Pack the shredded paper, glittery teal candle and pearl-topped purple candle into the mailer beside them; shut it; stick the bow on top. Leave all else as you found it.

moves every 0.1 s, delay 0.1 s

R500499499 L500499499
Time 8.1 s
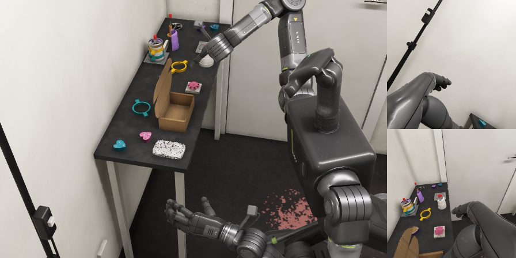C543 R505729590448577537558500581096t515488623i521606624m504606625r487607622l472604602e576677593 L492760448452515586584536540096t515512623i521394624m504394625r487393622l472396602e594807388

R501497499 L500497499
R501491499e502491499 L501491499e501494503
R502483500500500501500e503481498 L501483500500500501500e502486506
R502476500e503472497 L501476500e503478506
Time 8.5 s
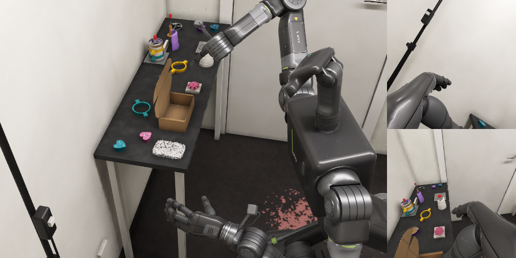C543 R505727590448577537558500581096t515488623i521606624m504606625r487607622l472604602e577676593 L492758448452515587584536540096t515512623i521394624m504394625r487393622l472396602e593807388

R502471499e504469496 L501472500e501475505
R501470499e503469495 L501471499e500475505
R500471499e503470496 L500472499e500475505
R499475499e501471497 L499475499e501475503
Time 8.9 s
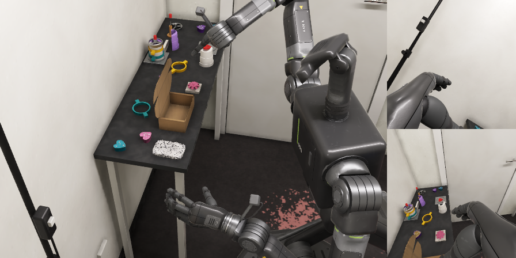C543 R506716590448577537558501581096t515488623i521606624m504606625r487607622l472604602e578665592 L493747448452515586584537540096t515512623i521394624m504394625r487393622l472396602e594798390

R499476499e500472497 L499476499e502475502
R499476499e500472497 L499477499e502475502
R499476499e500473497 L500477499e503475502
R499477499e500473497 L500477499e503475502
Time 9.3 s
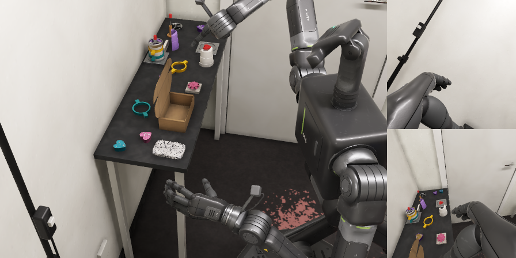C543 R506707590448577537558501581096t515488623i521606624m504606625r487607622l472604602e579654591 L493738448452515586584537540096t515512623i521394624m504394625r487393622l472396602e594788391

R499477499e500472497 L500477499e502475502
R499477499e499473497 L499478499e502476503
R499477499e499473497 L499478499e502476503
R498477499e499473497 L499479499500500499500e502476503
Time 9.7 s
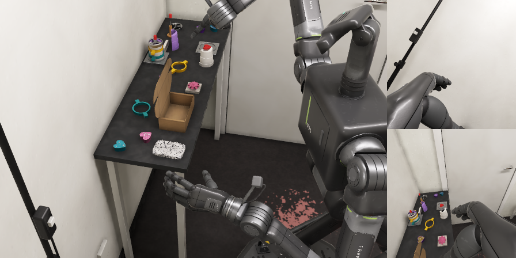C543 R506698590448577537558501581096t515488623i521606624m504606625r487607622l472604602e579643589 L493729448452515587584537540096t515512623i521394624m504394625r487393622l472396602e595779392

R498480499500500499500e498473497 L499481499e504476502
R499485499e497477497 L499486499e505479501
Re497486498 Le504488501
hold
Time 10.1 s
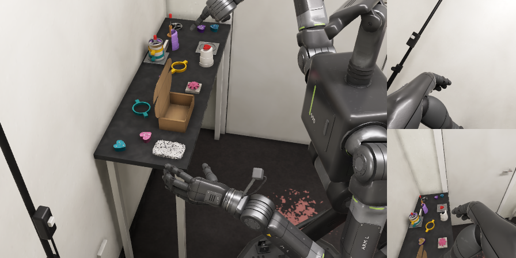C543 R505691590448577537558500581096t515488623i521606624m504606625r487607622l472604602e578633588 L492723448452515587584536540096t515512623i521394624m504394625r487393622l472396602e596770393

hold
hold
hold
hold
hold
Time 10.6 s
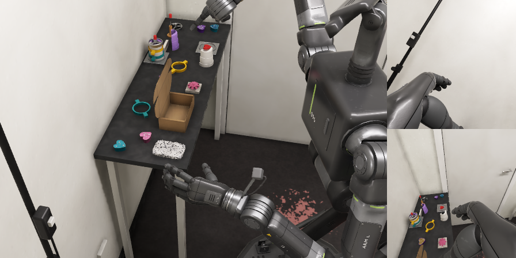C543 R505692590448577537558500581096t515488623i521606624m504606625r487607622l472604602e578632588 L492723448452515586584536540096t515512623i521394624m504394625r487393622l472396602e597769393

Li501500500r500507501l500501500
Li502500500m501500500r500533498l502518507
Lm502500500r502561474l505549500
Lr502553453l507562474
Li501500500r504528453l505541454
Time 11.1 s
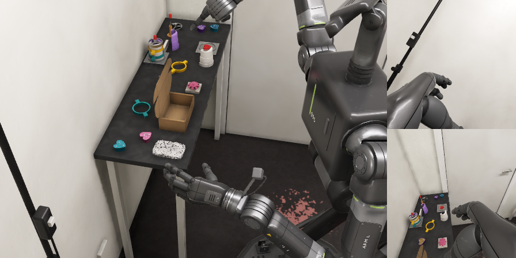C543 R505692590448577537558500581096t515488623i521606624m504606625r487607622l472604602e578632588 L492723448452515586584536540096t515512623i523395624m505394625r486432616l473420609e597769393

Lr502506474l503514463
R499499499 Lr500501492
Lr500500495l501500494
Ll500499496
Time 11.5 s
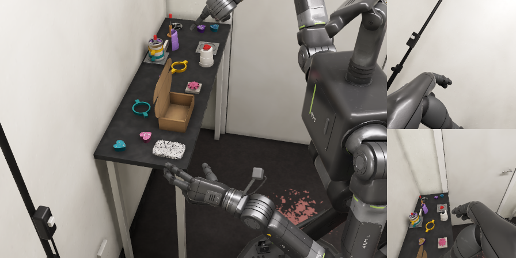C543 R505691590448577537558500581096t515488623i521606624m504606625r487607622l472604602e578632588 L492723448452515586584536540096t515512623i524395624m506394625r490460570l479462564e597769393

Ri501500500r500494501l500499500 Lr500500498l500500498
Ri502500500m501500500r500467498l502482507 Lr500500499l500500499
Rm502500500r502439474l505451500
Rm502500500r502446453l507438474
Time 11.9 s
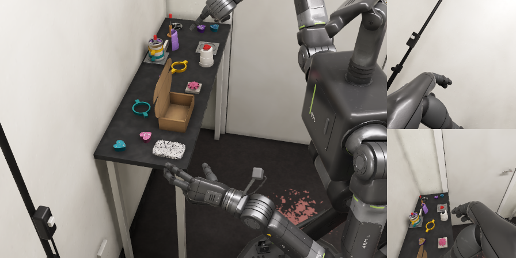C543 R505692590448577537558500581096t515488623i522605624m504606625r487594623l472599605e578632588 L492723448452515586584536540096t515512623i524395624m506394625r490460567l479461561e597769393

Ri501500500r504472453l505458452
Rl503486463
Rr500499492l500502483
Rr500500498l500501496
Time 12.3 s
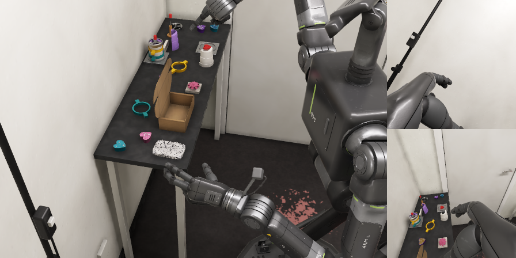C543 R505692590448577537558500581096t515488623i524605624m506606625r490540571l478538565e578632588 L492723448452515586584536540096t515512623i524395624m506394625r490460566l479461560e597769393

Rr500501496l501500497
R500501498499500500500
R500506497495500501500r500500498
R499512495491500502500r500500499l500500499e504505506
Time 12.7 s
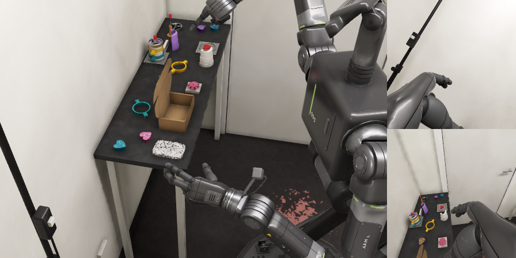C543 R505692590448578536558501581096t515488623i524605624m506606625r490540567l479539560e578632588 L492723448452515586584536540096t515512623i524395624m506394625r490460566l479461560e597769393

R499518493486500503500e505506508
R498523489482500504500e507508510
R498527484477500505500e508512515
R497531479473501506500e508516518
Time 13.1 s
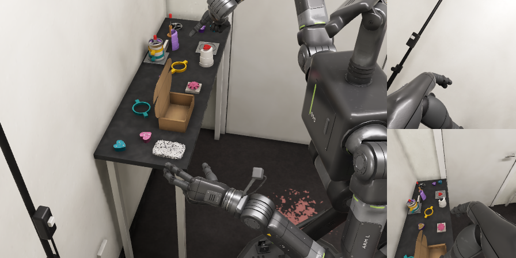C543 R504700586445581521558519579096t515488623i524605624m506606625r490540566l479539560e579635591 L492723448452515586584536540096t515512623i524395624m506394625r490460566l479461560e597769393

R496531472469502507500e509519520
R495529466465503508500e509522520
R493526459461504509500e510526522
R491520453458506510500e509529523
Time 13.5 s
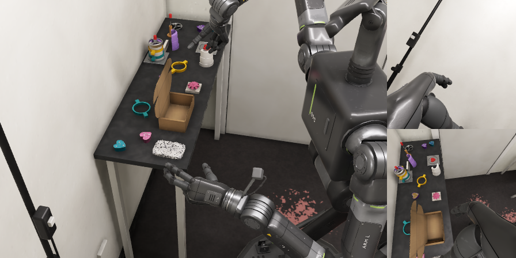C543 R503711574437577489556555562096t515488623i524605624m506606625r490540566l479539560e582641598 L492723448452515586584536540096t515512623i524395624m506394625r490460566l479461560e597769393

R488512447454508511500e508533523
R486502444452510511500e507535523
R483492444449512510500e505538522
R481482446447514509500e502542521
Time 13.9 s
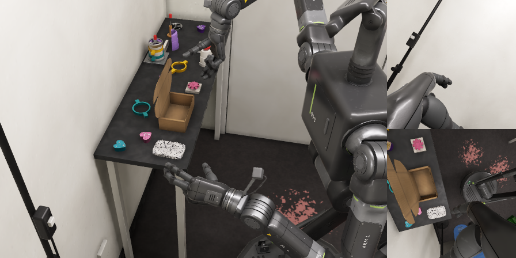C543 R498714553425550457551586511096t515488623i524605624m506606625r490540566l479539560e585653606 L492723448452515586584536540096t515512623i524395624m506394625r490460566l479461560e597769393

R479473453446516507500e501544519
R477466460445518505500e498546517
R475462470445520503500e494547514
R474462479444521500500e490549511
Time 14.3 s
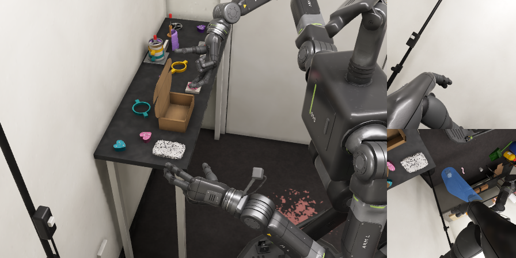C543 R489703536411510455538572442096t515488623i524605624m506606625r490540566l479539560e585668613 L492723448452515586584536540096t515512623i524395624m506394625r490460566l479461560e597769393

R473465488445522496500
R473472496448522493500
R473479502450522489500
R475490505453521487500
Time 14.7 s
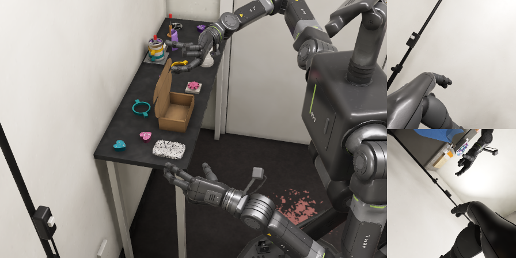C543 R479690534402493483516512402096t515488623i524605624m506606625r490540566l479539560e581685617 L492723448452515586584536540096t515512623i524395624m506394625r490460566l479461560e597769393

R477501505456519484500e476541495
R479511503460518481500e475538493
R482519499464517479500e473531491
R487527495469515478500
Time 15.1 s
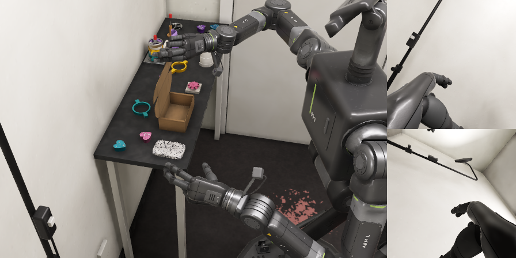C543 R470692537401514507488456411096t515488623i524605624m506606625r490540566l479539560e572700615 L492723448452515586584536540096t515512623i524395624m506394625r490460566l479461560e597769393

R492531491473513477500
R497533488478511477500
R501533485482510477500e476518486
R504532483485509478500e477514487
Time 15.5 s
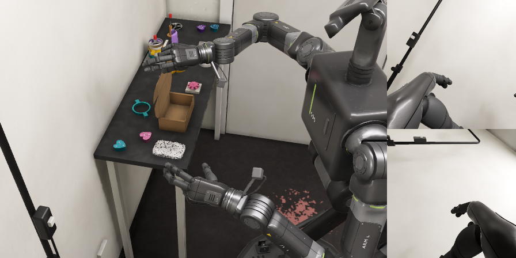C543 R468705534412547512458437435096t515488623i524605624m506606625r490540566l479539560e563711611 L492723448452515586584536540096t515512623i524395624m506394625r490460566l479461560e597769393

R506529482488507481500e479511487
R509527483491506482500e481511487
R510522484494505485500e483507489
R510518487496503487500e487506490
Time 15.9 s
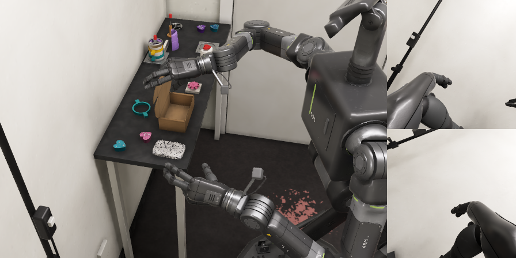C543 R471718528428569511436442449096t515488623i524605624m506606625r490540566l479539560e555716605 L492723448452515586584536540096t515512623i524395624m506394625r490460566l479461560e597769393

R508514489497502490500e490505492
R506510492498502492500e492504494
R504505495499501495500
R502502497
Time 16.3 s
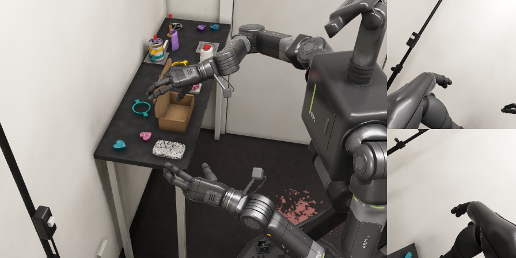C543 R474723524438578510428449453096t515488623i524605624m506606625r490540566l479539560e550718602 L492723448452515586584536540096t515512623i524395624m506394625r490460566l479461560e597769393

hold
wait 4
R500498499
hold
hold
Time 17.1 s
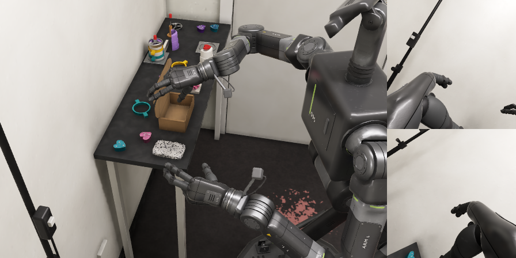C543 R475724524439579510427450453096t515488623i524605624m506606625r490540566l479539560e550718602 L492723448452515586584536540096t515512623i524395624m506394625r490460566l479461560e597769393

hold
B500499499
B500494497
B500486494
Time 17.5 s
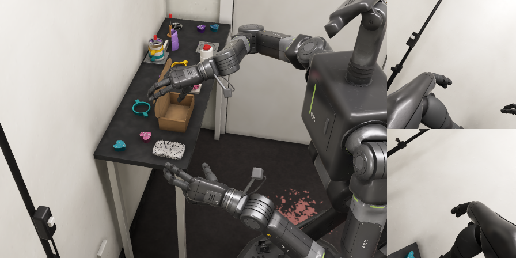C543 R475724524439579510427450453096t515488623i524605624m506606625r490540566l479539560e550718602 L492723448452515587584536540096t515512623i524395624m506394625r490460566l479461560e597769393

B500477490
B500469486
B499461482
B499454479
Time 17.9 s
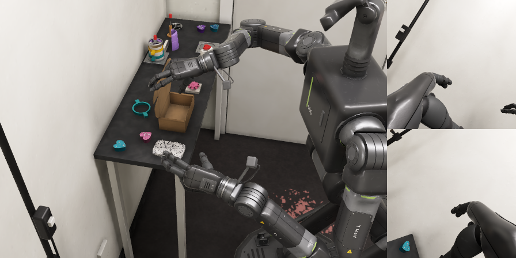C543 R475723538439579513426450456096t515488623i524605624m506606625r490540566l479539560e552718612 L490723462455515588585536537096t515512623i524395624m506394625r490460566l479461560e593769402

B499449476
B499443474
B499440473
B499436471
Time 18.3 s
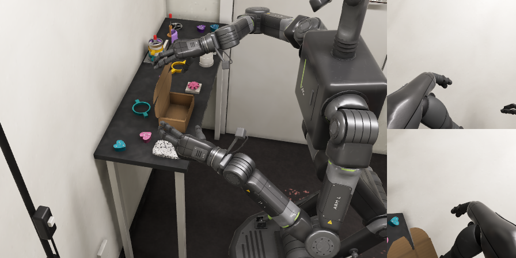C543 R477724569441579517423450461096t515488623i524605624m506606625r490540566l479539560e559718636 L487723492462515591588536531096t515512623i524395624m506394625r490460566l479461560e586769424

B498435470
B498434469
B498435470
B499436471
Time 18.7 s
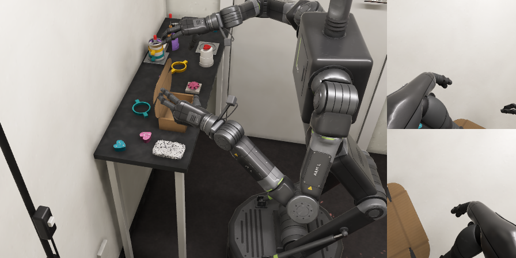C543 R483724608442579522420450468096t515488623i524605624m506606625r490540566l479539560e570718666 L486723530470515594590536523096t515512623i524395624m506394625r490460566l479461560e579769453

B499437471
B499442473
B499446475
B499452478
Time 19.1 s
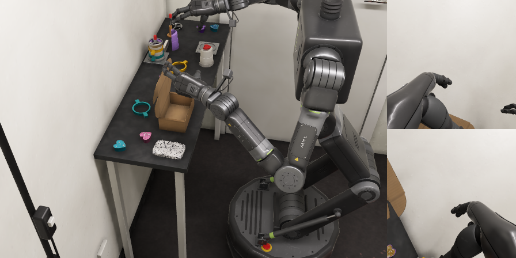C543 R491724643444579526417450475096t515488623i524605624m506606625r490540566l479539560e583718694 L488723565477515596592536516096t515512623i524395624m506394625r490460566l479461560e574769481

B499459481
B500467485
B500474488
B500482492
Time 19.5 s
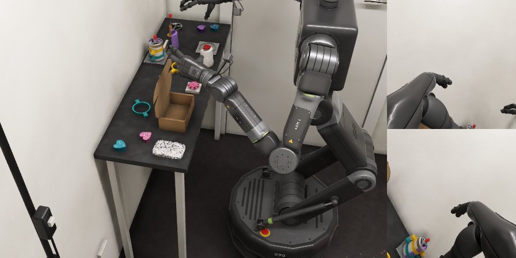C543 R499724665445579529416450479096t515488623i524605624m506606625r490540566l479539560e593718713 L491723587482515597592537511096t515512623i524395624m506394625r490460566l479461560e572768500

B500491496
hold
hold
hold
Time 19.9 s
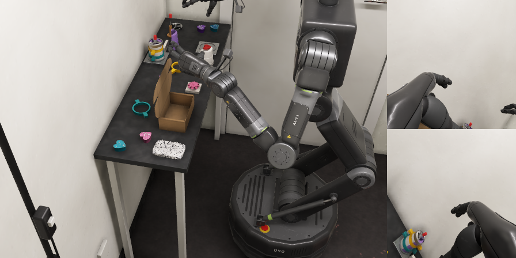C543 R500724669446579530416450480096t515488623i524605624m506606625r490540566l479539560e596718718 L491723592484515597593536510096t515512623i524395624m506394625r490460566l479461560e572768505

hold
hold
hold
hold
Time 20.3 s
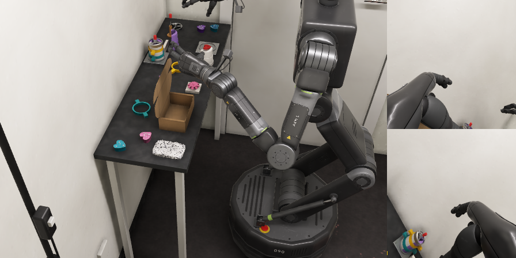C543 R500724669446579530416450480096t515488623i524605624m506606625r490540566l479539560e596718718 L491723592484515597593536510096t515512623i524395624m506394625r490460566l479461560e572769505

hold
R501500501i500498501 L500500497498501500500i500502501
R506505512499502496500t500506501i500491501m500494500 L499505489490505501500t500495501i500508501m500505500
R512512526498504492500t500511501i500486501m500488500 L498510480480509503500i500507501
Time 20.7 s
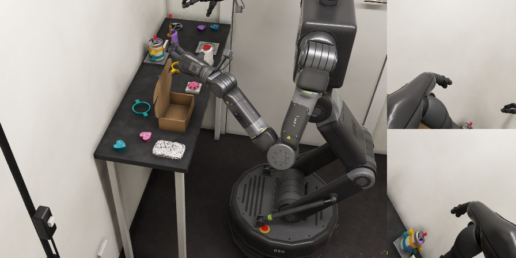C543 R500724670446579530416450480096t515488623i524604625m506606625r490540566l479539560e597718718 L491723591484517597593537508096t515512623i524396625m506394625r490460566l479461560e571768505

R520520543496506488500t500512501i500488500m500488500 L496515471471512504500t500496501i500504500m500505500
R525525553495507485500t500513500i500490500m500488500 L496517467466514504500t500497501i500499500m500501500
R529527561495509484500t500511500i500496500m500489500 L496518465464515504500t500491502i500503501m500503501r500499499l500500499e471427443
R529529564495511484500t500506500i500496500m500495500 L496519465464516504500t500498500i500501500m500502500r500499500e477438462
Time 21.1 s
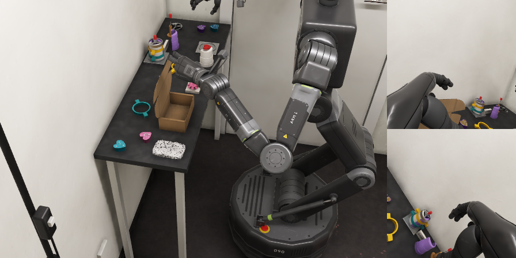C543 R508732687462588529407464489070t515504624i524588626m506590625r490540566l479539560e610710722 L491730581498552585590539479091t515506625i524401626m506399625r490460566l479461560e560749480

R527530565496515485500t500501500i500501500m501500500 L495520466466518505500t500496501i500502500m500503500e482454479
R524530565496521486500t500508500i500496500m500497500r500500499l500500499 L494522465468520507500t500488502i500506501m500507500r500500497l500499498e485468489
R520530565498527488500t500502500i500498500m500497500r501500500l501500500 L492524464471524510500t500502499i500499500m501500500r500501500l501500500
R517531566500533490500t500506500i500497500m500496500r500500499 L490526463474527511500t500499500i500501500m500502500r500501500
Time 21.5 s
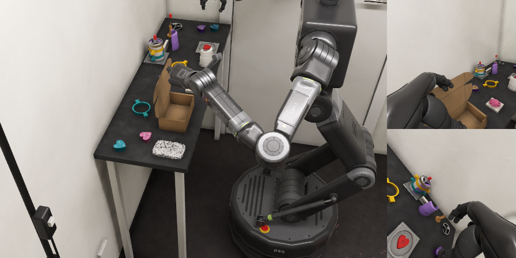C543 R519744712486595530402482512059t515511624i524585626m506586625r490540566l479539559e623699723 L489740566509584554578528444075t515496627i524407626m506405626r490459564l478461558e553729470

R514530564502536492500t500497500i500500499m500499500r500500501l500500501 L488526462479530513500t500508498i500496499m500497500r500500502l500500501
R513530562503538493500 L487527462484533513500
R510533559503538494500t500497500i500501500m500501500 L486527463488535513500
R506537554504537494500e467532495 L485527464490536513500
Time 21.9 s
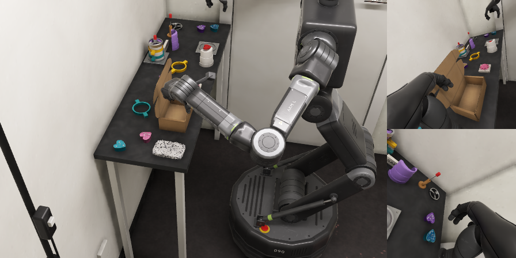C543 R526756736511594531417492556059t515510624i524584625m506584625r490540567l479539560e619703723 L485751550510596526544519412085t515503625i524403626m506403626r490460566l479461559e549727470

R499545539503531495500 L484532466491537514500
R491547521503523496500r500500499 L484537470492536513500
R489543508502515498500 L484545479493530511500
R490532502502509499500 L485547489495523508500
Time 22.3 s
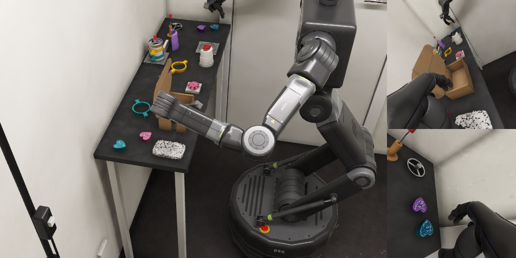C543 R526773750528592526444495582060t515509624i524585625m506584625r490540566l479539560e607716720 L479764538502599512496512401087t515504625i524403626m506402626r490460566l478461559e543729476

R494517500502504499500 L488543497496516506500
L492532500497510504500
L496518500498505502500
hold
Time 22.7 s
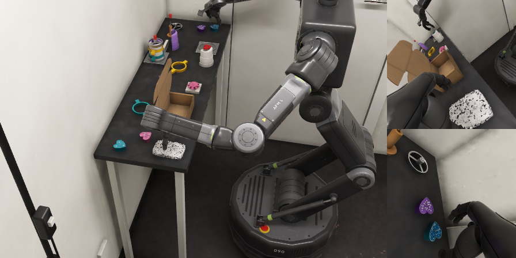C543 R524780751531592525448494585060t515509624i524585625m506584625r490540566l479539560e600722717 L474779536497600507476506403087t515504625i524403626m506402626r490460566l478461559e538733484

hold
hold
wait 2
L501498499
hold
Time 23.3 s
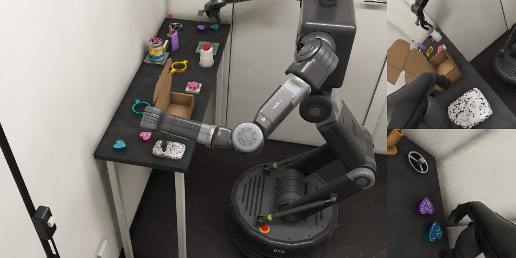C543 R524780751531592526448494585060t515509624i524585625m506584625r490540566l479539560e600722717 L474780536497600507476506403087t515504625i524403626m506402626r490460566l478461559e538734485

hold
hold
R499509502 L500509499500499501500
R498519504500501500500 L500519499500498501500
R499526504 L501526499500498500500
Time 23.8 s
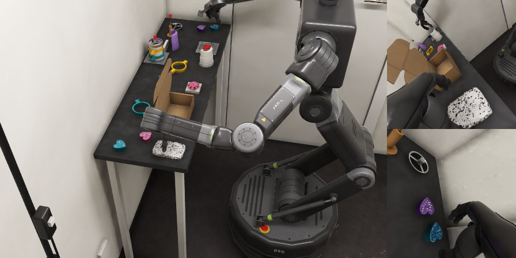C543 R523782751531592526448494585060t515509624i524585625m506584625r490540566l479539560e600723717 L474782536496600507476506403087t515504625i524403626m506402626r490460566l478461559e538734485

R499524502t500503500i500497500m500497500 L500525499500498500500t500498500i500502500m500502500
R500521500t500508500i500492500m500491500 L500522500t500496500i500504500m500504500
R501518499500500501500t500512500i500488500m500488500 L501518500t500496500i500504500m500504500
R501511500t500511500i500488500m500488500 L501510499t500496500i500504500m500504500
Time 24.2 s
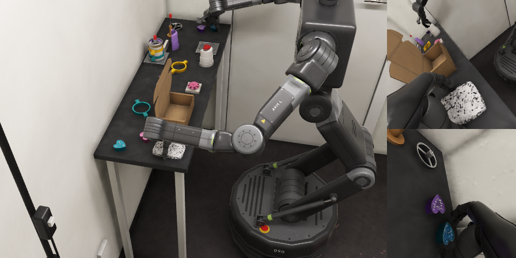C543 R523791752531592525449494586049t515514625i524579625m506578625r490540566l479539560e598727715 L473791536496600507478506403081t515501625i524406626m506405626r490460566l478461559e539737487

Rt500510500i500488500m500488500 L501504499t500496500i500504500m500504500
Rt501499500i500499500m500499500 Lt500496500i500504500m500505500
Rt501508498i500497499m500498498r500500499l500500499 Lt500496500i500504500m500505500
Rt502517496i499494498m499494497r500500497l501500497 Lt500496500i500504500m500505500
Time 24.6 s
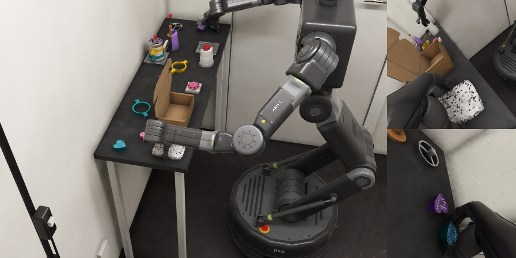C543 R523793752531592525449493586039t515518625i524572626m507571626r490540566l479539560e597728714 L473793536496600506479506402072t515497625i524411626m506410626r490460566l478461559e539738488

R501500499t502523495i499491498m499491497 Lt500496500i500504500m500505500
Rt502520495i499490498r500500497l501501497 Lt500496500i500504500m500505500
Rt502521495i499488498m500488497r500500497l501500497 Lt500495500i500504500m500505500
Ri499487497r500500497l500500498 L501499500501500500500i500504500m500505500
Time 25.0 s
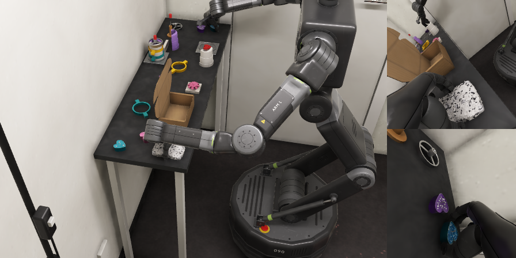C543 R523793752530592525449493586036t515521624i523573625m506571625r490540562l479539556e597728714 L473793536496600506479505402063t515494624i523416626m506417626r490460566l478461559e539738488

R501498499r500500497l500500498 Lt500495500i500505500m500506500
R501486499 Lt500495500i500505500m500506500
R501473499t501521495m500489496r500501497l500501498 Lt500495500i500505500m500506500
R500465500 Lt500495500i500505500m500506500
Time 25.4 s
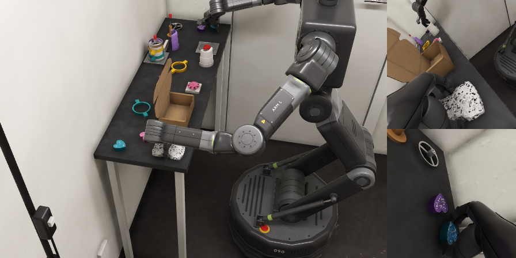C543 R523791752531592525449494586035t515521624i524572625m506571626r491540559l479539554e598728714 L473793536496600507479506403052t515490624i523421626m506424626r490460566l478461559e539738488

R501469499 Lt500495500i500505500m500506500
R501480500i499488498r499501499l500501498 Lt500495500i500506500m500506500
Lt500495500i500506500m500506500
Lt500495500i500506500m500506499
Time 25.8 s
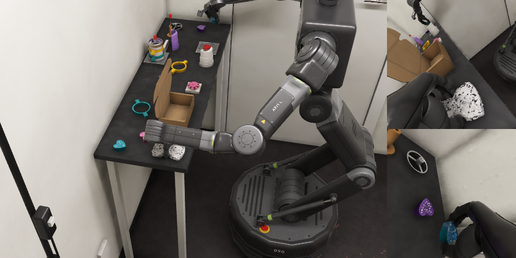C543 R523781752531592525449494586035t515521624i524572625m507570625r490541557l478541552e599724716 L474793536496600507479506403040t515485624i523428626m506431626r490460566l478461559e539738488

Rr500502499l500501500 Lt500495500i500506500m500506499
Lt500494500i500506500m500506500
Lt500494500i500506500m500505500
Lt500494500i500506500m500505500
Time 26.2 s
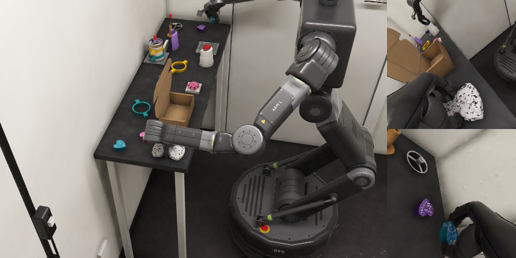C543 R523781752531592525449494586035t515521624i524572626m507570625r490543556l478542551e599724716 L474793536496600507479506403028t515480625i524435626m506438626r490460566l478461559e539738488

Lt500494500i500507500m500506500
Lt500493500i500507500m500506500
Lt500493499i500507499m500506499
Lt500492499i500508499m500507499
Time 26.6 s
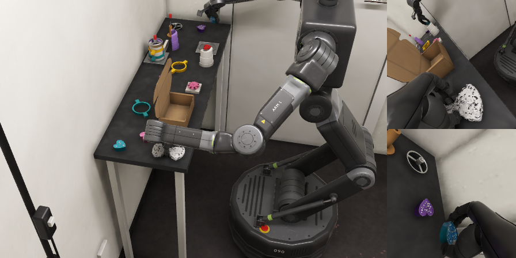C543 R523781752531592525449494586035t515521624i524572626m507570625r490543556l478542551e599724716 L474793536496600507479506403017t515475625i524442626m506444626r490460566l478461559e539738488

Lt500492499i500507499m500506499
Li500507499m500506499
Lt501497500
Lt501488497i498507497m500507496r500500499
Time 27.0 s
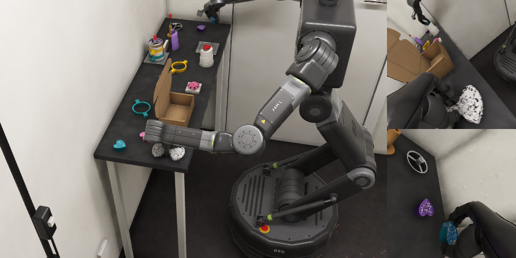C543 R523781752531592525449494586035t515521624i524572626m507570625r490543556l478542551e599724716 L474793536496600507479506403010t514472625i525447626m506447627r490460566l478461559e539738488

Lt502479494i496510496m499511494r500500497l501500497
Lt503473491i496512495m498513493
Lr500500497
Lr500500497l501500498
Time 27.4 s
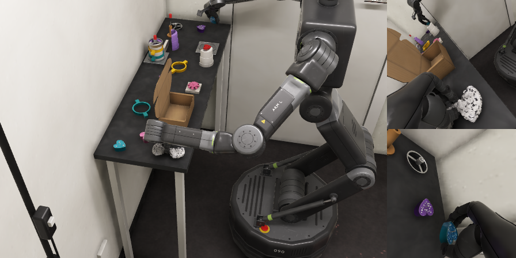C543 R523781752531592525449494586035t515521624i524572626m507570625r490543556l478542551e599724716 L474793536496600507479506403000t515467624i524451625m504451625r490460563l479461557e539738488

R500498499 L500501499r500500497l500500498
Lm502509495r500500497l500500498
L501500499r500500497l500500498
L501491499t502483494m501510495l500499498
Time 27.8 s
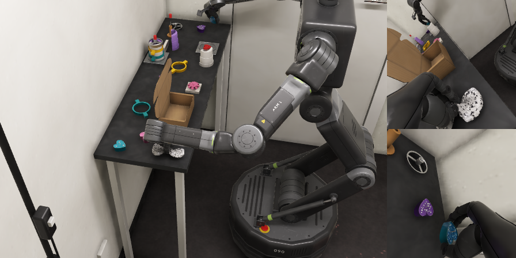C543 R523781752531592525449494586035t515521624i524572626m507570625r490543556l478542551e599724716 L473793536496600507479506403000t516462622i526451625m504452625r491460560l479461554e539738488

L501481499r500499498l500499498
L500471499t501482494i494512495m499511494
L501467499t500481493m497512494r499499498l500499499
L501465499r499499499l500499499e497486491
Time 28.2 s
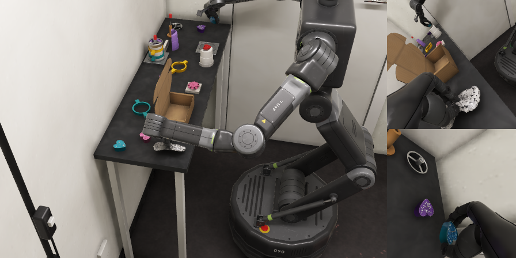C543 R523781752531592525449494586035t515521624i524572626m507570625r490543556l478542551e599724716 L473785536496600507479506403000t516462623i524450626m505452625r491459558l479460552e539736486

L501466499i496514494
L501469499m498511493r500498499l500499499
L501476500
L501485500
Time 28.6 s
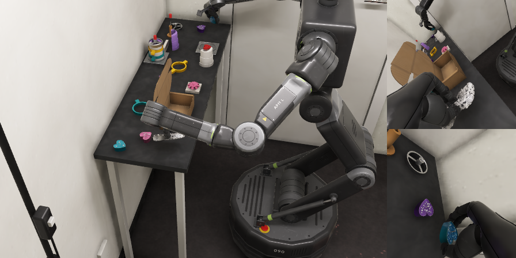C543 R523781752531592525449494586035t515521624i524572626m507570625r490543556l478542551e599724716 L473773536496600507479506403000t517464624i521449626m506453626r490458556l478458551e538732483

hold
hold
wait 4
R502498500
hold
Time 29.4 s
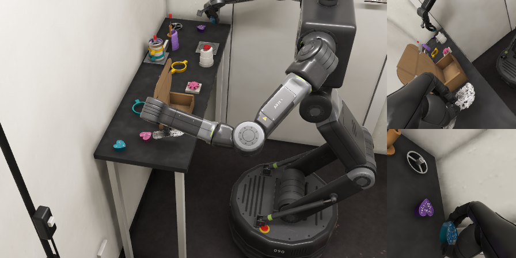C543 R523781752531592525449494586035t515521624i524572626m507570625r490543556l478542551e599724716 L473771536496600507479506403000t518464624i520449626m506454625r490457556l478458551e538731483

L501499499
hold
hold
L507488498500496501500
L513477499501490501500
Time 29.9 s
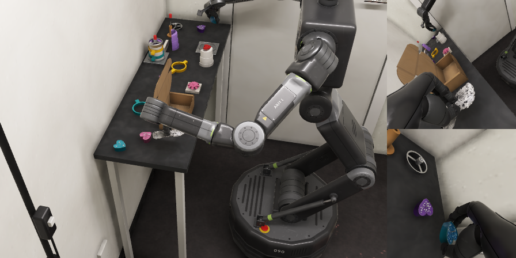C543 R523781752531592525449494586035t515521624i524572626m507570625r490543556l478542551e600723716 L474771536496600507479506402000t518464624i520449626m506454625r490457556l478458551e538731483

L517471508502481503500
L517475522503474504500
R501499499 L514483537503468505500
L509491547504467506500
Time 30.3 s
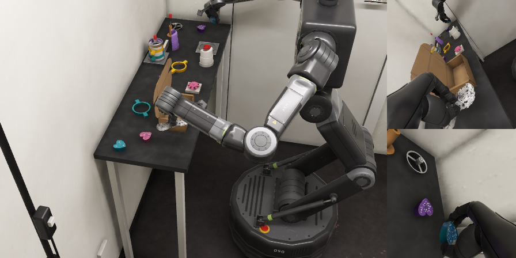C543 R523781752531592525449494586035t515521624i524572626m507570625r490543556l478542551e600723716 L479761541490599507505508400000t518464624i520449626m506454625r490457556l478458551e545729475

L505497552504466506500
L504500554504466506500
L504501554505466506500
L504503553505467506500
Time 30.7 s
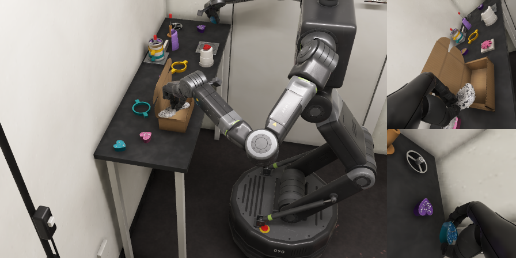C543 R523781752531592525449494586035t515521624i524572626m507570625r490543556l478542551e600724716 L481760560480598505546513412000t518464624i520449626m506454625r490457556l478458551e547733476

L504508549504469506500
L504514543503471505500
L504517532502478504500
L503518522501485503500
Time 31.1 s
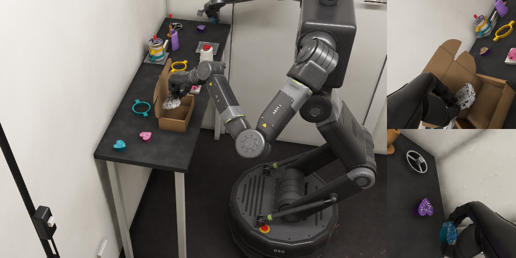C543 R523781752531592525449494586035t515521624i524572626m507570625r490543556l478542551e600724716 L482764578472596501575522438000t518464624i520449626m506454625r490457556l478458551e544747493

L499522510500492501500
L495526504
L492530501500499500500
R500496499 L492531501
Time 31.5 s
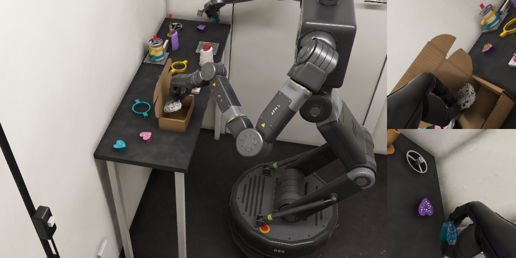C543 R523781752531592525449494586035t515521624i524572626m507570625r490543556l478542551e600724716 L481772583471596498581523446000t518464624i520449626m506454625r490457556l478458551e546754501

R500483499e501491503 L495529500
R500469495500498500500e503486506 L499525499m499509495
R496463477500492500500e507486506 L502522499t499488496i501508497m500501498r500501502l500501501
R492469454500484501500e509490505 L502520499t498502499i503492500m500486500r500501504l501502505
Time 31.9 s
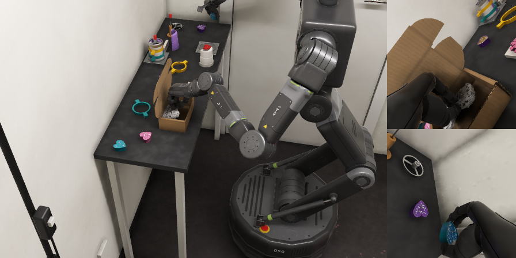C543 R523774751530592526447494585035t515521624i524572626m507570625r490543556l478542551e600721717 L479783583471596498581524446000t518464624i520449626m507454625r490457556l478458551e549757502

R489481438500478501500e507494503 L501512498t497512501i503482500m500478501r500502508l501503506
R488492430500475501500 Lt498514501i501483500m500482500r500501505l501502506
R487498427500474501500 Lt499512501i500486499m500487500
R486499428500474501500 Lt499505500i500495499m500495500r500500502
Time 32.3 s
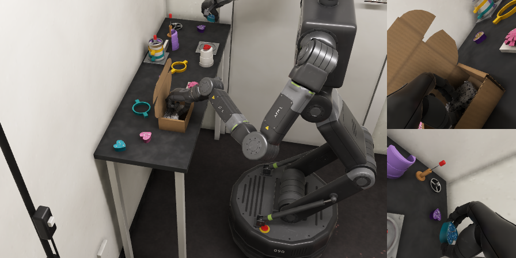C543 R518767728520592533426492566035t515521624i524572626m507570625r490543556l478542551e603718719 L479788583471596498581524446027t515475625i524432626m506433625r490459563l479461558e551758502

R486499428499474501500 Lt500501500l500500502
R486500427499474501500 Lr500500502
R487500427499474501500e483512492
R487500428500474501500e481512491 Lr500501501
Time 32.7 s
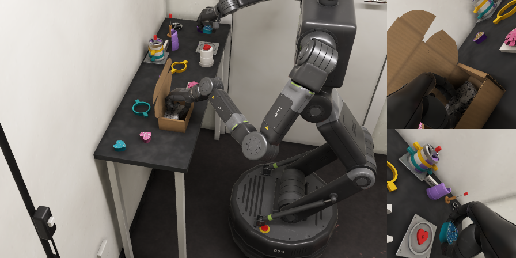C543 R513768701507592538408491537035t515521624i524572626m507570625r490543556l478542551e600722717 L479788583471596498581524446033t515478625i524429625m507429625r490459565l479461560e551758502

R486498429500474501500
R486498429500474501500
R486499428499473501500
R487499428499473501500 L501498500t500502500i500497500m500497500
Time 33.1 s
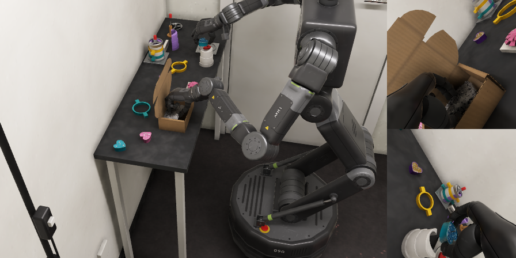C543 R507768674492592538401490504035t515521624i524572626m507570625r490543556l478542551e592728712 L479788583471596498581524446033t515478625i524429625m507429625r490460566l479461560e551758502

R487499429500474501500e471512481 L502492500t500506500i500494500m500493500
R487499429500474501500e469510479 L503486499
R487499431500474502500e469509477 L503484498
R487499430499474501500e469509475 L503485499
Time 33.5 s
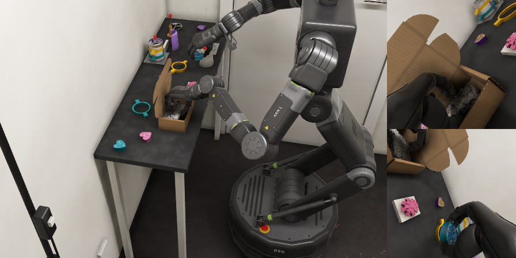C543 R501768647479592533405489470035t515521624i524572626m507570625r490543556l478542551e580733705 L480785583471596498581524446044t515483625i524424625m507423625r490460566l479461560e551758502

R486499430499474501500e468506473 L504481499
R485499431499474501500e467503471 L506475496t500495500i500502500m500503500
R483499432499474502500e468501470 L510470482502499498500t500489500i500508500m500509500
R482499432499473502500e467499467 L513468465505498495500t500487500i500511500m500512500
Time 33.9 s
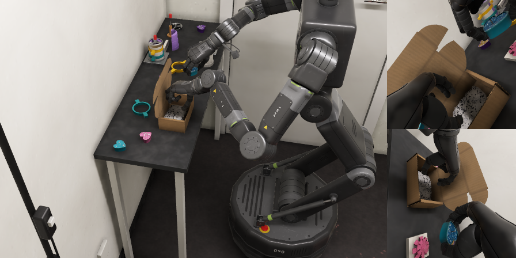C543 R495768620468592523421488439035t515521624i524572626m507570625r490543556l478542551e568736694 L481777582471596499581524446041t515481625i524424625m507424625r490460566l479461560e549756501

R481499432499474502500e467495465 L515474446508496492500t500495500i500511500m500511500
R481500433500474501500 L515484436509496490500t500496500i500504500m500506500
R482502439500476501500 L515490431510495490500t500499499i500499500m500501499
R485504447499479501500 L515491431510495490500t500493498i499501499m500502498r500500499l500500499
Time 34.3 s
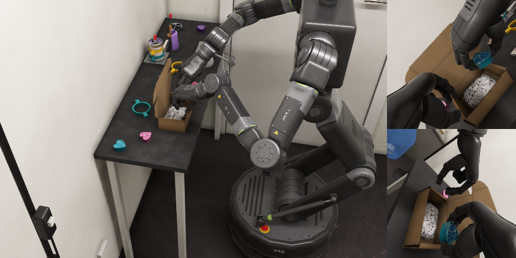C543 R488768593461591511447487416035t515521624i524572626m507570625r490543556l478542551e555734681 L487769562481598507585520452021t515472625i524435625m507436625r490460566l479461560e555749484

R489507460498484501500 L514491436509495490500t500499500i500502500m500501500r500499500l501500500
R493508473499489501500 L513491445508496491500t500497500i500502500m500502500
R496506487 L510492457506497493500t501491498i500504499m499505499r500500498l500499498
R499503496499498500500 L507494469505498495500t500501500i500501500m500499500r500501500l500499500
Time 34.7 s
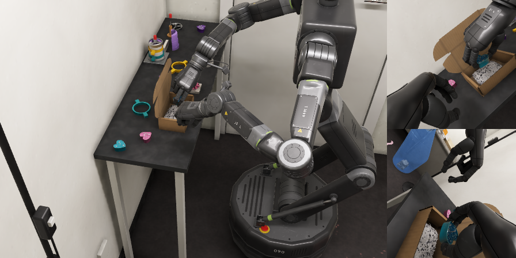C543 R483771578458591503465486407035t515521624i524572626m507570625r490543556l478542551e548732669 L493766538492598519590515460015t515468624i524436625m507438625r490459566l479461560e568728461

L504496484m500498501
Ll500501501
L501500500t500503501
hold
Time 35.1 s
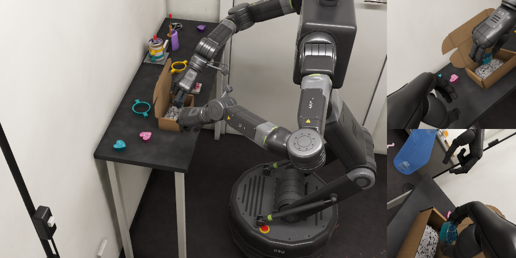C543 R483771578459591501466486407035t515521624i524572626m507570625r490543556l478542551e547732668 L494765532495597522591514461017t515469624i524437625m506437625r490460566l479461560e572713455

Lr500499500
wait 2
R501499502 L501499502
hold
Ri498488497
hold
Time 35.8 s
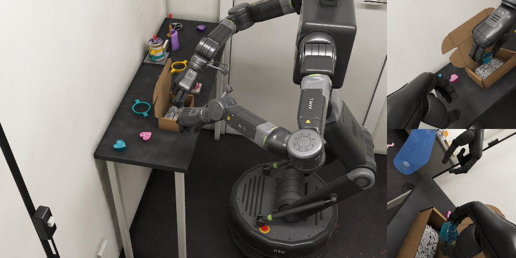C543 R483771578459591501465486407035t515521624i524572626m507570625r490543556l478542551e548732669 L494765532495597522591514461018t515470624i524437625m506437625r490460566l479461560e572714455

hold
R495507501500507500500
R489516502500514500500
R488525502500515500500
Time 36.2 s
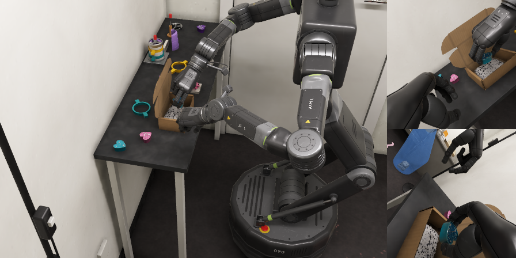C543 R483772578459591502463486408035t515521624i524572626m507570625r490543556l478542551e548733668 L494765532495597522591514461018t515470624i524437625m506437625r490460566l479461560e572714455

R491527502500511501500
R495528501
R497526501t501516497i499491498m500492498
R499521501t500505499i500497499m500497499
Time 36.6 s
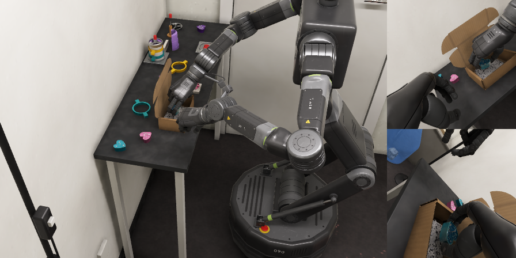C543 R479782578459591509450486415035t515521624i524572626m507570625r490543556l478542551e550740662 L494765532495597522591514461018t515470624i524437625m506437625r490460566l479461560e572714455

R500517502t500499500i500501500m500501500
R501510501t500499500i500501500m500501500
Rt500499500i500502500m500502500
R501499500500500500500t500498500i500503500m500502500
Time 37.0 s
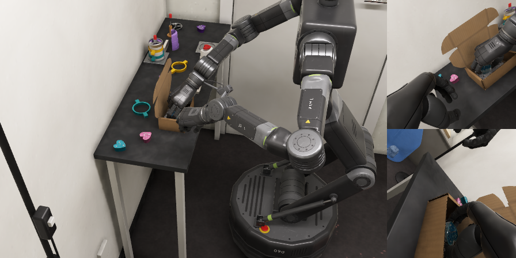C543 R478790579459591509450486415039t515518624i524573626m507572626r490543556l478542551e552743661 L494765532495597522591514461018t515470624i524437625m506437625r490460566l479461560e572714455

Rt500496500i500505500m500506500r500499501l500499501
Rt500498500r500500503l500500503
Ri500502500r500499504l500499504
Rr500497505l501497504
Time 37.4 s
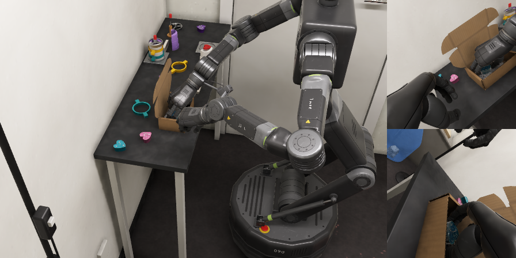C543 R478790578459591509450486415047t515516624i524578625m507577626r490543557l478541552e552743661 L494765532495597522591514461018t515470624i524437625m506437625r490460566l479461560e572714455

R501497501r500497504l501498504
R501486501r500498504l501499504
R503472501t500498500i500502500m499502500r500500502l500500502e493488506
R508457503500501500500t500492500i500507500m499508500r500500502l500500502e491483511
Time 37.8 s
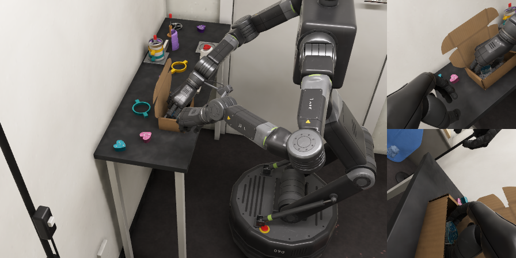C543 R479788578459591509450486415047t515516624i524578625m507578626r490539563l479539558e552742661 L494765532495597522591514461018t515470624i524437625m506437625r490460566l479461560e572714455

R514452509500502500500i500507500
R519461528500505499500r500500502
R522476550500509499500r500501501
R524489565501511499500
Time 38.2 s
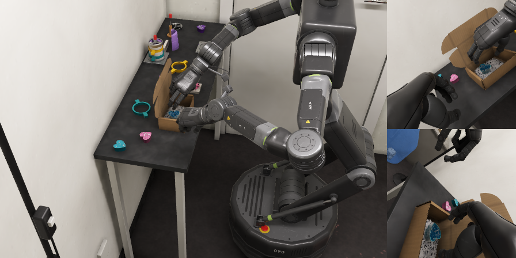C543 R483772582459591510447485416062t514509624i524585626m506585626r490539565l478539560e550737668 L494765532495597522591514461018t515470624i524437625m506437625r490460566l479461560e572714455

R524493569501512499500
R522494569501512499500e533493549
R521495569501512498500
R517496570501512498500
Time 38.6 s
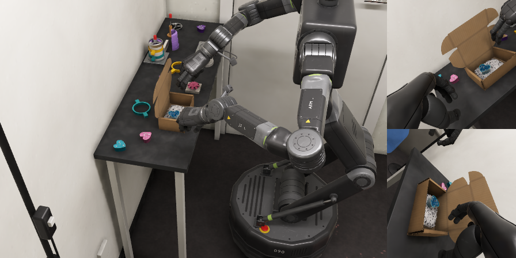C543 R492769607462591516435486425063t515508624i524585625m506586626r490540566l478539560e561736687 L494765533495597522591514461018t515470624i524437625m506437625r490460566l479461560e572714455

R513498572501513498500
R509499573501513499500
R507499572500512499500
R506500572500512499500
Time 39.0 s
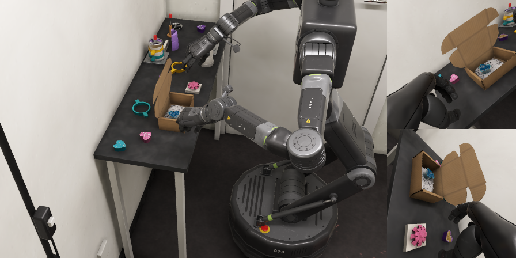C543 R497768634467592523424488436063t515508624i524585625m506586626r490540566l478539560e576731703 L494765532495597522591514461018t515470624i524437625m506437625r490460566l479461560e572714455

R506500573501512499500e538476528
R506500572501512499500
R505499572501512499500
R505500572500512499500
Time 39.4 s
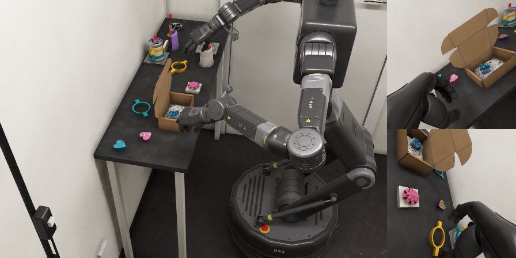C543 R499768662472592528415489449063t515508624i524585625m506586626r490540566l478539560e591723714 L494765533495597522591514461018t515470624i524437625m506437625r490460566l479461560e572714455

R505500572501512499500
R505499571501512499500
R505499571501512499500
R506499572500512499500
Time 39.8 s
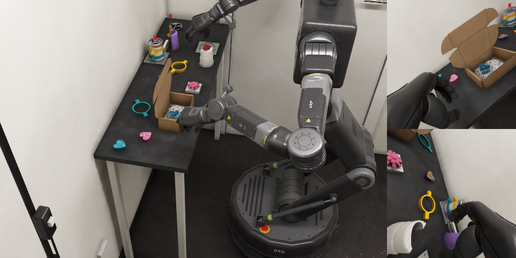C543 R501768689478592533408491463063t515508624i524585625m506586626r490540566l478539560e603716720 L494765533495597522591514461018t515470624i524437625m506437625r490460566l479461560e572714455

R506500572501512499500
R505500572501512499500
R505500571501512499500
R505501571501512500500
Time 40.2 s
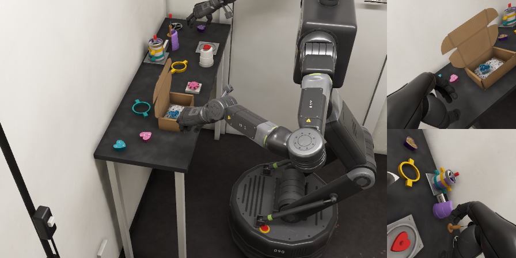C543 R504768717485592536403492478063t515508624i524585625m506586626r490540566l478539560e609710722 L495765533494597522591514461018t515470624i524437625m506437625r490460566l479461560e572714455

R505504568501511500500
R505514559501510499500e493500500
R504524548500508499500e491506498
R503528533501506500500e490509498
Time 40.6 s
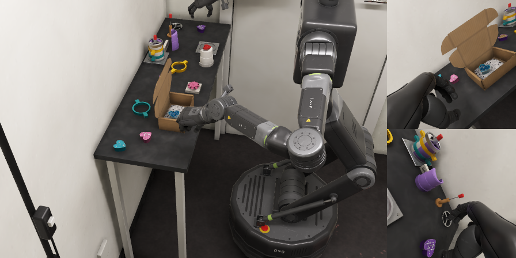C543 R506770743491592538400493493063t515508624i524585625m506586626r490540566l478539560e609709722 L495765533494597522591514461018t515470624i524437625m506437625r490460566l479461560e572714455

R502525520
R501515509501502500500
hold
hold
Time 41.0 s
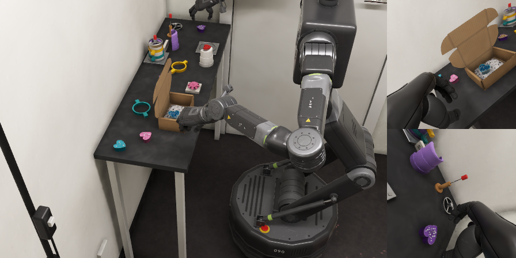C543 R507779753493592539400494498063t515508624i524585625m506586626r490540566l478539560e606712721 L494765533495598521591514461018t515470624i524437625m506437625r490460566l479461560e572714455

hold
hold
R500499500
hold
R499499499
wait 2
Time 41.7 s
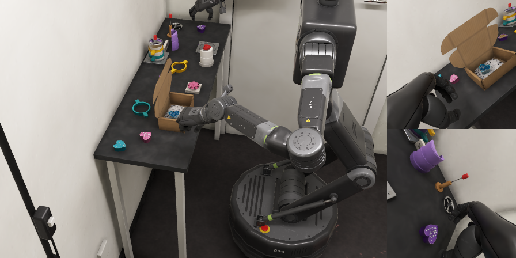C543 R507780753494592539400494499063t515508624i524585625m506586626r490540566l478539560e606713721 L494765533495598522591514461018t515470624i524437625m506437625r490460566l479461560e572714455

hold
R499509499
R499520499500499500500
R499527499
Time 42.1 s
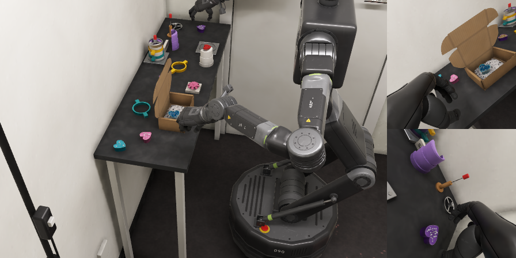C543 R506781753494592539400494499063t515508624i524585625m506586626r490540566l478539560e606713721 L495765533494597522591514461018t515470624i524437625m506437625r490460566l479461560e572714455

R499526499t500503500i500497500m500497500
R500522500t500509500i500492500m500491500
R500518500t500512500i500488500m500488500
R500510500t500511500i500488500m500487500
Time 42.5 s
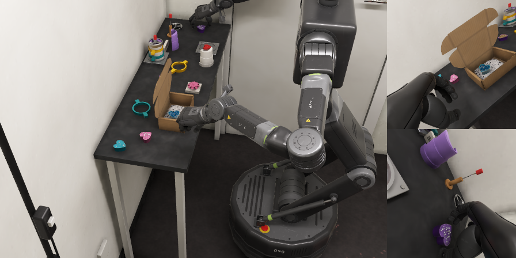C543 R506791753493592539400494498051t515513624i524580626m506580626r490540566l478539560e603717719 L494765533495598522591514461018t515470624i524437625m506437625r490460566l479461560e572714455

Rt500510500i500488500m500487500
Rt500502500i500499500m500494500
Rt501500499i500498499m500499499
R500501500t501509498i499494498m500497498r500500499l501500499
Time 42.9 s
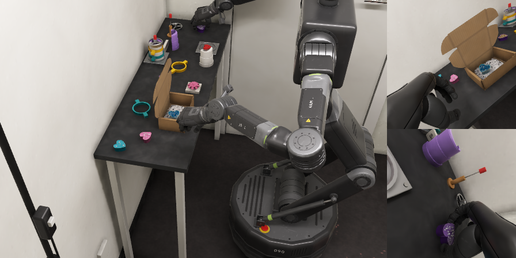C543 R506793753493592539400493498037t514519625i524572626m506569626r490540566l478539560e603719719 L494765533495597522591514461018t515470624i524437625m506437625r490460566l479461560e572714455

Rt502518496i499490498m500493497r500500497l501500497
Rt502523495i499488498m500491497
Rm500491497r500500497l501500497
Ri498486497r500500497
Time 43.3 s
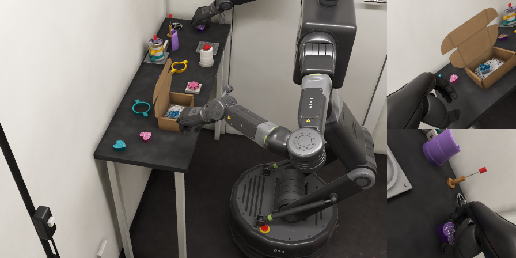C543 R506793753493592539400493498033t515521624i524572625m506567625r490540563l479539557e602719719 L495765533494597522591514461018t515470624i524437625m506437625r490460566l479461560e572714455

R500498499l500500498
R500487499r500500497l500500498
R500474500
R499466500r500501497l500501498
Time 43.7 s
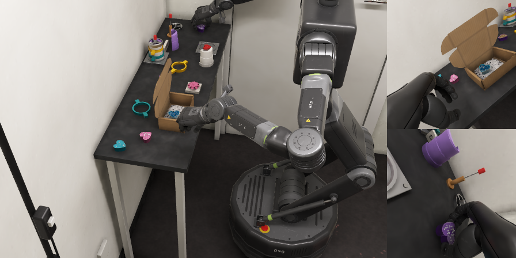C543 R506791752493592539400494498033t514521624i524572626m506566625r490540560l479539554e603718719 L494765533495598522591514461018t515470624i524437625m506437625r490460566l479461560e572714455

R500469500
R500480499
R500491500r499501498l500501498
hold
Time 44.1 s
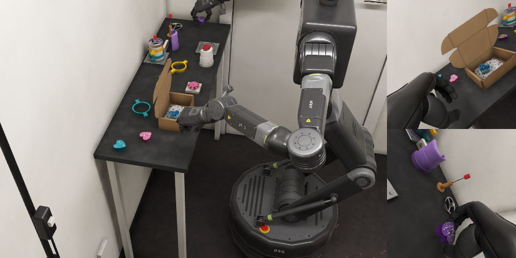C543 R506781753493592539400494498033t514521624i524572626m506566625r490541558l479540553e606714721 L495765533494597522591514461018t515470624i524437625m506437625r490460566l479461560e572714455

hold
Rr500502499l500501500
R500491499
R500476499
R499465488500498500500
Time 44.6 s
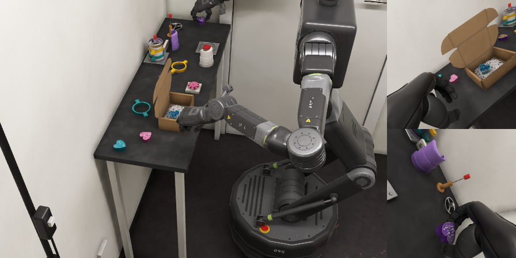C543 R506780752493592539400494498033t514521624i524572626m506566625r490543556l478542551e606713721 L494765533495598521591514461018t515470624i524437625m506437625r490460566l479461560e572714455

R498465467500496500500
R496476446499494501500
R495487435499493501500
R494496429499492501500
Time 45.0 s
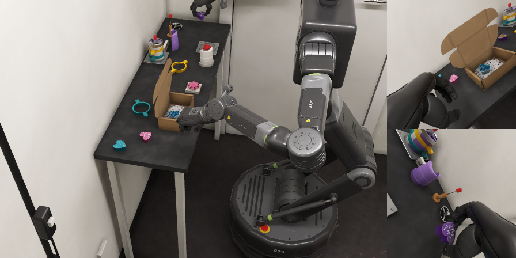C543 R505769742491592539400493493033t514521624i524572626m506566625r490543556l478542551e609709722 L495765533495598521591514461018t515470624i524437625m506437625r490460566l479461560e572714455

R494499428500491500500e495503499
R494500428500491501500
R494499428499491501500
R495501428499492501500
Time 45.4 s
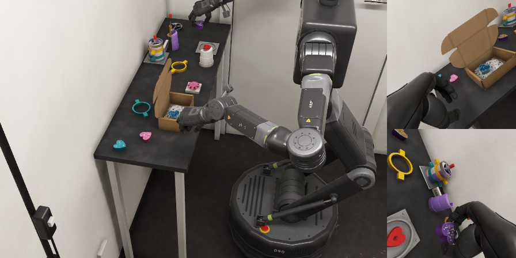C543 R503767715486592538402492482033t514521624i524572626m506566625r490543556l478542551e608710722 L494765533495598522591514461018t515470624i524437625m506437625r490460566l479461560e572714455

R495500430499492501500
R494500428499492500500
R494499429500491500500
R494499429500491501500
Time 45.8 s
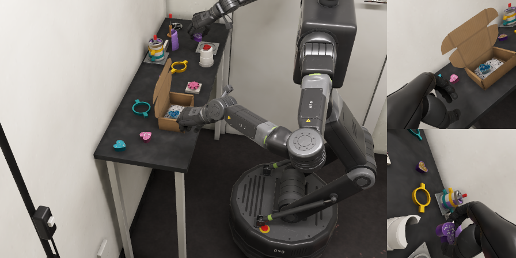C543 R501768688481592535404490472033t514521624i524572626m506566625r490543556l478542551e600717719 L494765533495597522591514461018t515470624i524437625m506437625r490460566l479461560e572714455

R495499429499491501500e465522481
R495500429499492501500e462521478
R494499429500492501500
R495500428500491501500t503521495m500494498
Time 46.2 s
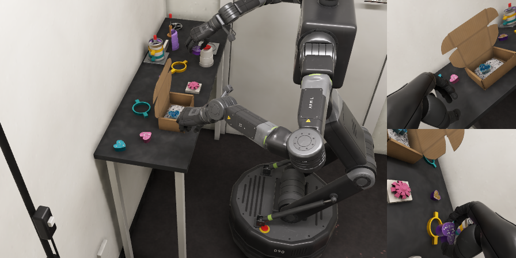C543 R499768660476592532408489462033t514521624i524572626m506566625r490543556l478542551e587726712 L494765533495598522591514461018t515470624i524437625m506437625r490460566l479461560e572714455

R495499430499492501500
R493499431499492501500
R490499431499492501500e460514458
R484499432500491501500e460509454
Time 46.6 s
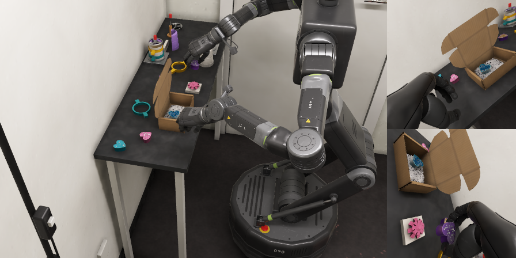C543 R496768633472591529413488452033t514521624i524572626m506566625r490543556l478542551e572735698 L494765532495597522591514461018t515470624i524437625m506437625r490460566l479461560e572714455

R477500434500491501500e462506452
R474501440499492502500e467504453
R476504445499492502500
R482506456499494501500
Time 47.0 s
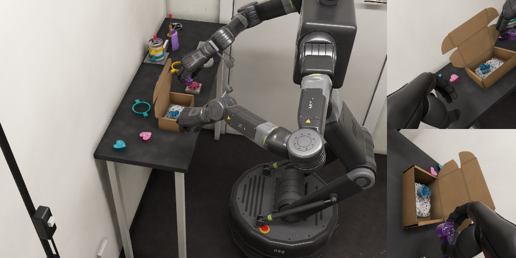C543 R489768607467591525419487442033t514521624i524572626m506566625r490543556l478542551e557738680 L494765532495597522591514461018t515470624i524437625m506437625r490460566l479461560e572714455

R490509466499495501500
R493515480499497501500
R493524492
R492532500
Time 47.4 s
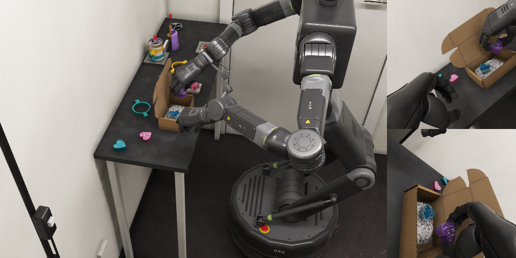C543 R483772592465591522423486437033t514521624i524572626m506566625r490543556l478542551e552739668 L494765532495597522591514461018t515470624i524437625m506437625r490460566l479461560e572714455

R494536503
R497534502500500500500t501511498i499492498m500497499
R499528502t500501500i500499500m500499500e505508496
R500519501t500499500i500501500m500501500
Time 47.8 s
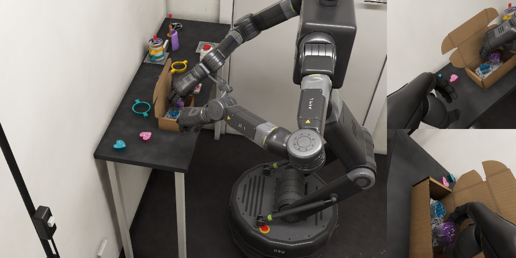C543 R480785592465591522424486437033t514521624i524572626m505566625r490543556l478542551e555744666 L494765533495597522591514461018t515470624i524437625m506437625r490460566l479461560e572714455

Rt500499500i500502500m500502500
R501502501t500499500i500502500m500503500
Rt500498500i500502500m500503500
Rt501496500i499504500m500508500r500498504l501498502
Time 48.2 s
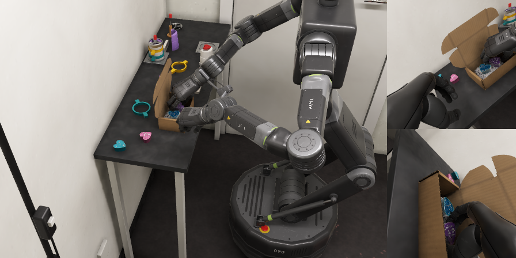C543 R480790592465591522424486437037t514519624i525575626m505568625r490543556l478542551e555745665 L494765532495597522591514461018t515470624i524437625m506437625r490460566l479461560e572714455

Rt501497500i499502500l500499503
Rt501499500m501505500r500498507l501498505
Rl500499504
R501493501r500500504l500500502 L500501509500498500500
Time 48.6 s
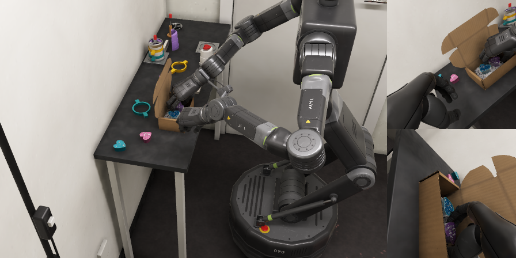C543 R480790592465591522424486437046t515516624i524577626m506576625r490541560l478540554e556745665 L494765532495597522591514461018t515470624i524437625m506437625r490460566l479461560e572714455

R501482501r500500502l500500502 L500503524500496500500
R504468500r500500502 L499506542500494500500
R508457500499500500500 L498508556500492500500
R513456507495502498500t500505500i500495500m500496500r500500501l501499502 L497509564500490500500
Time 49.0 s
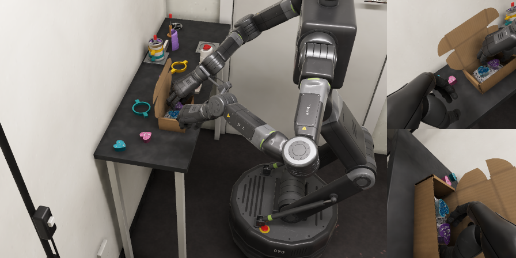C543 R481784592465591522424486437045t515516624i524577626m506576625r490541565l478540558e555743666 L494767540494597522593514465018t515470624i524437625m506437625r490460566l479461560e570727461

R517463518487506494500t500506500i500497500m500498500l501500501e506492525 L497510566499490500500
R520473530479509491500t500502500i500498500 L498509564499491501500
R522480538474512489500t500503500i500497500m500498500 L499510558500493501500
R522483542471513487500t500510498i499493499m500494499r500500498l500500499 L500510549
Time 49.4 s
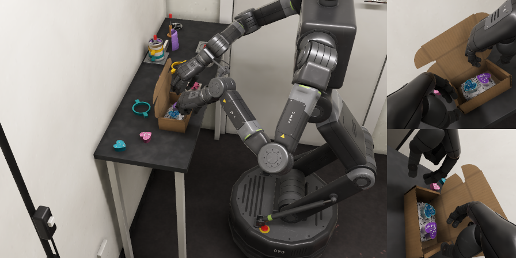C543 R487770597471595510419482444038t515521624i524574626m506574625r490541566l479539559e557741675 L492771564491598520596513477018t515470624i524437625m506437625r490460566l479461560e559751484

R522485542470513487500t500502500i500498500m500499500r500500501l500500501 L500510538500498500500
R516488540470513487500t500497500i500502500 L501507525
R508492536470513487500t500495501r500500501 L501503512
R495497531470513487500
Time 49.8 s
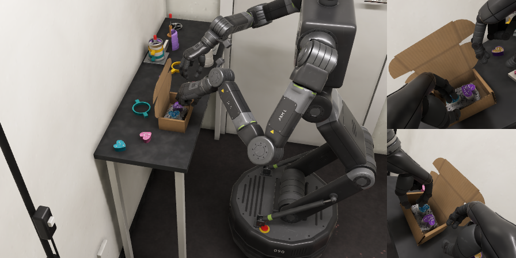C543 R495764612486596476408479467032t515524624i524571625m506572625r490540566l479539560e572743691 L492775580491598520597513481018t515470624i524437625m506437625r490460566l479461560e555759500

R483503525470513487500
R471509520471513487500 L500500499
R463513515471512488500
R463513511474511489500
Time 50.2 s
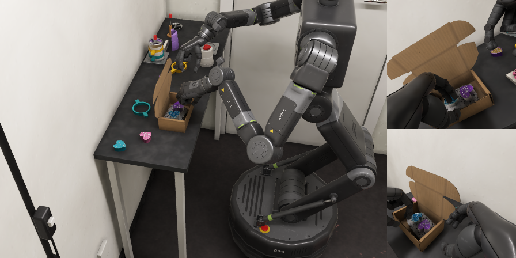C543 R490764621495581442401488491036t515522624i524573625m506573625r490541566l479539560e580744696 L492775580490598520597514481018t515470624i524437625m506437625r490460566l479461560e555760500

R470511508479510491500e491507487
R480507505486507494500e493504491
hold
R498500500498501500500
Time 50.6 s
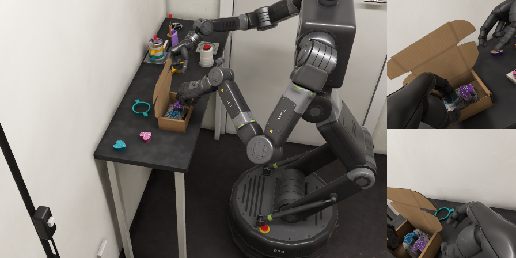C543 R478768624496562422400500505036t515522624i524573625m506573625r490541566l479539560e577747691 L492775580490598520597513481018t515470624i524437625m506437625r490460566l479461560e555760500

hold
R501499500
hold
hold
L501499499
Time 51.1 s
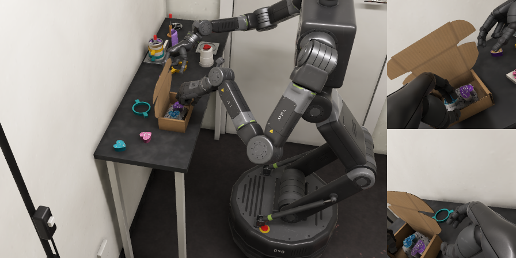C543 R477768624495560420400500506036t515522624i524573625m506573625r490541566l479539560e577747691 L492775580490598520597513481018t515470624i524437625m506437625r490460566l479461560e555760500

R502499499 L500499498
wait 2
L501499500
hold
L501501500
L501509500
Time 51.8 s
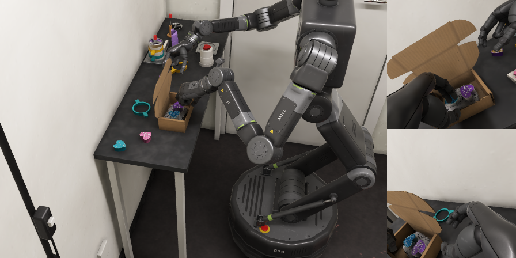C543 R478768624495560420400500506036t515522624i524573625m506573625r490541566l479539560e577747691 L492775580490598520597513481018t515470624i524437625m506437625r490460566l479461560e555760500

L501519500t500497500i500501500m500503500
L501523500t500494500i500504500m500505500
L501520500m500505500e507502497
L501512500t500495500i500504500m500505500
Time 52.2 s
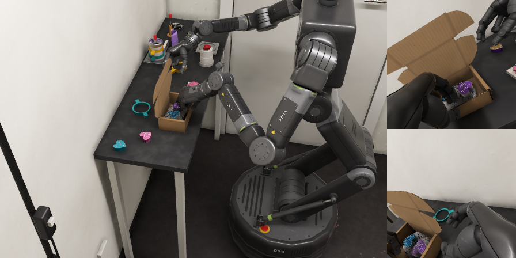C543 R478768624495560420400500506036t515522624i524573625m506573625r490541566l479539560e577747691 L492781580491598520597513481013t515467625i524438625m506440625r490460566l479461560e558761500

Lt500495500i500504500m500505500
Lt500495500i500504500m500505500
R498499500 Lt500499500i500504500m500505500
R488501500 Lt500501500i500504501
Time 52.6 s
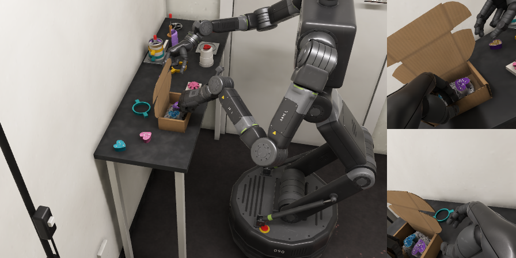C543 R478768624495560420400500506036t515522624i524573625m506573625r490541566l479539560e577747691 L492784580490598520597513481002t515462625i524444625m506446626r490460566l479461560e559761499

R475504499 Li500504500m500500499
R463507496 Lt500491498i499502499m500504498
R458507490 L500500500t502479492i498506496m499509495r500500498l500499498
R468504479 L500502500t504469486i497511494m498514493r500500497l501500497
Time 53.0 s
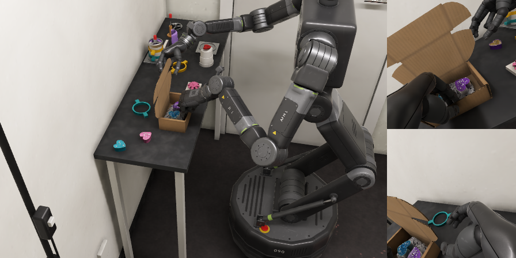C543 R469770623495560420400500506036t515522624i524573625m506573625r490541566l479539560e570747686 L492784580490598520597513481000t515462625i524447626m507447625r490460566l479461560e559761499

R484501472 L501504500t504469484i497514493m498516491l501499497
R501500478499500500500 Lr500500497l501499497
R512499492498501500500 L502503500r500500497
R518500500497502500500 Ll500500498
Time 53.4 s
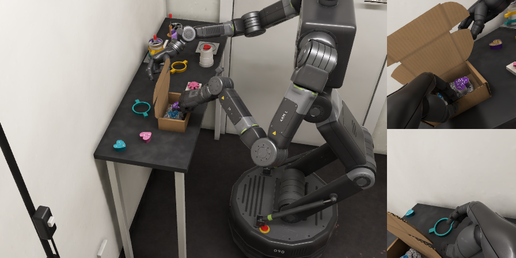C543 R461771615496560420400500505036t515522624i524573625m506573625r490541566l479539560e562746677 L492784580490597520597514481000t516458624i524447625m507448625r490460562l479460556e559761499

R519500501496503501500 Lt503471485r500500497l500500498
R520501497494504501500
R519500494492505501500t500499500 Lr499499497l500499498
R518500490490505501500
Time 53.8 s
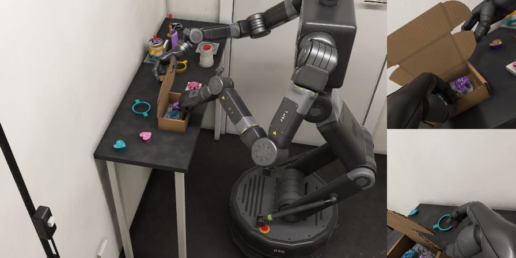C543 R468771614492556417400500509035t515523624i524573625m506573625r490541566l479539560e569750680 L492784580490597520597514481000t515458624i524447625m507448625r491460559l479460553e559761499

R515500487489505501500t500498500
R512501484489505502500t500497500 Lm498516491r500499499l500499499
R507500482490505502500e512513491
R503500482491505502500t501496501
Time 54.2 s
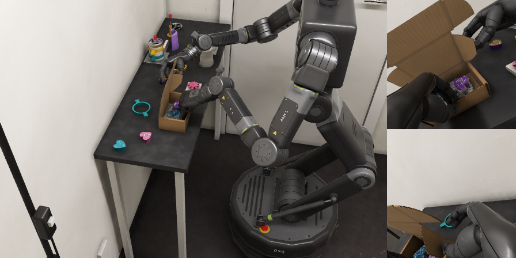C543 R474771610486544411401500516035t514523624i524573625m506573625r490541566l479539560e577756679 L492784580490597520597514481000t515458624i524447625m507448625r490459557l478459552e559761499

R500500483493504501500t501501501i500497500m500498500 Li496513494r500499499
R499500485495504501500t501508500i500491500m500492500
R498499486498504501500t501513500i500488500m500488500
R498500488500504500500t501509500i500494500m500492500
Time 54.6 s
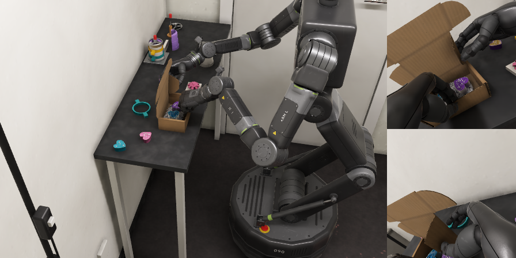C543 R474771604480535408402500522031t515524625i524569626m506570625r490541566l479539560e579760675 L492784580490597520597514481000t515458624i523447625m506448625r490458556l478458551e559761499

R498499490500503500500t501507498i499498499m500499499r500500499l500500499
R498499493500502500500t502517493i499494497m499495496r500500497l500500497
R498500495500502500500t503525488i498489495m499489494
R497500497t502520491i498489496m499489495r500500497l501500497
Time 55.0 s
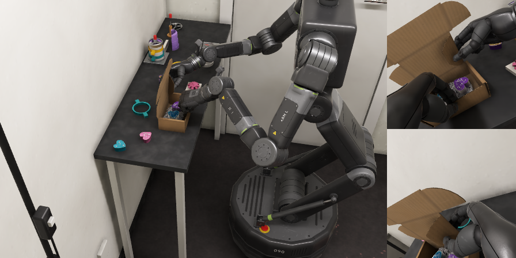C543 R473771600476534409403500526013t515535623i523562625m506564624r490541565l479539559e579763669 L492784580490597520597514481000t515458624i522447625m506448625r490457556l478458551e559761499

R497500499t501514495i498488496m500488495r500500497
R497499501t501511496r500500497l501501498
R498499500t501513495i499488496m500488496r500500497l500500498
R498500500t502515494i499488496m499488496r500500497l500500498
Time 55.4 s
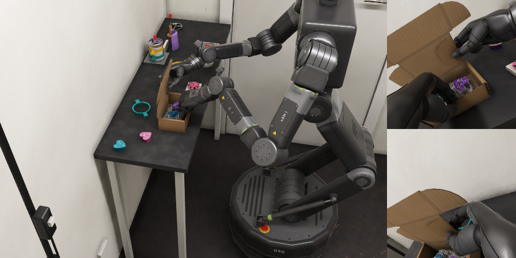C543 R472771600475534410404500527000t515543620i522557623m506559622r490540561l479540555e579763668 L492784580490597520597514481000t515458624i522447625m506448625r490457556l478458551e559761499

Rl500500498
Rt501515494r500501498l500501498
Rt500512496i499491497m499491496r500501498l500501498
Rt500508497i499492497m499493497
Rt499505499i499494498m500495498r499501499l500501499 Lm499517490
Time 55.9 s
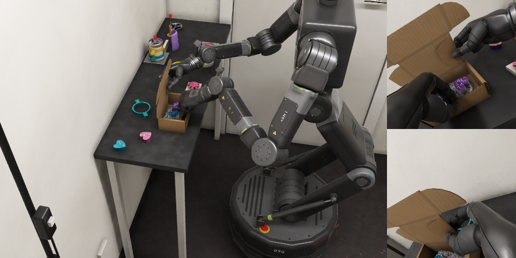C543 R471771600475534410404500527000t515543621i523556624m506557624r490541557l479541552e578763668 L492784580490597520597514481000t515458624i522447625m506448625r490457556l478458551e559761499

Rt499502500i500497499m500497499
R499500498500498500500t500502499i500498499m500498499
R496499497500496500500t500501499i500500499m499500500r501499500l500499500
R495499497500496500500t501500499i500501500m500501500
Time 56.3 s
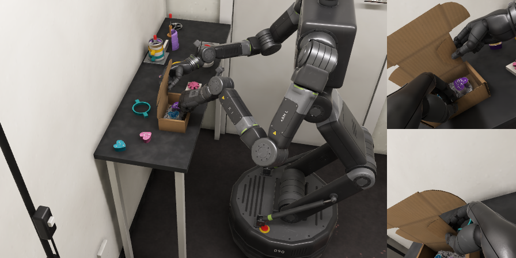C543 R471771599475534409403500526001t515541622i523556624m506558624r490542556l478542551e578762668 L492784580490597520597514481000t515458624i522447625m505448625r490457556l478458551e559761499

Rt500499500i500502500m500502500
R500500501500499500500t501498500i500502500m500502500
R502499503i500502500m500502500
R504499510
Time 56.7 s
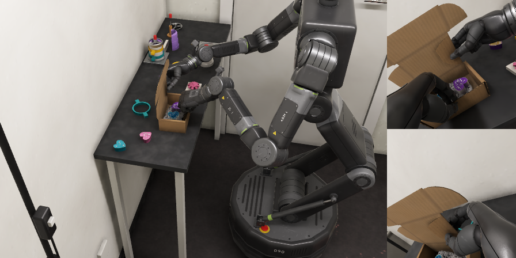C543 R470771599479534408403500522005t515539622i523558624m506560624r491541557l478541551e575760670 L492784580490597520597514481000t515458624i522447625m505448625r490457556l478458551e559761499

R506499519
R511500528501500500500e512494525 L501502500t501485494i499507497m500509495
R517500530503500500500 L501500500t499500500i500501500m500501500
R529500523507500499500t500499500m500499500r500500501l500500501 L501499500t500501500i500499500m500499500
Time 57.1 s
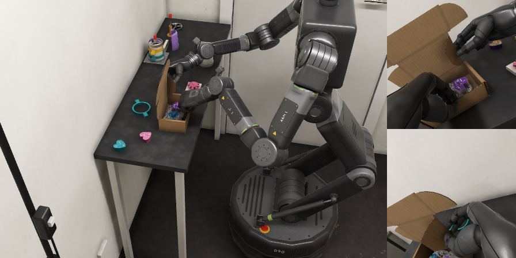C543 R472771605479535409403500522008t516538622i523560624m506561624r491541557l478541551e578759675 L492784580490597520597514481000t515458624i522447625m505448625r490457556l478458551e559761499

R543500509512501498500t499496502i500502501m500501501r500499502l501499503 Lt500501500i500498500m500498500
R555501498517502498500t499494502r499501505 L502493499t500501500i500498500m500498500
R561501494519503498500t500495502i500503501m500502501r499500504l501499506 L502480497t500502500i500497500m500498500
R556502486523502498500t500496501 L500472486504501499500t501509500i500492500m500491500r500500503l500502502
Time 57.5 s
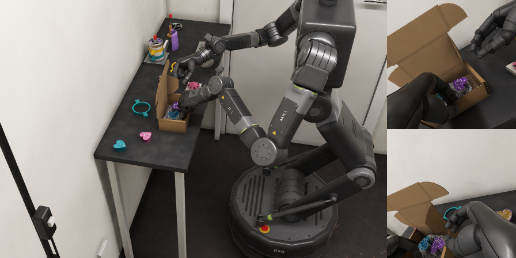C543 R487772610479548415403498523012t515535623i523561625m506562625r491540559l479540554e590761681 L492784580491598520597513481001t514461624i522444625m505445626r490457556l478458551e559761499

R543502472529501497500r500500502 L496476466511502495500t501514500i501486500m500486500r500501504l500501503
R525502455535501496500r500500502l500500502 L492486447516504492500t500515500i501486500m501485500r500503504l501502505
R508502443539501496500r500500502 L489490437519505490500t500510500i501492500r500501505l500500504
R493502439538501496500r500500502 L487492437520505490500l500500503
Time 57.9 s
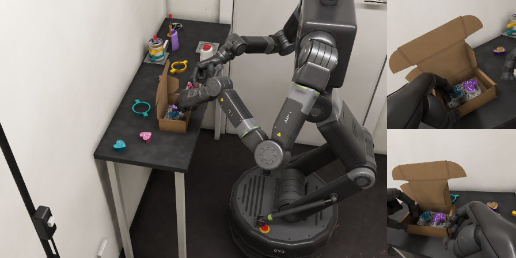C543 R504775603479575438403493524017t515531624i523563625m506563625r490541563l479539558e597768672 L491776570496595531597510480027t515474624i523431625m506432626r490459560l478460554e560755487

R482504443535500496500r500500502 L481492440521504490500r500500504l500500502
R475505456529500496500r500500502 L472493449521504490500r500500502e507476477
R471508475519500498500e455478469 L456494467520504491500r500500502l500500501e487501507
R472512490510500499500t500504500i501496500m501496500e466480491 L445497485520505492500l501500501
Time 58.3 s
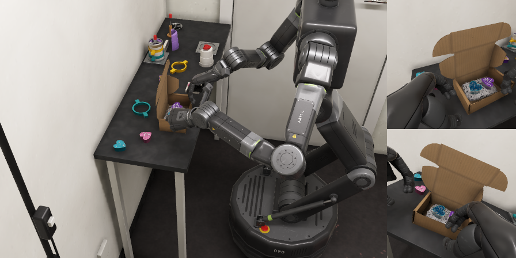C543 R499777583483596477403487521017t515531624i523563625m506563625r490540565l479539559e576766647 L485773548510584554597504476036t515479624i524428625m506428626r490460565l478460558e566739469

R482517499i501495500m501495500e484489502 L438498498518505493500
R493517501t500504500i500495500m500495500 L439500505515505493500
R500510501t500504500i500494500m500495500 L441500512512504495500l500501501
Rt500504500i500495500m500495500 L451500521508503497500
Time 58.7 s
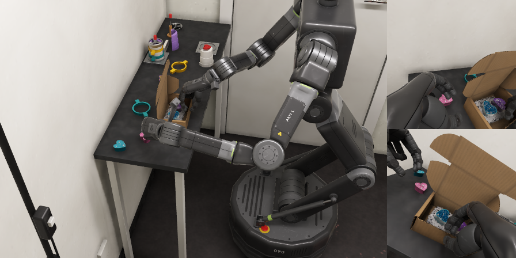C543 R492783580484598486403486520009t515535624i524558626m507558625r490540566l479539559e568761645 L463771545522566572595501470036t515479624i524428625m506428626r490459566l479460559e551745483

R501499500t500504500i500494500m500495500 L468499532
Rt500504500i500495500m500495500 L484499536
Rt500502499i499498499m500498499 L498500533499499500500
Rt502514494i498493496m499493496r500500498l500500499 L503499525
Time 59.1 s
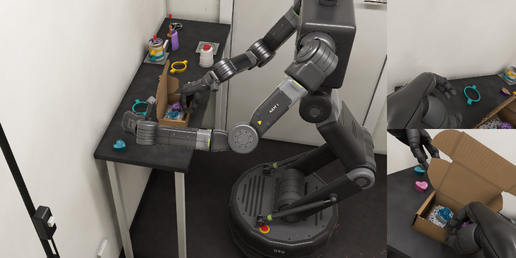C543 R491784580483598486403486520000t515538625i524553626m507553626r490540566l479539559e569761645 L449771555527560576594500467036t515479624i524428625m506428626r490459566l479461560e535743499

Rt503526488i496488493m498488492r500500497l501500497 L504500514
R501500500t504531484i496486492m498486491r500500497
R501502501t504529486r500500497l501501497
R501504501i498485493m500487492r500500497
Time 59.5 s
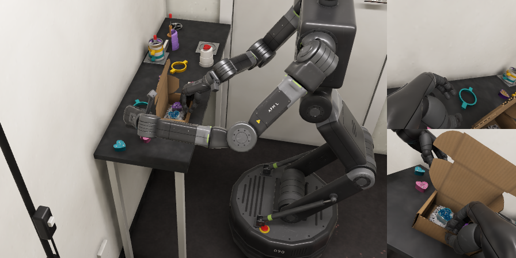C543 R492784580483598486403486520000t514541623i522552625m505552624r490540563l479539557e569761645 L449771561526560576595500467036t515479624i524428625m506428626r490459566l479461560e535745501

Rr500500497l500500498
Ri500485493r500500497l500500498
hold
Ri501484493r500501497l500501498
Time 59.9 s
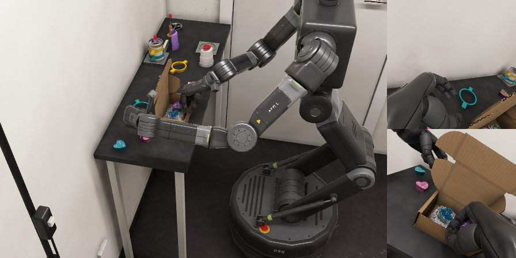C543 R492785580483597486403486520000t515541623i518552625m507551624r490540559l479540554e569762645 L449771561526560576595500468036t515479624i524428625m506428626r490459566l479461560e535745501

hold
hold
Rt503527487i500485493r499501499l500501499
L501498501
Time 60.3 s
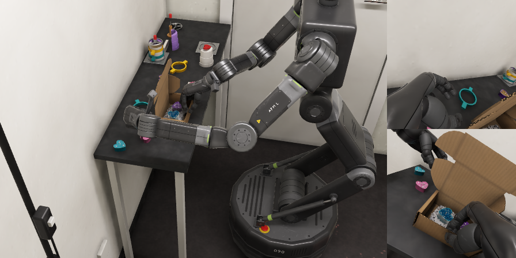C543 R492785580483598486403486520000t515541623i521552625m507551624r490541557l479541552e569762645 L449771561526560576595500468036t515479624i524428625m506428626r490459566l479461560e535745501

hold
Rt501528486i495488495r500501499
L501499501
hold
Ri496486493 L501499501
L504499499501502500500
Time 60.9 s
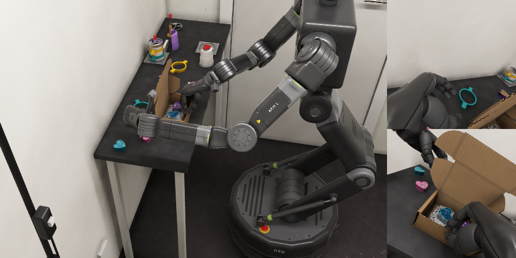C543 R492785580483598486403486520000t516541623i524552626m507552624r490542556l478542551e569762645 L449771561526560576595500468036t515479624i524428625m506428626r490459566l479461560e535745501

L508499497502504499500
L513499494503502499500
Ri495487494m498487493r500501500 L516499494503499499500
L519500495505497498500
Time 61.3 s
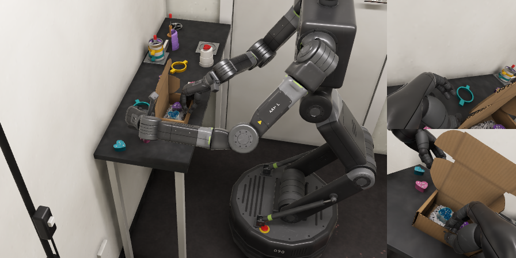C543 R492785580483598486403486520000t516541623i526552625m507552624r490542556l478542551e569762645 L452771560528558577594500465036t515479624i524428625m506428626r490459566l479461560e536745500

L520499497507496497500
L521500501509495497500
L520500505510495497500
L518501510511495497500
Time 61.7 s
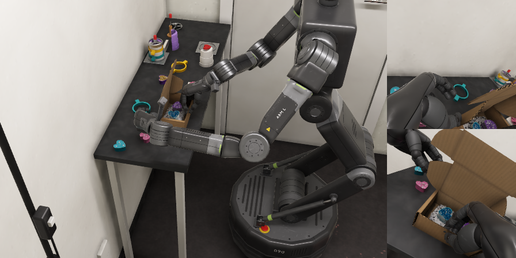C543 R492785580483598486403486520000t516541623i526552625m505551624r490543556l478542551e569762645 L460771559525550583596500471034t514477624i524428625m506428626r490459566l479461560e545750495

L515501513511495497500t501502501
L511500516509495497500
L508500516508495498500t501500501m500502500e512509503
L506499515505496499500t501494500i500506500m500508500e509507502
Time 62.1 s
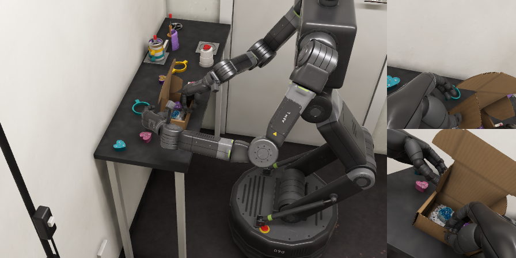C543 R492785580483598486403486520000t516541623i526552625m505551624r490543556l478542551e569762645 L464771564521537590597500477035t514478625i524428625m506428626r490459566l479461560e553756496

L505499514502496499500t501488500i500511501m500512500e507505501
L504499513500496500500t501493500i500511501m500508500e505504501
L502499512500496500500t500495500i500505500m500506500
Rt500527486i494486493 L502499509t501496499i500503499m500503499
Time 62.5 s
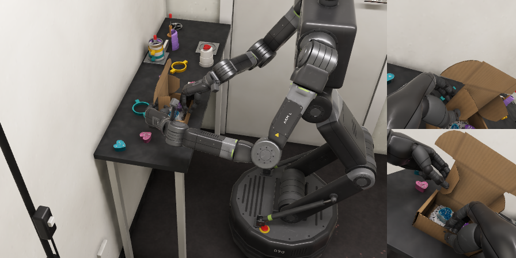C543 R492785580483598486403486520000t516541623i526552625m505551624r490543556l478542551e569762645 L466771569516534592598500482016t515469625i524438626m506438626r490459566l479461560e555758496

L501499507t502485495i499506497m500507496r500500498l500499498
L499499504t503477491i498511496m499511495r500500497l501500497
Rt502526487i498484493 L498499503t502481492l501499497
L497500502t501490496i499507498m499508497r500500497l501499497
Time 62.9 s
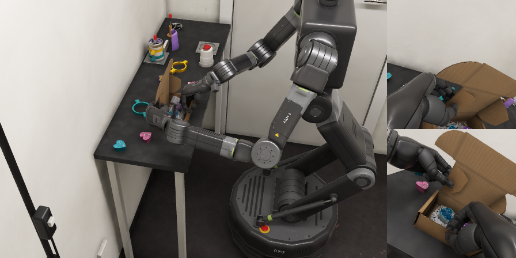C543 R492785580483598486403486520000t514541623i521552625m505552625r490543556l478542551e569762645 L466771571515534593599500484000t516458622i523444624m506443624r490459563l479461557e556758497

Lt500496499i500504499m500505498r500500497
L499499501t500497499i500503499m500504498r500500497l500500498
Lm500503499r500500497l500500498
Lt499498500i500502500m500502500l500500498
Lt499499500i500501500r500499497l500499498
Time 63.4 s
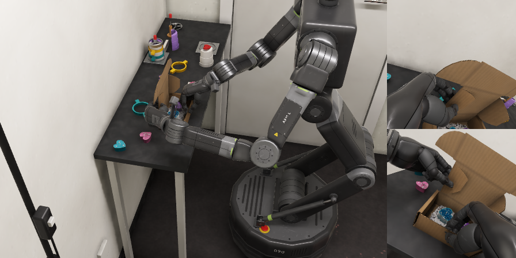C543 R492785580483597486403486520000t515541623i523552625m505552625r490543556l478542551e569762645 L465771571515534593599500484001t515460622i523445624m506444624r490459560l479460554e555758497

Lt499499500m500501500l500499498
L500499502t499500500i500501500
Rt501526487i497484492 Lt499501500i500499500m500500501r499499500l500500501
Lm500500501l500500501
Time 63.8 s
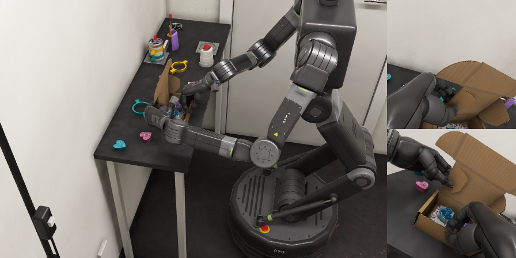C543 R492785580483597486403486520000t515541623i522552625m505552625r490543556l478542551e569762645 L465771571515534593599500484002t515462623i523445625m506444624r490459557l478459551e555758497

L500499502t500499500i500500499m500500499r500500501
Ri501482492 Lt501499500i500500499m500500499r501501500l500500499
L500499501t501500500i500499500m500499499
L500499500t501502500i500498501m500498500
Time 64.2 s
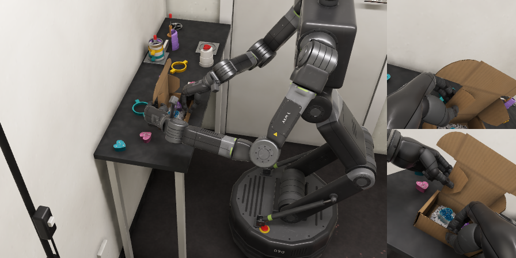C543 R492785580483598486403486520000t514541623i521552625m505552625r490543556l478542551e569762645 L464771571515534593599500484004t514463623i523444624m506443624r491459557l478459552e555758498

Rt499526488i497485493 L501499497t500503500i500497501m500497500
L501499492t500509500i500492500m500492500r500501502l501501502
L499500482t500517501i500486501m500486501r500502503l501501504
R501501500t499517493i495492496m500493496 L498499472499500501500t501524500i500482501m500483501r499500505l500501503
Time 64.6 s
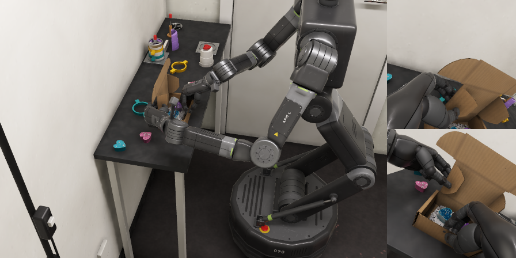C543 R492785580483598486403486520000t515540624i527551625m505551624r490543556l478542551e569762645 L465771570516534593599500484018t515470624i523437625m506437624r491460558l479460553e555758497

R501500500t500504499i498499500m500499500 L500498464495502503500t500520500i500482500m500482500r499500504l500501505
R501498500t500500499i499501500m500501500 L507497462489504506500t500514500i500484500m500484500
Rt500499500i500501500m500501500 L518495462480508511500r500500502l501500503
R501494501t500499499i500502499m500502499 L525493465472511515500r500500502
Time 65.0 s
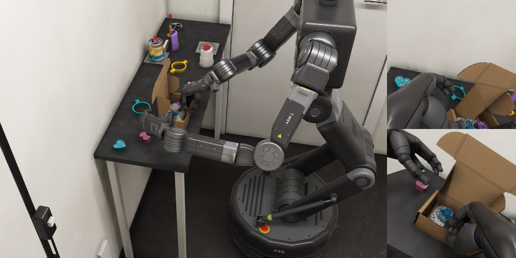C543 R492785580483598486403486520000t515538624i526553626m505553625r490543556l478542551e569761645 L465771556516543589598503480063t515493624i524415626m506414625r490460563l478461558e556755491

R502481501t500498500i500502500m500503500 L524490471468513517500r500500502l500500501
R504466500t500492500i500510500m500508500r500499502l500499501e482487505 L518490478467513517500r500500502
R509452499t500490501i499511500m501510501r500498504l501497503e477482505 L510490485467513517500
R509445501498500500500t500493501i498509500m501508501r500497504l501498505e474478506 L505490489467513517500
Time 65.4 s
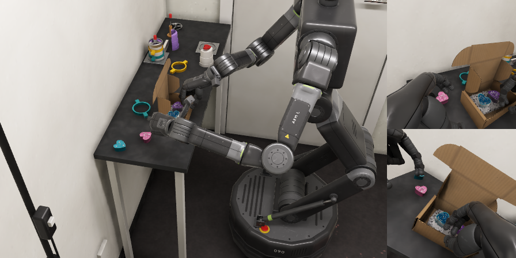C543 R493776580483598486403486520011t515533624i526559625m505559625r490542557l478541552e566760645 L474769544515578560592512462068t515495624i524412626m506412625r490460566l478461559e560745477

R502443505496500500500i498504500r500499505e474475508 L502490491467513517500
R492443511494499500500m501502500r500500504e474475509 L503491492467513517500
R485443515492499500500r500500504l500500502e478477508 L503491492467513517500
R480444517490499500500r500500502e479476510 L503492492467513517500
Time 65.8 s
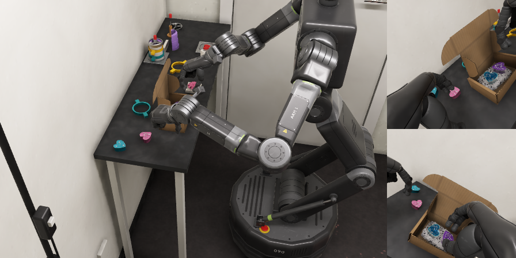C543 R492755582483597480403487520022t515528624i524566625m506565625r490541563l479539557e557751649 L474767538502598519581510442068t515495624i524412626m506412625r490460566l478461559e556736472

R475447518490500501500r500500502l500500502e476466519 L503492491468512517500
R470457518490500501500l500500502e477463524 L504493492471512516500
R463472517492500501500e484471519 L504494494475510514500
R461488514493500500500e491484508 L503496496481507510500
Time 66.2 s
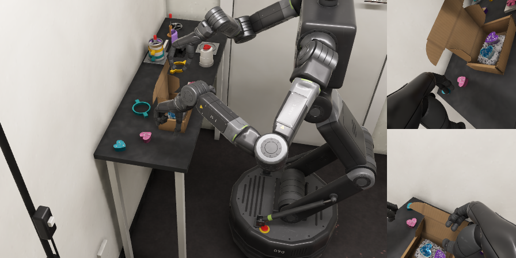C543 R482737588482593468403489521022t515528624i524566625m506565625r490541566l478539559e548739655 L474764533480596480569499427068t515495624i524412626m506412625r490460566l478461559e553731470

R465498510495500501500 L501498498490504505500
R475501507497500501500
R488501504 L501499500
hold
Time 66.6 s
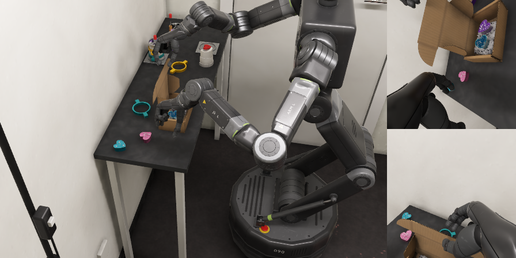C543 R469736591482591463403490521022t515528624i524566625m506565625r490541566l478539559e545735657 L474764532473591469565494425068t515495624i524412626m506412625r490460566l478461559e552730470

hold
hold
hold
hold
hold
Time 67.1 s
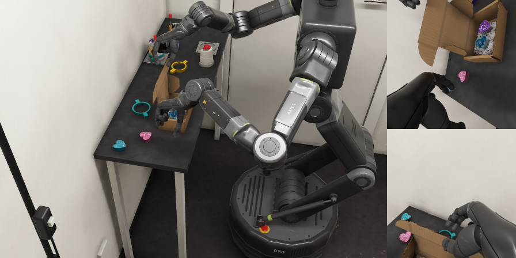C543 R469736591482591463403490522022t515528624i524566625m506565625r490541566l478539559e545735657 L474764532473591469565494425068t515495624i524412626m506412625r490460566l478461559e552730470

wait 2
R500510501
R499521502500499500500t500503500i500498500m500497500
R499528502t500505500i500495500m500495500
R500524502t500505500m500495500
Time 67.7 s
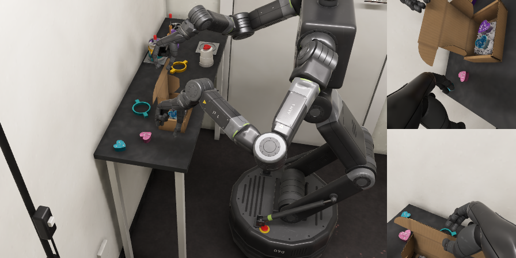C543 R468741591482591463403490521019t515530624i524564625m506564625r490541566l478539559e547737657 L474764532473591469565494425068t515495624i524412626m506412625r490460566l478461559e552730470

R501515501t500505500i500495500m500495500
Rt500505500i500495500m500495500
Rt500505500i500495500m500495500
Rt500505500i500495500m500495500
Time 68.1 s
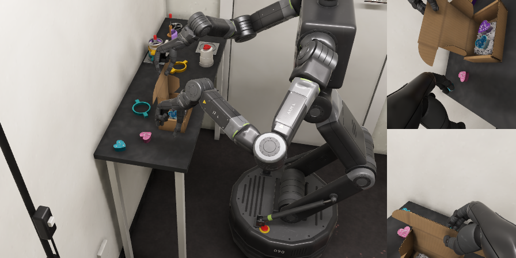C543 R468746591482591463403490521006t515536625i524558625m506557625r490541566l478539559e549740658 L474764532473591469565494425068t515495624i524412626m506412625r490460566l478461559e552730470

Rt500505500i500495500m500495500
Rt500505500i500495500m500496500
Rt501507497i499497498m500497498l501500499
R502500500t502514494i498495497m499494496r500500497l501500497
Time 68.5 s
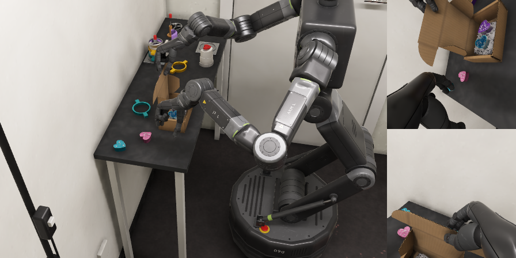C543 R468746591482591463403490521000t515539625i525553626m507553626r490541566l478539559e549740658 L474764532473591469565494425068t515495624i524412626m506412625r490460566l478461559e552730470

R509501499500500501500t502520491i497492496m499492495
R518502497500500503500m499492495r500500497l501500497
R529505495502500510500i498491496m499491495r500500497l501500498
R535508494504500516500l500500498e524524512
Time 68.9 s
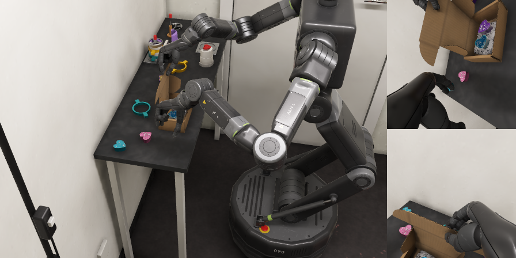C543 R472747591480591463403487521000t515541624i523553625m506553625r490540562l479539556e550742659 L474764532473591469565494425068t515495624i524412626m506412625r490460566l478461559e552730470

R539513493505500523500r500500497l500500498e531529514
R539517493506500526500e537531514
R537522493506500529500i498492497r500501497l500501498e542533511
R534525494506500528500e543530509 L501499503499500501500
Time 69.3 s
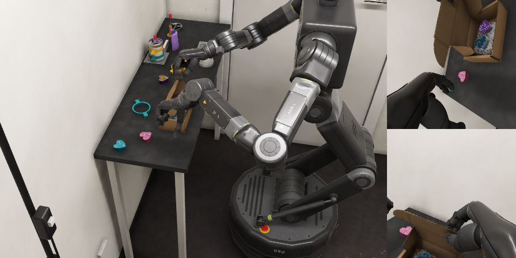C543 R485751588453583469412457519000t515541624i524553625m506553625r490540559l479539554e561752663 L474764532473591469565494425068t515495624i524412626m506412625r490460566l478461559e552730470

R531528494505500525500e541527506 L503499515495501501500
R529531494504500520500r499501498l500501499 L505499531490503502500
R526533494503499515500 L506498546486505503500
R522534496502499511500 L507499552485505503500
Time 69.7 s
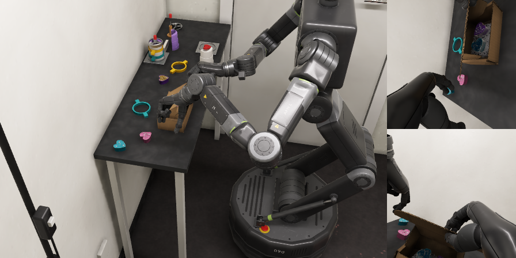C543 R496761586430566474429431516000t515541624i523553625m506553625r490542557l478541552e576762666 L475764538470588463564489424068t515495624i524412626m506412625r490460566l478461559e549733474

R517532497502500508500e521509499 L510502550488504503500
R513528497501500505500 L512506546492503502500
R508517498 L513510538
L512512533
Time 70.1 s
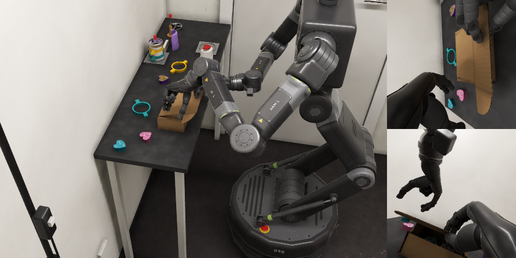C543 R501772585424559475436424514000t514540624i523552624m506554625r490542556l478541552e585766666 L479765556466581452560480423068t515495624i524412626m506412625r490460566l478461559e539740490

R501501500500500500500 L511514522
L509515511
L505511502
Ri499494498m499489495r500501499l500501499
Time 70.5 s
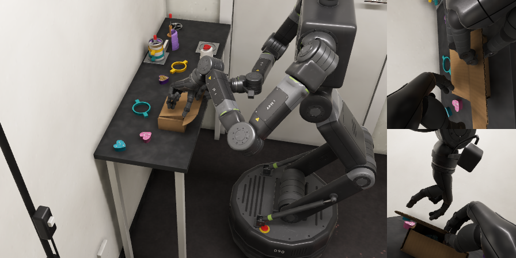C543 R502773584423559475437424513000t514540624i523552624m506554625r490542556l478541552e586767666 L482770564465581452560480423068t515495624i524412626m506412625r490460566l478461559e538745497

hold
hold
R500500501t502515494i499496498m500492496 L502502501501500504500
Rt501505499i499499500m500497499 L504505501502500508500
R500501501t500499500i500501500m500501500 L505507501502501510500
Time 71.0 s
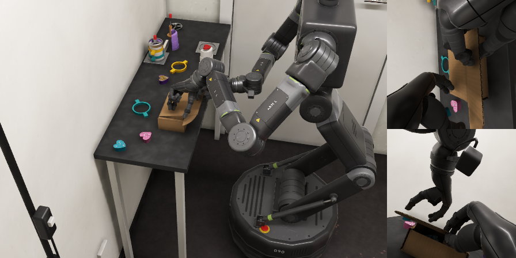C543 R502773584423559475437424513000t514540624i524552625m506554625r490543556l478542551e586767666 L483771564464580452561481423068t515495624i524412626m506412625r490460566l478461559e539745497

R502502500t500499500i500501500m500502500 L504506501501501510500
R506502500499500497500t500499499i500502500m500502500 L503504501501500507500
R511502500499500495500t500499499i500503500m500502500 L502503501501500505500
R514502500498500493500t500495500i500506500m500505500r500499502l500499501 L502502501500500504500
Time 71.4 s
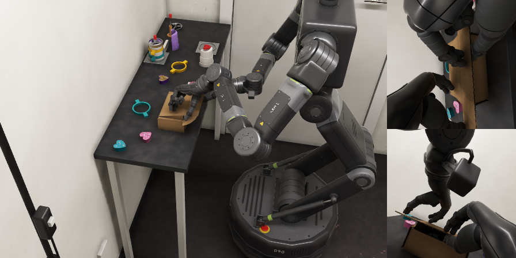C543 R503774584424560475436424514003t514537624i523554625m506556625r490543556l478542551e587767666 L484774564455576454562490422068t515495624i523412626m506412625r490460566l478461559e543748494

R514503500498500491500t501492500i500508500m500507500r500499504l501498503 L502503501500500505500
R512505501498500486500t501494500m500507499l501498506 L503506500500500508500
R509507504500499482500t501497500m500504500r500499506l501499503e496497505 L504509500501500511500
R506507512507494483500m500500501l500500502 L504510500501501512500
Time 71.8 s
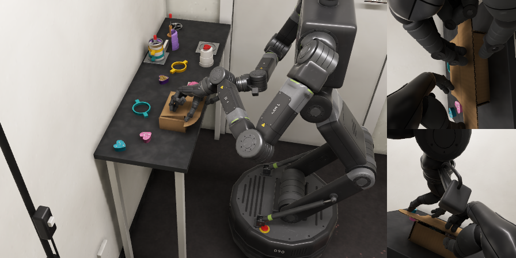C543 R508775584432568474427433515017t514531624i523561625m506564625r490541559l478540554e590768666 L484775564449573455562495422068t515495624i523412626m506412625r490460566l478461559e546749493

R502504520514489486500i500501500m500498500r500500503l500500502 L503509500500501510500
R499502525518487491500m500498500r500500502 L502507500500500506500
R498500522516488494500r500500502 L501505501500500503500i501500500
R499500514510492497500l500500502
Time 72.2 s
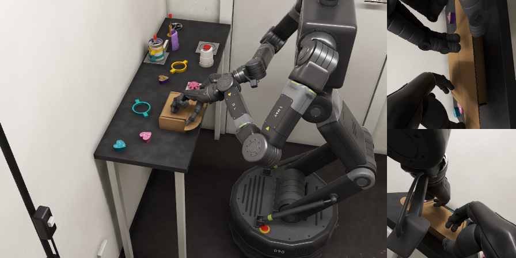C543 R510778590449583479415447498019t515530624i523563625m506563625r490541564l478540557e585762675 L485778564440566456562504422068t515495624i523412626m506412625r490460566l478461559e551752491

Rr500500502
L501501500499500500500
R500499500500500500500t500501500l501500501
Li502499499
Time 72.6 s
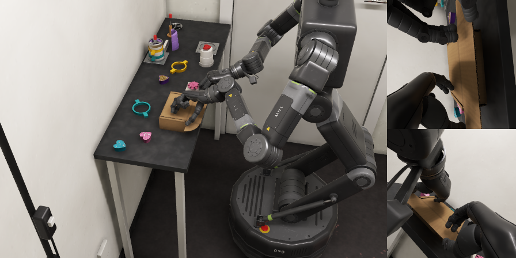C543 R510779594452586483414450487019t515530624i523563625m506563625r490541566l478540559e582759679 L485779564439566456562505422068t515495624i523412625m506412625r490460566l478461559e551752491

hold
Rl500499500 Li502500500
hold
R499500500 Li502500501
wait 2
R499499501
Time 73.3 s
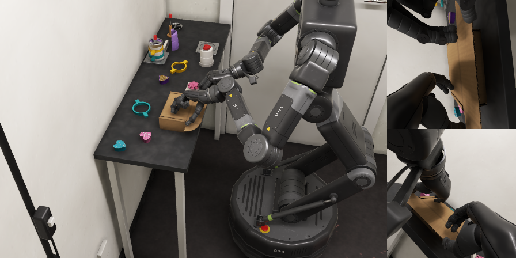C543 R510779594452586483414450487018t515530624i523563625m506563625r490541566l478539559e582759679 L485779564438565456562505422068t515495624i523412625m506412625r490460566l478461559e551752491

Li503500500
hold
R500503499501500498500 L500501501499499500500
R501509497501500495500 L501501501499498501500
R501514495502500490500 L501501501498498501500
R500516496503500486500e486496493 L501501501
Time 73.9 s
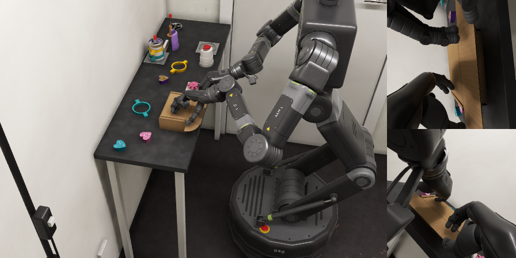C543 R510780593455588483413452487018t515531624i523563625m506563625r490541566l478539559e582759679 L485779564438564455563506423068t515495624i524412625m506412625r490460566l478461559e551753492

R498515498503500485500e482493494 Li501500500
R497514500503499485500
R496510501502499488500
hold
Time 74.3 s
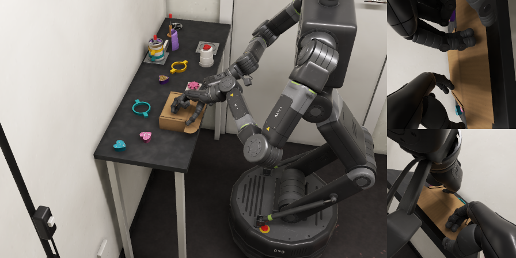C543 R510786592471595487406469485017t515531624i523563625m506563625r490541566l478539559e576757676 L485779564438563453564505423068t515495624i524411625m506412625r490460566l478461559e552753493

R501497501499500501500t500504500i500497500m500496500
R506487501497502510500
R505482506493506510500t500504500i500497500m500496500
R498483516487511501500t500504500i500496500m500497500
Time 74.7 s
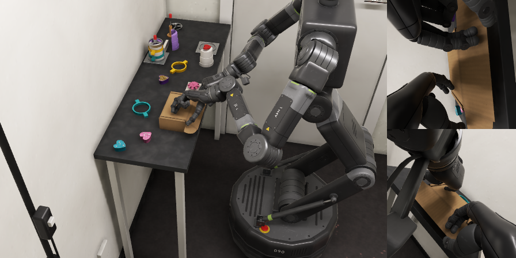C543 R510785592472595486406470485012t515533624i523561625m506559625r490541566l478539559e576757676 L485779564438563453564505423068t515495624i524412625m506412625r490460566l478461559e552753493

R491487526483515490500t500504500m500496500
R489491530481516485500t500504500i500496500m500496500
R493495529483515485500t500504500i500496500m500496500e506495514 Li501501500
R498499524486512487500t500504500i500496500m500496500e508496514
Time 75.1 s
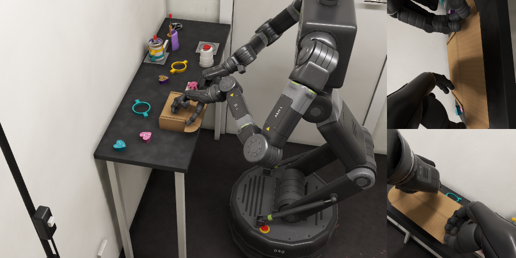C543 R508780600475593473403476507003t515538624i523557625m506554625r490541566l478539559e581757680 L485779564438563453564505423068t515495624i524412625m506412625r490460566l478461559e552753493

R501500518490509491500t500504500i500496500e507497510
Rt500501500i500498500m500501500
R501500503t500506498i500498499m500498499r500500499
Rt501513495i499495498m500494497r500500497l501501498
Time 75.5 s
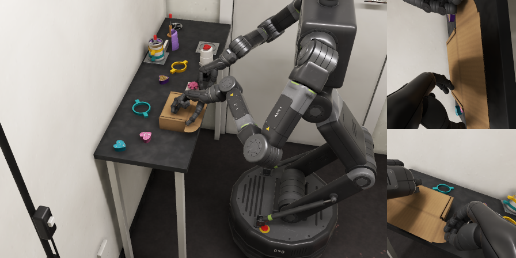C543 R508780606483591462403491522000t515541625i524553625m506552625r490541566l478539559e583756684 L485779564438563453564505423068t515495624i524412625m506412625r490460566l478461559e551753493

Rt502519492i498492497m499490496l501501497
R500500500t501510496i499496498m499495498r500500497 L500501500501500499500
R499503502t500501500i499500500m500499500r500500497l501500498 L500502499507500498500
R499508505r500500497l500500498 L500503497514500496500
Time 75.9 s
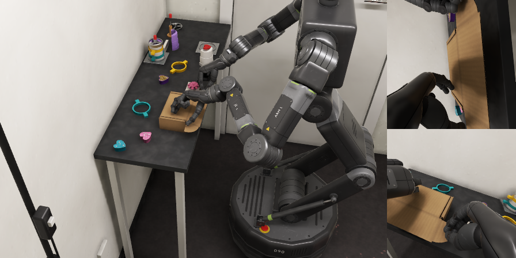C543 R508780606482591462403490522000t516544623i524552625m506550625r490541563l479540557e583756684 L485779564438564454564506423068t515495624i524412625m506412625r490460566l478461559e552753493

R498511506i500499500r500500497l500500498 L499504496518500495500e509491480
R497511504t500503499r500501498l500501499 L499504496520500495500
R496511502 L499505496521500494500i501500500
R495511501r500501500 L499505496521500494500
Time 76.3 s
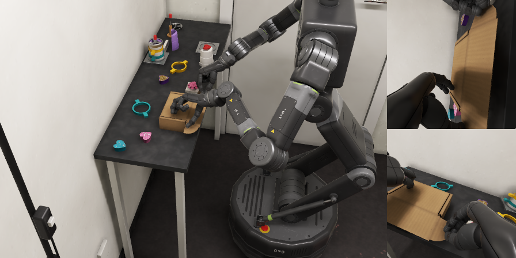C543 R507784608482591462403490522000t516543624i524553625m506551625r490541560l479540554e585756685 L485780563442576471564521426067t514495624i524412625m506412625r490460566l478461559e555751486

R495510500 L499505496521501494500
R495510498 L499505497521500494500t502500500
R495509497 L500505498521500494500
R496507495 L500505498521500495500
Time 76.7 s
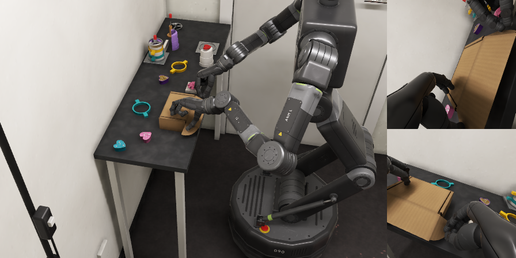C543 R506788608482591462403490522000t516543624i524552625m506551625r490542560l479541554e585757684 L485782563448585493566535434068t514494624i524411625m506412625r490460566l478461559e560748479

R497505494 L500505498519500495500
R499503494 L499503499516500495500t502501501
R501497496 L498497500510499492500t502501501
R503490498 L497490501504499488500i499501500
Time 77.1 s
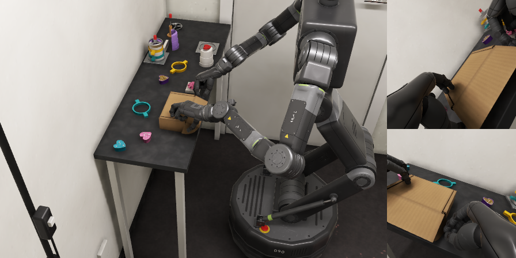C543 R505790606482591462403490522000t516543624i524552625m506551625r490542560l479541554e585758682 L485784563454588514569545443069t515495624i525411625m506412625r490460566l478461559e565747476

R503484499 L497486502500500486500t502499500
R502483500 L497485501499500485500t501497500i499502500m500502500
R501484499e492496502 L498487501500499484500t500491500i500505500m500504500r500499498l501500498
R500486498 L498489501503499484500t500499500i500499500m500499500r500499500l501500500e480482498
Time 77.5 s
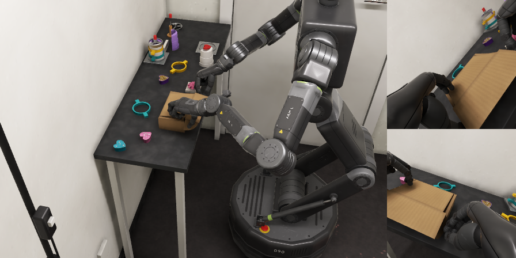C543 R506784605482591462403490522000t516543624i524552625m506551625r490542560l479541554e584758682 L485780563470594515576533444067t515495625i524413625m506413625r490460566l478461559e558741474

R500491498 L499493501507498488500i500498500m500498500r500500501
R500495498 L499497500510497493500t501504499r500500501
L501500500508497497500l500500501
L501500500
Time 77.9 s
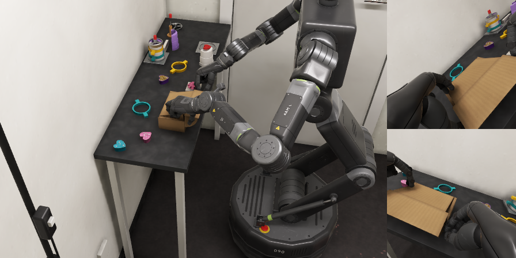C543 R505782604482591462403490522000t516543624i524552625m506551625r490542560l479541554e581757682 L485778563483596523582526449067t514495624i524412625m506412625r490460566l479461559e554736473

hold
R500500501
hold
Lt502500501
hold
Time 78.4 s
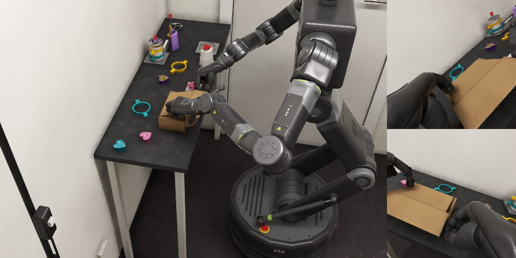C543 R505782604482591462403490522000t516543624i524552625m506551625r490542560l479541554e581757682 L485778563483596524583527451068t514496624i524412625m506412625r490460566l479461560e555736473

hold
hold
Lt501499500
R501499501
hold
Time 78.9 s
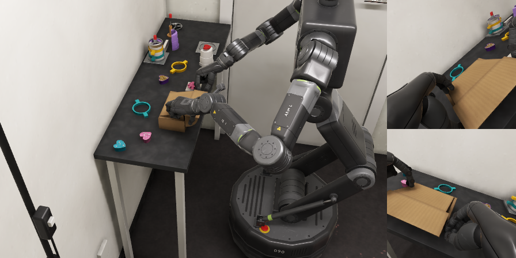C543 R505782604482591462403490522000t516543624i524552625m506551625r490542560l479541554e581757682 L485778563483596524583527450068t515495625i524412625m506412625r490460566l479461560e555736473

hold
hold
R499500501
R498501501 L501500501502500501500
R498504501 L501503501503499505500
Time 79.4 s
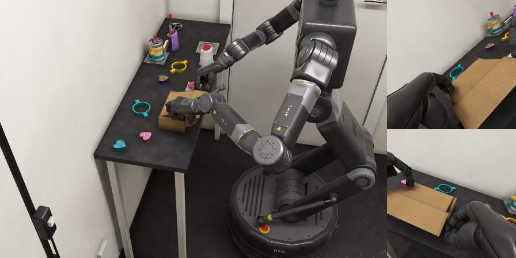C543 R506782604482591462403490522000t516543624i524552625m506551625r490542560l479541554e581757682 L485778563483596524583527450068t515495625i524412625m506412625r490460566l479461560e555736473

R499508501 L502507500504499509500t501499500
R500511500 L503509500504499511500
R500511500 L504509500504500511500
R500508500 L503507501503500508500
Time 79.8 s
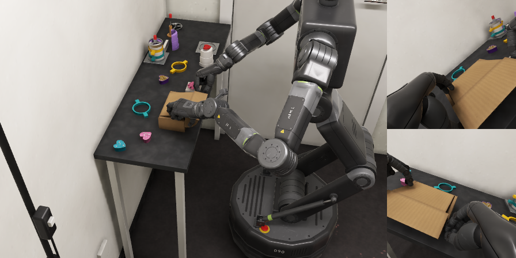C543 R505784604483591462403491522000t516543624i524552625m506551625r490542560l479541554e582758681 L485780563474592528580537453067t515495624i524412625m506412625r490460566l479461560e560739472

R500506502 L501504501501500506500
R499504501 L500503501500500504500
R499504501 L500502501500500504500
R499503500 L501503501500500504500
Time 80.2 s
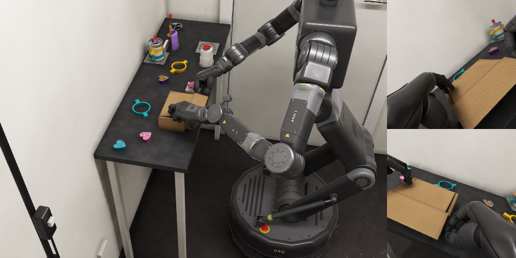C543 R505787604482591462403490522000t516543624i524552625m506551625r490542560l479541554e583758681 L485782563466589531576545453067t515494624i524412625m506412625r490460566l479461560e565744473

R500503501 L501502501500500504500
R500503501 L501502501500500504500
R499504501 L501502501500500504500
R499504501 L500503500500500504500
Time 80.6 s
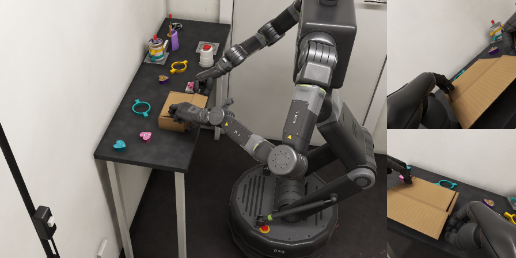C543 R504789604482591462403490522000t516543624i524552625m506551625r490542560l479541554e583759681 L485783563462587531574549453067t515494624i524412625m506412625r490460566l479461560e568746474

R499503501 L500503500500500504500t500500499
R499503501 L500504501500500503500
R499503500 L500505501500500503500t499500500
hold
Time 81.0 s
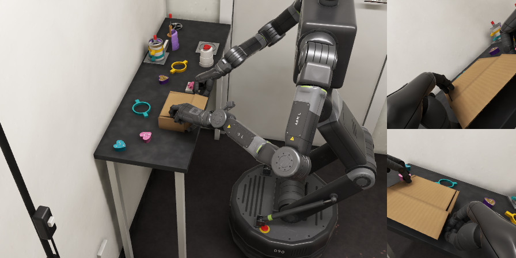C543 R504790604482591462403490522000t516543624i524552625m506551625r490542560l479541554e584759681 L485784563457585531571553453068t515495624i524412625m506411625r490460566l479461560e571749475

R500500501 L500503501501500501500
hold
hold
L500500501500499499500t501500500
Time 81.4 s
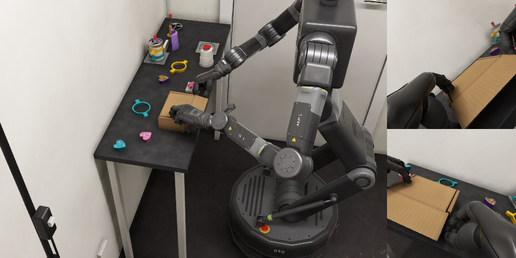C543 R504791604482591462403490522000t516543624i524552625m506551625r490542560l479541554e584759680 L485785563455583532570555454068t514495624i524412625m506411625r490460566l479461560e573750476

hold
Lm501502501
hold
L500501501
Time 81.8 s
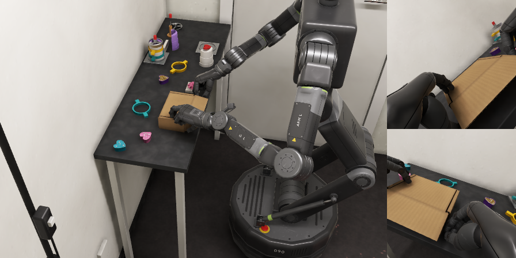C543 R504791604482591462403490522000t516543624i524552625m506551625r490542560l479541554e584759680 L485785563455584532570555454069t515495624i524412625m506411625r490460566l479461560e573751476

R499500501
R499500501500501500500 L500502501499500501500m500502500
R499500502
L500502501500500501500t501499501
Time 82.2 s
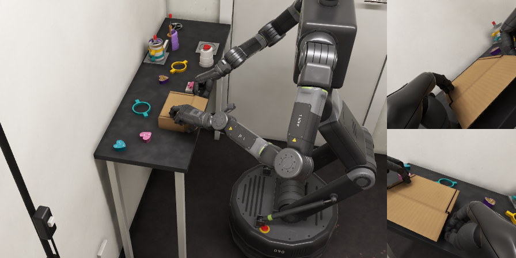C543 R504791604482591462403490522000t516543624i524552625m506551625r490542560l479541554e584759680 L485785563455583532570555455068t515495624i524412625m507411626r490460566l479461560e573751476

R499500501 L500501502500500501500
hold
R499500501 L500501501499500501500t500500499
L500501501499500501500m500502500
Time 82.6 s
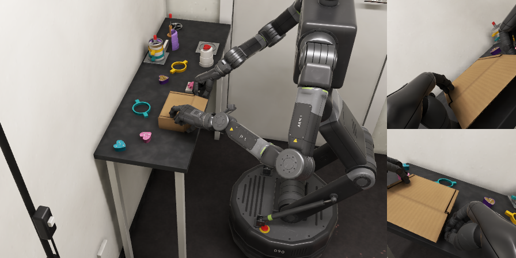C543 R504791605482591463403490523000t516543624i524552625m506551625r490542560l479541554e584759680 L485785563453582531569557455068t515495625i524412625m507411626r490460566l479461560e574752477

R499500501 L500501501499500501500
L500501501499500501500m499503500
R499500501
R499500501 L499501501500500501500
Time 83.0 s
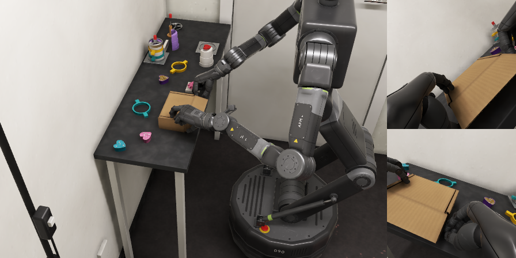C543 R503791605482591463403490523000t516543624i524552625m506551625r490542560l479541554e584759680 L485786563452582531568557454068t515495624i524412625m506411625r490460566l479461560e575753478

L499501501500500501500
R499499500 L499501501499500502500
R499499501 L500501500
L500501500500500501500t501500501m500502499
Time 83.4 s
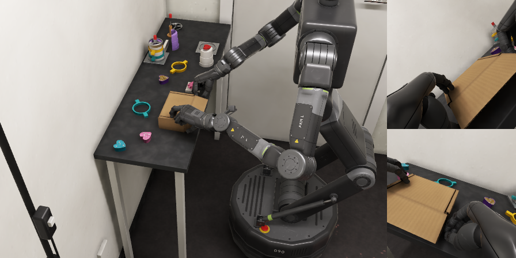C543 R503791605482591463403490523000t516543624i524552625m506551625r490542560l479541554e584759680 L485786563450581531566559454068t515495624i524412625m506412625r490460566l479461560e576754478

R499500501
R499500501 L499501500501500500500
hold
hold
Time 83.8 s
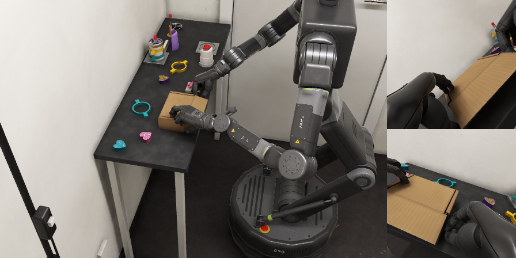C543 R503791605482591463403490523000t516543624i524552625m506551625r490542560l479541554e584759680 L485786563449580531566560454068t515495625i524412625m506412625r490460566l479461560e577754479

Lm500502501
hold
R500498501
R500488502502498502500 L500501501m500501500
R501478503505495505500e493491509
R502471499510491510500e490489509
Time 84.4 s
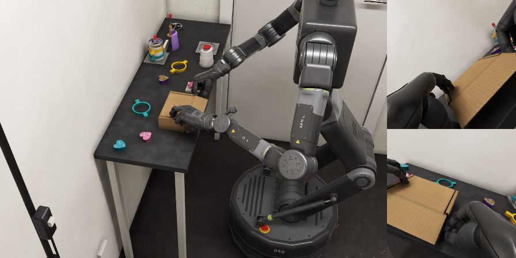C543 R503790605482591463403490522000t516543624i524552625m506551625r490542560l479541554e583759681 L485786563449580532566560454068t515495625i524412625m506412625r490460566l479461560e577754479

R505473491515488514500
R508482477517486516500
R511493466517486516500 L500500501499500500500t500500499
R510502466514488514500 L500498501494500499500
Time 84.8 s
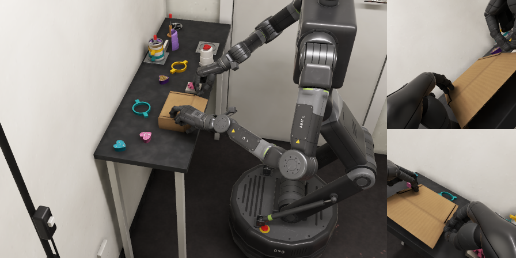C543 R504780603471593476404471505000t516543624i524553625m506551625r490542560l479541554e580756682 L485786563449580532566560454068t515495625i524412625m506412625r490460566l479461560e577754479

R508508474510492512500 L500496502489499498500
R503513487505496511500 L500495502487499498500
R500516496500499511500e513508498 L500496502488500498500
R498517501498500512500 L500497501492500498500
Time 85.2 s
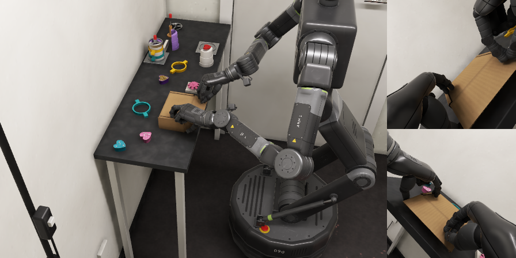C543 R507782592457589485411456489000t516543624i524553625m506551625r490542560l479541554e580760675 L485785563450584522567554449068t515495624i524411625m506412625r490460566l479461560e573752478

R497517503497501512500 Lm500499500
R498513502 Lm500499500
R498508502499500503500
Lt500500501
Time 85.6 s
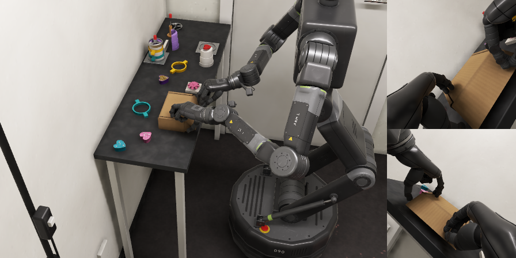C543 R505788592445582483418443490000t516543624i524552625m506550625r490542560l479541554e586763675 L485785563451586516568549445068t515495624i523411625m506412625r490460566l479461560e570750477

R500500503500500500500 L499498500t500502501i501500501m500498500
R505491506t499495501i501506501m500508502r500499502l500500501 L498489499500496496500t500507500i501493500m500492500e492495498
R509482511502500498500t499479501i502519501m501522502r500500502l500500502 L497480499501491492500t500512500i501487500m500487500e486494501
R506475520508496495500t500473501i500528500m501525501r499501503 L497477508501487490500t500515498i500484498m500485500e480502512
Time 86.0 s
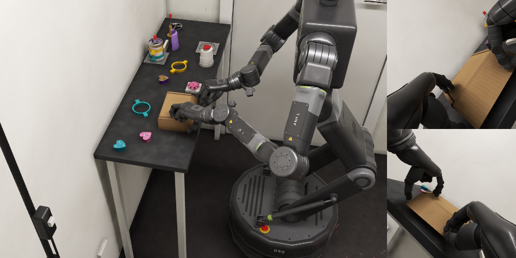C543 R506787593445582483419443490000t516542624i524554625m506552625r490541561l479541555e586763676 L485784562452587516570548446073t515498625i524409626m506409625r490460566l479461560e569750477

R499475529514493490500t500474499i500521499m500524499r500500503l500500502 L498481519501486489500i499491498e478513526
R493478536519491487500i498513499r500500502 L498487529501487489500m500495500e477521538
R490482537520491486500r500500502l500500502 L498490533501489490500
R487488540521490486500r500499501 L498493533500490490500
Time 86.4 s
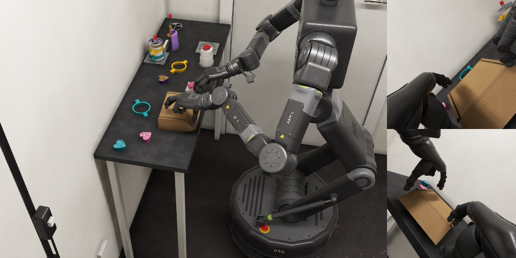C543 R507779603454589493415454476053t515513624i524581625m507581626r490541564l478540557e580753686 L484777567463592510583538460096t515512623i524395624m506394625r490460566l479461560e561753485

R485494540521490486500i500501500r500499501l500499501 L498493532500490491500
R483499540520491487500r500499501 L499493529500490492500
R482502538518492488500e483464514 L500494525501492493500
R484503533515494490500l501499501 L500496516500495496500
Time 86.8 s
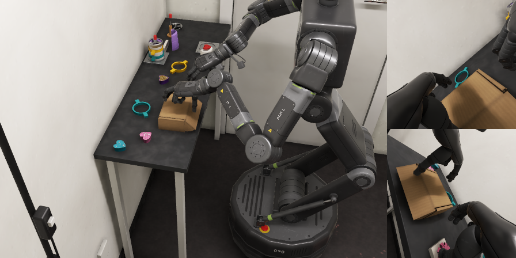C543 R502776618470594514413479455058t515510624i524583625m507583625r490540566l478540559e571738695 L484774580473596507592527473096t515512623i524394624m506394625r490460566l479461560e553760502

R488502525511495492500
R495502513506497495500
L501499499
hold
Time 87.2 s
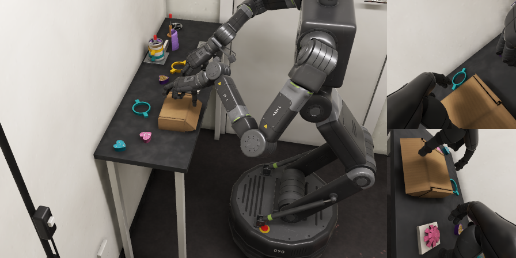C543 R497778629479594527415496447058t515510624i524583625m507583625r490540566l479539560e567729698 L484774584477597505594524477096t515512623i524394624m506394625r490460566l479461560e551761508

hold
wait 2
R500499499 L500500499
hold
hold
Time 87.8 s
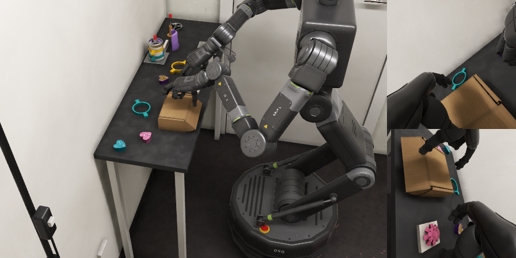C543 R497778629479594527415497447058t515510624i524583625m507583625r490540566l479539560e567729698 L484774584476597505594524477096t515512623i524394624m506394625r490460566l479461560e551761508

R501499499 L501499499
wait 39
Lt500502499i500496499m500498499r500500501
Lt500510496i499488495m499492496r499500511l500500502
Lt500518490i498482489m499484490r497480539l499496526
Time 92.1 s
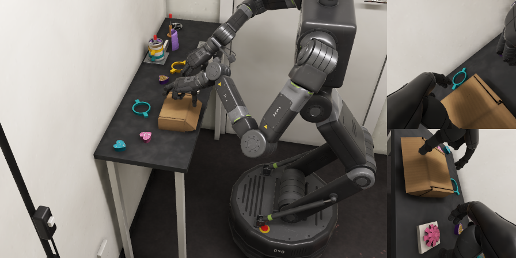C543 R497778629479594527415497447058t515510624i524583625m507583625r490540566l479539560e567729697 L484774583476597505594524477096t515513622i524393623m506393625r490460566l479461560e551761508

Lt501519487i498483487m498484488r496438546l495465545
Lt499513488m498485488r497413523l491423526
Lt500506494i499493493m499490492r500433498l491423497
Lt500503497l495453479
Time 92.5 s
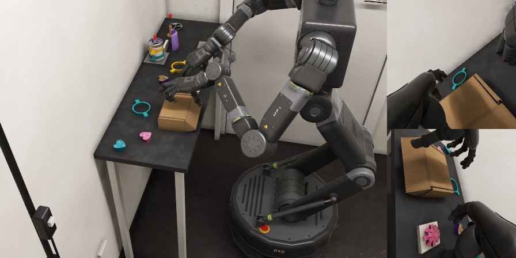C543 R497778629479594527415497447058t515510624i524583625m507583625r490540566l479539560e567729697 L484774583476597505594524477096t515534610i522374611m504375612r486402617l475423606e551761508

Lr501491494l500486488
Ll500495494
Rt500498501i499503501m499496499 Lt499500500
Rt500492501i497510501m498480490 Lt500500499
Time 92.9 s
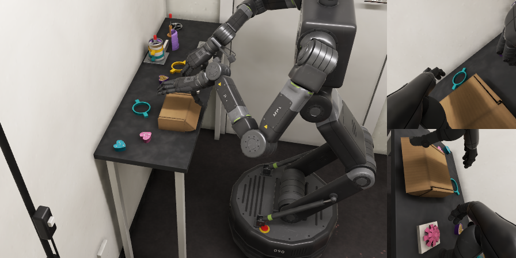C543 R497778629479594527415497447058t515510624i524583625m507583625r490540566l479539560e567729697 L484774583476597505594524477096t515536607i521370607m504369608r487370605l470377586e551761508

Rt500484500i494516500m499465472
Rt500482499i494514499m501468457
Rt500487498i495511497m502483466
hold
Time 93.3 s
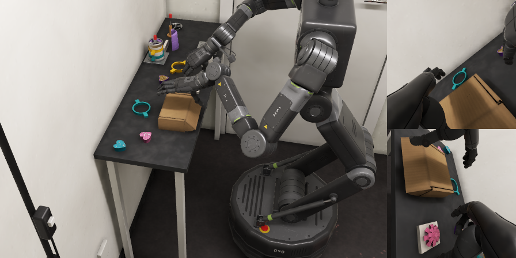C543 R497778629479594527415497447065t515494625i518600626m505548596r490540566l479539560e567729697 L484774583476597505594524477096t516537606i521370607m504369608r487370605l469375583e551761508

Rm500498493
Rt500499500m500500495
hold
Rt500507501i499499500 L501500500
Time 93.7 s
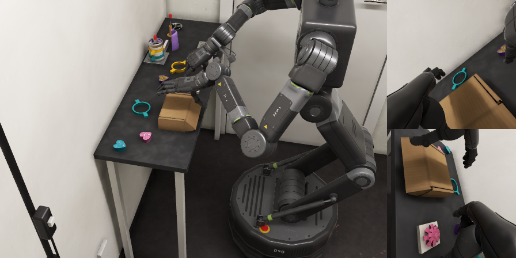C543 R497778629479594527415497447069t515488623i515601625m506543576r490540566l479539560e567729697 L484774583476597505594524477096t516537606i521370607m504369608r487370605l469375583e551761508

Rt500512501i499493500 L499509500501497500500
Rt500514501i500490500 L497520500501495500500
L496527500500495500500
Ri500491500 L497527500500496500500
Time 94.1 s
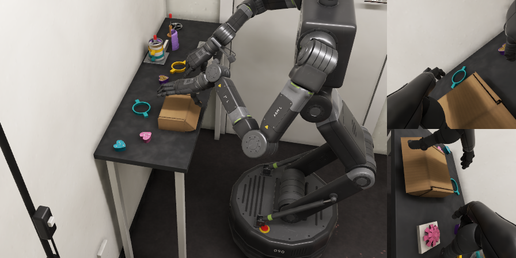C543 R497778629479594527415497447054t515499626i515593626m506544575r490540566l479539560e567729697 L483778583477597505595524480096t516537606i521370607m504369608r487370605l469375583e553762509

Rt500503499i500496500 L499525500
Ri500496500 L500521499
Rt500504500i500497500 L501513499
L501506499
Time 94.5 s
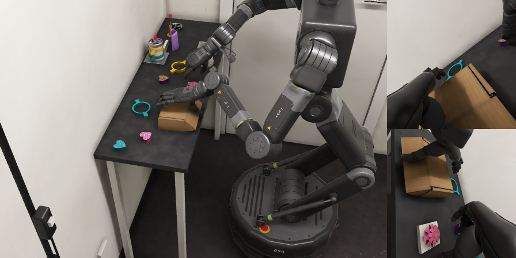C543 R497778629479594527415497447044t515505625i515586626m506544575r490540566l479539560e567729697 L482787583477597505596524483096t516537606i521370607m504369608r487370605l469375583e556764510

Rt500502500
Rt500503500 Li500503502m500503502r500502502l501501502
Rt500505500i500495500m500500499r500500499l500500499 Li500506505m500505505r500504504l501503504
Rt500499500i500500499r499500500l500501500 Lm500505504r500504504l501503504
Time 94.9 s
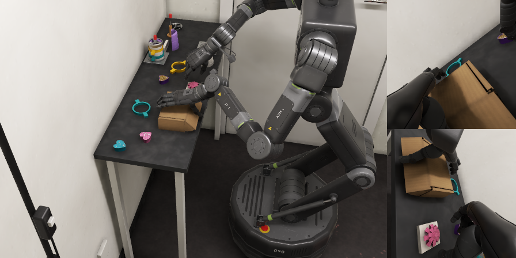C543 R497778629479594527415497447040t515508625i515583626m506544575r490540566l479539560e567729697 L482789583477597505596524483096t516537606i521371607m504370609r487370605l469375584e557764510

Rt500502500i500497500r500501500 Li500504504m500505504r500505504l501504504
Rt500499500i500503500r500500501l500500501 Li500505504m500506504r500505504l501504504
Rm500500501 Li500505504m500505504r500505504l501504504
Li500501501m500505504r500505504
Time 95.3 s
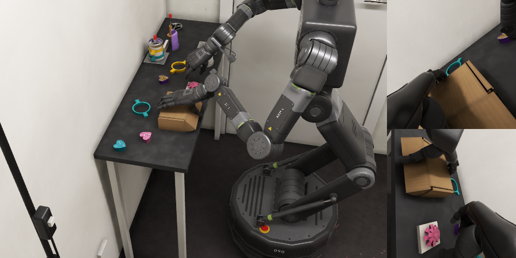C543 R497778629479594527415497447037t515511625i515581626m506544574r490541566l479540560e567729697 L482789583477597505596524483096t516537606i521377613m504377614r487376610l471381590e557764510

Rr500500499 Lt500497502i500503501m500501500r500506504l501503503
L501500500t500495504i500505502r500501500l500505504
L500500500t500493506i500506503m500501500r500501500l500504504
L499500500t499495504i500504502
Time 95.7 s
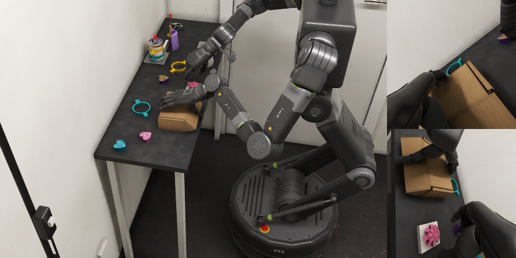C543 R497778629479594527415497447039t515510625i515583626m506544575r490540566l478539560e567729697 L482789583476597505596524483096t516536607i521379614m504379616r487379613l472386595e557764510

R500508500 L498500500r500501500
R499518501 L497500501i500504502
R499525501 L497500501
R499525501t500501500i500498500 L497499500
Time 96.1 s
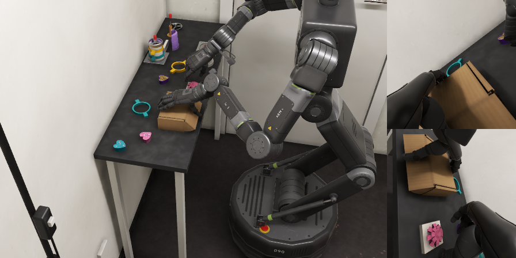C543 R497782629479594527415497447039t515510625i515583626m506544575r490540566l478539560e567731697 L481789584477597505596524483096t515535607i521379614m504380617r487379612l472387596e556764510

R500522500t500507500i500493500 L497500500
R500519500t500511500i500488500 L497500500
R500511499t500510500i500493500 L497500500
R500505500t500503500i500494500 Lt502497502i500504502m500501500r500499500l500501501
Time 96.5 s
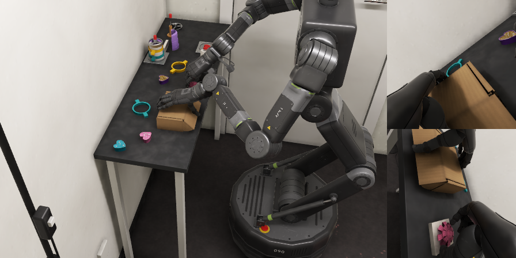C543 R496790630479594527415497447027t514517625i515574626m506544575r490540566l478539560e569735695 L480788584477597505596524483096t515535608i521380615m504380617r487379612l472387596e555764511

Rt502506499i501493499m500500499l501500499 L498499500
Rm500500498r500500498l501500498 Le497499498
Rm500500497 L499500500
Rr500501498l500500498 Lt500497502r500501501
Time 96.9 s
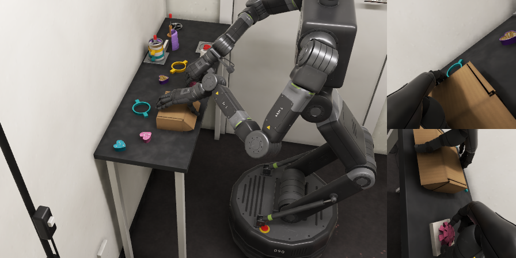C543 R496790629479594527415496447026t514517624i515573626m506544573r490540565l479539559e569735695 L480788584477597505596524483096t516535608i521381615m504381617r487378612l472388597e555764511

Rm500500498
Rt502508499i500492499
Lr500502501
hold
Rt502508499r500500499
Rt503508499l500501499
hold
Rm500500499
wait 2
Rr500500499 L499499500499500498500r500502501
Rt503509499i501492498 L499497500499500495500
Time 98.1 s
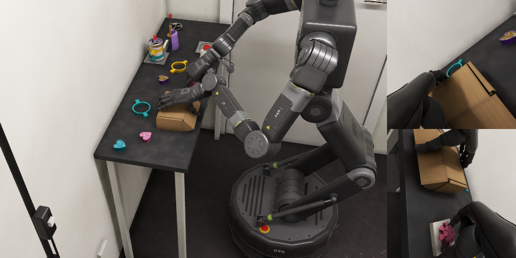C543 R496790629479594528415497447024t514519624i515571626m506544570r490541562l478540556e569735695 L480788584477597505596524483096t516535607i521381615m504381617r487380614l472388597e554763510

R501501501500500500500 L499495500499500493500
Rl501500499 L500495500499500493500
Ri501493499m500500499 L501495500498500493500t499497502
L501495500498500493500t499497503i500502502m500501501
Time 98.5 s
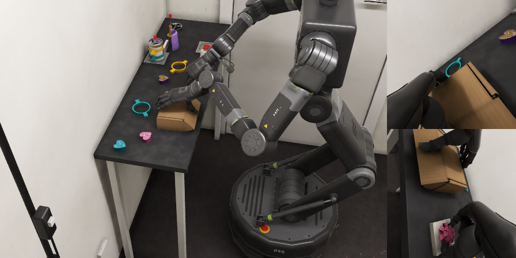C543 R496790629479594528415497447023t514519624i515570625m506544570r490541562l479540556e569735695 L480787584484599503597516483096t516532609i521382616m504381617r487382615l472388597e551762512

Lt499496503i500503502
R500501500 Lt500496503i500504502m500502501
L501500500501500502500t500494503i500505502m500503501r500501500l500501501
L501502500501500505500t500494503i500505502m500504501l500502501
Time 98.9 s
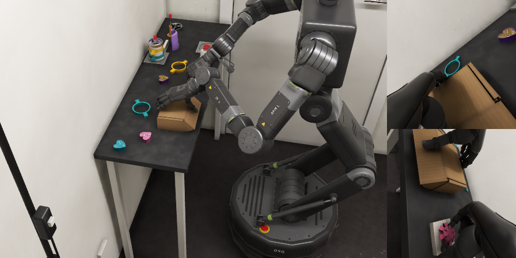C543 R496790630479594528415497447023t514519624i515570625m507544569r490541561l479540555e569735695 L480786584490600501598510483096t515528613i521385618m504382618r487382615l472388597e549761513

L501503500501500506500i500504503m500504503l500504503
L500505500501500507500t501500501r500499500
Rr500500499 L499507500501500507500t500501500i500506503
L499508500501500507500
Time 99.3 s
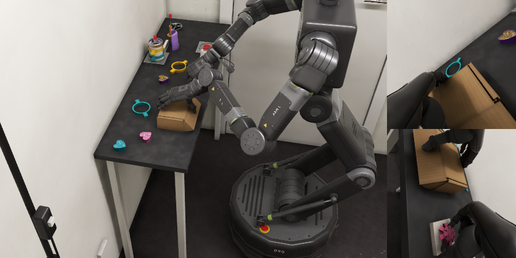C543 R496790630479594528415497447022t514519624i515569625m507544569r490541561l479540555e569735695 L480786584484599503597516483096t515524616i521385619m504385620r488383615l472392600e551762512

Rm500500499l500500499 L500509499501500507500i500504501
L500508499501500506500
L499507499501500504500
Rr500501499 L498505500
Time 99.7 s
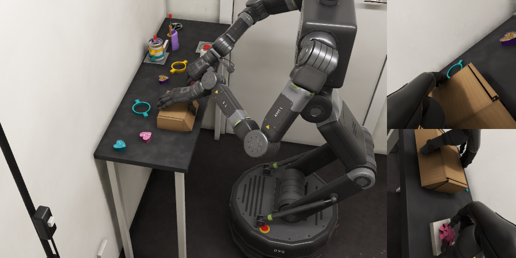C543 R496790630479594528415497447022t514519624i515569625m507544568r490541561l479540555e569735695 L480787584477597504596524483096t515525615i521385619m504386621r487382615l472392600e554764511

L497505500500500502500
L497504500
Rm500501499 L497503500
L497503500t499499500
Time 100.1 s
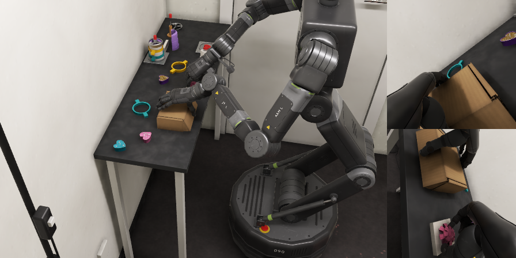C543 R496790630479594528415497447022t514520624i515569625m507544568r490542560l479540555e569735695 L479788584476597505595525483096t515525615i521386619m504387621r487382615l472392600e554764511

Rl500501499
hold
Rr499500499 L498502499
hold
Rm500500499
hold
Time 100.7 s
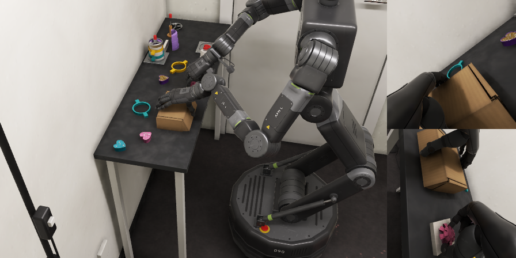C543 R496790630479594528415497447022t514520624i515569625m507544566r490542559l478541554e569735695 L479788584475597505595525483096t514525615i521386619m504387621r487382615l472392600e554764511

hold
Rt504508499 L500500499500501500500i500501501
L500499499499502498500t499500500i499500500
Rr500501499l500500499 L500498499499502496500t500501499i500499499m500499499r500499499l500499499
Rm500500499 L500498500499501494500t500503499i500499499m500498499r500498498l500498498
L501498500499500494500t500503498i501498498m500497498r500497498l500497497
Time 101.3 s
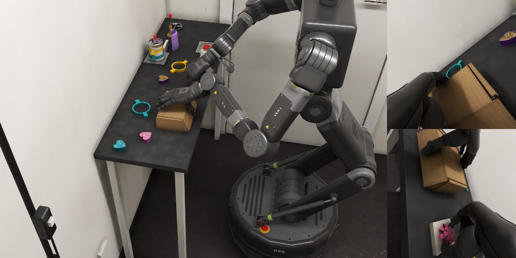C543 R496790630479594528415497447022t514520624i515568625m507544566r490542559l478541553e569735695 L479788584478598504596522481096t514525615i520385618m504387621r487382614l472393600e553763511

L501498500499500495500t500500499i500499499r500498499l500498498
Lt500499500
Lt501500500i500499499m500498498l500497498
Lm500498499
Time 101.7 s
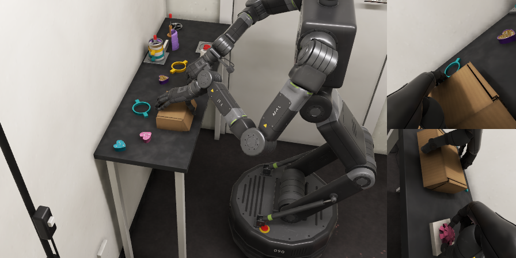C543 R496790630479594528415497447022t515520624i515568625m507544565r490542558l478541553e569735695 L479788584485599503597516481096t514524615i521383617m504384619r487379613l473394601e551762512

Lt500500501i500500501m500501502r500503502l499504502
Lt501496503i500501502m500503503r500505503l499507504
L499499500t501495503i500502502m500504503r500505503l500505503
Lt500495503i500505503m500505503r500504503l500500501
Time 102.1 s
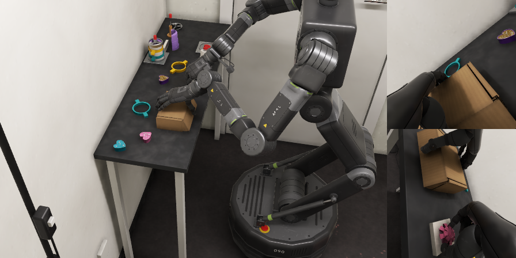C543 R496790630479594528415497447022t515520624i515568625m507544565r490542558l478541553e569735695 L479788584485599503597516481096t515524616i521383617m504384620r487382614l472396602e551762512

Lt500496502i500506503m500505503r500504503
Rr500500499 Lt500501500i501500500m500505503r500504503l500501501
Lt500496501i500502501m500501500r500506504l500497498
Lt500484505i500508503m500504500
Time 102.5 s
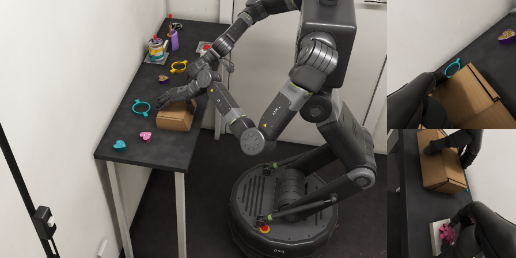C543 R496790630479594528415497447022t515520624i515568625m507544565r490542558l478541553e569735695 L479787584484599503597516481096t515521618i521385619m504389623r488387618l472398603e551762512

Lt500471506i499515505m500507500r500505501
Lt500468506i499517505m500509501r500508502
Lt500471505i500518506m500511502l500501501
L500499499i500517505m500511502l500502501
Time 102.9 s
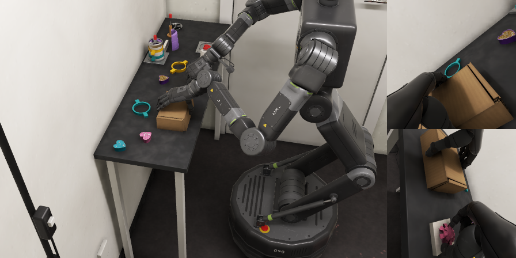C543 R496790630479594528415497447021t515520624i515568625m507544565r490542557l478541553e569735695 L479787584484599503597516481096t516510622i521390620m504391623r487390620l472394601e551762512

L500499499500500501500t499478503i500517505m500511502
L500499499t499477503l500501501
L499499500500500501500r501504501
L499498500500500501500
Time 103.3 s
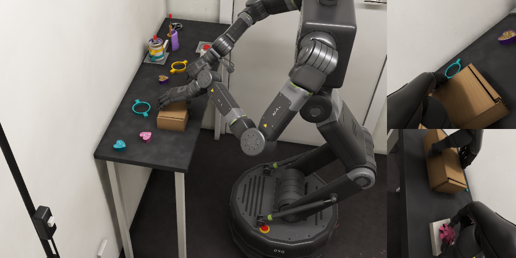C543 R496790630479594528415497447021t515520624i515568625m507544565r490542557l478541553e569735695 L479787584483599503597517481096t516510622i521391621m504393624r487392620l472396602e551762512

hold
L499498500500500501500
L499499500500500501500
hold
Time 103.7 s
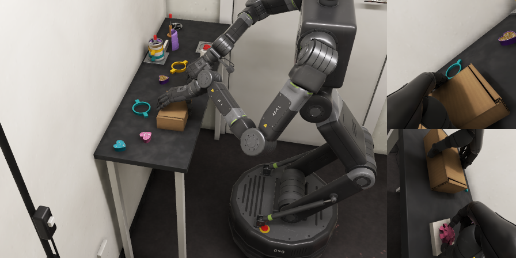C543 R496790630479594528415497447021t515520624i515568625m507544565r490542557l478541553e569735695 L478787584482598504596518481096t515511622i521391622m504393624r488392620l472396603e551762512

L500499500500500501500
hold
hold
L500501499
L500503499t498483502i500512503m501508501r500503501
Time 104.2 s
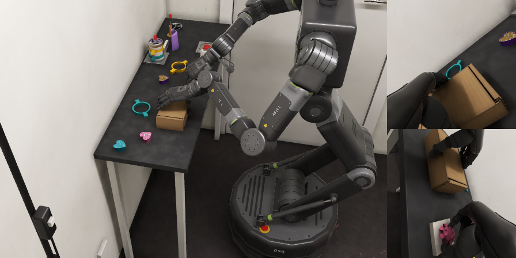C543 R496790630479594528415497447021t515520624i515568625m507544565r490542557l478541553e569735695 L478787584481598504596519481096t516510623i521391621m504393624r488392620l472396603e551762512

Lt499494501i500504502m500503501r500501500
Lt500501500i500501500m500500499r500500499
Rt503507500l501500500 L500502500t500503499i500501500m500500499r500500499l500498499
Rt503506500 Lt500504498i500500499m500499498r500499499l500497498
Rr500500501 Lt499504498i500499499m500499499r500498499l500497498
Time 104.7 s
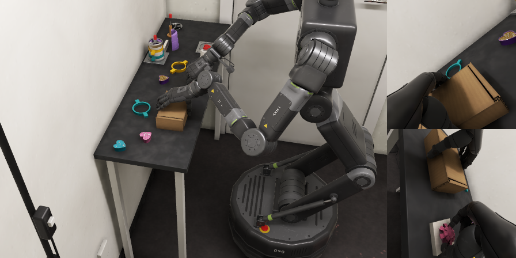C543 R496790630479594528415497447021t515520624i515568625m507544565r490542557l478541552e569735695 L478787584482598504596519481096t516511622i521388620m504390623r487390619l472396602e551762512

Rt502505499i500496499m500500501l500500501 Lt499506497i500495496m500493496r500495497l501496497
Rt502504500i500497500m500500502r500499502 Lt504510495i500492495m500493496r500493496l500491493
Ri500498500m500499503r500499502l500499502 Lt500508496i500494497m500494497
Rt501503500m500499503r500499503l501499502 Lt498504498i500499500
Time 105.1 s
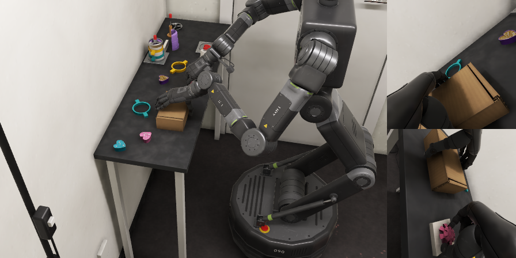C543 R496790629479594528415497447022t515520624i515568625m507544566r490542559l478541553e569735695 L478788584481598504596519481096t516519619i521383616m504385619r487385616l473392600e552762512

Ri500498500m500500503l501499503 Lt497501499i500502502
Rt501502500m500500503r500500502 L500498500r500499500l499497497
R501500501i500498500r500500502l500500502 L500495500
R501494501m500500502 L500483500t500501500e493495499
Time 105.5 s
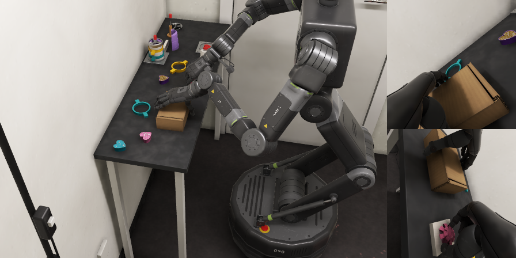C543 R496790629479594528415497447022t514520625i515569626m507543570r490541562l479540556e569735695 L478788584481598504596519481096t515523616i521382617m504382618r487382614l473388597e552762512

R501485501r500499502l500500501 L501470498l499497497e489492498
R500471500i501498499m499500502 L503460489500501500500e488489491
R500463498l501500501 L507459478500502499500e492488481
R497459491 L512468461500503499500
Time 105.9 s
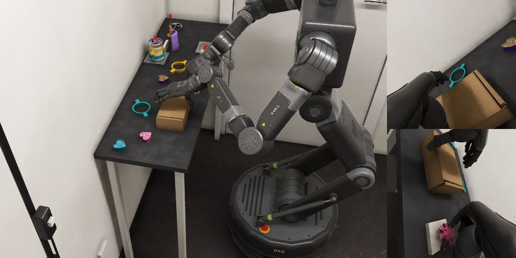C543 R496786630479594527415497447022t515520625i515569626m507543572r490540564l478540558e568733696 L478778583481598504596519481096t515524616i521382617m504382618r487381615l473388597e549760511

R494463482e479485491 L516480449500504499500
R488474468e472492478 L519489440499505498500
R484488459e469499467 L519491439499506498500
R481497452e469505458 L518490439500506498500
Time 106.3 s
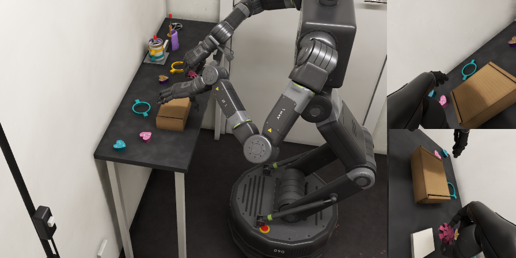C543 R494772624479594527415496447022t515520625i515570625m506543573r490540565l479540558e561728693 L484769566483598504595518476096t515524616i521382617m504382618r487381615l473388597e553755494

R480500451e470505455 L518490440500505498500
R480501451i500497500m500500499e473503454 L517490444500505498500
R480502453r500500499l500500499 L516491450499505498500
R481501454t500503499 L513492460499504499500
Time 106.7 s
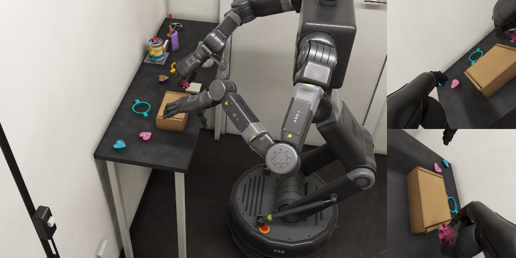C543 R486772605480594528415497447022t515520625i515570625m506543572r490540565l479540558e550730677 L491766543485599505594516469096t515524616i521382617m504382618r487381615l473388597e565740470

R482501457 L511494470499503499500
R486500464t500502499i500498499 L506496484
R489500474t500502500l500500501
R494500486m500500501r500500501
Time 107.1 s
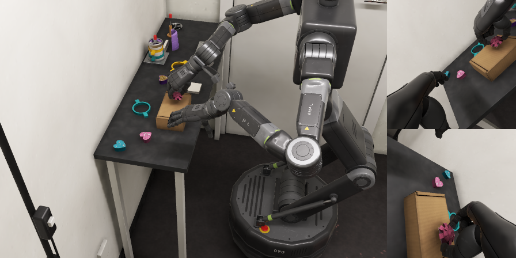C543 R479773588480594528415497447022t515520624i515570626m506543572r490540564l479540557e543730660 L495764530487599505592514464096t515524616i521382617m504382618r487381615l473388597e573722458

Rt500507499i500495499r500501500
Rt500510499i500492499m500500498r500501498l500500498 L501499501
R501499501m500500497r500500497
Rm500500497r500500497l501500498
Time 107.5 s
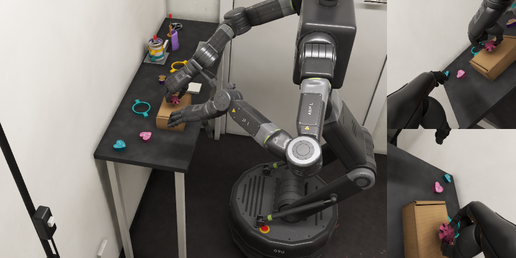C543 R477773584479594528415497447021t515521624i515570625m506543572r490541563l478540558e543730656 L495764530487599505592514464096t515524616i521382617m504382618r487381615l473388597e573722458

R500502501t500506499i501493499m500500497r500500497l501501498
R500509501t500504499i501495499r500501498
R500513501t500502500i500497500m500500499r500501500
R500513501t500501500i499500500m500500502r500500501l500499501
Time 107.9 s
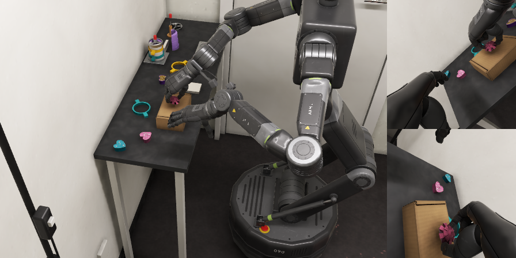C543 R477774584479594528415497447020t515521625i515569626m506543568r490541560l479541555e543730655 L495764530487599505592514464096t515524616i521382617m504382618r487381615l473388597e573722458

R500508501t500499500i500501500
R501504501t500499500i500502500r500499501
Rt500498500i500502500
Rt500497500i500503500
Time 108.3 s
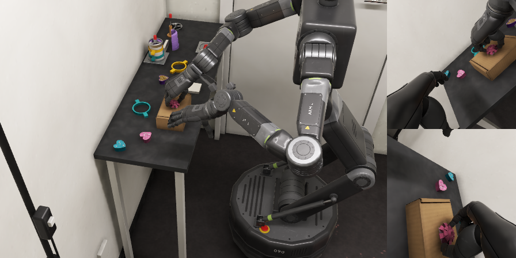C543 R477778584479594528415497447022t514520625i515571626m506543569r490541561l479540556e544732655 L495764530487599505592514464096t515524616i521382617m504382618r487381615l473388597e573722458

Rt501491500i500508500m500500502r500500502l500500502
Rt501487499i500510499
Rt501488499m500500503r500500502
Rt501491499m500500503r500500502l500500502
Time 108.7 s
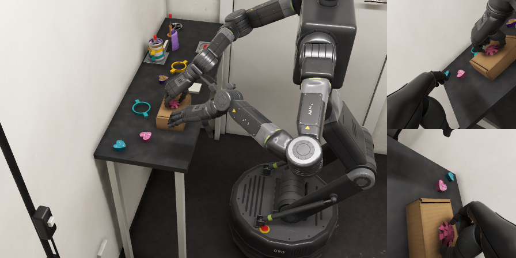C543 R477778584479594528415497447033t514513624i514579626m506543571r490540563l478539557e544732655 L495764530487599505592514464096t515524616i521382617m504382618r487381615l473388597e573722458

R501494501t501498500r500500502
R501483501t500502500r500500502e495490502
R506478504t500505501
R515482509t500505500i501499500
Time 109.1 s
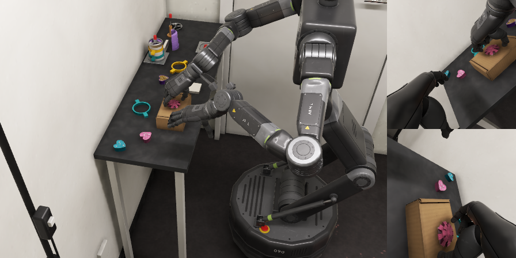C543 R477776584479594528415497447042t515506624i514583625m506543574r490540565l478539559e543731655 L495764530487599505592514464096t515524616i521382617m504382618r487381615l473388597e573722458

R520491513t500503500
R519499512t500502500
R513506508
R507510504
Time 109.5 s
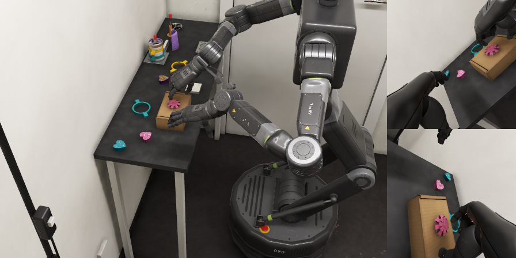C543 R483772588479594527415496447037t515511624i515582625m506543574r490540566l478539559e544730661 L495764530487599505592514464096t515524616i521382617m504382618r487381615l473388597e573722458

R502509501
R501505501
hold
Ri500501501
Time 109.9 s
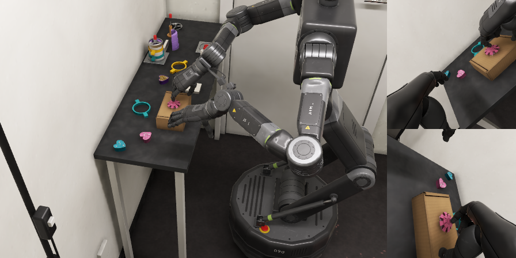C543 R485774589478594527415496447036t515511624i515581625m506543574r490540566l478539559e545732662 L495764530487599505592514464096t515524616i521382617m504382618r487381615l473388597e573722457

hold
Ri501501501
R500497502
R500484503
R505475510498503499500
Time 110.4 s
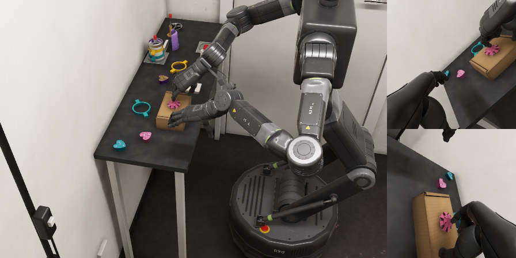C543 R485774589478594527415496447036t515511624i514582626m506543574r490540566l478539559e545732663 L495764530487599505592514464096t515524616i521382617m504382618r487381615l473388597e573722457

R516473524494509500500
R527481539490515500500e517503537
R534489548488518500500e526508545
R536494552487519500500
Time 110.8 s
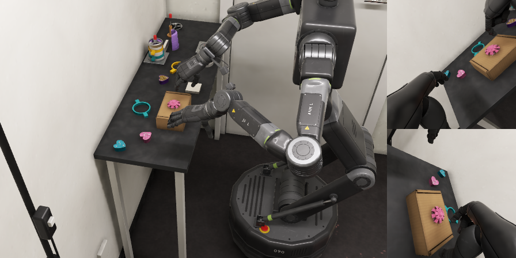C543 R490766596481596523410493456037t515511624i515583626m506543574r490540566l478539559e548731671 L495764530487599505592514464096t515524616i521382617m504382618r487381615l473388597e573722457

R538498552487520500500
R537497551487520500500
R535498548488519500500
R529498542490516500500e538501534
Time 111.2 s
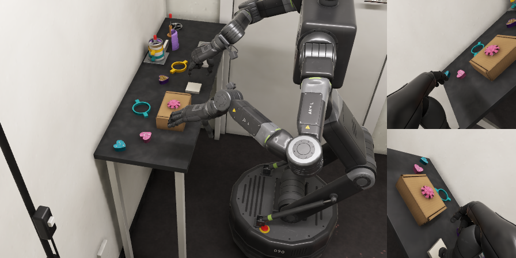C543 R504764615485598510403487482037t515511624i515583626m506543574r490540566l478539559e562736688 L495764530487599505592514464096t515524616i521382617m504382618r487381615l473388597e573722457

R523499533492513500500
R515498521494508499500
R508499511497504499500
hold
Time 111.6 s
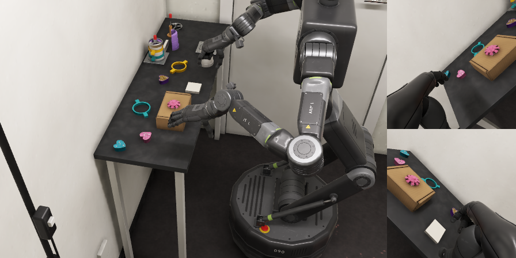C543 R513764628486599501401486501037t515511624i515583626m506543574r490540566l478539559e575736699 L495764530487599505592514464096t515524616i521382617m504382618r487381615l473388597e573722457

hold
hold
hold
hold
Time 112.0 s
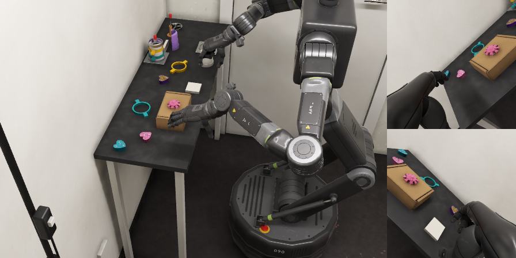C543 R514764628486599501401486502037t515511624i515583626m506543574r490540566l478539559e575736700 L495764530487599505592514464096t515524616i521382617m504382618r487381615l473388597e573722457

R499500501
R499500502
hold
hold
hold
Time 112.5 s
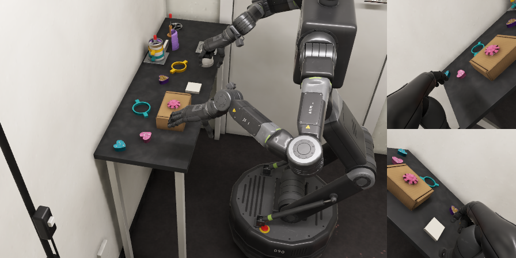C543 R513764629486599501401486502037t515511624i515583626m506543574r490540566l478539559e575736700 L495764530487599505592514464096t515524616i521382617m504382618r487381615l473388597e573722457

hold
hold
hold
hold
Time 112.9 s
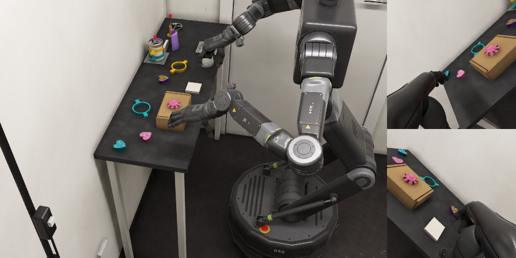C543 R513764629486599501401486502037t515511624i515583626m506543574r490540566l478539559e576736700 L495764530487599505592514464096t515524616i521382617m504382618r487381615l473388597e573722457

hold
hold
hold
hold
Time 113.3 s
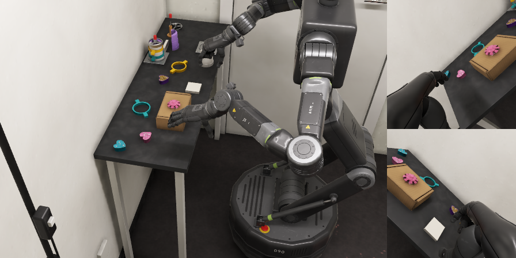C543 R513764629486599501401486502037t515511624i515583626m506543574r490540566l478539559e576736700 L495764530487599505592514464096t515524616i521382617m504382618r487381615l473388597e573722457

done
